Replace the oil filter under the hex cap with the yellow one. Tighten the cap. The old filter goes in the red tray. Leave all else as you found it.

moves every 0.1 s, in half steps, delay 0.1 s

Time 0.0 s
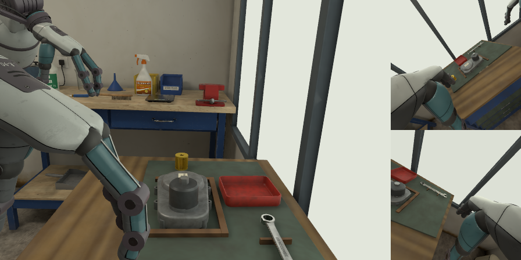C516 R469544309500600501600500492119t521486652i530630654m506630655e413516202 L415530438499600500400499507119t521514652i530370654m506370654e322548497

hold
L508502494500508500500t500497501i500503501m500504500
L521504486500520500500t500493501i500507501m500507500
L537510474500534500500t500490501i500510501m500510500
L553514464500550500500t500490500i500510500m500510500
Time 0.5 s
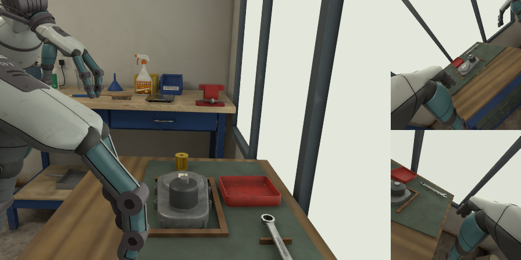C516 R469544309500600500600500493119t521486652i530630654m506630655e413516202 L420531435499600500402499521108t522506653i530378655m506377654e324546497

L561516458500560500500t500490500i500509500m500511500
L566516455498562499500t500490500i500510500m500511500
L566518455498562499500t500494500i500510500m500511500
L566518455498562499500t500495500i500503500m500505500
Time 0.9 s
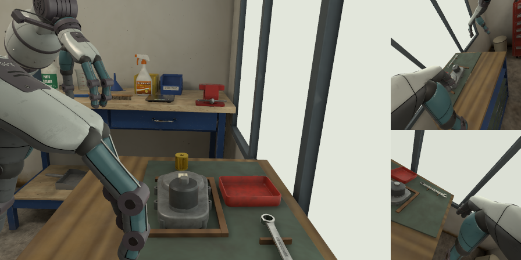C516 R469544309500600500600500493119t521486652i530630654m506630655e413516202 L433535425499600501422499563083t522495653i530391655m506391654e334535497

L566518455498562499500t500495500i500503500m500503500
L566516455499560498500t500499500i500499500
L566516455499560498500t500490500i500507500m500504500
L566516455498562499500t500499500i500500499m500501500e590430473
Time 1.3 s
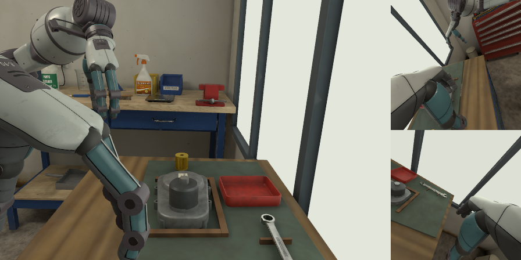C516 R469544309500600500600500493119t521486652i530630654m506630655e413516202 L446538417500600500453499588077t522491653i530393655m506394654e345524496

L564518455500562500500t500495500i500502500m500502500e598438465
L564518455500560500500t500502500i500498500m500499500
L566516455500560500500
L566516455501562498500
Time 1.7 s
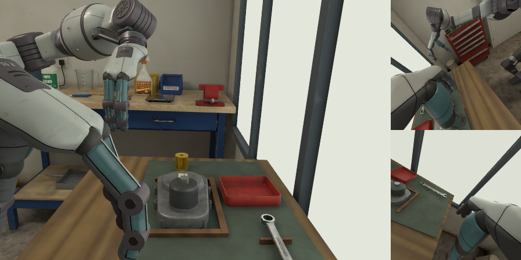C516 R469544309500600500600500493119t521486652i530630654m506630655e413516202 L462542406499600500504500600072t522488653i530395655m506395654e372506485

L564518455501562498500
L564518455501562498500t500501500
L566516455502562499500
L566516455502562499500
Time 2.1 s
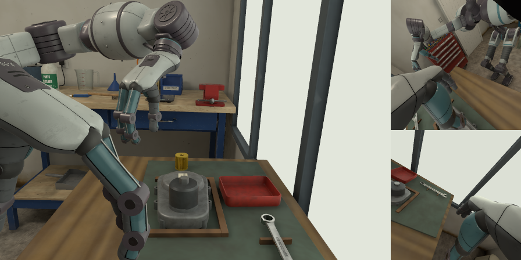C516 R469544309500600500600500493119t521486652i530630654m506630655e413516202 L474546397500600499544501590074t522489653i530395655m506395654e390500473

L564518455502560501500e602496404
L563522457502560501500e597508400
L560524460502560499500e587508399
L557526463503558497500e576504400
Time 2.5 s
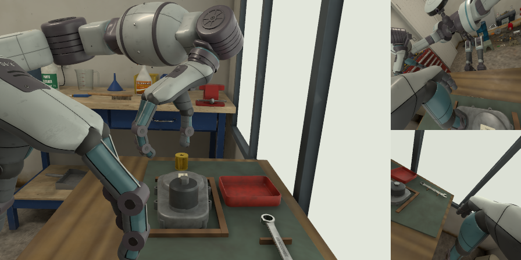C516 R469544309500600500600500492119t521486652i530630654m506630655e413516202 L490551386499600499583502556074t522489653i530395655m506395654e418500447

L547520470503546497500
L531514480502532499500
L517506491502518499500
L507502498
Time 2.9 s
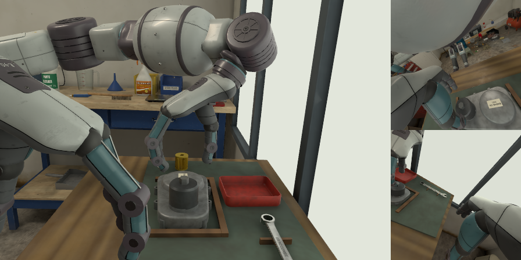C516 R469544309500600500600500493119t521486652i530630654m506630655e413516202 L497554381499600499595501532074t522489653i530395655m506395654e427501433

hold
hold
hold
L500502500
L500516500t500496500i500504500m500504500
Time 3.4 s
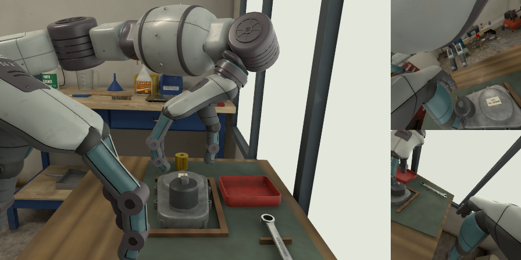C516 R469544309500600501600500493119t521486652i530630654m506630655e413516202 L497554381500600500595500532074t522489653i530395655m506395654e427501433

L498532501501502498500t500495500i500505500m500505500
L495546503
L496550501t500491500i500506500m500503500
L498546499t499500500i500501500m500501500
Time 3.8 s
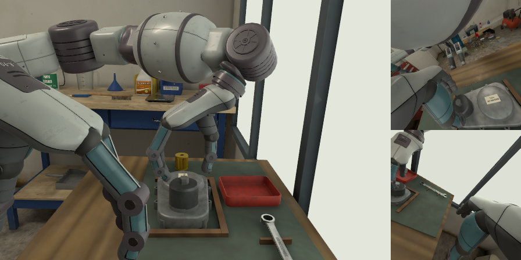C516 R469544309500600501600500493119t521486652i530630654m506630655e413516202 L497560382501600500595499531065t522485653i530399655m506399655e427503435

L498538499t500501500
L498530499m500499500
L499522502
L499512502
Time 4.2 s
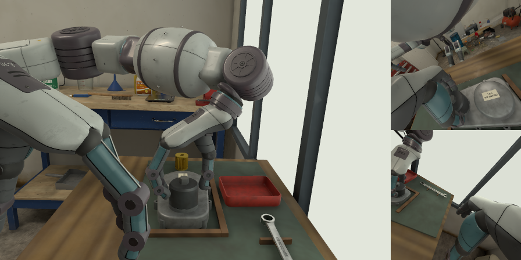C516 R469544309500600501600500493119t521486652i530630654m506630655e413516202 L496570381500600500595499531063t521484653i530400655m506400655e427507436

L500504500
hold
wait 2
Lt500496500i500504500m500504500
Lt500495500i500505500m500505500
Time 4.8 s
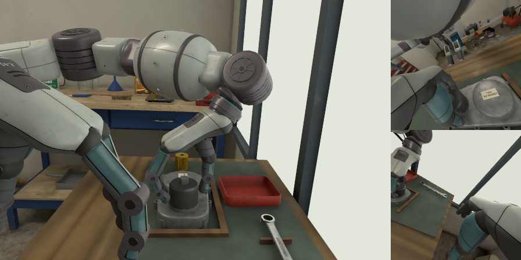C516 R469544309500600501600500493119t521486652i530630654m506630655e413516202 L496571382501600500595499531062t522483653i530401655m506400655e427507436

Lt500495500i500505500m500505500
Lt500496500i500501500m500505500
Lt500501500m500501500
Lt500489498i500508499m500503499
Lt501476495i500516497m500507498
Lt502467492i500522495m500511497
L500500500500494500500
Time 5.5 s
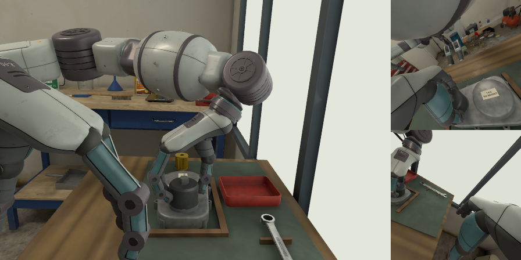C516 R469544309500600501600500493119t521486652i530630654m506630655e413516202 L496571382500600500595499531051t521477653i530406654m506405654e427507436

L498500499500482500500t503468492i499523495m500513497
L498500499500474500500
L499500498500472500500t506467492
L501500498500472500500
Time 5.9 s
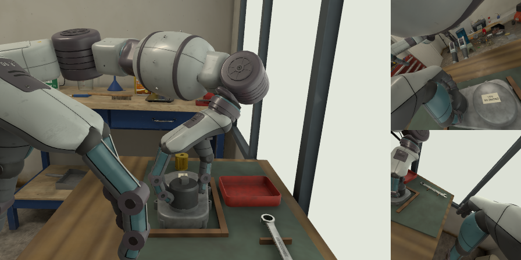C516 R469544309500600501600500493119t521486652i530630654m506630655e413516202 L496571382500600501590499543051t516478653i531407654m506405654e426507438

L501500496498470499500t511466492i498520496
L501498496498468499500t514466492
L501498496498468499500
L504498495498468499500
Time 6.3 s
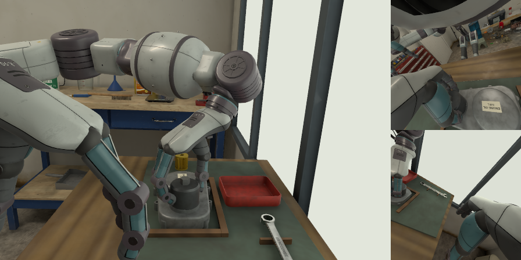C516 R469544309500600501600500493119t521486652i530630654m506630655e413516202 L496571382500600501580499560050t516478653i531410654m506405654e423508442

L501498496500468500500
L501498498500468500500t513466492i498516496
L501500498498468499500
L501500498498474499500
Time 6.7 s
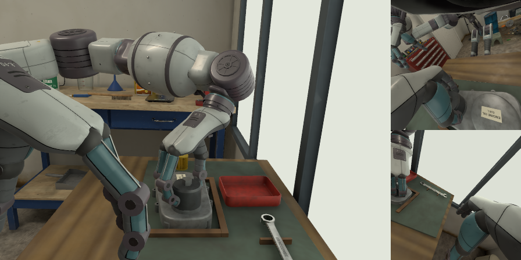C516 R469544309500600501600500493119t521486652i530630654m506630655e413516202 L496571381500600501566499575050t516478653i531411654m506405654e420507446

Lt515465491
L500500500500492500500
hold
hold
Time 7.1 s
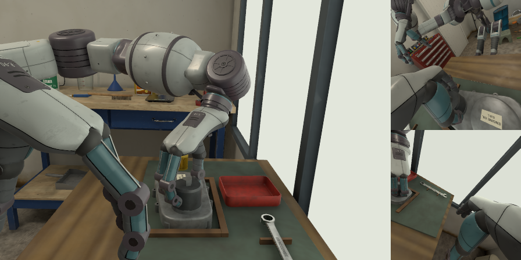C516 R470544309500600501600500493119t521486652i530630654m506630655e413516202 L496571381500600501560500580050t518477653i531410654m506405655e418507449

Lt513466492i497517496
hold
hold
L500500500500472500500t512470493i498515497m501512497
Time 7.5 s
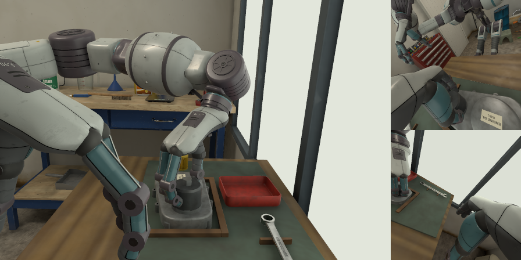C516 R469544309500600501600500493119t521486652i530630654m506630655e413516202 L496571381500600500560500580050t520477653i530409654m505405654e418507449

L500500500500446500500t512473494i498513497m501511497
L499500502500420500500t509476495
L498500501498402499500t503479496i499514498m501509498
L498500501499400498500t500481496i500514497
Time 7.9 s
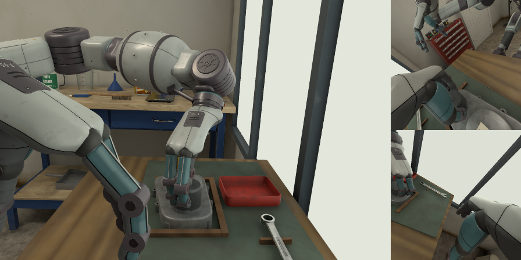C516 R470544309500600501600500493119t521486652i530630654m506630655e413516202 L497571380499600501510499599049t529475653i529407655m505406654e408505460

L499500504499406498500t498482496e431476556
L501500502498416499500t498483497
L501500504498426499500t498484497
L501500504499432498500t497484497i499514498
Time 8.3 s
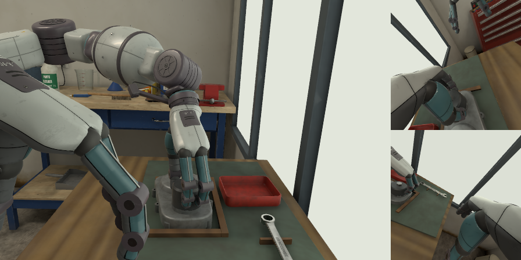C516 R469544309500600501600500493119t521486652i530630654m506630655e413516202 L497571379499600500455499589049t528475653i529406654m505405654e399500467

L503500505501436498500
L503500505501440498500t496484497
L503500505501442498500
L502500507501444498500t495485497i500514498m502510498e490414457
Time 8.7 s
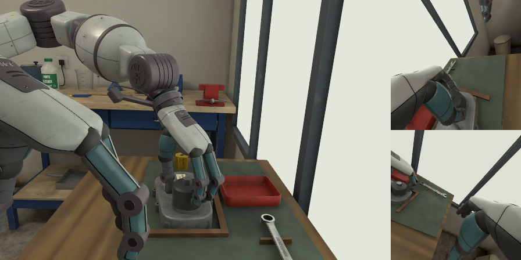C516 R469544309500600501600500493119t521486652i530630654m506630655e413516202 L497571379499600499416500555049t527475653i529406655m505405655e392483465

L502500507502444501500
L502500507502442501500e504454466
L502500507502440499500e512498489
L501500509502440499500t496484497i499512498e522522496
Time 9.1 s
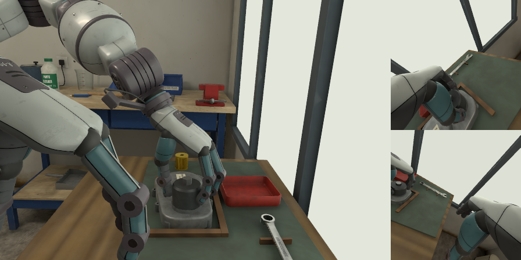C516 R469544309500600501600500492119t521486652i530630654m506630655e413516202 L497571378499600499402499521050t526476653i530407655m506404655e392473458

L502502507502428501500e537540495
L503500505502410501500e554536475
L503500505502398501500
L503500503502394501500e571502423
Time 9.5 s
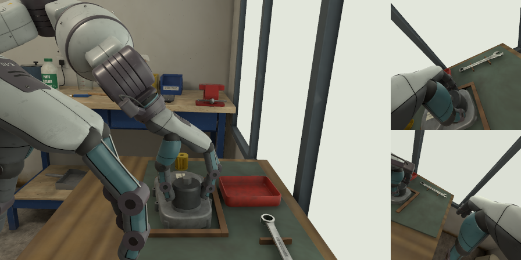C516 R469544309500600500600500493119t521486652i530630654m506630655e413516202 L498571379500600498407499463050t525476653i531407655m507405655e400480456

L501500502504392501500t495483497m500509498e580534428
L501500504503392503500e575534427
L499500502501406502500
L498500499504426501500
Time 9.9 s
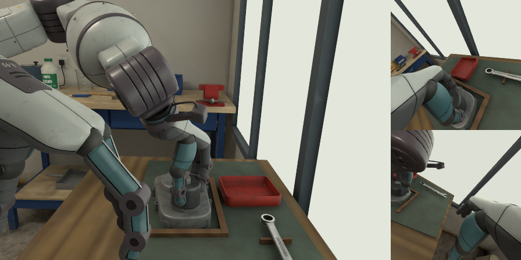C516 R470544309500600500600500493119t521486652i530630654m506630655e413517202 L499571380501600498468498405050t522477653i531408655m506405655e417484438

L496500499504456501500
L494500498501482502500
Lt500483497
hold
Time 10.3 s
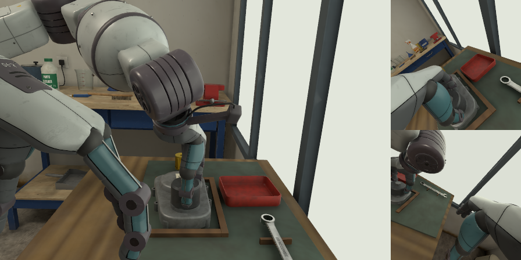C516 R470544309500600500600500493119t521486652i530630654m506630655e413517202 L499571380500600499489499401050t521477653i531408655m506404655e420484432

L497500497t500484497i499509498
Lt499493499i499504499m500504499
Lt499500500i500501500m500500501
Lt500501500i500500501m500499500
Lt500501500i500500501
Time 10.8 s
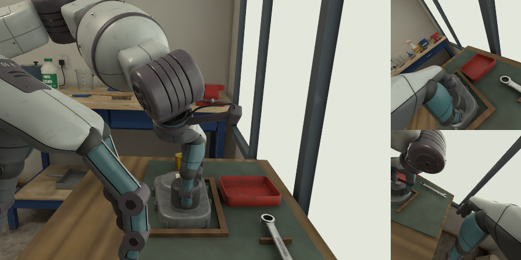C516 R469544309500600501600500493119t521486652i530630654m506630655e413517202 L499571380500600500488500401053t522478653i531406655m506402655e421484432

L497500497500516500500t500501500i500500499
L499500498500540500500t499503500i500500499m500499500
L498500499500568500500t499507500i499495499m500495500e467502555
L498500499500592500500t500506500i499494500m500494500
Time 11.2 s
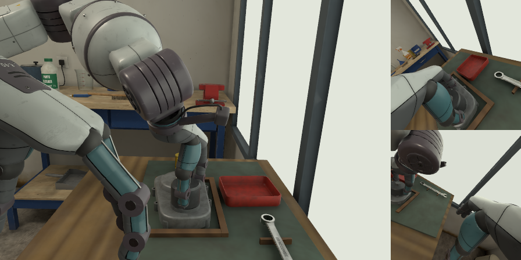C516 R469544309500600501600500493119t521486652i530630654m506630655e413517202 L499571379500600500461500408059t521481653i531404654m506400655e417483438

L498500499500604500500i499496500m500496499
L496498499498606499500t500501500m500501499
L496500499498604499500m500503500e433538597
L498498501498598499500m500503500
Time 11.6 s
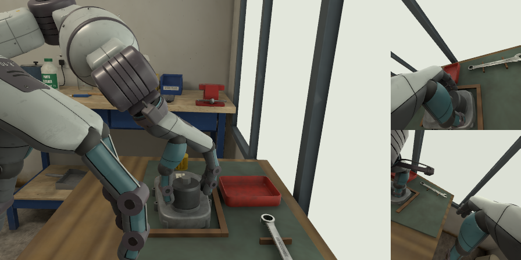C516 R469544309500600501600500493119t521486652i530630654m506630655e413517202 L499571379499600501412499453066t521485653i530400654m506397654e407485452

L498500501498590499500e444528567
L498500501496580499500
L500500500496574499500
L500500500498570499500
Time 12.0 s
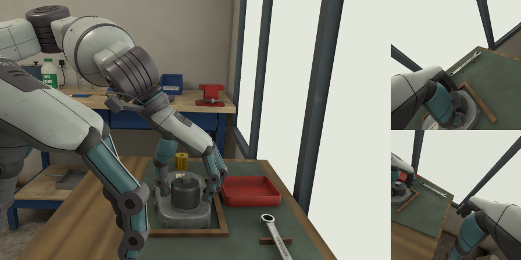C516 R469544309500600501600500493119t521486652i530630654m506630655e413516202 L498571379499600501403499522065t521485653i530400654m506399654e395493467

L501498502498566499500
L501498502498562499500
L501500502498560499500t500499500
L501500502498562501500
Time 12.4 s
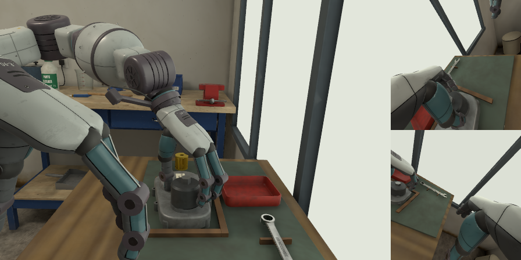C516 R469544309500600501600500493119t521486652i530630654m506630655e413516202 L498571379500600501424499565066t522486653i530400654m506399654e394499470

L501500502498564501500
L502500501499566502500
L502502501500570500500
L502502501499578502500t499498499
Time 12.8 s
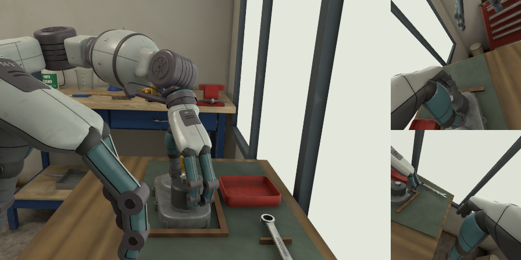C516 R469544309500600500600500493119t521486652i530630654m506630655e413516202 L498571380500600501464499593065t522485653i530400654m506399654e400507468

L502500501499586502500
L502500501499596502500t499498500
L502500501501604502500
L502500499502608501500e582514410
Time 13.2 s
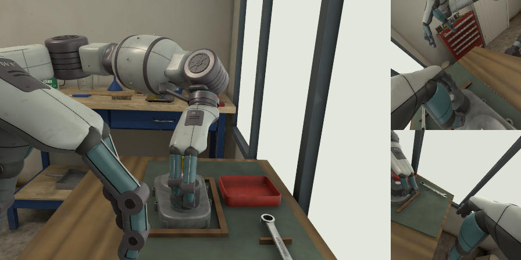C516 R469544309500600500600500493119t521486652i530630654m506630655e413516202 L498571380501600500523500597064t521484653i530400654m506399654e409511461

L502500499502604501500t500501500
L500500500503586503500
L500500500503564503500
L500500500504534501500
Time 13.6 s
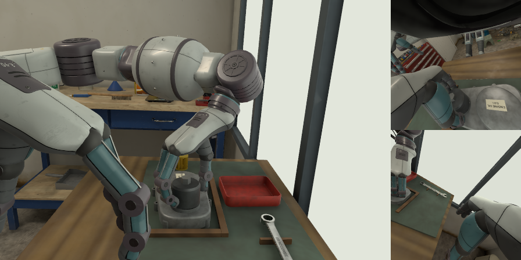C516 R470544309500600500600500493119t521486652i530630654m506630655e413516202 L498571380501600499583500556064t521484653i530400654m506399654e425513441

Lt501500500
L500498500502502501500
hold
hold
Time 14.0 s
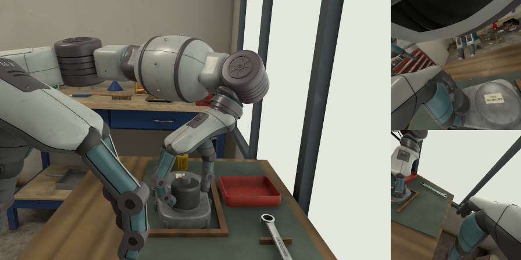C516 R469544309500600500600500493119t521486652i530630654m506630655e413516202 L498571380500600500585500552064t521484653i530400654m506399654e426512439

Lt500498500i500502500m500502500
Lt500495500i500505500m500505500
hold
Lt500496500i500505500m500505500
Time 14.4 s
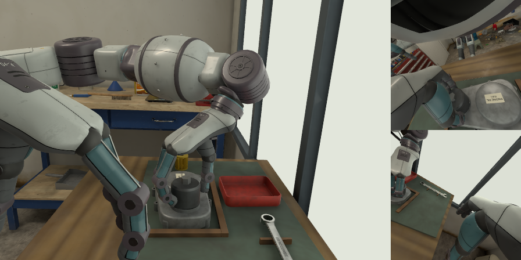C516 R469544309500600501600500493119t521486652i530630654m506630655e413516202 L498571380500600500585500552057t522480653i530403654m506403654e426512439

Lt500496500i500499500m500505500
Lt500501500i500499500
Lm500505500
Lt500496500i500504500m500501500
Lt501488498i500508499m500503499
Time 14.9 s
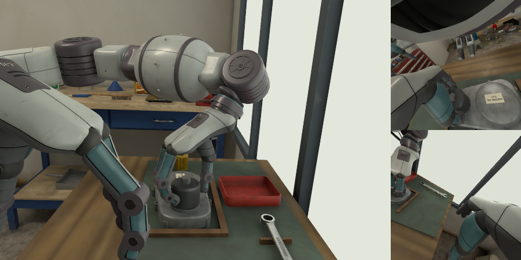C516 R469544309500600501600500493119t521486652i530630654m506630655e413516202 L498571380500600500585500552054t521480653i530403655m506408655e426512439

Lt501481497i500512498m500505498
L501500502500494500500t501481497i500512498m500506498
L499500502500474500500t501481497i500513498m500507498
L498500501500450500500m500507499
L498500501498424499500
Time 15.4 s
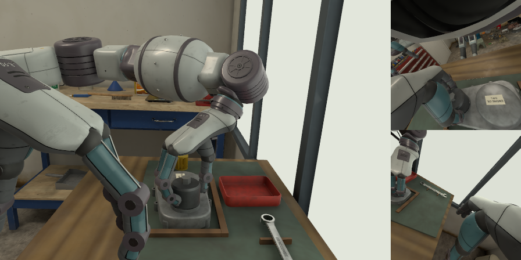C516 R469544309500600501600500493119t521486652i530630654m506630655e413516202 L498571380500600501578499563051t520478653i531405654m506409654e423512444

L498500499498402499500t503481497
L496500499498394499500e424500592
L494500498498396499500
L495500496496402499500
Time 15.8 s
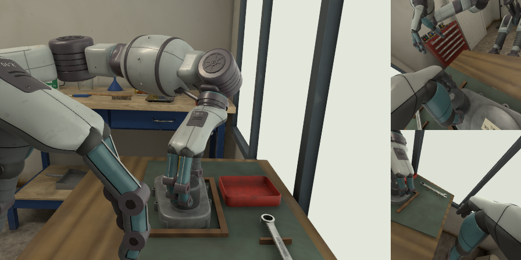C516 R469544309500600501600500493119t521486652i530630654m506630655e413516202 L498571381499600502517498598050t519479653i531406654m505410654e409510461

L495500496497410497500
L495500494497420497500t505480497i499511499m501504499
L495500494496428499500
L495500494498432499500e465470519
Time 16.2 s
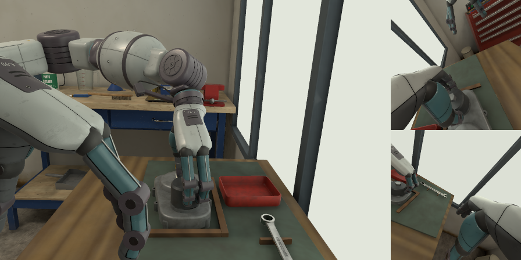C516 R469544309500600501600500493119t521486652i530630654m506630655e413516202 L498571381499600501454499589051t518479653i530406654m506410654e397504470

L496500493499434498500t507479497
L496500493499436498500
L496500493498438499500
L497500491500440500500
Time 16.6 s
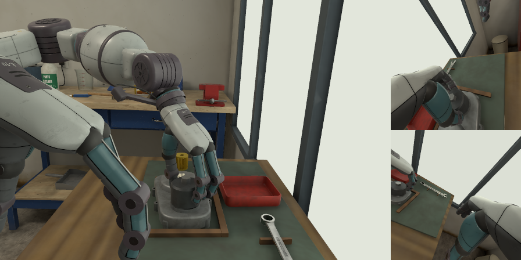C516 R469544309500600500600500493119t521486652i530630654m506630655e413516202 L498570381499600500421499561051t518479653i530406655m506409654e393498471

L499502491501438498500e507474483
L499502491501436498500t509479497i499511498m500505499e518508489
L499502491500434500500e528528490
L500502492500426500500e540512472
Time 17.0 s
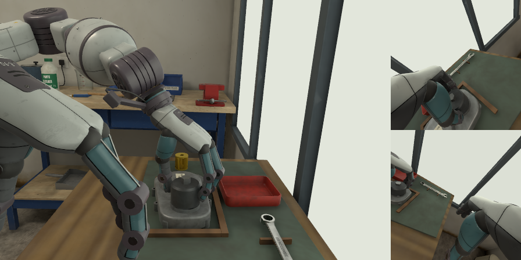C516 R469544309500600500600500493119t521486652i530630654m506630655e413517202 L497570381499600500402499519051t518479653i530406655m505409654e394494468

L502502492502414501500e551484451
L502502492502406501500e561468431
L504502493502398499500e570466415
L506502494502394499500
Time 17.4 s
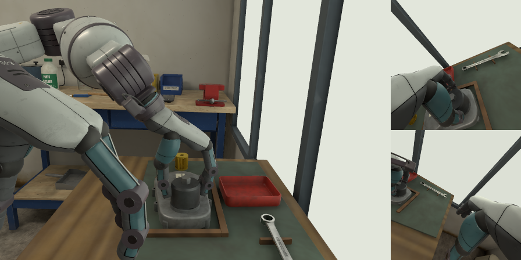C516 R469543309500600500600500493119t521486652i530630654m506630655e413516202 L497570381499600498414498450051t520479653i529406655m505410654e406491456

L506502495504394501500
L505502497503402503500t502480496i500512498
L506500500504420501500e548500431
L506500500502444501500
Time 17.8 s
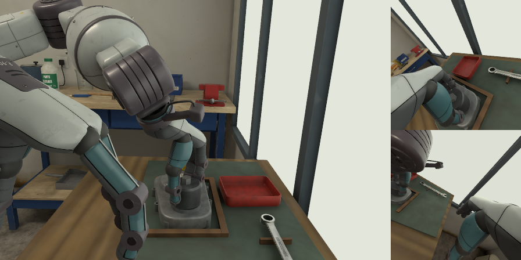C516 R469544309500600500600500492119t521486652i530630654m506630655e413516202 L497570381500600498464498407051t520479653i529406654m505410654e416487442

L504500501502474501500
Lt506480497
hold
hold
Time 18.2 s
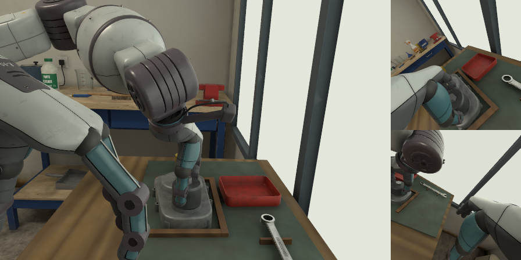C516 R469544309500600500600500492119t521486652i530630654m506630655e413516202 L498570380500600499487499401051t518479653i530406654m505409654e420488436

L504500501500498500500t503489499i500506499m500503499
Lt500499500i500501500m500501500
Lt499500500i500499500m500499500
L502500501500502500500t500500499
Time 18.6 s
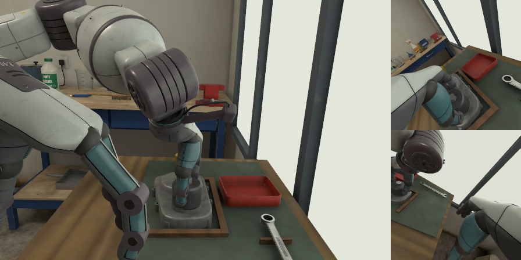C516 R469544309500600501600500493119t521486652i530630654m506630655e413516202 L498570381500600499488499401053t518481653i530406654m505410654e420488436

L502502501500522500500t501500500i500499500m500498500
L501502498502548501500t501500500i500498500m500498500
L501500498500576500500t501503500i500495500m500495500e462502557
L499498498500596500500t502504500i500494500m501492500
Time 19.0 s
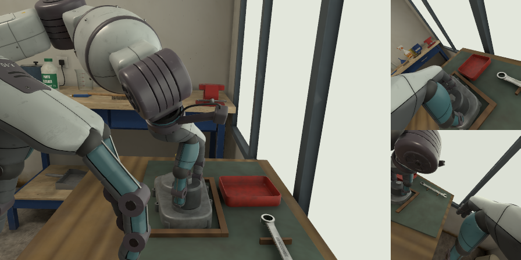C516 R470544309500600501600500493119t521486652i530630654m506630655e413516202 L498571380500600500464500407057t518482653i530404654m505407655e416488442

L496500499498606499500t502503500i500496500
L496500499498608499500t502500500i500499500e429528595
L498500499498606499500
L500500500498602499500i500501500e435520570
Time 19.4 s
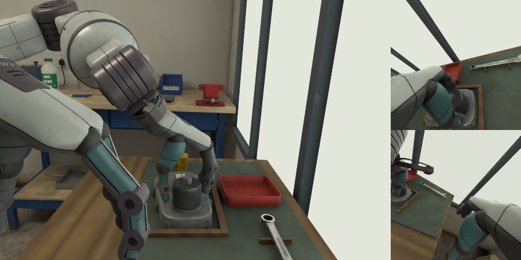C516 R469544309500600501600500493119t521486652i530630654m506630655e413516202 L498570380499600500413499450065t520485653i530399654m506399655e406490456

L498500499496592499500e443502550
L500496500496580499500
L500496500496572499500e470514531
L500500500496566499500
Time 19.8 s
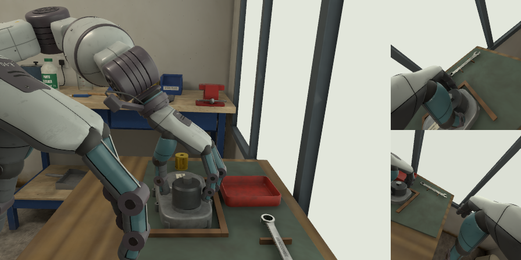C516 R469544309500600501600500493119t521486652i530630654m506630655e413516202 L497570380499600501403499524064t521484653i530400654m506399655e394494468

L502500501498562499500
L502502501498562501500
L502500501498562501500
L501500502498564501500
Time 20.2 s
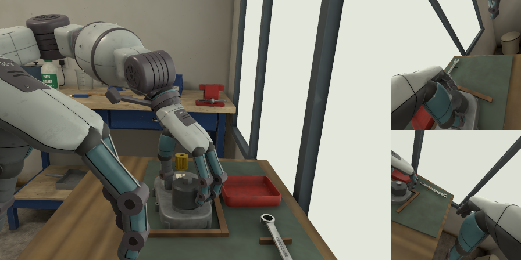C516 R469544309500600501600500493119t521486652i530630654m506630655e413516202 L497570380500600501421499562064t521484653i530400654m506399655e393498470

L500500500499564502500
L500502500499566502500
L501500498499576502500
L502500501499584502500
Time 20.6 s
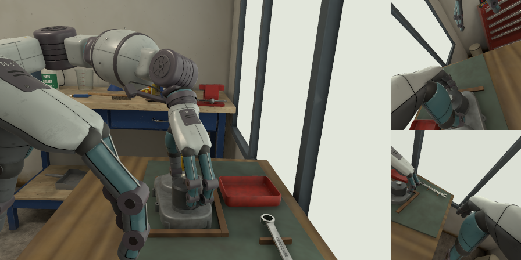C516 R469544309500600500600500493119t521486652i530630654m506630655e413516202 L497570380500600501465499594064t521484653i530400654m506399655e401507467

L502500499499592502500e567532445
L502502499501600502500
L502502499501606502500
L503500497501608502500
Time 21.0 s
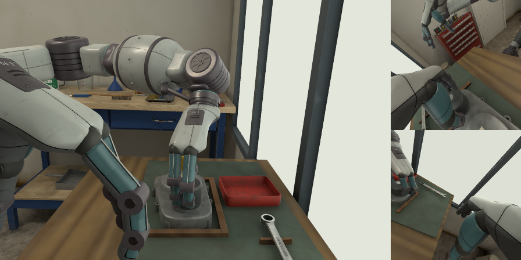C516 R469544309500600500600500493119t521486652i530630654m506630655e413516202 L498570380501600500526499597064t521484653i530400654m506399655e412512458

L503500497503596503500
L501500498504576501500
L500498500504548501500
hold
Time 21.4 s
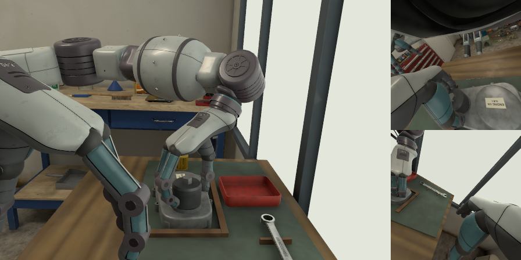C516 R470544309500600500600500492119t521486652i530630654m506630655e413516202 L498571380501600499582499557064t521484653i530400654m506399655e425512441

L500500500502504501500
hold
hold
Lt501496501i500504500m500504500
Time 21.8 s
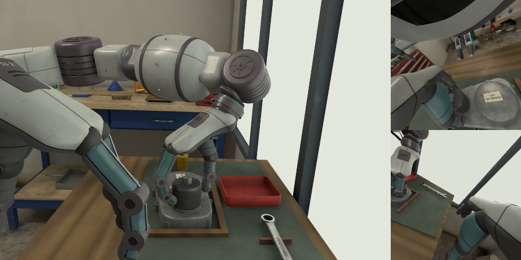C516 R469544309500600500600500493119t521486652i530630654m506630655e413516202 L498570380501600500587499550064t521484653i530400654m506399655e426512439

Lt501495501i500505500m500505500
Li500505500m500505500
Lt500496500i500499500m500505500
Lt500501500i500499500m500505500
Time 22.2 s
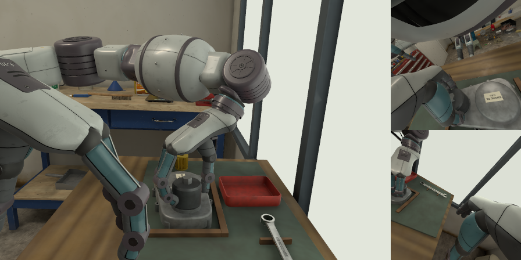C516 R469544309500600501600500493119t521486652i530630654m506630655e413516202 L498570380501600500587499550056t521480654i530403655m506404655e426512439

Lm500505500
Lt500496500i500503500m500501500
Lt501488498i500508499m500503498
Lt501481497i500512499m500505498
Lt501481496i500512498m500507498
L498500499500486500500t501481497i500513499m500508499
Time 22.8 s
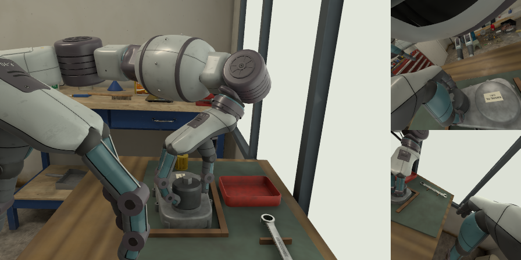C516 R469544309500600501600500493119t521486652i530630654m506630655e413516202 L498570380501600500587499550052t521478653i530404655m506407654e426512438

L498500499500464500500i500513498
L498500501500436500500
L498500501498410499500
L498500501498396499500e428502593
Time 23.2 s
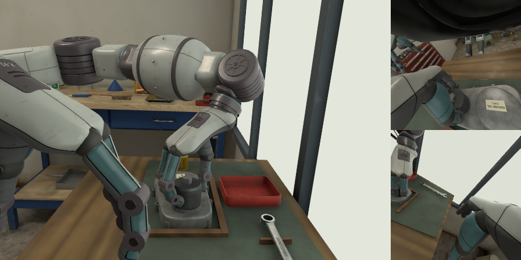C516 R470544309500600501600500493119t521486652i530630654m506630655e413516202 L498570380500600501570499571051t520479653i531406654m505409654e423512444

L496500499498392499500
L496500499496398499500t504480496
L496500499496408499500
L495500496497414497500
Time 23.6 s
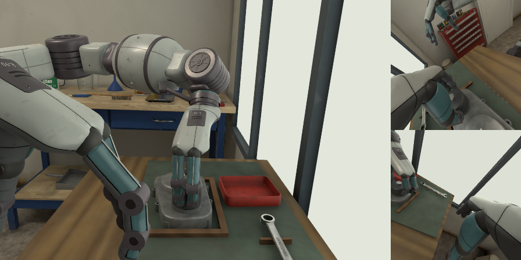C516 R469544309500600501600500493119t521486652i530630654m506630655e413517202 L498570380499600502492498600051t519479653i531406654m505409654e404508465

L495500496497422497500t506479497i499510499
L495498496499430498500e459472525
L497500495498434499500
L497500495498436499500
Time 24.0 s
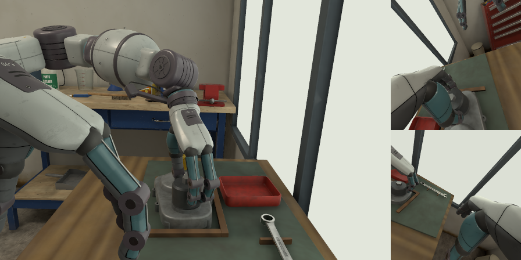C516 R469544309500600501600500493119t521486652i530630654m506630655e413517202 L498570380499600501444499583051t519479653i530406655m505409655e397503470

L495500494501438498500
L496500493501438498500
L498500493500438500500e498458485
L498500493500436500500e510486486
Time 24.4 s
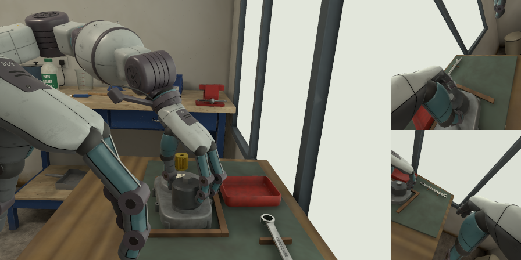C516 R469544309500600500600500493119t521486652i530630654m506630655e413516202 L498570380499600500410499543051t519479653i530406655m505408655e393492468

L498500493501434498500t508479497i499511498e522518490
L500500494502428499500e535538488
L502500494502416501500e552538472
L502500494502404501500e564510448
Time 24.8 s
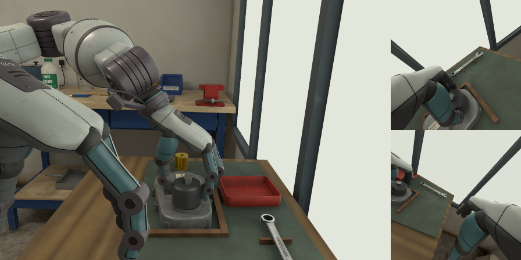C516 R469544309500600500600500493119t521486652i530630654m506630655e413516202 L498570381499600499400499492051t520478653i529405655m505408655e400498466

L504500495502396501500
L504500495502392499500e574470409
L506500495504392501500
L505500497504396501500
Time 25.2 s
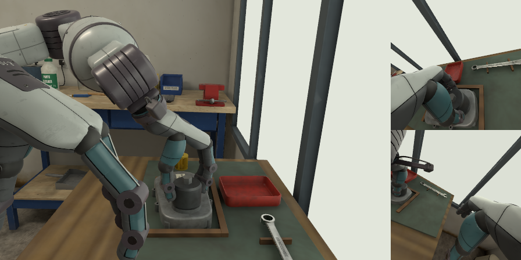C516 R469544309500600500600500492119t521486652i530630654m506630655e413516202 L498570380500600498435499424051t521479653i529405655m505409655e414494449

L504500499504414501500
L504500499502436501500
L504500501502466501500
hold
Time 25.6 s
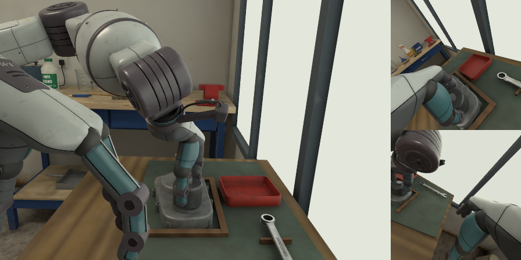C516 R469544309500600500600500492119t521486652i530630654m506630655e413516202 L498570380501600499486499401051t522479653i529405655m505409655e421493438

L504500501502498501500t504480496
hold
Lt502486498i500508499m501504499
Lt501496500i500502500m500501500
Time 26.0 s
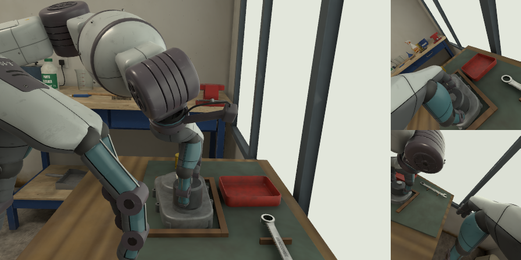C516 R469544309500600501600500493119t521486652i530630654m506630655e413516202 L498570380500600499488499401052t522480653i529405655m505409655e421492437

Lt501500500i500499500m500499500
Lt501500500
L502500501500504500500t501500500i500499500m500499500
L502500501500524500500t501500500i500499500m500499500
L500500500500550500500t501503500i500496500m500496500
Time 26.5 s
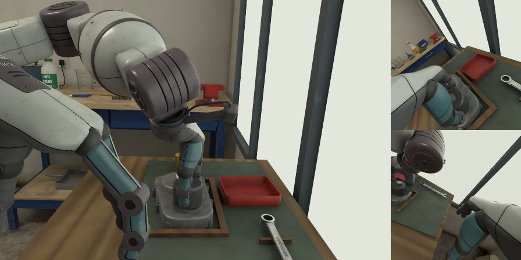C516 R470544309500600501600500493119t521486652i530630654m506630655e413516202 L499570380500600499480499402056t522481653i529404655m505407655e420492439

L498500499500578500500t500505500i500494500m500491500
L499500498500598500500i500496500m501493500
L499498498500606500500t499501500i500499500m501497500e435518589
L498500499498608499500
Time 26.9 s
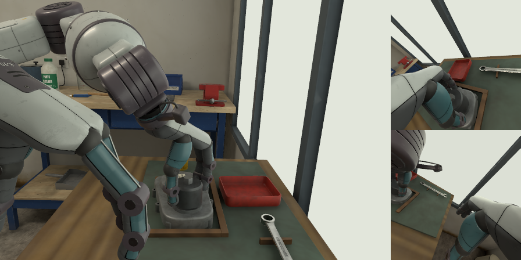C516 R469544309500600501600500493119t521486652i530630654m506630655e413517202 L498570380499600500424499435066t522486653i529399655m506399655e410493453

L498500499498606499500
L498500499498600499500t500499500e433514569
L498500499496588499500e443484543
L498498499496576499500e455470524
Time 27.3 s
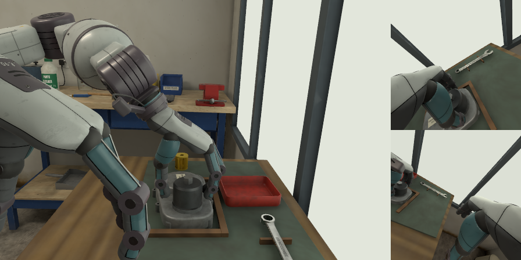C516 R469544309500600501600500493119t521486652i530630654m506630655e413516202 L498570380499600501400499504065t522485653i529399655m506400655e397494466

L500498500498570499500
L502498501498566499500
L501500502496564499500
L501500502498562501500
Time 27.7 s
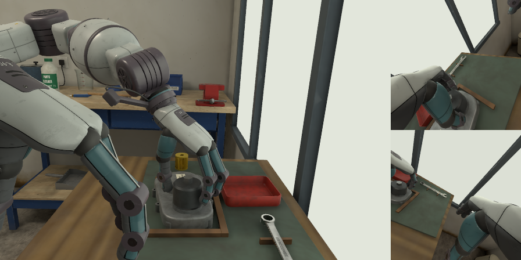C516 R469544309500600501600500493119t521486652i530630654m506630655e413517202 L498570379500600501415499552065t522484653i529399655m506400655e393496470

L500500500498562501500
L500500500498562501500
L501502502500564500500
L502500501500568500500
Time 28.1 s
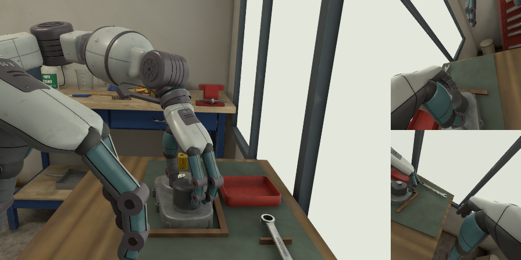C516 R469544309500600501600500493119t521486652i530630654m506630655e413517202 L498570380500600501442499582065t522484653i529399655m506400655e395502470

L500500500499574502500
L500502500499582502500
L502502499501592502500
L502502499501600502500e579522426
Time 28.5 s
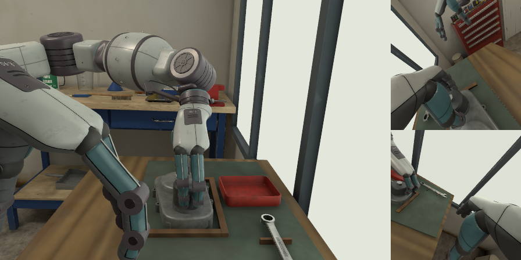C516 R469544309500600500600500493119t521486652i530630654m506630655e413517202 L498570380501600500497500600065t522484653i529399655m506400655e404508465

L502500499501606502500
L502502499501608502500
L503500497503596503500
L503498497504576501500
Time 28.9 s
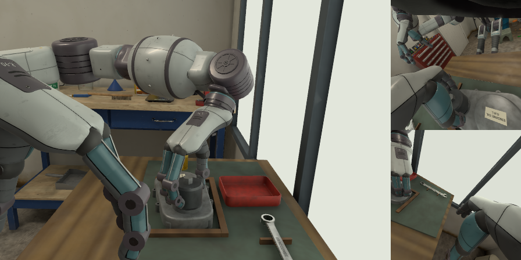C516 R470544309500600500600500493119t521486652i530630654m506630655e413516202 L499570380501600499573500568065t522484653i529399655m506400655e423512444

L501498498504548501500
L499500502503520503500
hold
L500502500502500501500
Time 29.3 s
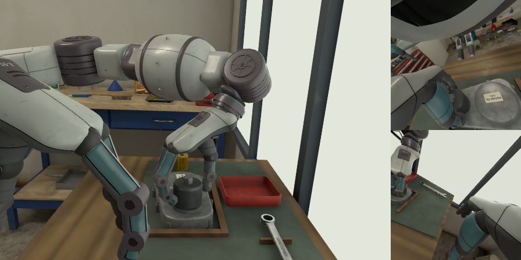C516 R469544309500600501600500493119t521486652i530630654m506630655e413517202 L499570380500600500586500551065t522484653i529399655m506400655e426512438

Lm500501500
Lt500496500i501504500m500504500
Lt500495500i501505500m500506500
Lt500495500i500505500m500506500
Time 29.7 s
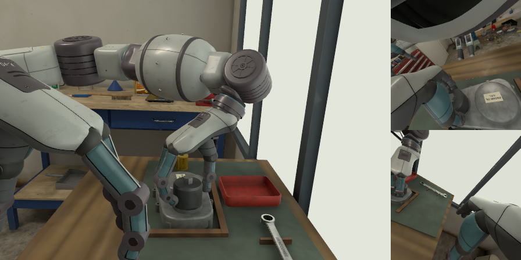C516 R469544309500600501600500493119t521486652i530630654m506630655e413517202 L499570380500600500586500551058t522482653i530402655m506403655e427512438

Lt500496500i500505500m500506500
Lt500501500i500501500m500506500
Lt500499500i500501500m500501500
Lt500491499i500505499m500502499
Lt501483497i500510498m500504498
Lt501481497i499512498m500506498
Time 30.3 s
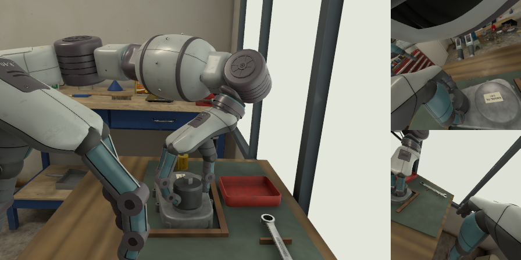C516 R469544309500600501600500493119t521486652i530630654m506630655e413517202 L499570380500600500586500551053t521480653i530405654m506407655e427512438

hold
L498498499500486500500t501481497i499514498m500508498
L498498499500464500500
L498498499498436499500i500513498
L498498499498410499500e445502579
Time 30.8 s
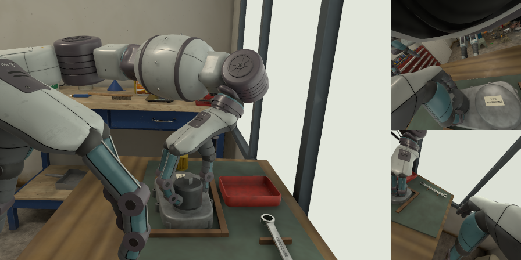C516 R470544309500600501600500493119t521486652i530630654m506630655e413517202 L498570380500600501579499561051t521479653i530406654m505409654e425511441

L498498499498396499500
L498498499498394499500
L496498499496398499500
L497498497497406497500e427484568
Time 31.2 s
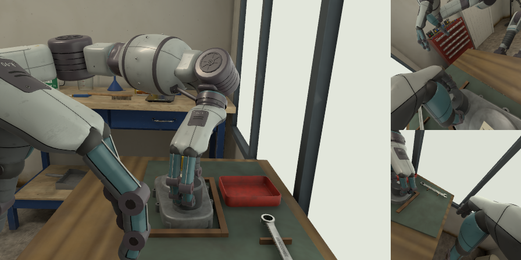C516 R469544309500600501600500493119t521486652i530630654m506630655e413517202 L498570380499600502518498598051t520479653i530406654m505409654e412510458

L497498497497414497500
L497498497499424498500
L497498497499432498500t505480497m501506499
L497498497499434498500e466462515
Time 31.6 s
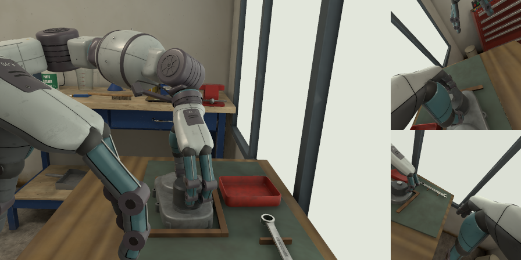C516 R469544309500600501600500493119t521486652i530630654m506630655e413517202 L498570380499600501455498589051t519479653i530407654m505409654e399504468

L497498497499436498500
L497498495499438498500
L497498495500438500500e491454489
L499498496500438500500
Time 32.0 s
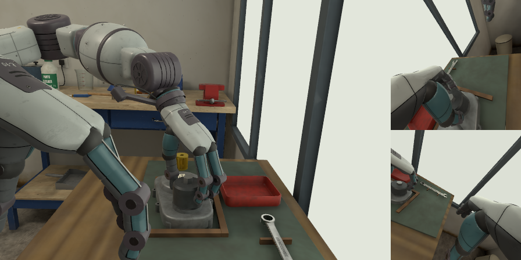C516 R470544309500600500600500493119t521486652i530630654m506630655e413516202 L499570380499600500418500558051t519479653i530407654m506408655e394495469

L499498496502436499500t506480497e510486486
L497498495502434499500e521518492
L499498496501428498500e533536489
L501498496500416500500e547536475
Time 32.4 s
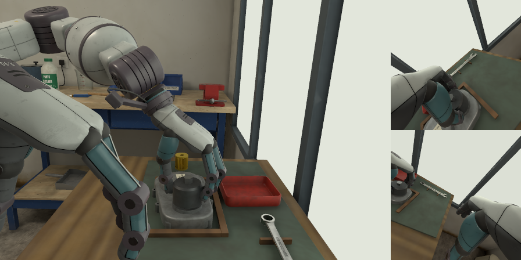C516 R469544309500600500600500493119t521486652i530630654m506630655e413516202 L498570380499600499400499507051t519479653i530406654m506408655e397495466

L501498496502404501500e562508448
L501498496504396501500
L503498497504394499500e574472409
L503498497504392499500
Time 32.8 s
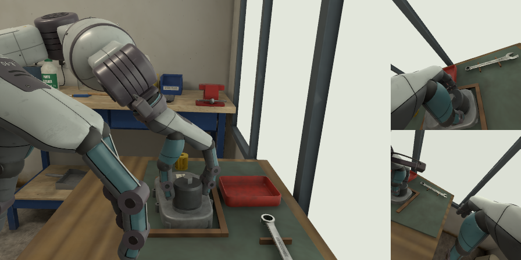C516 R469544309500600500600500493119t521486652i530630654m506630655e413516202 L498570380499600498415498447051t521479653i530406654m506408655e407495458

L504498499502396501500t506479497i499512498e563474404
L504498499504414501500
L504496499504436501500
L504494501502466501500
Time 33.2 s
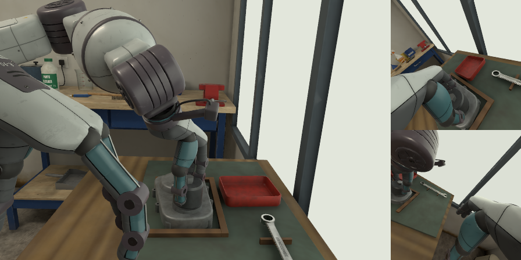C516 R469544309500600500600500493119t521486652i530630654m506630655e413516202 L499570380501600498473499404051t522479653i530406654m506409655e419491440

L504490501
L502492501502498501500
hold
Lt500480496
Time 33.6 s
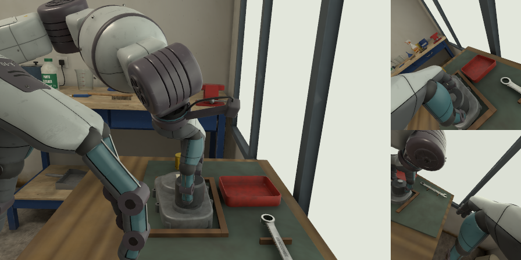C516 R469544309500600500600500493119t521486652i530630654m506630655e413516202 L499569380501600499488499401051t525479654i530406654m506409655e421490436

hold
L500494500
L500476500
L498456499500504500500
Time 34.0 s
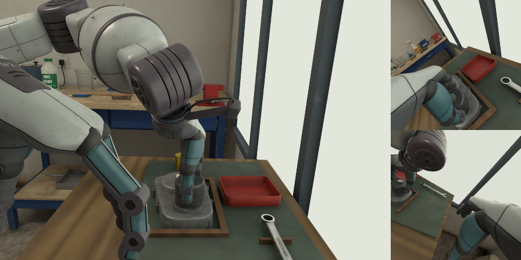C516 R469544309500600501600500493119t521486652i530630654m506630655e413516202 L499568380500600500488500401051t524479653i530406654m506409655e421490436

L490438499500516500500t499480497e481478515
L473438500500530500500
L439464500500542500500
L406498501500550500500
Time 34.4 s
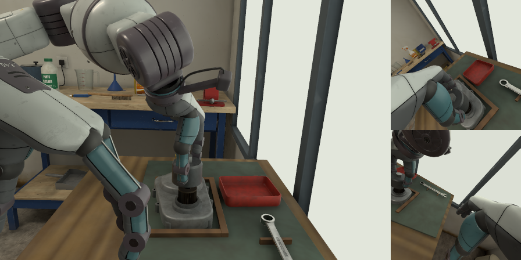C516 R470544309500600501600500493119t521486652i530630654m506630655e413516202 L497557380500600500477500403051t523479653i530406654m506409655e417485440

L391514500500550500500e437510583
L389516500499550502500e436518581
L394522499499552502500e434524578
L400532499499554502500e436534574
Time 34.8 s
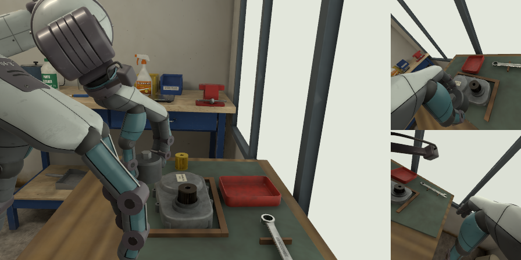C516 R469544309500600501600500493119t521486652i530630654m506630655e413517202 L472558380501600500438501421051t522479653i530406654m506409655e400487461

L425552498499552502500e449548566
L454572501499550504500e458552556
L481582501499544504500e470552543
L496578501498536501500e481552530
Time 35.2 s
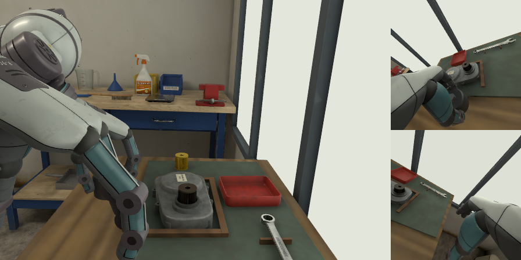C516 R469544309500600501600500493119t521486652i530630654m506630655e413517202 L457571379500600500413500451051t522479653i530406654m506409655e391497472

L500558500498524501500
L500538500498512499500
L500528500
L502520501500502500500
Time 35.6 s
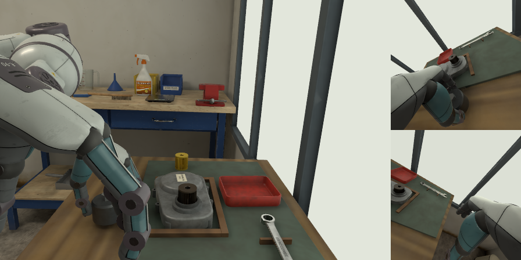C516 R469544309500600501600500493119t521486652i530630654m506630655e413516202 L457581379500600500407500464051t522479653i530406654m506409655e389502475

L502510501
Lt500480496
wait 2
Lt500486498i500509499m501505499
L502500501t500496500i500503500m500501500
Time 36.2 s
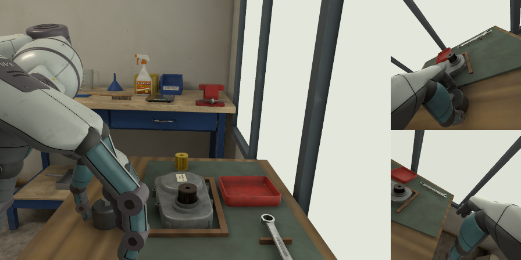C516 R469544309500600501600500493119t521486652i530630654m506630655e413516202 L457583379500600500406500465051t522479653i530406654m506409655e389503475

L502500501500498500500t500501500i500499500m500499500
L500500500
Li500499500m500499500
L500496500t500501500i500499500m500499500
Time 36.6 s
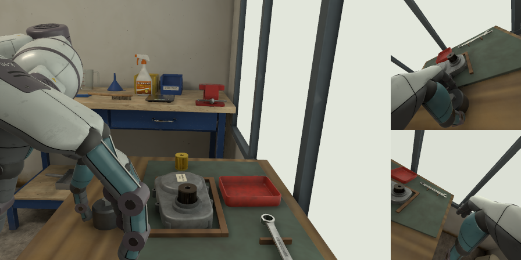C516 R469544309500600501600500493119t521486652i530630654m506630655e413516202 L457583379500600500407500465055t522481653i530404655m506407655e390503475

L500478500t500503500i500497500m500496500
L500456500t500505500i500494500m500492500
L500434500i500496500
L500418500500504500500t499501500i500499500m500497499e479480506
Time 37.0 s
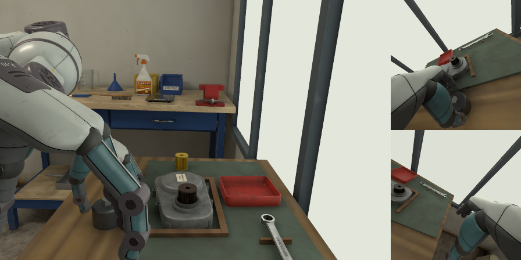C516 R469544309500600501600500493119t521486652i530630654m506630655e413516202 L457577379500600500407500464064t522485653i530400655m505401655e388501475

L506418500500524500500
L518432501499544502500
L544456501499556502500t500499500
L567478499500562500500
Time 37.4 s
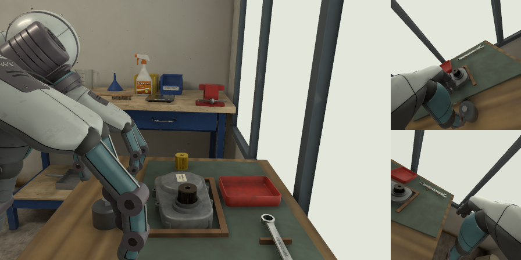C516 R469544309500600501600500493119t521486652i530630654m506630655e413516202 L462560379499600500400499492065t521485653i530400655m505400654e380499479

L582492500498564499500
L585498501498564499500e513520498
L587498501499562498500e526520491
L587500501499562498500
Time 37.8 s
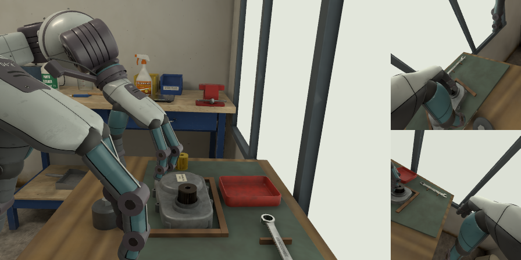C516 R469544309500600500600500493119t521486652i530630654m506630655e413516202 L477558379499600501406498533064t521484653i530400655m505400654e381501479

L585500501498560499500
L578500499498556499500
L559500499498542499500
L538500499498526499500
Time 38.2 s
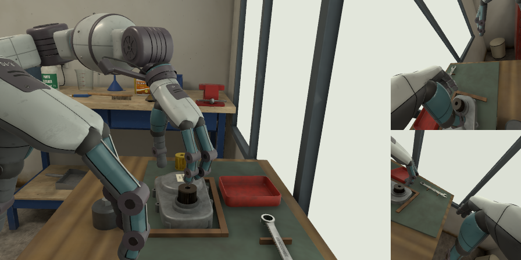C516 R470544309500600500600500493119t521486652i530630654m506630655e413516202 L495558379499600501431499572064t521484653i530400655m505400654e393503472

L519498499499512498500
L506500502501504498500
hold
hold
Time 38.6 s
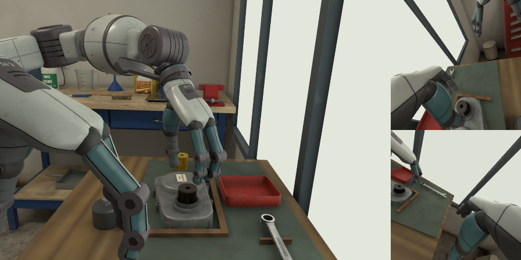C516 R469544309500600501600500493119t521486652i530630654m506630655e413516202 L498558379500600501435499576064t521484653i530400655m505400654e395503471

hold
L501520502t500496500i500504500m500503500
L501538504t500495500i500505500m500505500
L499548504498500499500t500495500i500505500e500524506
L499544502t500496500i500505500m500505500e500524506
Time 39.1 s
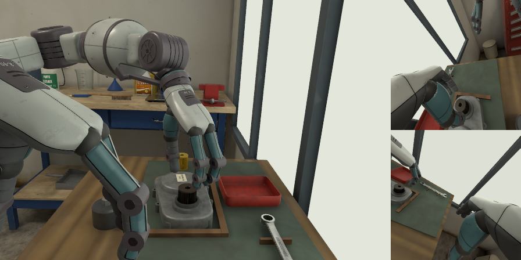C516 R469544309500600501600500493119t521486652i530630654m506630655e413516202 L498562380500600501435499576058t522481653i530403655m506403654e395505471

L499536502t500496500i500504500m500505500
L500526500t500496500
L500516500i500503500m500501500
Lt499500500i500501500
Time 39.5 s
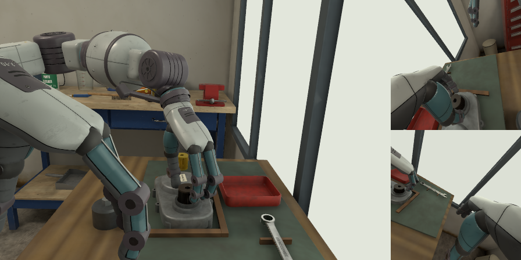C516 R469544309500600501600500493119t521486652i530630654m506630655e413516202 L498570380500600500435500576047t522476653i530408655m506409654e395508472

Lt500498500i500502500m500501500
L500500500t500499500i500499500m500500501
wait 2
L499500498t500498500i500502500m500503500
Lt500495500i500505500m500506499
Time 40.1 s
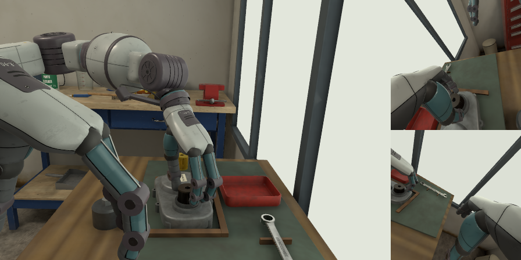C516 R469544309500600501600500493119t521486652i530630654m506630655e413516202 L498571380500600500435500576046t521475653i530409655m506409655e395508472

L499500498i500505500m500506499
Lt500496500i500505500m500506500
Lt500496500i500505500m500505500
Lt500496500i500505500m500505500
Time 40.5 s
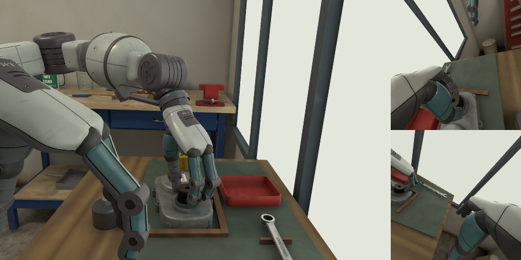C516 R469544309500600501600500493119t521486652i530630654m506630655e413516202 L498571379500600500435500576033t522470653i530416655m506417655e395508472

Lt500501500i500505500m500501500
Lt500496499i500502499m500502499
Lt501488497i499506498m500504498
Lt501480495i499511497m501506498
Lt501485497i500508498
Li500509498
L500494500m500506498
L500490500
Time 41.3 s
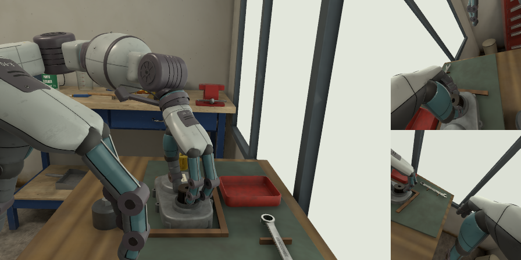C516 R469544309500600501600500493119t521486652i530630654m506630655e413516202 L498571379500600500435500576029t522468653i530418654m506418654e395508472

L500486500t501485496
L500482500t501482496i499511497m500507498
Lt501480494i499512496m500508497
Lt501480494
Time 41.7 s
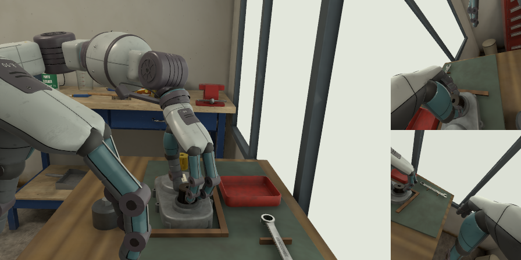C516 R470544309500600501600500493119t521486652i530630654m506630655e413516202 L498570380500600500435500576028t522467653i530419655m506417655e395508472

Lm501509497
hold
hold
L498478499
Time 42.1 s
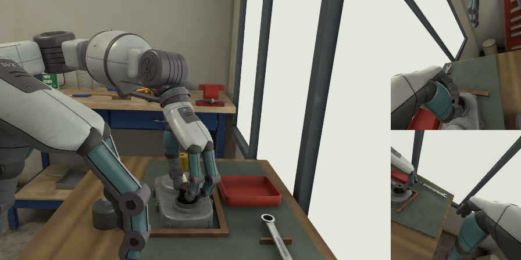C516 R470544309500600501600500493119t521486652i530630654m506630655e413516202 L498569380500600500435500576027t522466653i530420654m505417655e395508472

L501462502
L515448511
L533450523t499483496i500507499m501512496
L557476540500502500500t500496499i500503500m500503499
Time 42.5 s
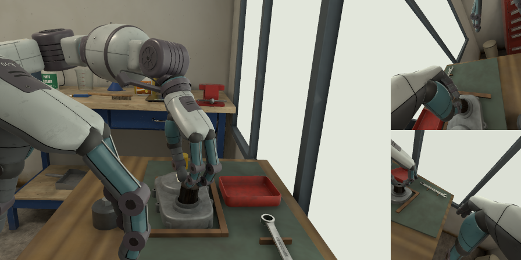C516 R469544309500600501600500493119t521486652i530630654m506630655e413516202 L500561381500600500435501576002t523450648i529430651m506425652e396505471

L578496553500504500500t500496500i500504500m500502500
L587506558t499513505i500493503m500497503e540518472
L573504549500502500500t499510505i500496503m500500503
L536502526t499505504i500499502m500502502
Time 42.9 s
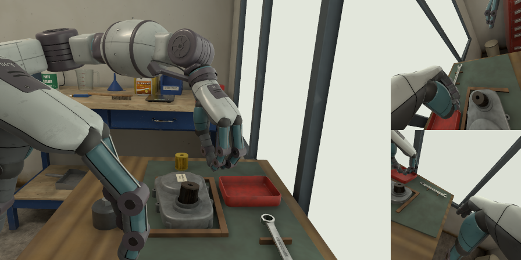C516 R470544309500600500600500493119t521486652i530630654m506630655e413516202 L516559392500600499436500577006t522454651i529428653m506426654e403508466

Lt500497501i500503500m500505500
Lt500494500i500505500m500506500
L500500500500500500500t500494500i500505500m500505500
L498502499t500503500i500498500m500497500
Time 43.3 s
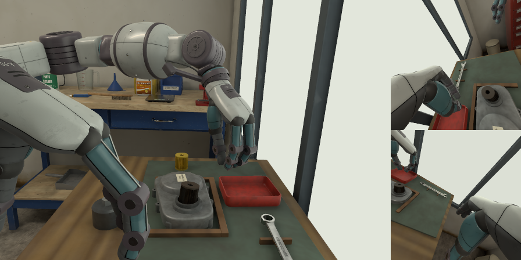C516 R469544309500600501600500493119t521486652i530630654m506630655e413516202 L519559394500600499437501577001t522453653i529430655m506432655e404508465

L485500489t500508500i500493500m500491500
L467496477500498500500t500512500i500489500m500488500
L453494469t500512500i500489500m500489500
L445496467502498501500t500512500i500489500m500489500
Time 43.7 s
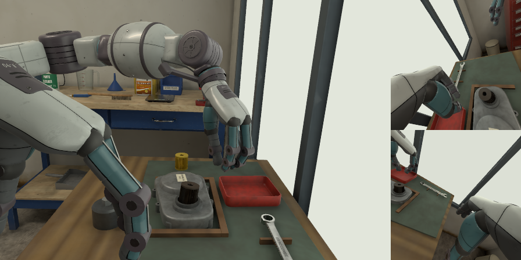C516 R470544309500600501600500493119t521486652i530630654m506630655e413516202 L516559392500600499436501577014t522459653i529425655m506424655e402507466

L444496464t500511500i500489500m500489500
L448496465500498500500t500511500i500489500m500489500
L460498473t500508500i500492500m500492500
L472498481
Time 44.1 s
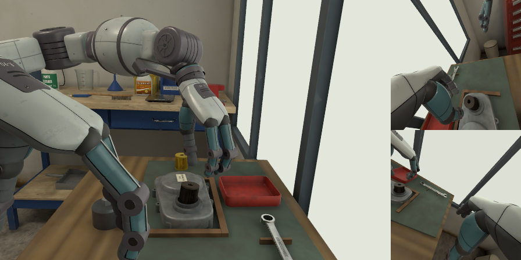C516 R469544309500600501600500493119t521486652i530630654m506630655e413516202 L504558384500600500435500576043t521473653i529410654m506410655e397505470

L486498492
L495500496
hold
hold
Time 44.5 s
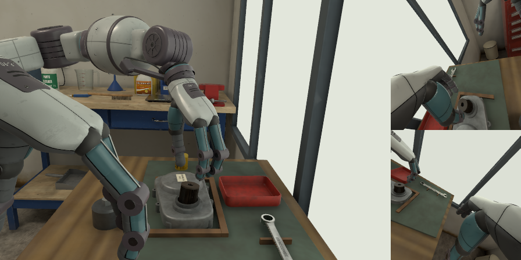C516 R469544309500600501600500493119t521486652i530630654m506630655e413516202 L500558382500600500435500576051t521478653i529406655m506406655e395504471

L500500500500498500500
hold
hold
L500520500497500503500t500498500i500502500m500502500
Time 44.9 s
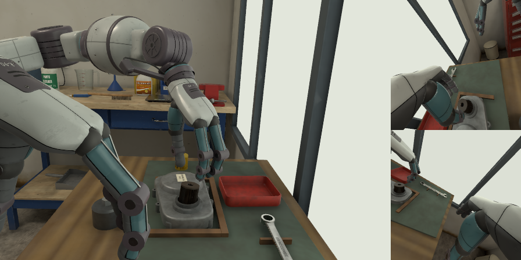C516 R469544309500600501600500493119t521486652i530630654m506630655e413516202 L500558382500600500434500576052t521478653i529406655m506406655e395504471

L498540499495502509500t500495500m500501500
L498550499495500509500t501489498i500505499m500503499e508530502
L501546498493500508500t500499500i501500500m500501500e508526500
L498540499494500506500i501500500m500502500e506520500
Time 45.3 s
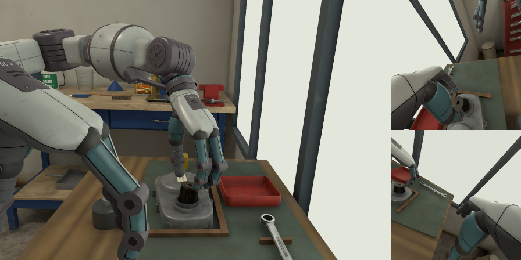C516 R469544309500600501600500493119t521486652i530630654m506630655e413516202 L499564381495600497435499576044t522472653i529409654m506407654e396507471

L498528499496500505500t499505501i500499501e504512499
L498514499
L501504498t500501500
hold
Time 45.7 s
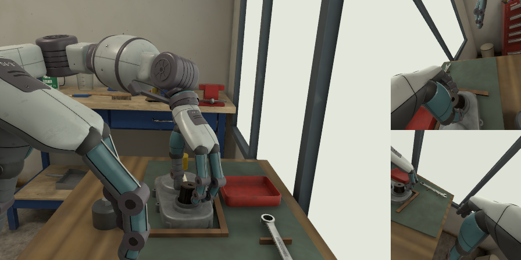C516 R469544309500600501600500493119t521486652i530630654m506630655e413516202 L499571381491599494435499576046t521475653i530408655m506409654e397510471

hold
hold
Lt500496500i500505500m500503500
Lt500494500i500506500m500505500
Li500506500
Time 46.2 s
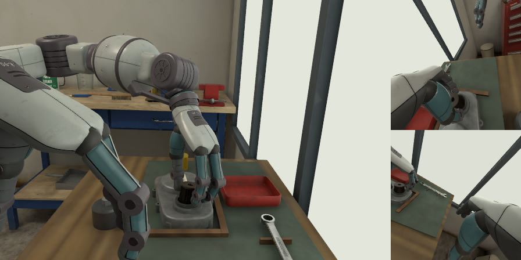C516 R469544309500600501600500493119t521486652i530630654m506630655e413516202 L499571381491599494435499576042t521473653i530411655m506411654e397510471

Lt500495500i500507500m500505500
Lt500496500i500506500m500505500
Lt500501499i500501499m500505500
Lm500505500
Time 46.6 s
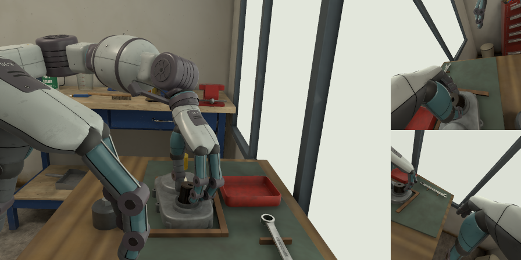C516 R469544309500600501600500493119t521486652i530630654m506630655e413516202 L499571381491599494435499576032t521469654i530416656m506417654e397510471

Lt500492498i500508498m500501499
Lt502478495i500517496m500504498
Lt502472493i500519495m500506497
L498500499501500498500t502474493
L496500499504500495500t503472492i499521494m500508497
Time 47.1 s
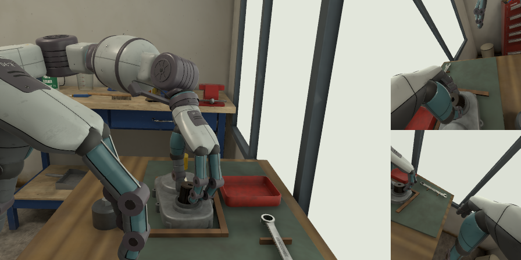C516 R469544309500600501600500493119t521486652i530630654m506630655e413516202 L499571381492599494435499576029t521467653i531418655m506418654e397510471

L493496496507500492500t504469490i498523493m500509497
L493494496507500492500t504466488i498526491m501510496
L493492496505500491500t505466488
L495486496504500493500
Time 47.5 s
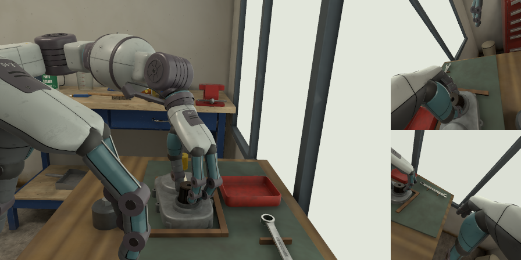C516 R470544309500600501600500493119t521486652i530630654m506630655e413516202 L498571380496600498435499576028t520467653i529418655m505418654e396509472

L497484497
L498482499
L498484499
hold
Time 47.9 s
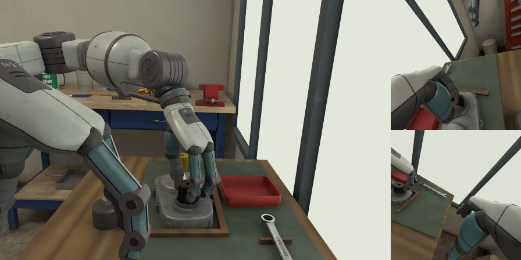C516 R470544309500600501600500493119t521486652i530630654m506630655e413516202 L498569380499600500435500576028t520467653i529418655m506418654e395508472

hold
hold
hold
hold
L498480499
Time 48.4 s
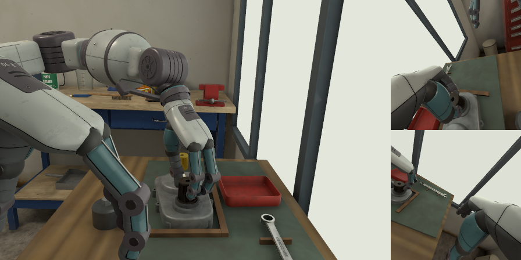C516 R470544309500600501600500493119t521486652i530630654m506630655e413516202 L498568380500600500435500576028t520467653i529418655m506418654e395507472

L503464503
L524456516501502498500
L545468532500504500500
L568484546
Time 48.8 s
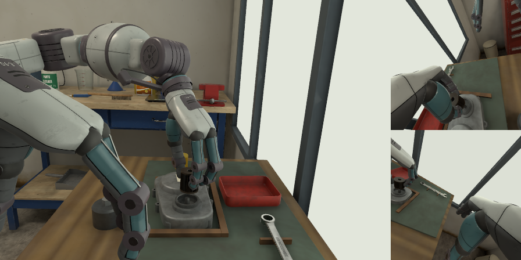C516 R469544309500600501600500493119t521486652i530630654m506630655e413516202 L500562381500600500435500576028t520467653i529418655m506418654e395506471

L580498554500502500500t507466488
L582504554
L582502554502502501500e542516467
L582500554
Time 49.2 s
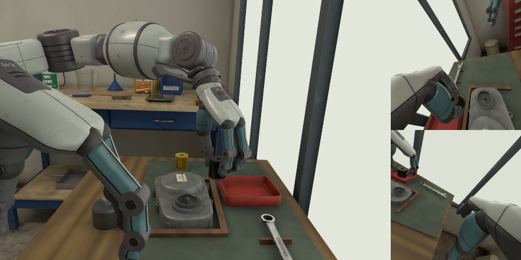C516 R470544309500600500600500493119t521486652i530630654m506630655e413516202 L518560394499600499437500577028t521467653i529418655m506419654e405508464

L580504554501502498500
L573514549501502498500
L561522541502502499500
L536526526502502499500
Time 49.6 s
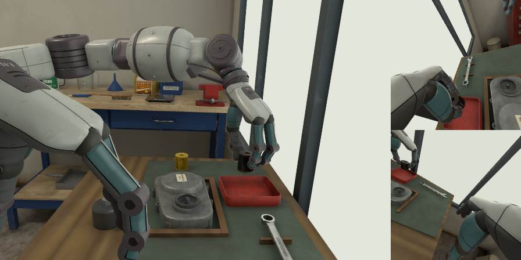C516 R469544309500600500600500493119t521486652i530630654m506630655e413516202 L533562404499600499438500579028t521467653i529418655m506419654e412510457

L514528510
L502518501
hold
L498500499
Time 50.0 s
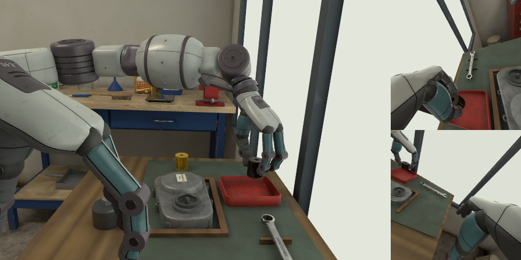C516 R469544309500600500600500493119t521486652i530630654m506630655e413516202 L538567407499600500439500579028t521467653i529418655m506419654e416513454

hold
L498502499
L488508498
L476518497
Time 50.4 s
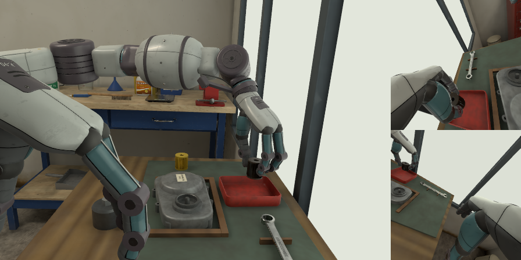C516 R469544309500600501600500493119t521486652i530630654m506630655e413516202 L537567407499600500439500579028t521467653i529418655m506419654e415513454

L478534497
L487544500
L496540499498500499500
L500530500
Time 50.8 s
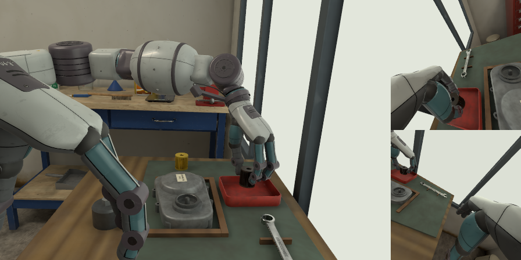C516 R469544309500600501600500493119t521486652i530630654m506630655e413516202 L533574407500600500439500579028t521467653i529418655m506419654e412515458

L500520500
L500514500
L500508500
hold
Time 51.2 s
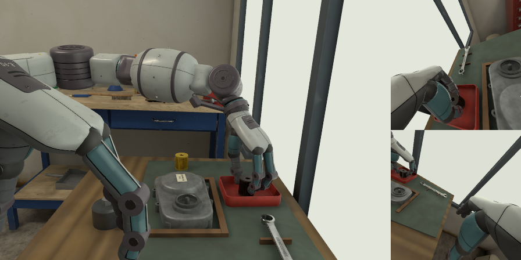C516 R469544309500600501600500493119t521486652i530630654m506630655e413516202 L533579406500600499439500579028t521467653i529418655m506419654e412517459

hold
Lt503474492i500520494m500508497
L499500502t501491498i500507498m500503499
Lt500501500i499500500m500499500
Li499499500
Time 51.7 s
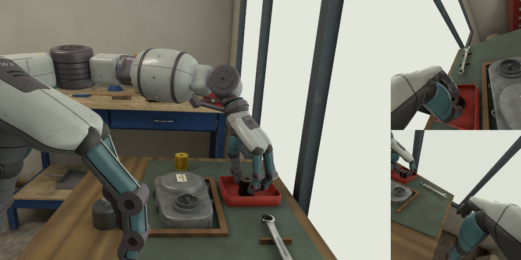C516 R469544309500600501600500493119t521486652i530630654m506630655e413516202 L533579407500600500439500579030t521468653i530417655m505418654e412517459

Lm500499500
L500500500500498500500t501500500i500499500m500499500
Lt500502500i500498500m500497500
L500496500t500506500i500493499m501493500
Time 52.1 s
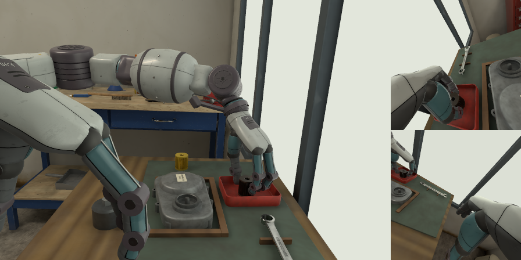C516 R469544309500600501600500493119t521486652i530630654m506630655e413516202 L533579407500600500438500579033t521469653i529415655m505417654e412517459

L500480500t500508500i501492499m500491500
L500460500t500505500i501495499m500494500
L500436500
L494424506
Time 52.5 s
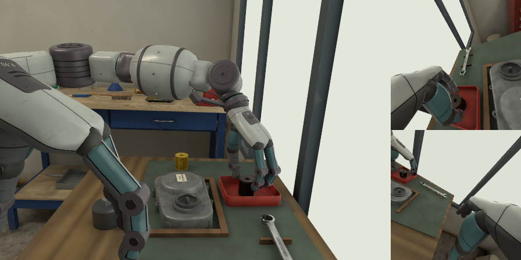C516 R470544309500600501600500493119t521486652i530630654m506630655e413516202 L533575407500600499438500579048t521476653i530407654m506408654e412515459

L468440530500498500500
L442468553500496500500
L429488568500496500500e430506566
L426496572
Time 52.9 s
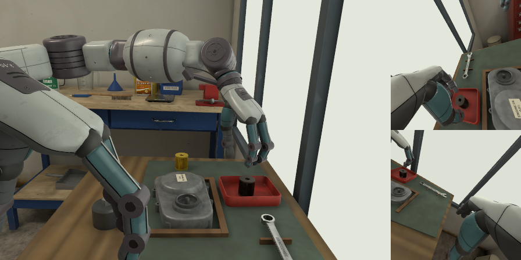C516 R470544309500600501600500493119t521486652i530630654m506630655e413516202 L527562412500600500437500578048t521476653i530407654m506407654e405510465

L427500570499498502500
L427500568499498502500
L425504567499498502500
L425508567500496500500
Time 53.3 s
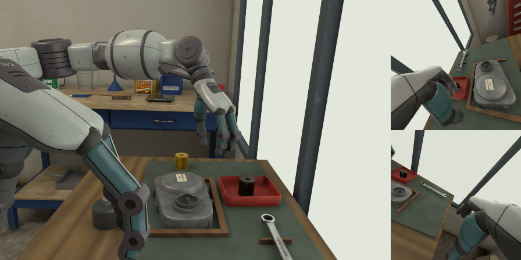C516 R469544309500600501600500493119t521486652i530630654m506630655e413516202 L511562428501600500435500576048t521476653i530407654m506407654e388513478

L431516563
L438518554499498502500
L454518540
L472512525
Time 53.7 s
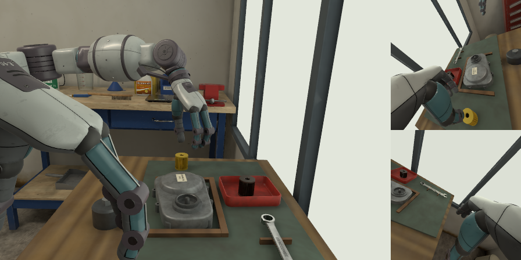C516 R469544309500600501600500493119t521486652i530630654m506630655e413516202 L495564441501600500434501575048t521476653i530407654m506407654e371518488

L486506510
hold
hold
hold
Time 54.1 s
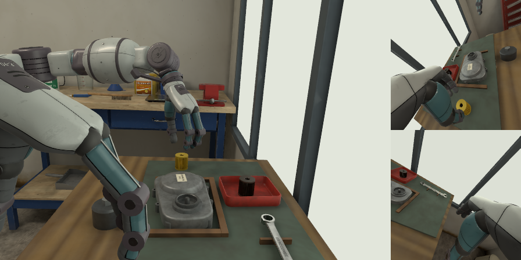C516 R469544309500600501600500493119t521486652i530630654m506630655e413516202 L491566445500600500434500575048t521476653i530407654m506407654e367519489

hold
L500518500t500499500i500499500m500499500
L500536500t500495499i500501500m500501500
L500546500t500499500i500500501e499514502
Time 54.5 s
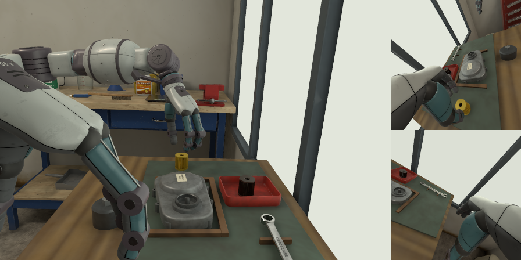C516 R469544309500600501600500493119t521486652i530630654m506630655e413516202 L491570445500600500434500575047t521475653i530407654m506407654e367520489

L498544499t500498500m500500501e499514502
L498536499500498500500t501492499i500505499m500502500e499512502
L500524500t500501500i500502499m500501500
L500514500
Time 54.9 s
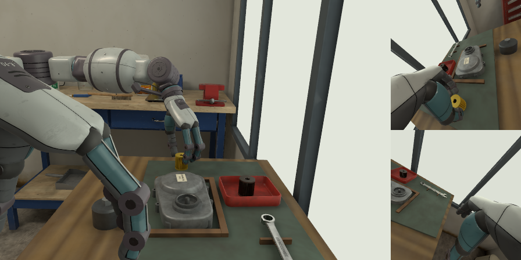C516 R469544309500600501600500493119t521486652i530630654m506630655e413516202 L491577445500600500433500574040t522470652i530410654m506409654e367522490

Li500498501
L500502500
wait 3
Lt500497500i500504499m500503500
Lt500495500i500506499m500504500
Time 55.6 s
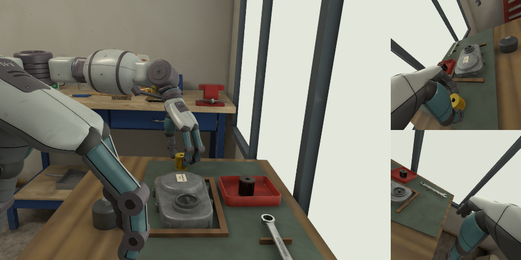C516 R469544309500600501600500493119t521486652i530630654m506630655e413516202 L491578445500600500433500574044t521474653i530410655m506410654e367522490

Li500505500m500504500
Lt500497500m500504500
Lt500497500i500503500m500504500
Li500505500m500504500
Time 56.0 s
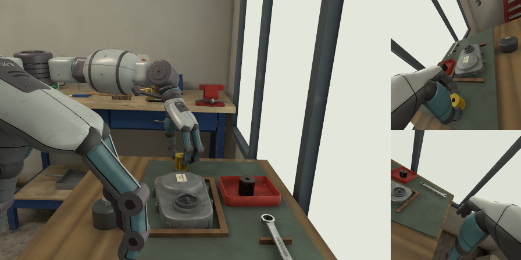C516 R469544309500600501600500493119t521486652i530630654m506630655e413516202 L491578445500600500433500574034t521470653i530415654m506415654e367522490

Lt500497500m500504500
Lt500501500i500499500m500499500
Lt501490498i500504499m500502499
Lt502479495i500511497m500506498
Lt503473492i499517495m500509497
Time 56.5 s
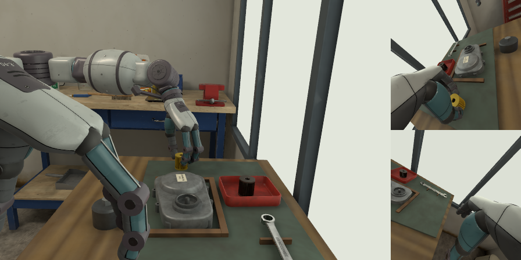C516 R469544309500600501600500493119t521486652i530630654m506630655e413516202 L491578445500600500433500574032t521469653i530417654m506416654e367522490

hold
L500488500t502475493i499518495m501510497
L500470500
L500442500
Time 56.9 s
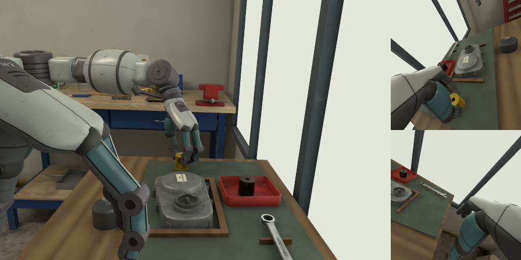C516 R469544309500600501600500493119t521486652i530630654m506630655e413516202 L491577445500600500433500574028t521466653i530418654m505417654e367522490

L498418499t503474492
L500416479
L504434445
L509460417501502502500e532482485
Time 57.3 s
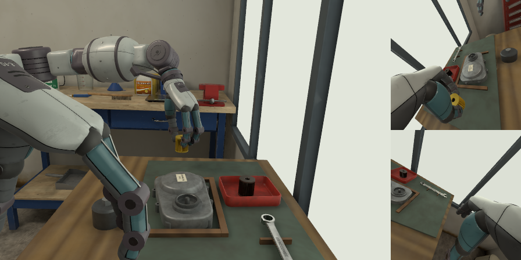C516 R469544309500600500600500493119t521486652i530630654m506630655e413516202 L491561442500600500433501574028t521466653i530418654m506418654e369517489

L511484401e534486483
L511500395e539486481
L511500397
L509502396
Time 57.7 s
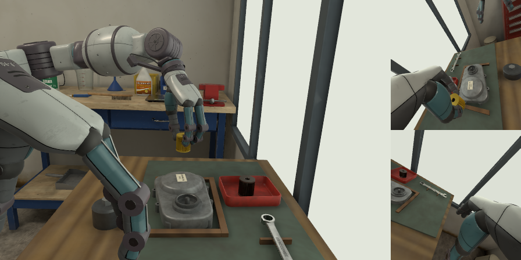C516 R470544309500600500600500492119t521486652i530630654m506630655e413516202 L493557423499600501434499575028t521466653i530418654m506418654e375515485

L509502394
L509500394498502499500
L511500395e545484470
L509506402e545486468
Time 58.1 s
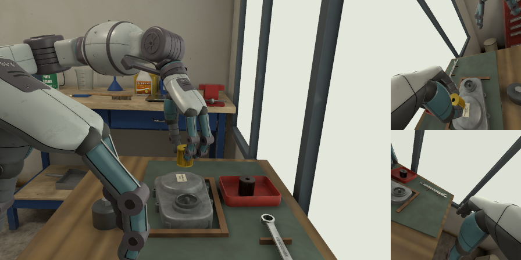C516 R469544309500600500600500493119t521486652i530630654m506630655e413516202 L496557397499600500434499575028t521466653i530418654m506418654e388509478

L508512412e543486467
L507518435e532496476
L502526465
L499526489
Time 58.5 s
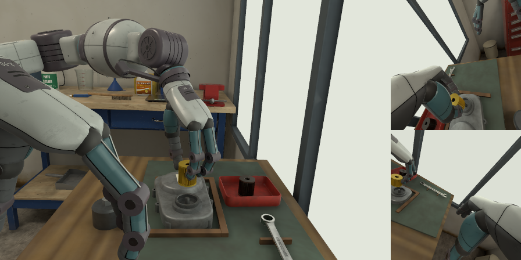C516 R469544309500600501600500493119t521486652i530630654m506630655e413516202 L497560381499600500434499575028t521466653i530418654m506418654e394507473

hold
L499504502
L500500500
hold
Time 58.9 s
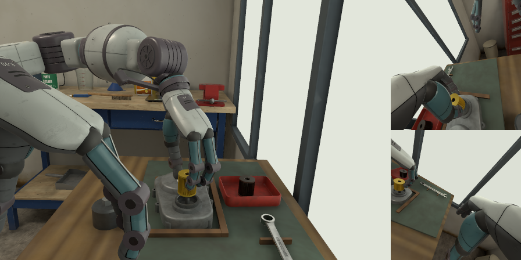C516 R469544309500600500600500493119t521486652i530630654m506630655e413516202 L497563380500600500434500575028t521466653i530418654m506418654e395508472

hold
hold
L500508500499500498500
L498516501
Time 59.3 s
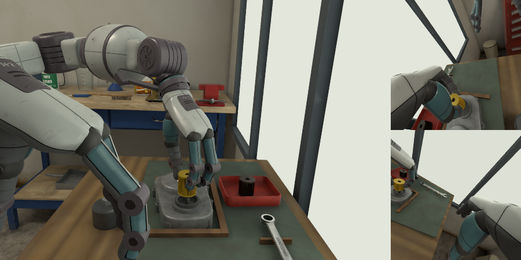C516 R469544309500600501600500493119t521486652i530630654m506630655e413516202 L498563379500600500434500575028t521466653i530418654m506418654e395508472

L498520501496500499500
L500516500
L502516501
L502516501
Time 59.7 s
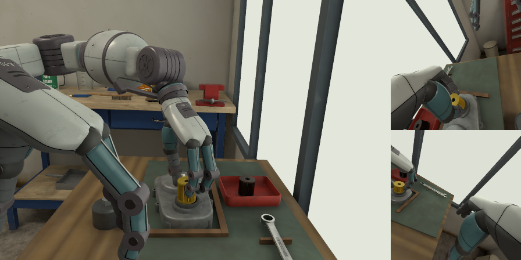C516 R469544309500600501600500493119t521486652i530630654m506630655e413516202 L497567380501600498434502575028t521466653i530418654m506418654e394510473

L499520502498500501500
L501524502497500503500
L503528503497500503500
L502528501499500504500
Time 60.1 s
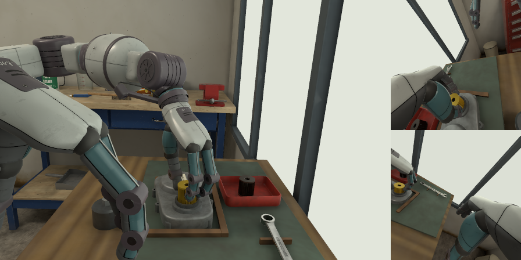C516 R469544309500600501600500493119t521486652i530630654m506630655e413516202 L497570380500600496434503575028t521466653i530418654m506418654e394511474

L502522501
L499516502499500502500
hold
hold
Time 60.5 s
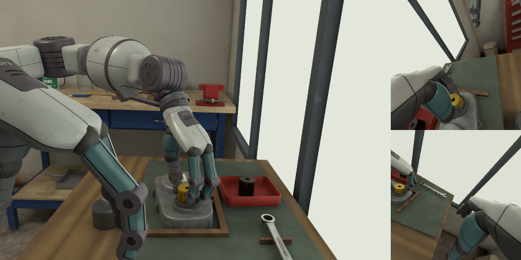C516 R469544309500600501600500493119t521486652i530630654m506630655e413516202 L498571380499600495434503575027t521466653i530418654m506418654e394512473

hold
L500508500t501487497i500509498m500505499
L500502500t500501500i500501500m500501500
L500502500i500499500m500499500
L500502500
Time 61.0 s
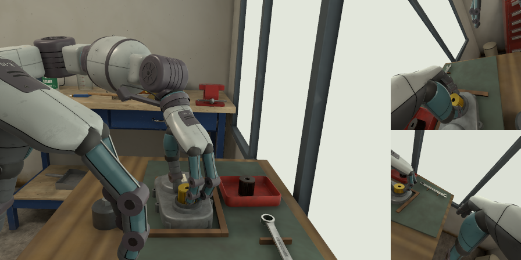C516 R469544309500600501600500493119t521486652i530630654m506630655e413516202 L498571380499600496434503575031t521468653i530417655m505416654e395511473

Lt500499500i500499500m500499500
L499500502t500501500i500499500m500499500
L500500500500498500500t500504500i500495500m500495500
L500496500t500509500i500490500m501490500
L500480500502496501500t500510500i500488500m501488500
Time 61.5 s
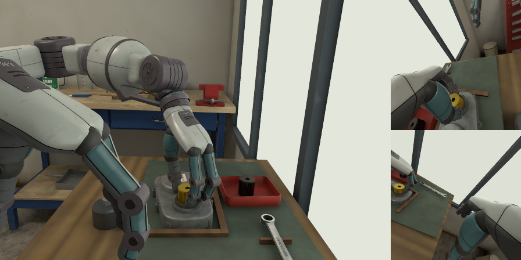C516 R469544309500600501600500493119t521486652i530630654m506630655e413516202 L498571380499600496434502575041t521473653i530411655m505411654e394511473

L498464501502488501500t501511500i500489500m500489500
L485454500502470499500t501511500i500491500m500491500e481472507
L469454499504452499500t500510500i500492500m500492500e471468512
L446470498504444501500e463474518
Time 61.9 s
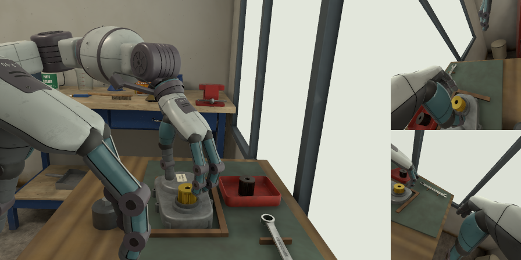C516 R470544309500600501600500493119t521486652i530630654m506630655e413516202 L495562380499600497419501559068t521486653i530398655m506397655e391506475

L425490498502442501500t500503500e461482519
L416502500502440499500e463486518
L416506500504440501500e476486511
L417512498504442501500e491488501
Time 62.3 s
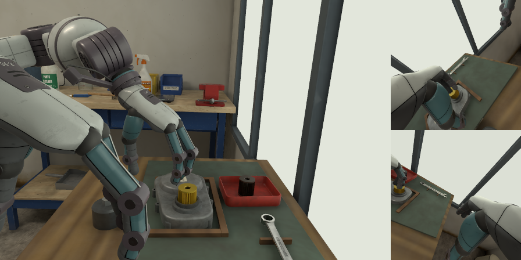C516 R469544309500600501600500493119t521486652i530630654m506630655e413516202 L480561380500600499403501523073t521489653i530395655m506395655e384503478

L420520496504442501500e504490495
L426528496502444501500
L434532497501448502500
L452526498501462502500
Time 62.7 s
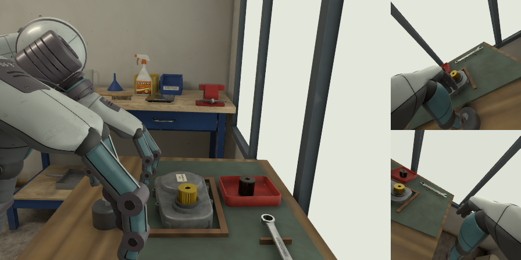C516 R469544309500600501600500493119t521486652i530630654m506630655e413516202 L461566379501600499403501476074t521489653i530395655m506395655e384500477

L470520497503476503500
L484512497503488503500
L496504499501496502500
L500502500
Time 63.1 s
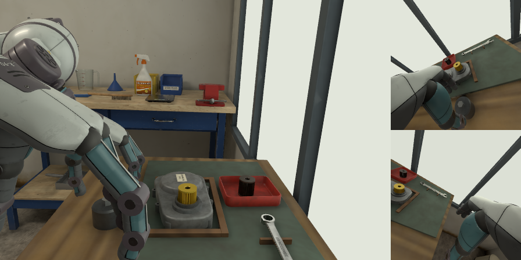C516 R469544309500600501600500493119t521486652i530630654m506630655e413516202 L457569379501600500406501465074t521489653i530395655m506395655e387499475

hold
hold
hold
L501514498t500495500i500503500m500504500
L501530498t500496500i500501500m500501500
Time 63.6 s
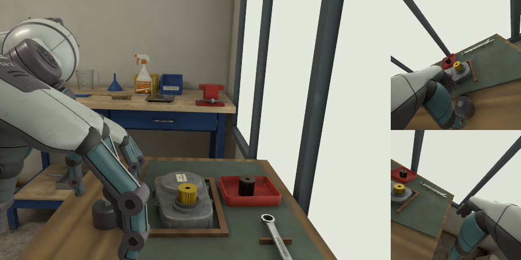C516 R469544309500600501600500493119t521486652i530630654m506630655e413516202 L457569379500600500406500465073t521489653i530395655m506395655e387499475

L500542500t501487500i499507500m500504500
L500546500t500498500i500502500
L500540500t500494500i500504500m500503500
L501530498498500499500t499504500i500499500m500501500e506518502
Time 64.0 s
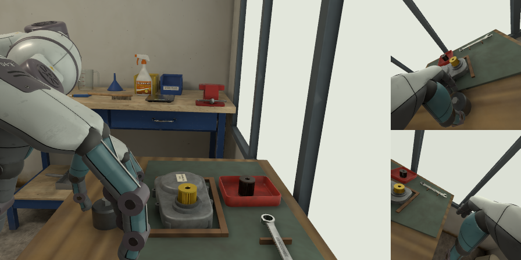C516 R469544309500600500600500493119t521486652i530630654m506630655e413516202 L458579379500600501406500465061t522481653i530400655m506399655e389501474

L498524499
L500520500i500499500
L500512500t500502500
hold
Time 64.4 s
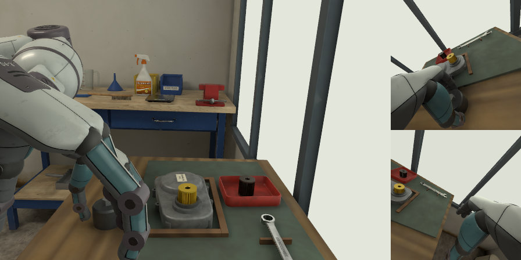C516 R469544309500600500600500493119t521486652i530630654m506630655e413516202 L457583379500600500406500465063t521484653i530400655m506400655e390504475

hold
L500500500
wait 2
Lt500496500i500504500m500504500
Lt500495500i500505500m500505500
Lt500495500i500505500m500505500
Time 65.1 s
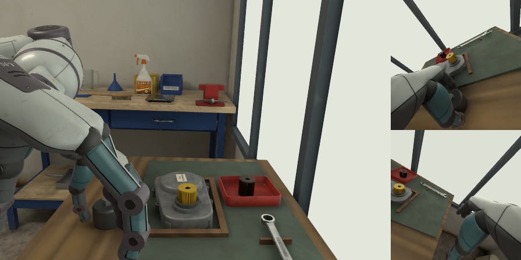C516 R469544309500600501600500493119t521486652i530630654m506630655e413516202 L457583379500600500406500465060t521482653i530402655m506402655e390504475

Lt500496500i500506500m500505500
Lt500501500i500501500m500505500
Lt500497499i500503499m500501499
Lt501488499i500507499m500502499
Lt501480497i500511498m500504498
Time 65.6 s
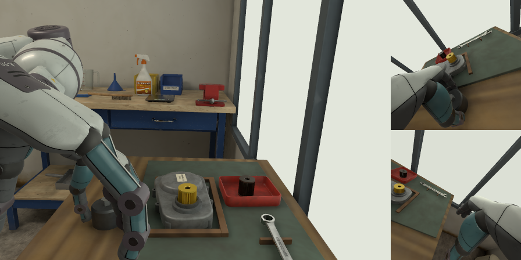C516 R469544309500600501600500493119t521486652i530630654m506630655e413516202 L457583379500600500406500465054t521481653i530406655m506406654e390504475

L500488500t501481497m500505499
L500466500t501481497i499513498m500507499
L500438500500490500500
L500412500500474500500e508460480
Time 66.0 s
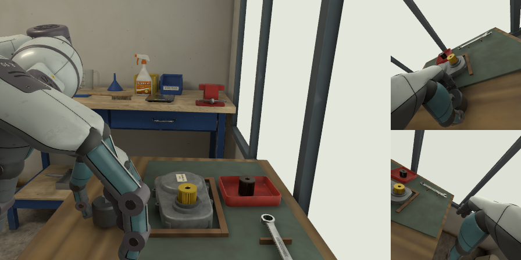C516 R470544309500600501600500493119t521486652i530630654m506630655e413516202 L457580379500600500406500465052t521478653i530406655m506406654e389503475

L509402499502460501500i500513498
L525406499502446501500
L552430499502440501500
L584462500499440502500e565460424
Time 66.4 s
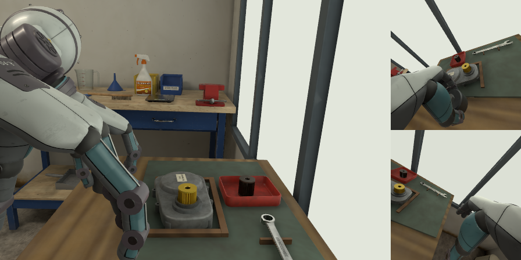C516 R469544309500600500600500493119t521486652i530630654m506630655e413516202 L461559379501600499424500436051t521478653i530407655m506406655e396489465

L606488503500440500500e574482420
L612500503502442501500
L610504502502446501500
L606502501502448499500e567502416
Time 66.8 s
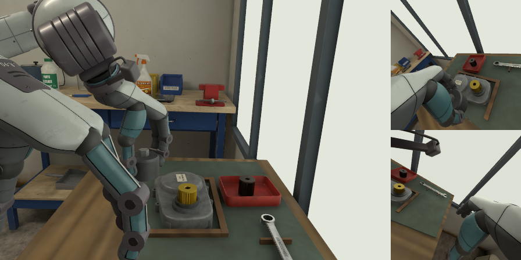C516 R470544309500600500600500493119t521486652i530630654m506630655e413516202 L480556380499600499454499411051t521478653i530407655m506406655e408486452

L584506500503456497500
L550518501501468498500
L523518501501480498500
L508508502
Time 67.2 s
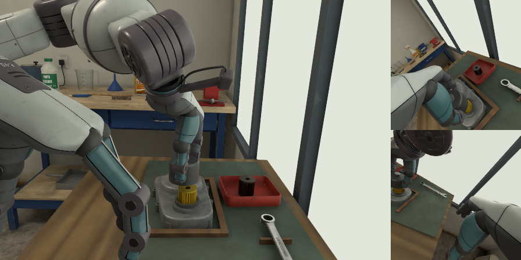C516 R470544309500600500600500493119t521486652i530630654m506630655e413516202 L498559380499600499486499401051t521478653i530407655m506406655e420488436

hold
L500500500501500498500
hold
hold
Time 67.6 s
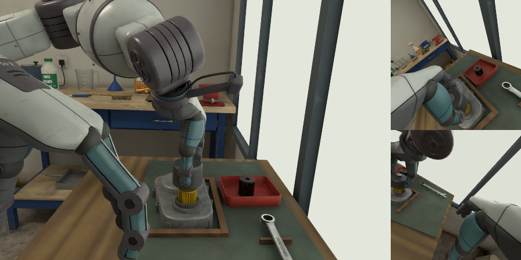C516 R469544309500600501600500493119t521486652i530630654m506630655e413516202 L499560380500600500488500401051t521478653i530407655m506406655e420488436

hold
hold
L500512500
L501526498
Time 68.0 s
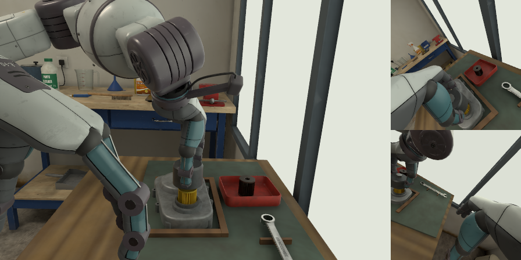C516 R469544309500600501600500493119t521486652i530630654m506630655e413516202 L499561380500600500488500401051t521478653i530407655m506406655e420488436

L501534498
L500534500
L500526500
L500516500
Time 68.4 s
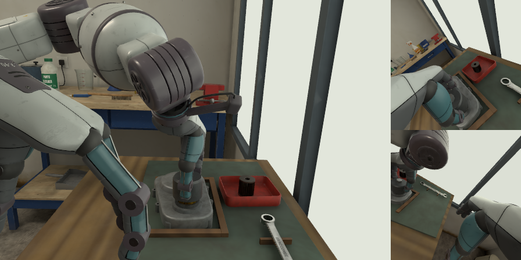C516 R470544309500600501600500493119t521486652i530630654m506630655e413516202 L499568380500600500488500401051t521478653i530407655m506406655e422491436

L500512500
L500510500
L500506500
L500502500
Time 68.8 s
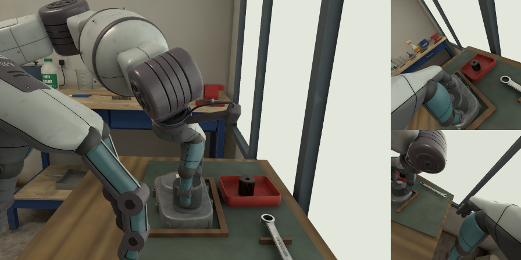C516 R469544309500600501600500493119t521486652i530630654m506630655e413516202 L499570380500600500488500401051t521478653i530407655m506406655e422491436

hold
hold
L501500498500524500500e490504520
L501500498500550500500
L499500498500574500500t503481497i499513498
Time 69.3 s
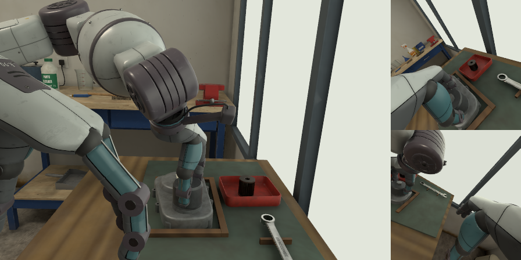C516 R470544309500600501600500493119t521486652i530630654m506630655e413516202 L499570380500600500476500403051t521478653i530406655m506406655e421492437

L499500498500592500500
L499500498498602499500e437518590
L499502498498602499500
L499502498498600499500
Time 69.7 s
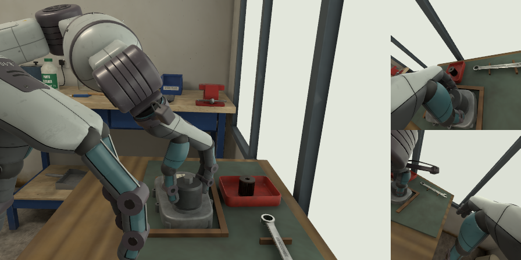C516 R469544309500600501600500493119t521486652i530630654m506630655e413516202 L499570379499600501414500448051t521478653i529406655m505406655e408494456

L499500498498598499500
L499500498498590499500
L499500498498582501500
L499500498498576501500
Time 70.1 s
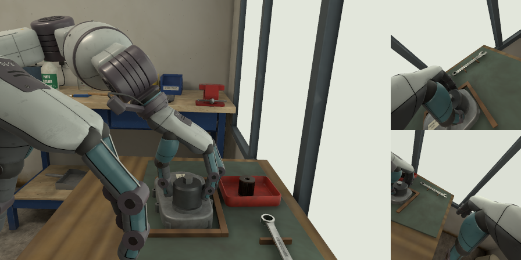C516 R469544309500600501600500493119t521486652i530630654m506630655e413516202 L498570379499600502401499514051t521478653i529407655m505406655e397499468

L499500498496570499500
L499500498498566499500e491530516
L501500498498564501500
L501500498498564501500
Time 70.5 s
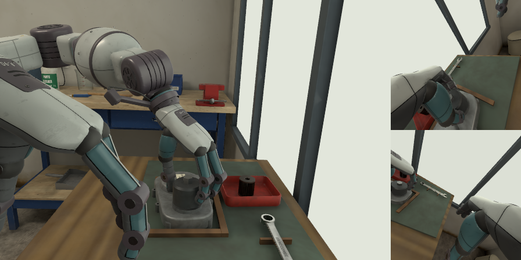C516 R469544309500600500600500493119t521486652i530630654m506630655e413516202 L498570379500600501417500556051t521479653i529407655m505407655e394503472

L501500498500564500500
L501500498500564500500
L501500498499570502500e536534479
L501500498501576502500t500480497
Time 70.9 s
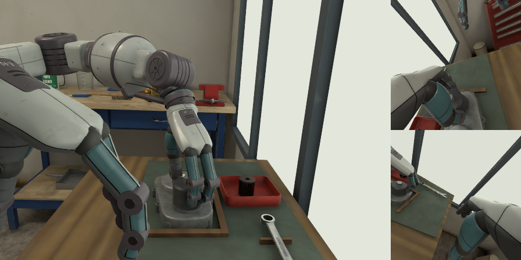C516 R469544309500600500600500493119t521486652i530630654m506630655e413516202 L498570380501600500459500591051t523479653i529407655m505408655e399511470

L501500498501582502500
L501500498501592502500
Re500502500 L501500498501600502500e577520425
L502500499501604502500t498480496
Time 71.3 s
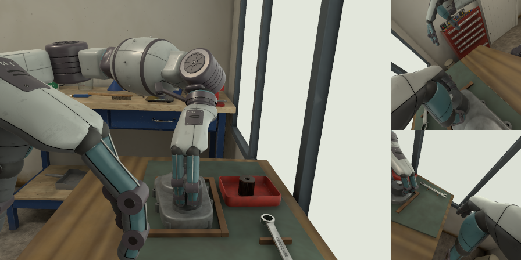C516 R469544309500600500600500493119t521486652i530630654m506630655e413517202 L498570380501600500525500597051t523479653i530407655m506408655e412516459

L503502497503598503500
L503500497504582501500e557488421
L503500497504562501500
L501500496504532501500
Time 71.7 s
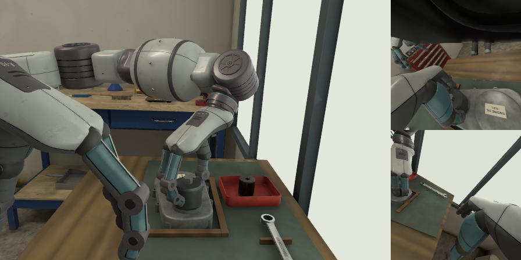C516 R469544309500600500600500493119t521486652i530630654m506630655e413517202 L498570380501600498573500568051t524479653i530407655m506408655e422515447

L501500496504510501500
Lt496480497
hold
Lt497487498i500508499m501503499
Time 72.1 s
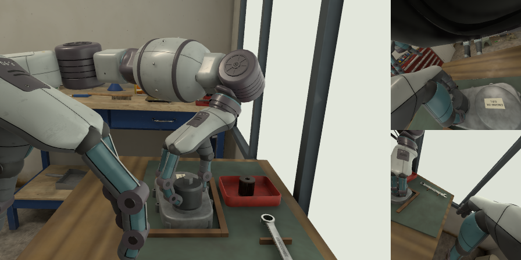C516 R469544309500600500600500493119t521486652i530630654m506630655e413517202 L498570380501600499579500562051t523479653i530407655m506408655e424515443

Lt500497500i500502500m500501500
Lt501500500i500499500m500499500
Lt500501500
L501500498502492501500i499499500m500499500
L500500500501472502500t499500500m500498500
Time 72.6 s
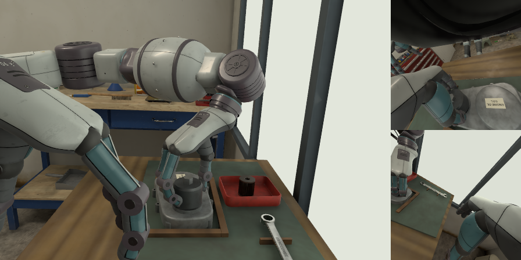C516 R469544309500600501600500492119t521486652i530630654m506630655e413517202 L498570379501600499578500562055t525481654i530405655m506407655e424515443

L498500501502448501500t499503500i500497500m500496500
L496500501500422500500t498505500i500494500m500494500
L496498501498404499500i500495500
L497498503498396499500t498502500i500498500
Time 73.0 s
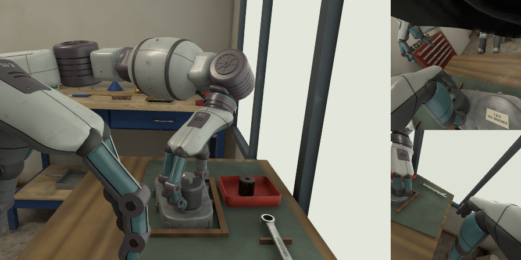C516 R470544309500600501600500493119t521486652i530630654m506630655e413517202 L498571379500600501543499590064t523485654i530400655m506401655e415513455

L496498501498398499500t499499500e424490577
L496498499496408499500
L499500498497414497500t500498500
L498502499498422499500
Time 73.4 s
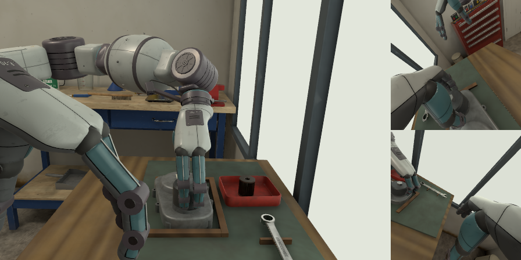C516 R469544309500600501600500493119t521486652i530630654m506630655e413517202 L498570379499600501472499596065t522485654i530399655m506400655e401509468

L498498499498430499500
L500498500499434498500e471470514
L500500500499436498500
L500502500501438498500
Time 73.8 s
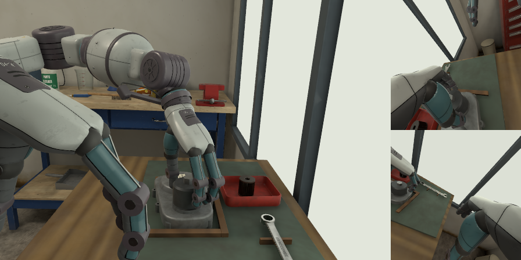C516 R469544309500600501600500493119t521486652i530630654m506630655e413517202 L498570379499600500427499569064t522485654i530399655m506400655e394502471

L500500500501438498500e494462492
L501500498500436500500e505480489
L500500500502430501500e518506489
L501500502502426499500e527506481
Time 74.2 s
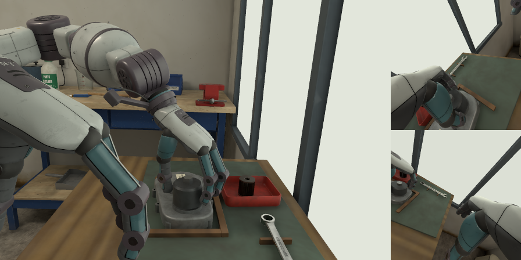C516 R469544309500600501600500493119t521486652i530630654m506630655e413517202 L498570379499600499406500534064t522485654i530399655m506400655e394497470

L502500501502418499500
L502500501502408501500e551466442
L502498501502402501500
L504500501504398499500e567468416
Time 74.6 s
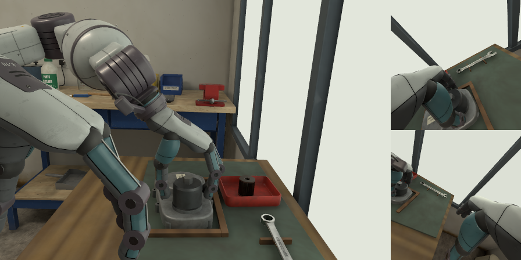C516 R469544309500600500600500493119t521486652i530630654m506630655e413517202 L498570379499600498406498465064t522485654i530399655m506400655e404493459

L503500503504396499500
L503500503504396501500
L501498502504404501500
L499498502504422501500e548502433
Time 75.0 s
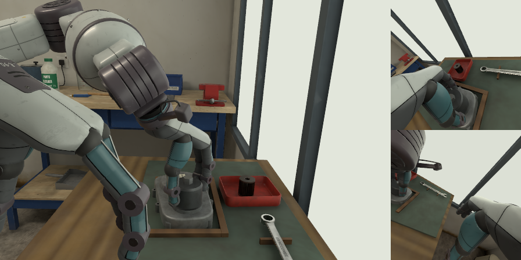C516 R469544309500600500600500493119t521486652i530630654m506630655e413517202 L499570380500600498457498410064t522485654i530399655m506400655e417489441

L499498502504446501500
L499500502503474503500
hold
hold
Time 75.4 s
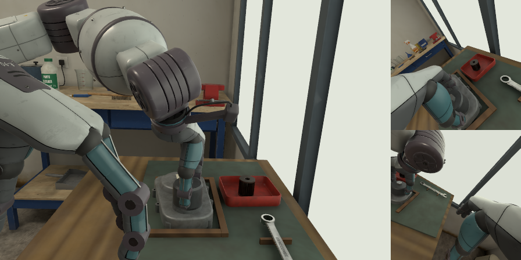C516 R469544309500600500600500493119t521486652i530630654m506630655e413517202 L499570380500600499488499401064t522485654i530399655m506400655e421490436

hold
Lt499497500i500503500m500503500
Lt499495500i500505500m500505500
Li500505500m500505500
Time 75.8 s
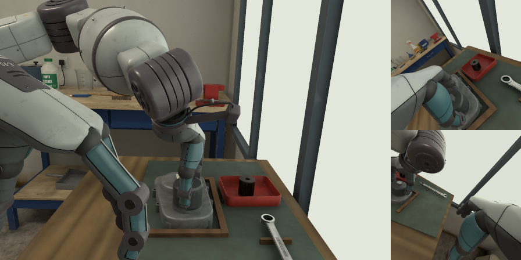C516 R469544309500600501600500493119t521486652i530630654m506630655e413517202 L499570380500600500488500401063t522484654i530400655m506401655e421490436

Lt500501500i500506500m500505500
Li500506500m500505500
Li500502500m500505500
Lt500499500i500502500m500501500
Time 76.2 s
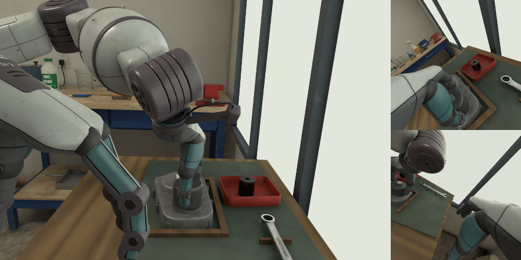C516 R469544309500600501600500493119t521486652i530630654m506630655e413517202 L499570380500600500488500401056t521483654i530407655m506408655e421490436

Lt501492499i500506499m500501499
Lt501485498i500510498m500503499
Lt501480497i500514497m500506498
L500500500500510500500
L501500498500532500500t501480497i499515497m500508498
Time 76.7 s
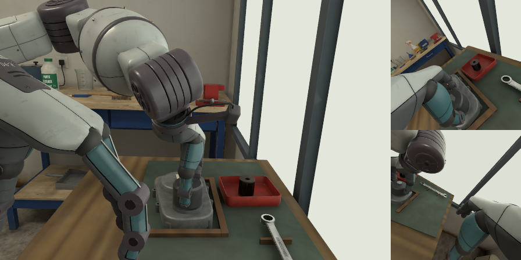C516 R469544309500600501600500493119t521486652i530630654m506630655e413517202 L499570380500600500485500401052t521481653i530408655m506409654e421490436

L499500498500558500500
L499500498498582499500e454504570
L497500497498598499500
L497500497498602499500
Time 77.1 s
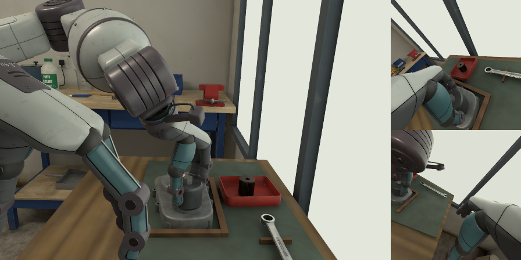C516 R469544309500600501600500493119t521486652i530630654m506630655e413517202 L499570380499600500442500418051t521480653i530408655m505409654e416489444

L495500496498602499500e433530588
L495500496498602499500
L494500498498596499500
L494500498498586499500
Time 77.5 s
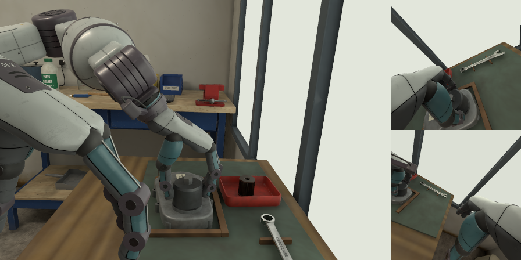C516 R470544309500600501600500493119t521486652i530630654m506630655e413517202 L499570380499600502401499489051t522480653i529408655m505409654e400496465

L494500498496580499500
L496500499496574501500
L496498501498568501500
L496498501498564501500
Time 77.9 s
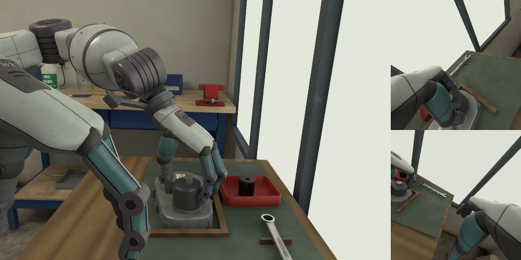C516 R470544309500600501600500493119t521486652i530630654m506630655e413517202 L498570379500600501410499544051t521480653i529408655m505409654e394501471

L498500501498564501500
L498500501498564501500
L498498501498564501500e520540496
L498500501499566502500
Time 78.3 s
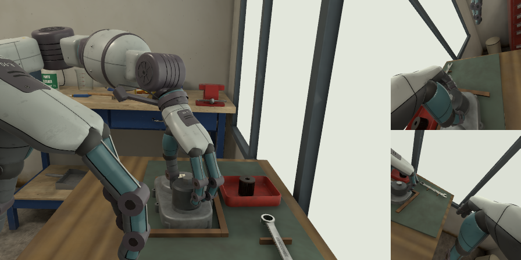C516 R469544309500600501600500493119t521486652i530630654m506630655e413517202 L498570379500600501436500577051t521480653i529408655m505409654e395505471

L499500502499572502500
L499498502499578502500
L499500504499586502500
L501500502502594501500
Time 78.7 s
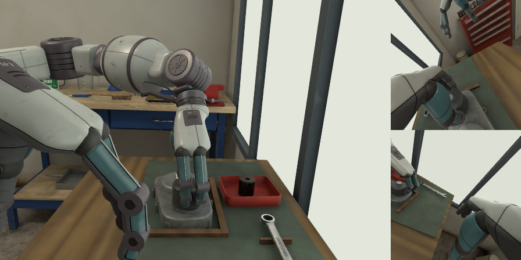C516 R469544309500600500600500493119t521486652i530630654m506630655e413517202 L498571380501600500495500600051t521480653i529408655m505409654e406513465

Re500500500 L501498502502600501500t500481497i500516497m501508498e576516423
L501500502501602502500
L503500503503592503500
L503498503504576501500e551488428
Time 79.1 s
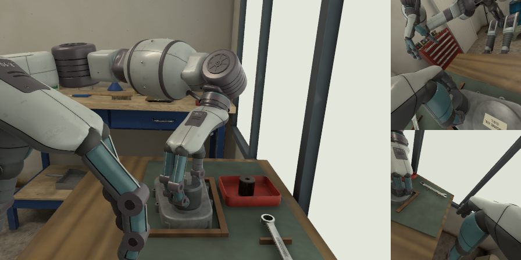C516 R469544309500600500600500493119t521486652i530630654m506630655e413517202 L498571380501600499563500578051t522480653i530408655m506409654e420515449

L503498503504548501500
L503498503504520501500
L501498502
hold
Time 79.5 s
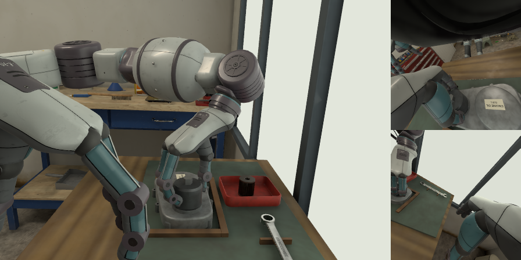C516 R469544309500600501600500493119t521486652i530630654m506630655e413517202 L498571380500600499578500562051t521480653i530408655m506409654e424514443

Lt500482497i499515497
Lt500492499i500507499m500504499
Lt501500500i501500500m500500501
Lt500501500i500499500m500499500
L501500502500498500500
L502500501500484500500t500501500i499500500m500499499
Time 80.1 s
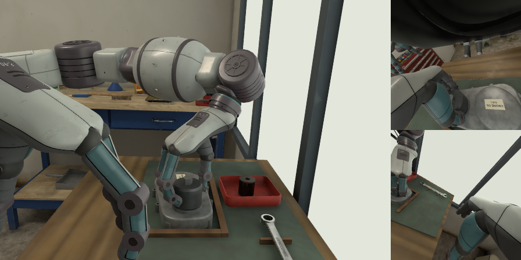C516 R469544309500600501600500493119t521486652i530630654m506630655e413517202 L498570380500600500578500562055t522482653i530406655m505407655e424514443

L500500500500462500500t500502500i500499500
L498500501500436500500t500505500i500495500m500494500
L498500501500412500500t500504500i500494499m500493500
L498498501498400499500t500501500
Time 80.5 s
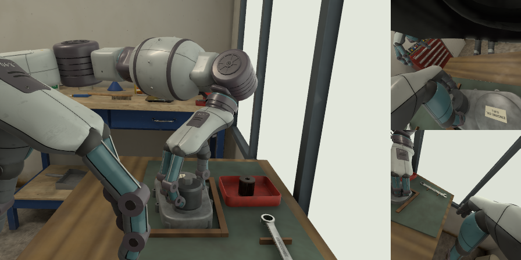C516 R470544309500600501600500493119t521486652i530630654m506630655e413517202 L498571380500600501551499586062t521485653i530402655m505403654e417513453

L498498499496398499500i500499500
L499498498496402499500
L499498498496412499500e435482555
L499500498497420497500
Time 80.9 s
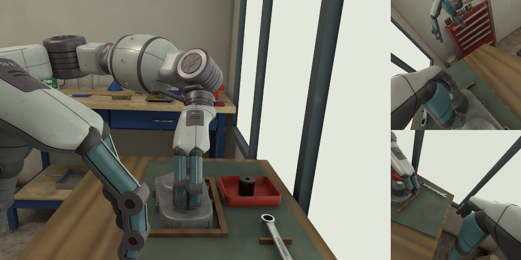C516 R469544309500600501600500493119t521486652i530630654m506630655e413517202 L498570380499600501489498599065t521485653i530399655m505399654e405510464

L498500499499426498500
L498498499498432499500
L501498498498436499500e474468511
L501500498499436498500
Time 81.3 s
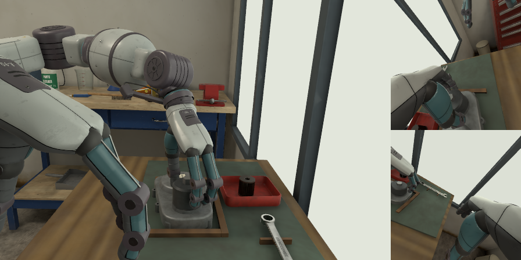C516 R469544309500600501600500493119t521486652i530630654m506630655e413517202 L498570380499600501437499578065t521485653i530400655m505399654e396503470

L501502498501438498500
L499500498501438498500
L501500498501434498500e507488490
L501500498501428498500e521522492
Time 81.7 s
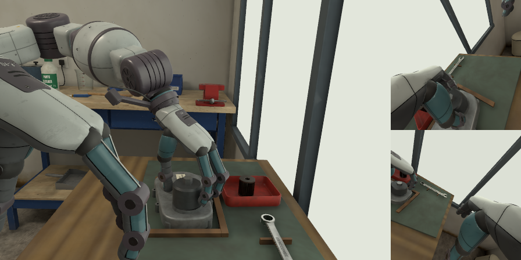C516 R469544309500600501600500493119t521486652i530630654m506630655e413517202 L498570380499600500409499541065t521485653i530400655m505399654e393495469

L502502501500424500500e533536487
L504500501500416500500e545514468
L502502501502408501500
L502498499502402499500e564470427
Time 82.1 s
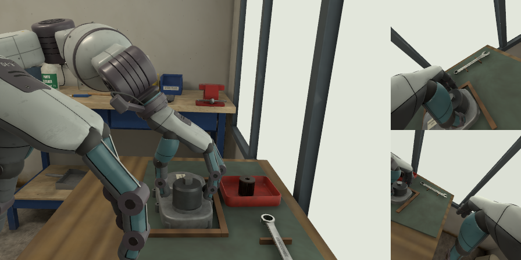C516 R469544309500600500600500493119t521486652i530630654m506630655e413517202 L498571380499600499401499485065t521485653i530400655m505399654e400499466

L502500499504398499500
L502502501504396501500e572480409
L502502501503396503500e563476408
L501500502504410501500
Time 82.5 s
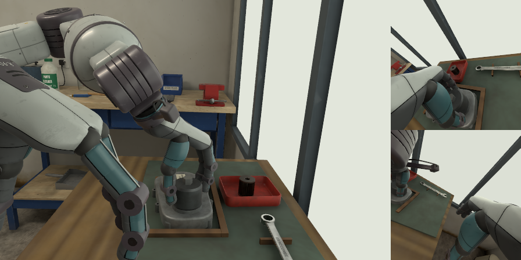C516 R469544309500600500600500493119t521486652i530630654m506630655e413517202 L499570380500600498438499422065t521485653i530400655m505399654e413494450

L500498500504428501500
L498500499502454501500
L500500500502480501500
hold
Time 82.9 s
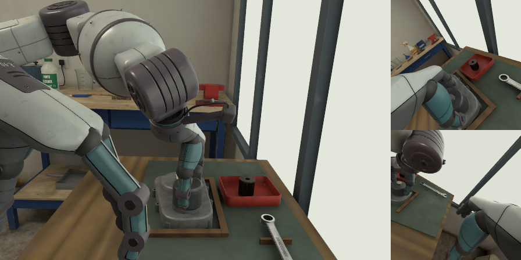C516 R469544309500600500600500493119t521486652i530630654m506630655e413517202 L499570380500600499486499401065t521485653i530400655m505399654e421492437

hold
Lt500499500i500501500m500501500
Lt500495500i500504500m500504500
Lt500495500i500505500m500505500
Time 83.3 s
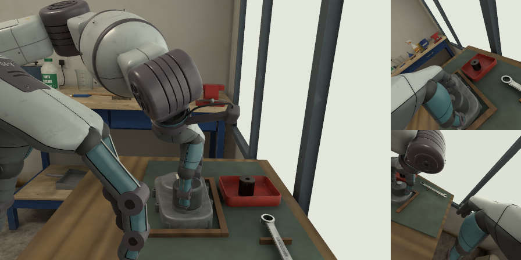C516 R469544309500600501600500493119t521486652i530630654m506630655e413517202 L499570380500600500489500401062t521483653i530401655m505401654e422492436

Lt500495500i500505500m500505500
Lt500501500i500505500m500505500
Li500505500m500505500
Li499500500m500505500
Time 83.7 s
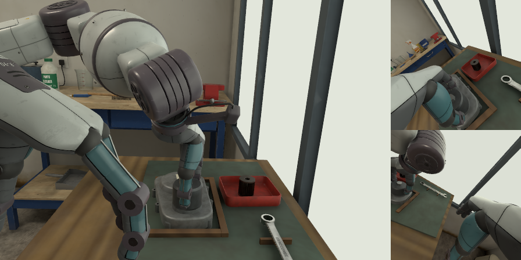C516 R469544309500600501600500493119t521486652i530630654m506630655e413517202 L499570380500600500489500401055t521483653i530407655m505407654e422492436

Li500499500m500505500
Lt500493499i500504499m500501499
Lt501486499i500510499m501502499
Lt501480497i500513498m501505498
L500500500500518500500
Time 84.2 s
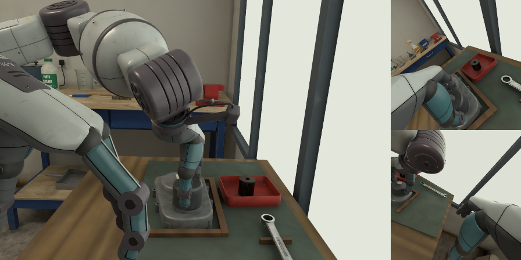C516 R469544309500600501600500493119t521486652i530630654m506630655e413517202 L499570380500600500489500401053t522481653i530408655m505408654e422492436

L500500500500540500500t501480497i499514497m500508498
L500500500500566500500
L498500499500588500500e451506573
L497500497500600500500
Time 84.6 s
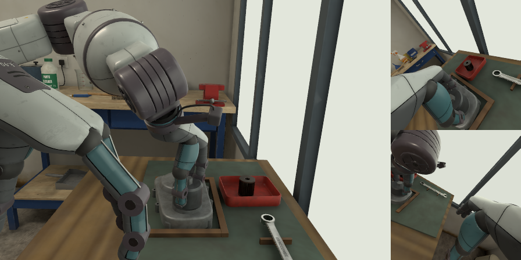C516 R469544309500600501600500493119t521486652i530630654m506630655e413517202 L499570380500600500453500412051t522480653i530408655m505409654e415491446

L497500497498602499500
L496500499498602499500e431532588
L494500498498600499500
L496500499498594499500
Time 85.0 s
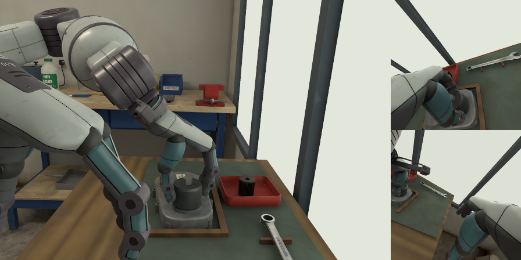C516 R469544309500600501600500493119t521486652i530630654m506630655e413517202 L499571380499600501409500459051t522480653i530407655m505409654e405495459

L496500499496584499500
L496500501496576501500
L496500501498572501500
L496500501498568499500
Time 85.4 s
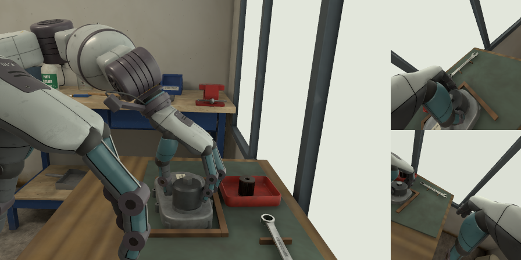C516 R469544309500600501600500493119t521486652i530630654m506630655e413517202 L498571379500600501403499523051t522479653i529407655m505408654e395500470

L496500501498564499500
L498500501498564501500
L498500501498564501500e515534498
L498498501499564502500
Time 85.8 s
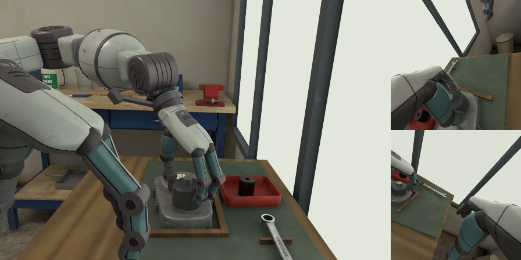C516 R469544309500600501600500493119t521486652i530630654m506630655e413517202 L498571379501600501426500567051t521479653i529407655m505408654e394505472

L498500501499566502500
L499500502499572502500
L499500502499578502500e551530463
L499500502501588502500
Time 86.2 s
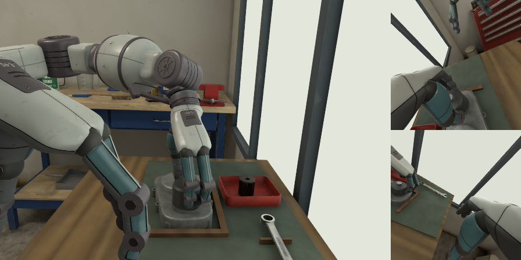C516 R469544309500600500600500493119t521486652i530630654m506630655e413517202 L498571380501600500468500595051t521480653i529407655m505408654e400511469

L499500502502598501500
L501500502502602501500
L501500502502600501500
L501500502504586501500
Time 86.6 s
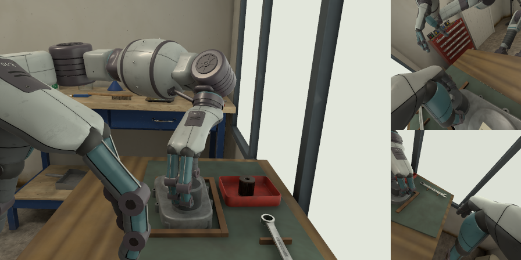C516 R469544309500600500600500493119t521486652i530630654m506630655e413517202 L498571380501600499537500593051t521480653i530407655m505408654e414515456

L502500501504568501500
L502498501504540501500
hold
Lt499481497
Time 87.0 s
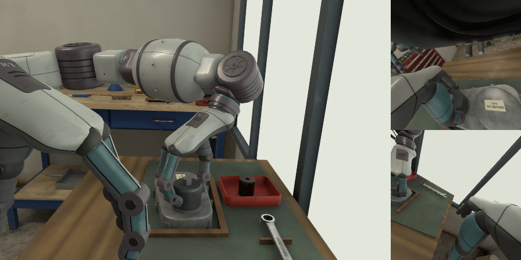C516 R469544309500600500600500493119t521486652i530630654m506630655e413517202 L498571380500600499578501562051t522480653i530407655m505409654e424515443

hold
Lt499485498i500512498m501506498
Lt500494500i500504500m500502500
Lt501500500i500499500m500499500
Lt500501500
L501500502500496500500
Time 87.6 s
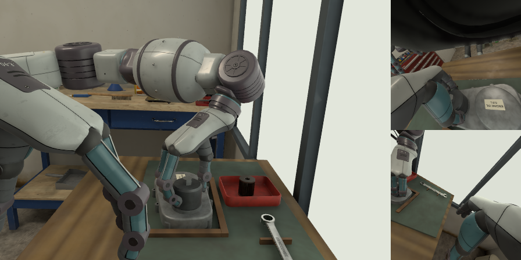C516 R469544309500600501600500493119t521486652i530630654m506630655e413517202 L498571380500600500578500563053t522481653i530406655m505407655e424515443

L500500500500478500500t500501500i499500500m500499500
L500500500500454500500t500503500i500498500m500498500
L499500502500428500500t500505500i500494500m500493500
L498500501500408500500t500503500i500494500
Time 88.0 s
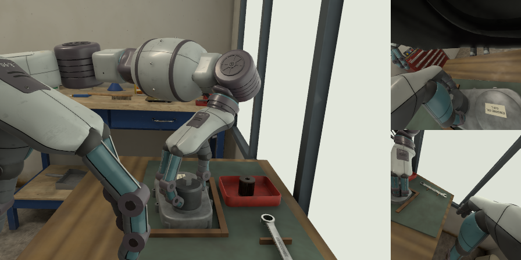C516 R469544309500600501600500493119t521486652i530630654m506630655e413517202 L498571380500600501561499579059t522483653i530403655m505405655e419514450

L496498499498400499500t499501500i500497500
L496498499497398497500t499499500m501499500
L499498498497406497500i500501500
L499498498497416497500e436484554
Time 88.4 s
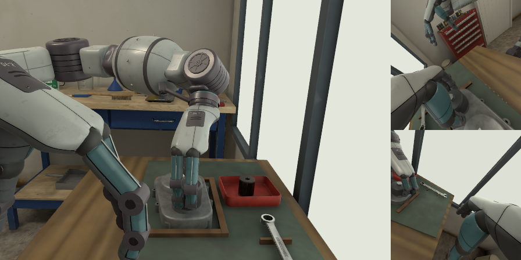C516 R469544309500600501600500493119t521486652i530630654m506630655e413517202 L498571380499600502492498600065t521485653i530399655m506400655e404510465

L501500498497422497500
L501500498496428499500
L499500498498434499500
L499500498499436498500
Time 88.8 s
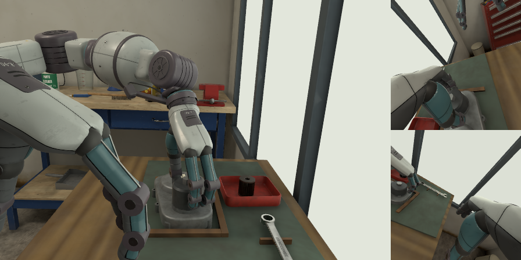C516 R469544309500600501600500493119t521486652i530630654m506630655e413517202 L498571380499600501439499579064t521484653i530400655m506400655e396504471

L499500498499436498500e482466503
L501498498501438498500
L502500499501438498500e502470488
L501502498501434498500e511498491
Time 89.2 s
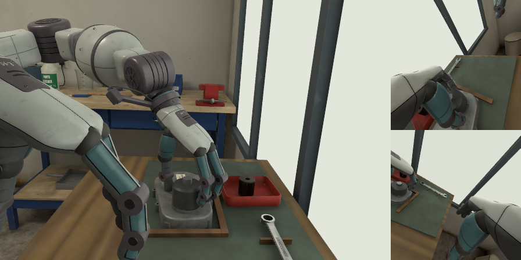C516 R469544309500600501600500493119t521486652i530630654m506630655e413517202 L498571380499600500412499548064t521484653i530400655m506400655e393498470

L500502500501428498500e524508484
L502500501500422500500e534494471
L502500499502414501500
L501500498502406501500
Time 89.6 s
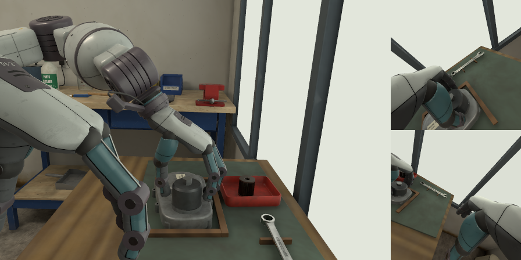C516 R469544309500600500600500493119t521486652i530630654m506630655e413517202 L498571380499600499400499497064t521484653i530400655m506400655e398497467

L502498499502400499500e564466421
L502500501504398499500
L502502501504398501500
L502500501504400501500e562488412
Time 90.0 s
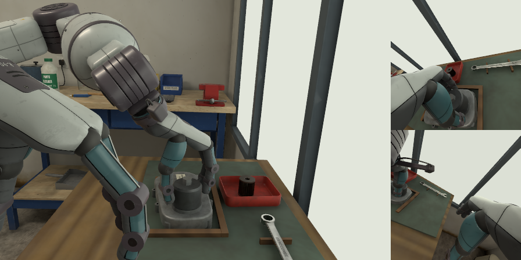C516 R469544309500600500600500492119t521486652i530630654m506630655e413517202 L498571380500600498428499431064t521484653i530400655m506400655e410491452

L500500500504414501500
L500500500503434503500
L500500500501464502500
L500500500502488501500
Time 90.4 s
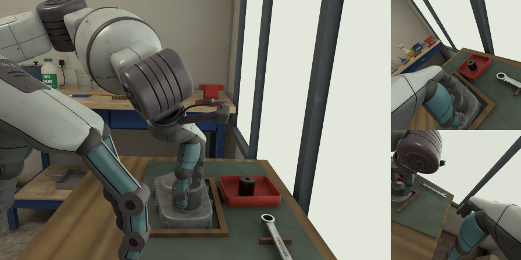C516 R469544309500600500600500493119t521486652i530630654m506630655e413517202 L499571380500600499483499401064t521484653i530400655m506400655e420489437

hold
hold
Lt500498500i500502500m500502500
Lt500495500i500505500m500505500
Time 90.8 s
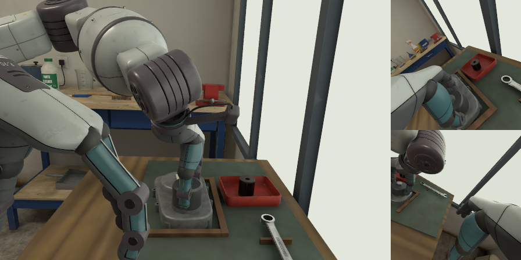C516 R469544309500600501600500493119t521486652i530630654m506630655e413517202 L499571380500600500488500401064t521484653i530400655m506400655e421489435

Li500505500m500505500
Lt500501500i500505500m500506500
Lt500501500i500506500m500506500
Li500506500m500506500
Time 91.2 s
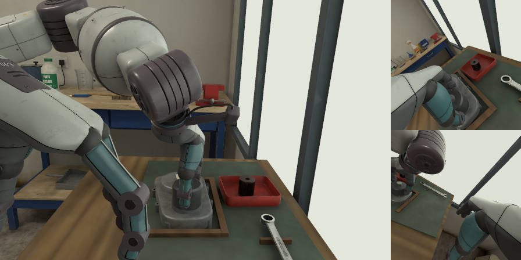C516 R469544309500600501600500493119t521486652i530630654m506630655e413517202 L499571380500600500488500401056t521483653i530406655m506406655e421489435

Lt500494499i500504499m500502499
Lt501481497i500510498m500504498
Lt502469494i500517496m500508497
Lt502466493i500520495m500510497
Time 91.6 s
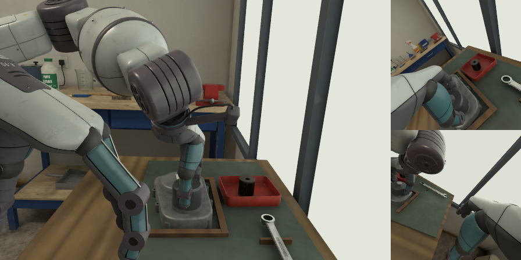C516 R469544309500600501600500493119t521486652i530630654m506630655e413517202 L499571380500600500488500401052t521481653i530408655m506408654e421489435

L500498500500504500500t502466493i499522495m500513497
L500498500500524500500i499523495
L498500499500548500500e476500539
L498500499500574500500
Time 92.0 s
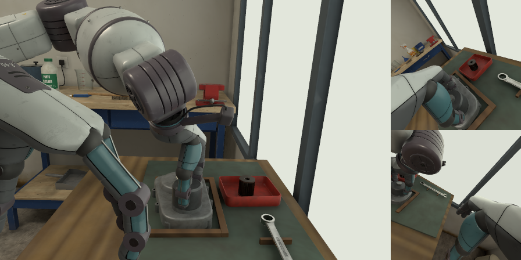C516 R470544309500600501600500493119t521486652i530630654m506630655e413517202 L499571380500600500476500403051t521480653i530409655m505409654e420489436

L498500499500594500500
L497500497498602499500e437518590
L496500499498604499500
L494500498498602499500
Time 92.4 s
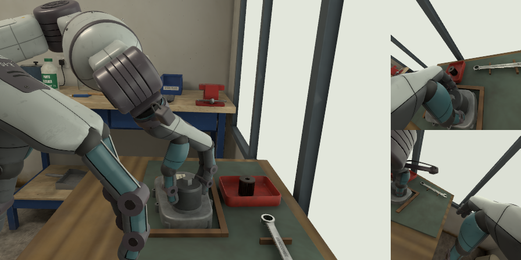C516 R469544309500600501600500493119t521486652i530630654m506630655e413517202 L499571380499600500420500440051t522480653i530408655m505409655e410490451

L494500498498600499500
L494500498498590499500e445504550
L496500501498578499500e455470524
L496500501498570501500e466472515
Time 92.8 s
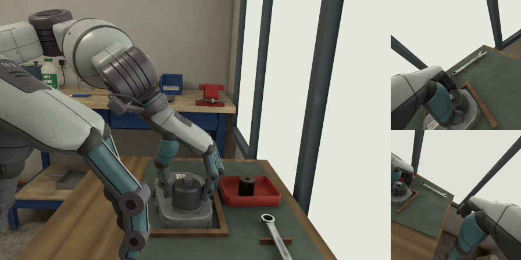C516 R470544309500600501600500493119t521486652i530630654m506630655e413517202 L498571379500600501401500513051t522479653i530408655m505409655e396491466

L496500501498566501500
L498500501498562501500
L498500501498560501500
L498500501498562501500
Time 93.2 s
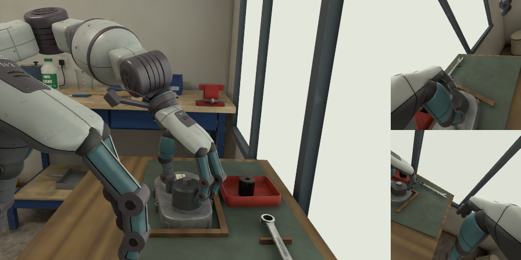C516 R469544309500600501600500493119t521486652i530630654m506630655e413517202 L498571379500600501418500557051t521479653i530408655m505409655e393495469

L498500501499562502500
L497500503499562502500
L499500504499566502500
L499500504499572502500
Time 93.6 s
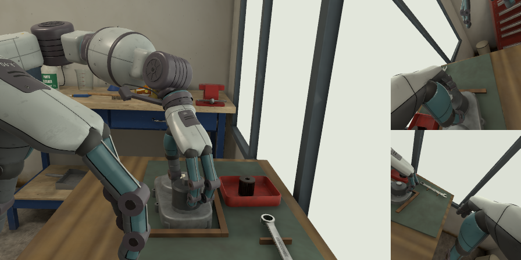C516 R470544309500600501600500493119t521486652i530630654m506630655e413517202 L498571379500600501448500586051t521479653i530408655m505409655e396501470

L499500502499578502500
L501500502501586502500
L501500502502596501500
L501500502502602501500e580522422
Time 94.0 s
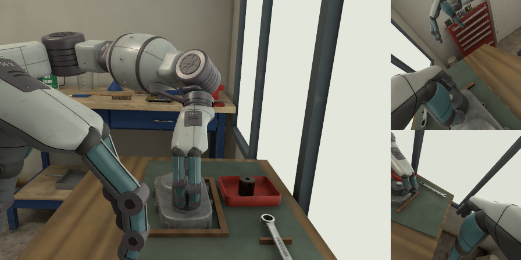C516 R469544309500600500600500493119t521486652i530630654m506630655e413517202 L497571380501600500507500600051t521479653i530408655m505409655e406508463

L503500503501604502500
L503500503503590503500
L504500501504570501500
L502500501504556501500t499467492i500524494
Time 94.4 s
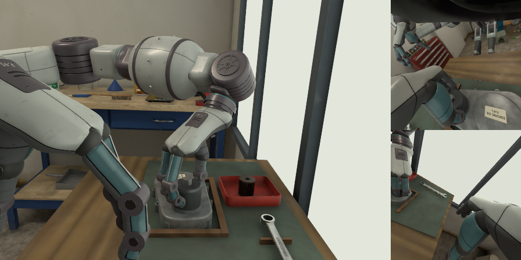C516 R469544309500600500600500493119t521486652i530630654m506630655e413517202 L498571380501600499573500568050t526479654i529408655m505409655e422512445

L501500502504552501500
L503500503502552501500t494467492
L503500503502552501500
L501500502504540501500t491468492m502511496
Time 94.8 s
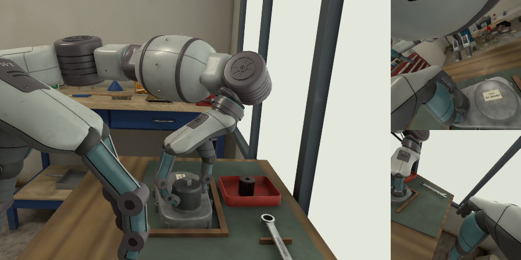C516 R469544309500600501600500493119t521486652i530630654m506630655e413517202 L498571380500600499593500537050t528479653i529407655m504410655e428511436

L501500502502522499500
Lt488468492
L504500501502506501500
Lt488469492m502513497
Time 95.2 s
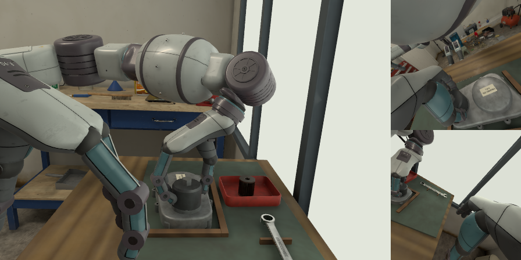C516 R469544309500600500600500493119t521486652i530630654m506630655e413517202 L498571381500600499595500530049t528478653i530408655m504408654e429511434

hold
L502500499t487469492
hold
Lt490471492i500523494m502513496
Lt493486497i500511498m501506498
L503500497501500498500t501500500i499500500m500501500
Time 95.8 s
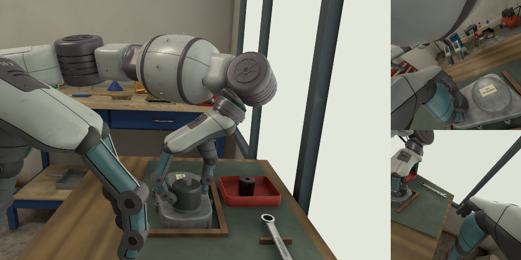C516 R469544309500600501600500493119t521486652i530630654m506630655e413517202 L498571380500600500595500530050t528478653i531408655m504408655e429511434

L502500499501498498500t500501500i499499500m500499500
L502500499500496500500
L502500499500494500500t499501500i500500499m500499500
L502500499500494500500t499501500i500499500m500499500
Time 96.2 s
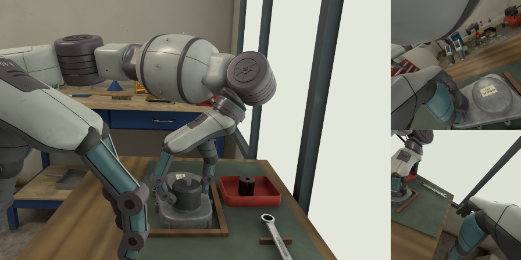C516 R469544309500600501600500493119t521486652i530630654m506630655e413517202 L498571380500600500594500533054t528480653i530405655m504406655e428511435

L501500498500494500500t499505500i500496500m500495500
Lt496507500i500493500m501491500
L501500498500496500500t495508500i500490500m501490500
Lt495509500i500490500m501490500
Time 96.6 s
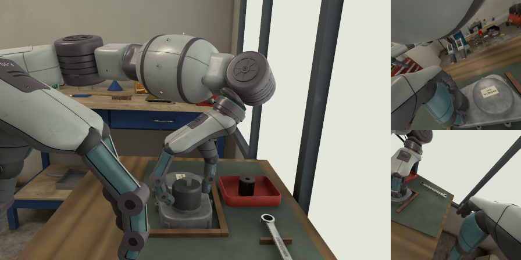C516 R469544309500600501600500493119t521486652i530630654m506630655e413517202 L498571380500600500593500536066t526485653i530399655m505399655e428511435

L500486500500498500500t497510500i500491500m501491500
L499464502t498511500i500491500m501490500
L496438499t499511500i500491500m500490500
L490418497t500511500i500490500m500490500
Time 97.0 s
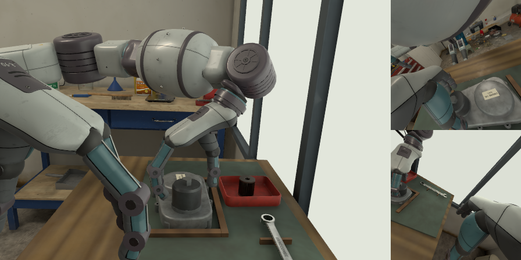C516 R470544309500600501600500493119t521486652i530630654m506630655e413517202 L498566380500600500593500537091t522498654i530386655m506386655e428509435

L487406496i500492500m500492500
L481404494
L481420494502500501500t500501500
L487444496
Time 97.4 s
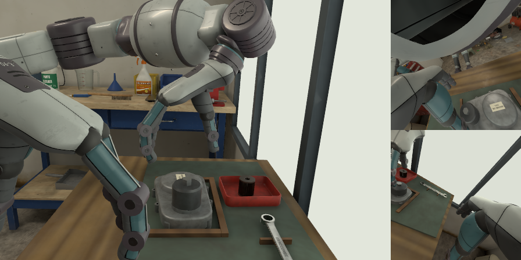C516 R469544309500600501600500493119t521486652i530630654m506630655e413517202 L494544379501600500593499537110t522507654i530376655m506377655e425499435

L492470498
L498490499
hold
hold
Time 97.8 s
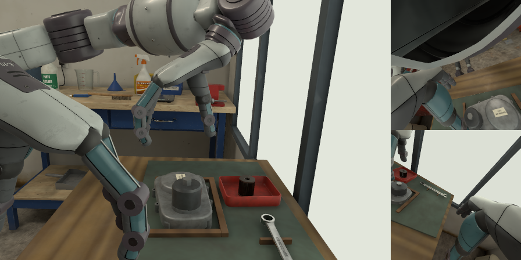C516 R469544309500600501600500493119t521486652i530630654m506630655e413517202 L493540379500600500593500537110t522507654i530376655m506377655e424497435

hold
L500498500
hold
hold
hold
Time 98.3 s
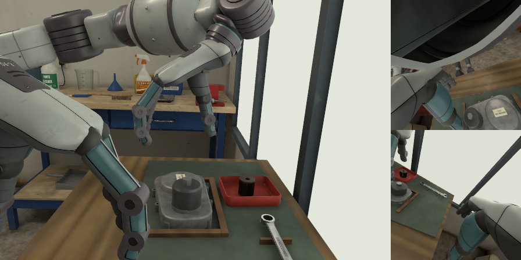C516 R469544309500600501600500493119t521486652i530630654m506630655e413517202 L493539379500600500593500537110t522507654i530376655m506377655e424497435

hold
hold
hold
hold
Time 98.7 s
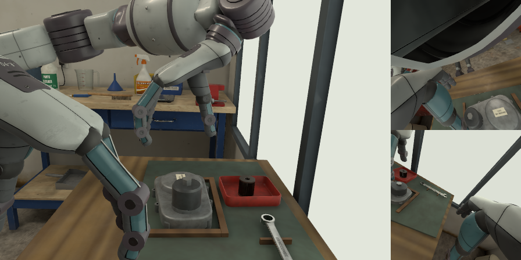C516 R469544309500600501600500493119t521486652i530630654m506630655e413517202 L493540379500600500593500537110t522507654i530376655m506377655e424497435

hold
hold
hold
hold
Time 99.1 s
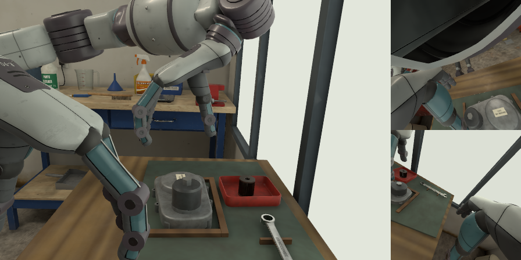C516 R469544309500600501600500493119t521486652i530630654m506630655e413517202 L493540379500600500593500537110t522507654i530376655m506377655e424497435

done
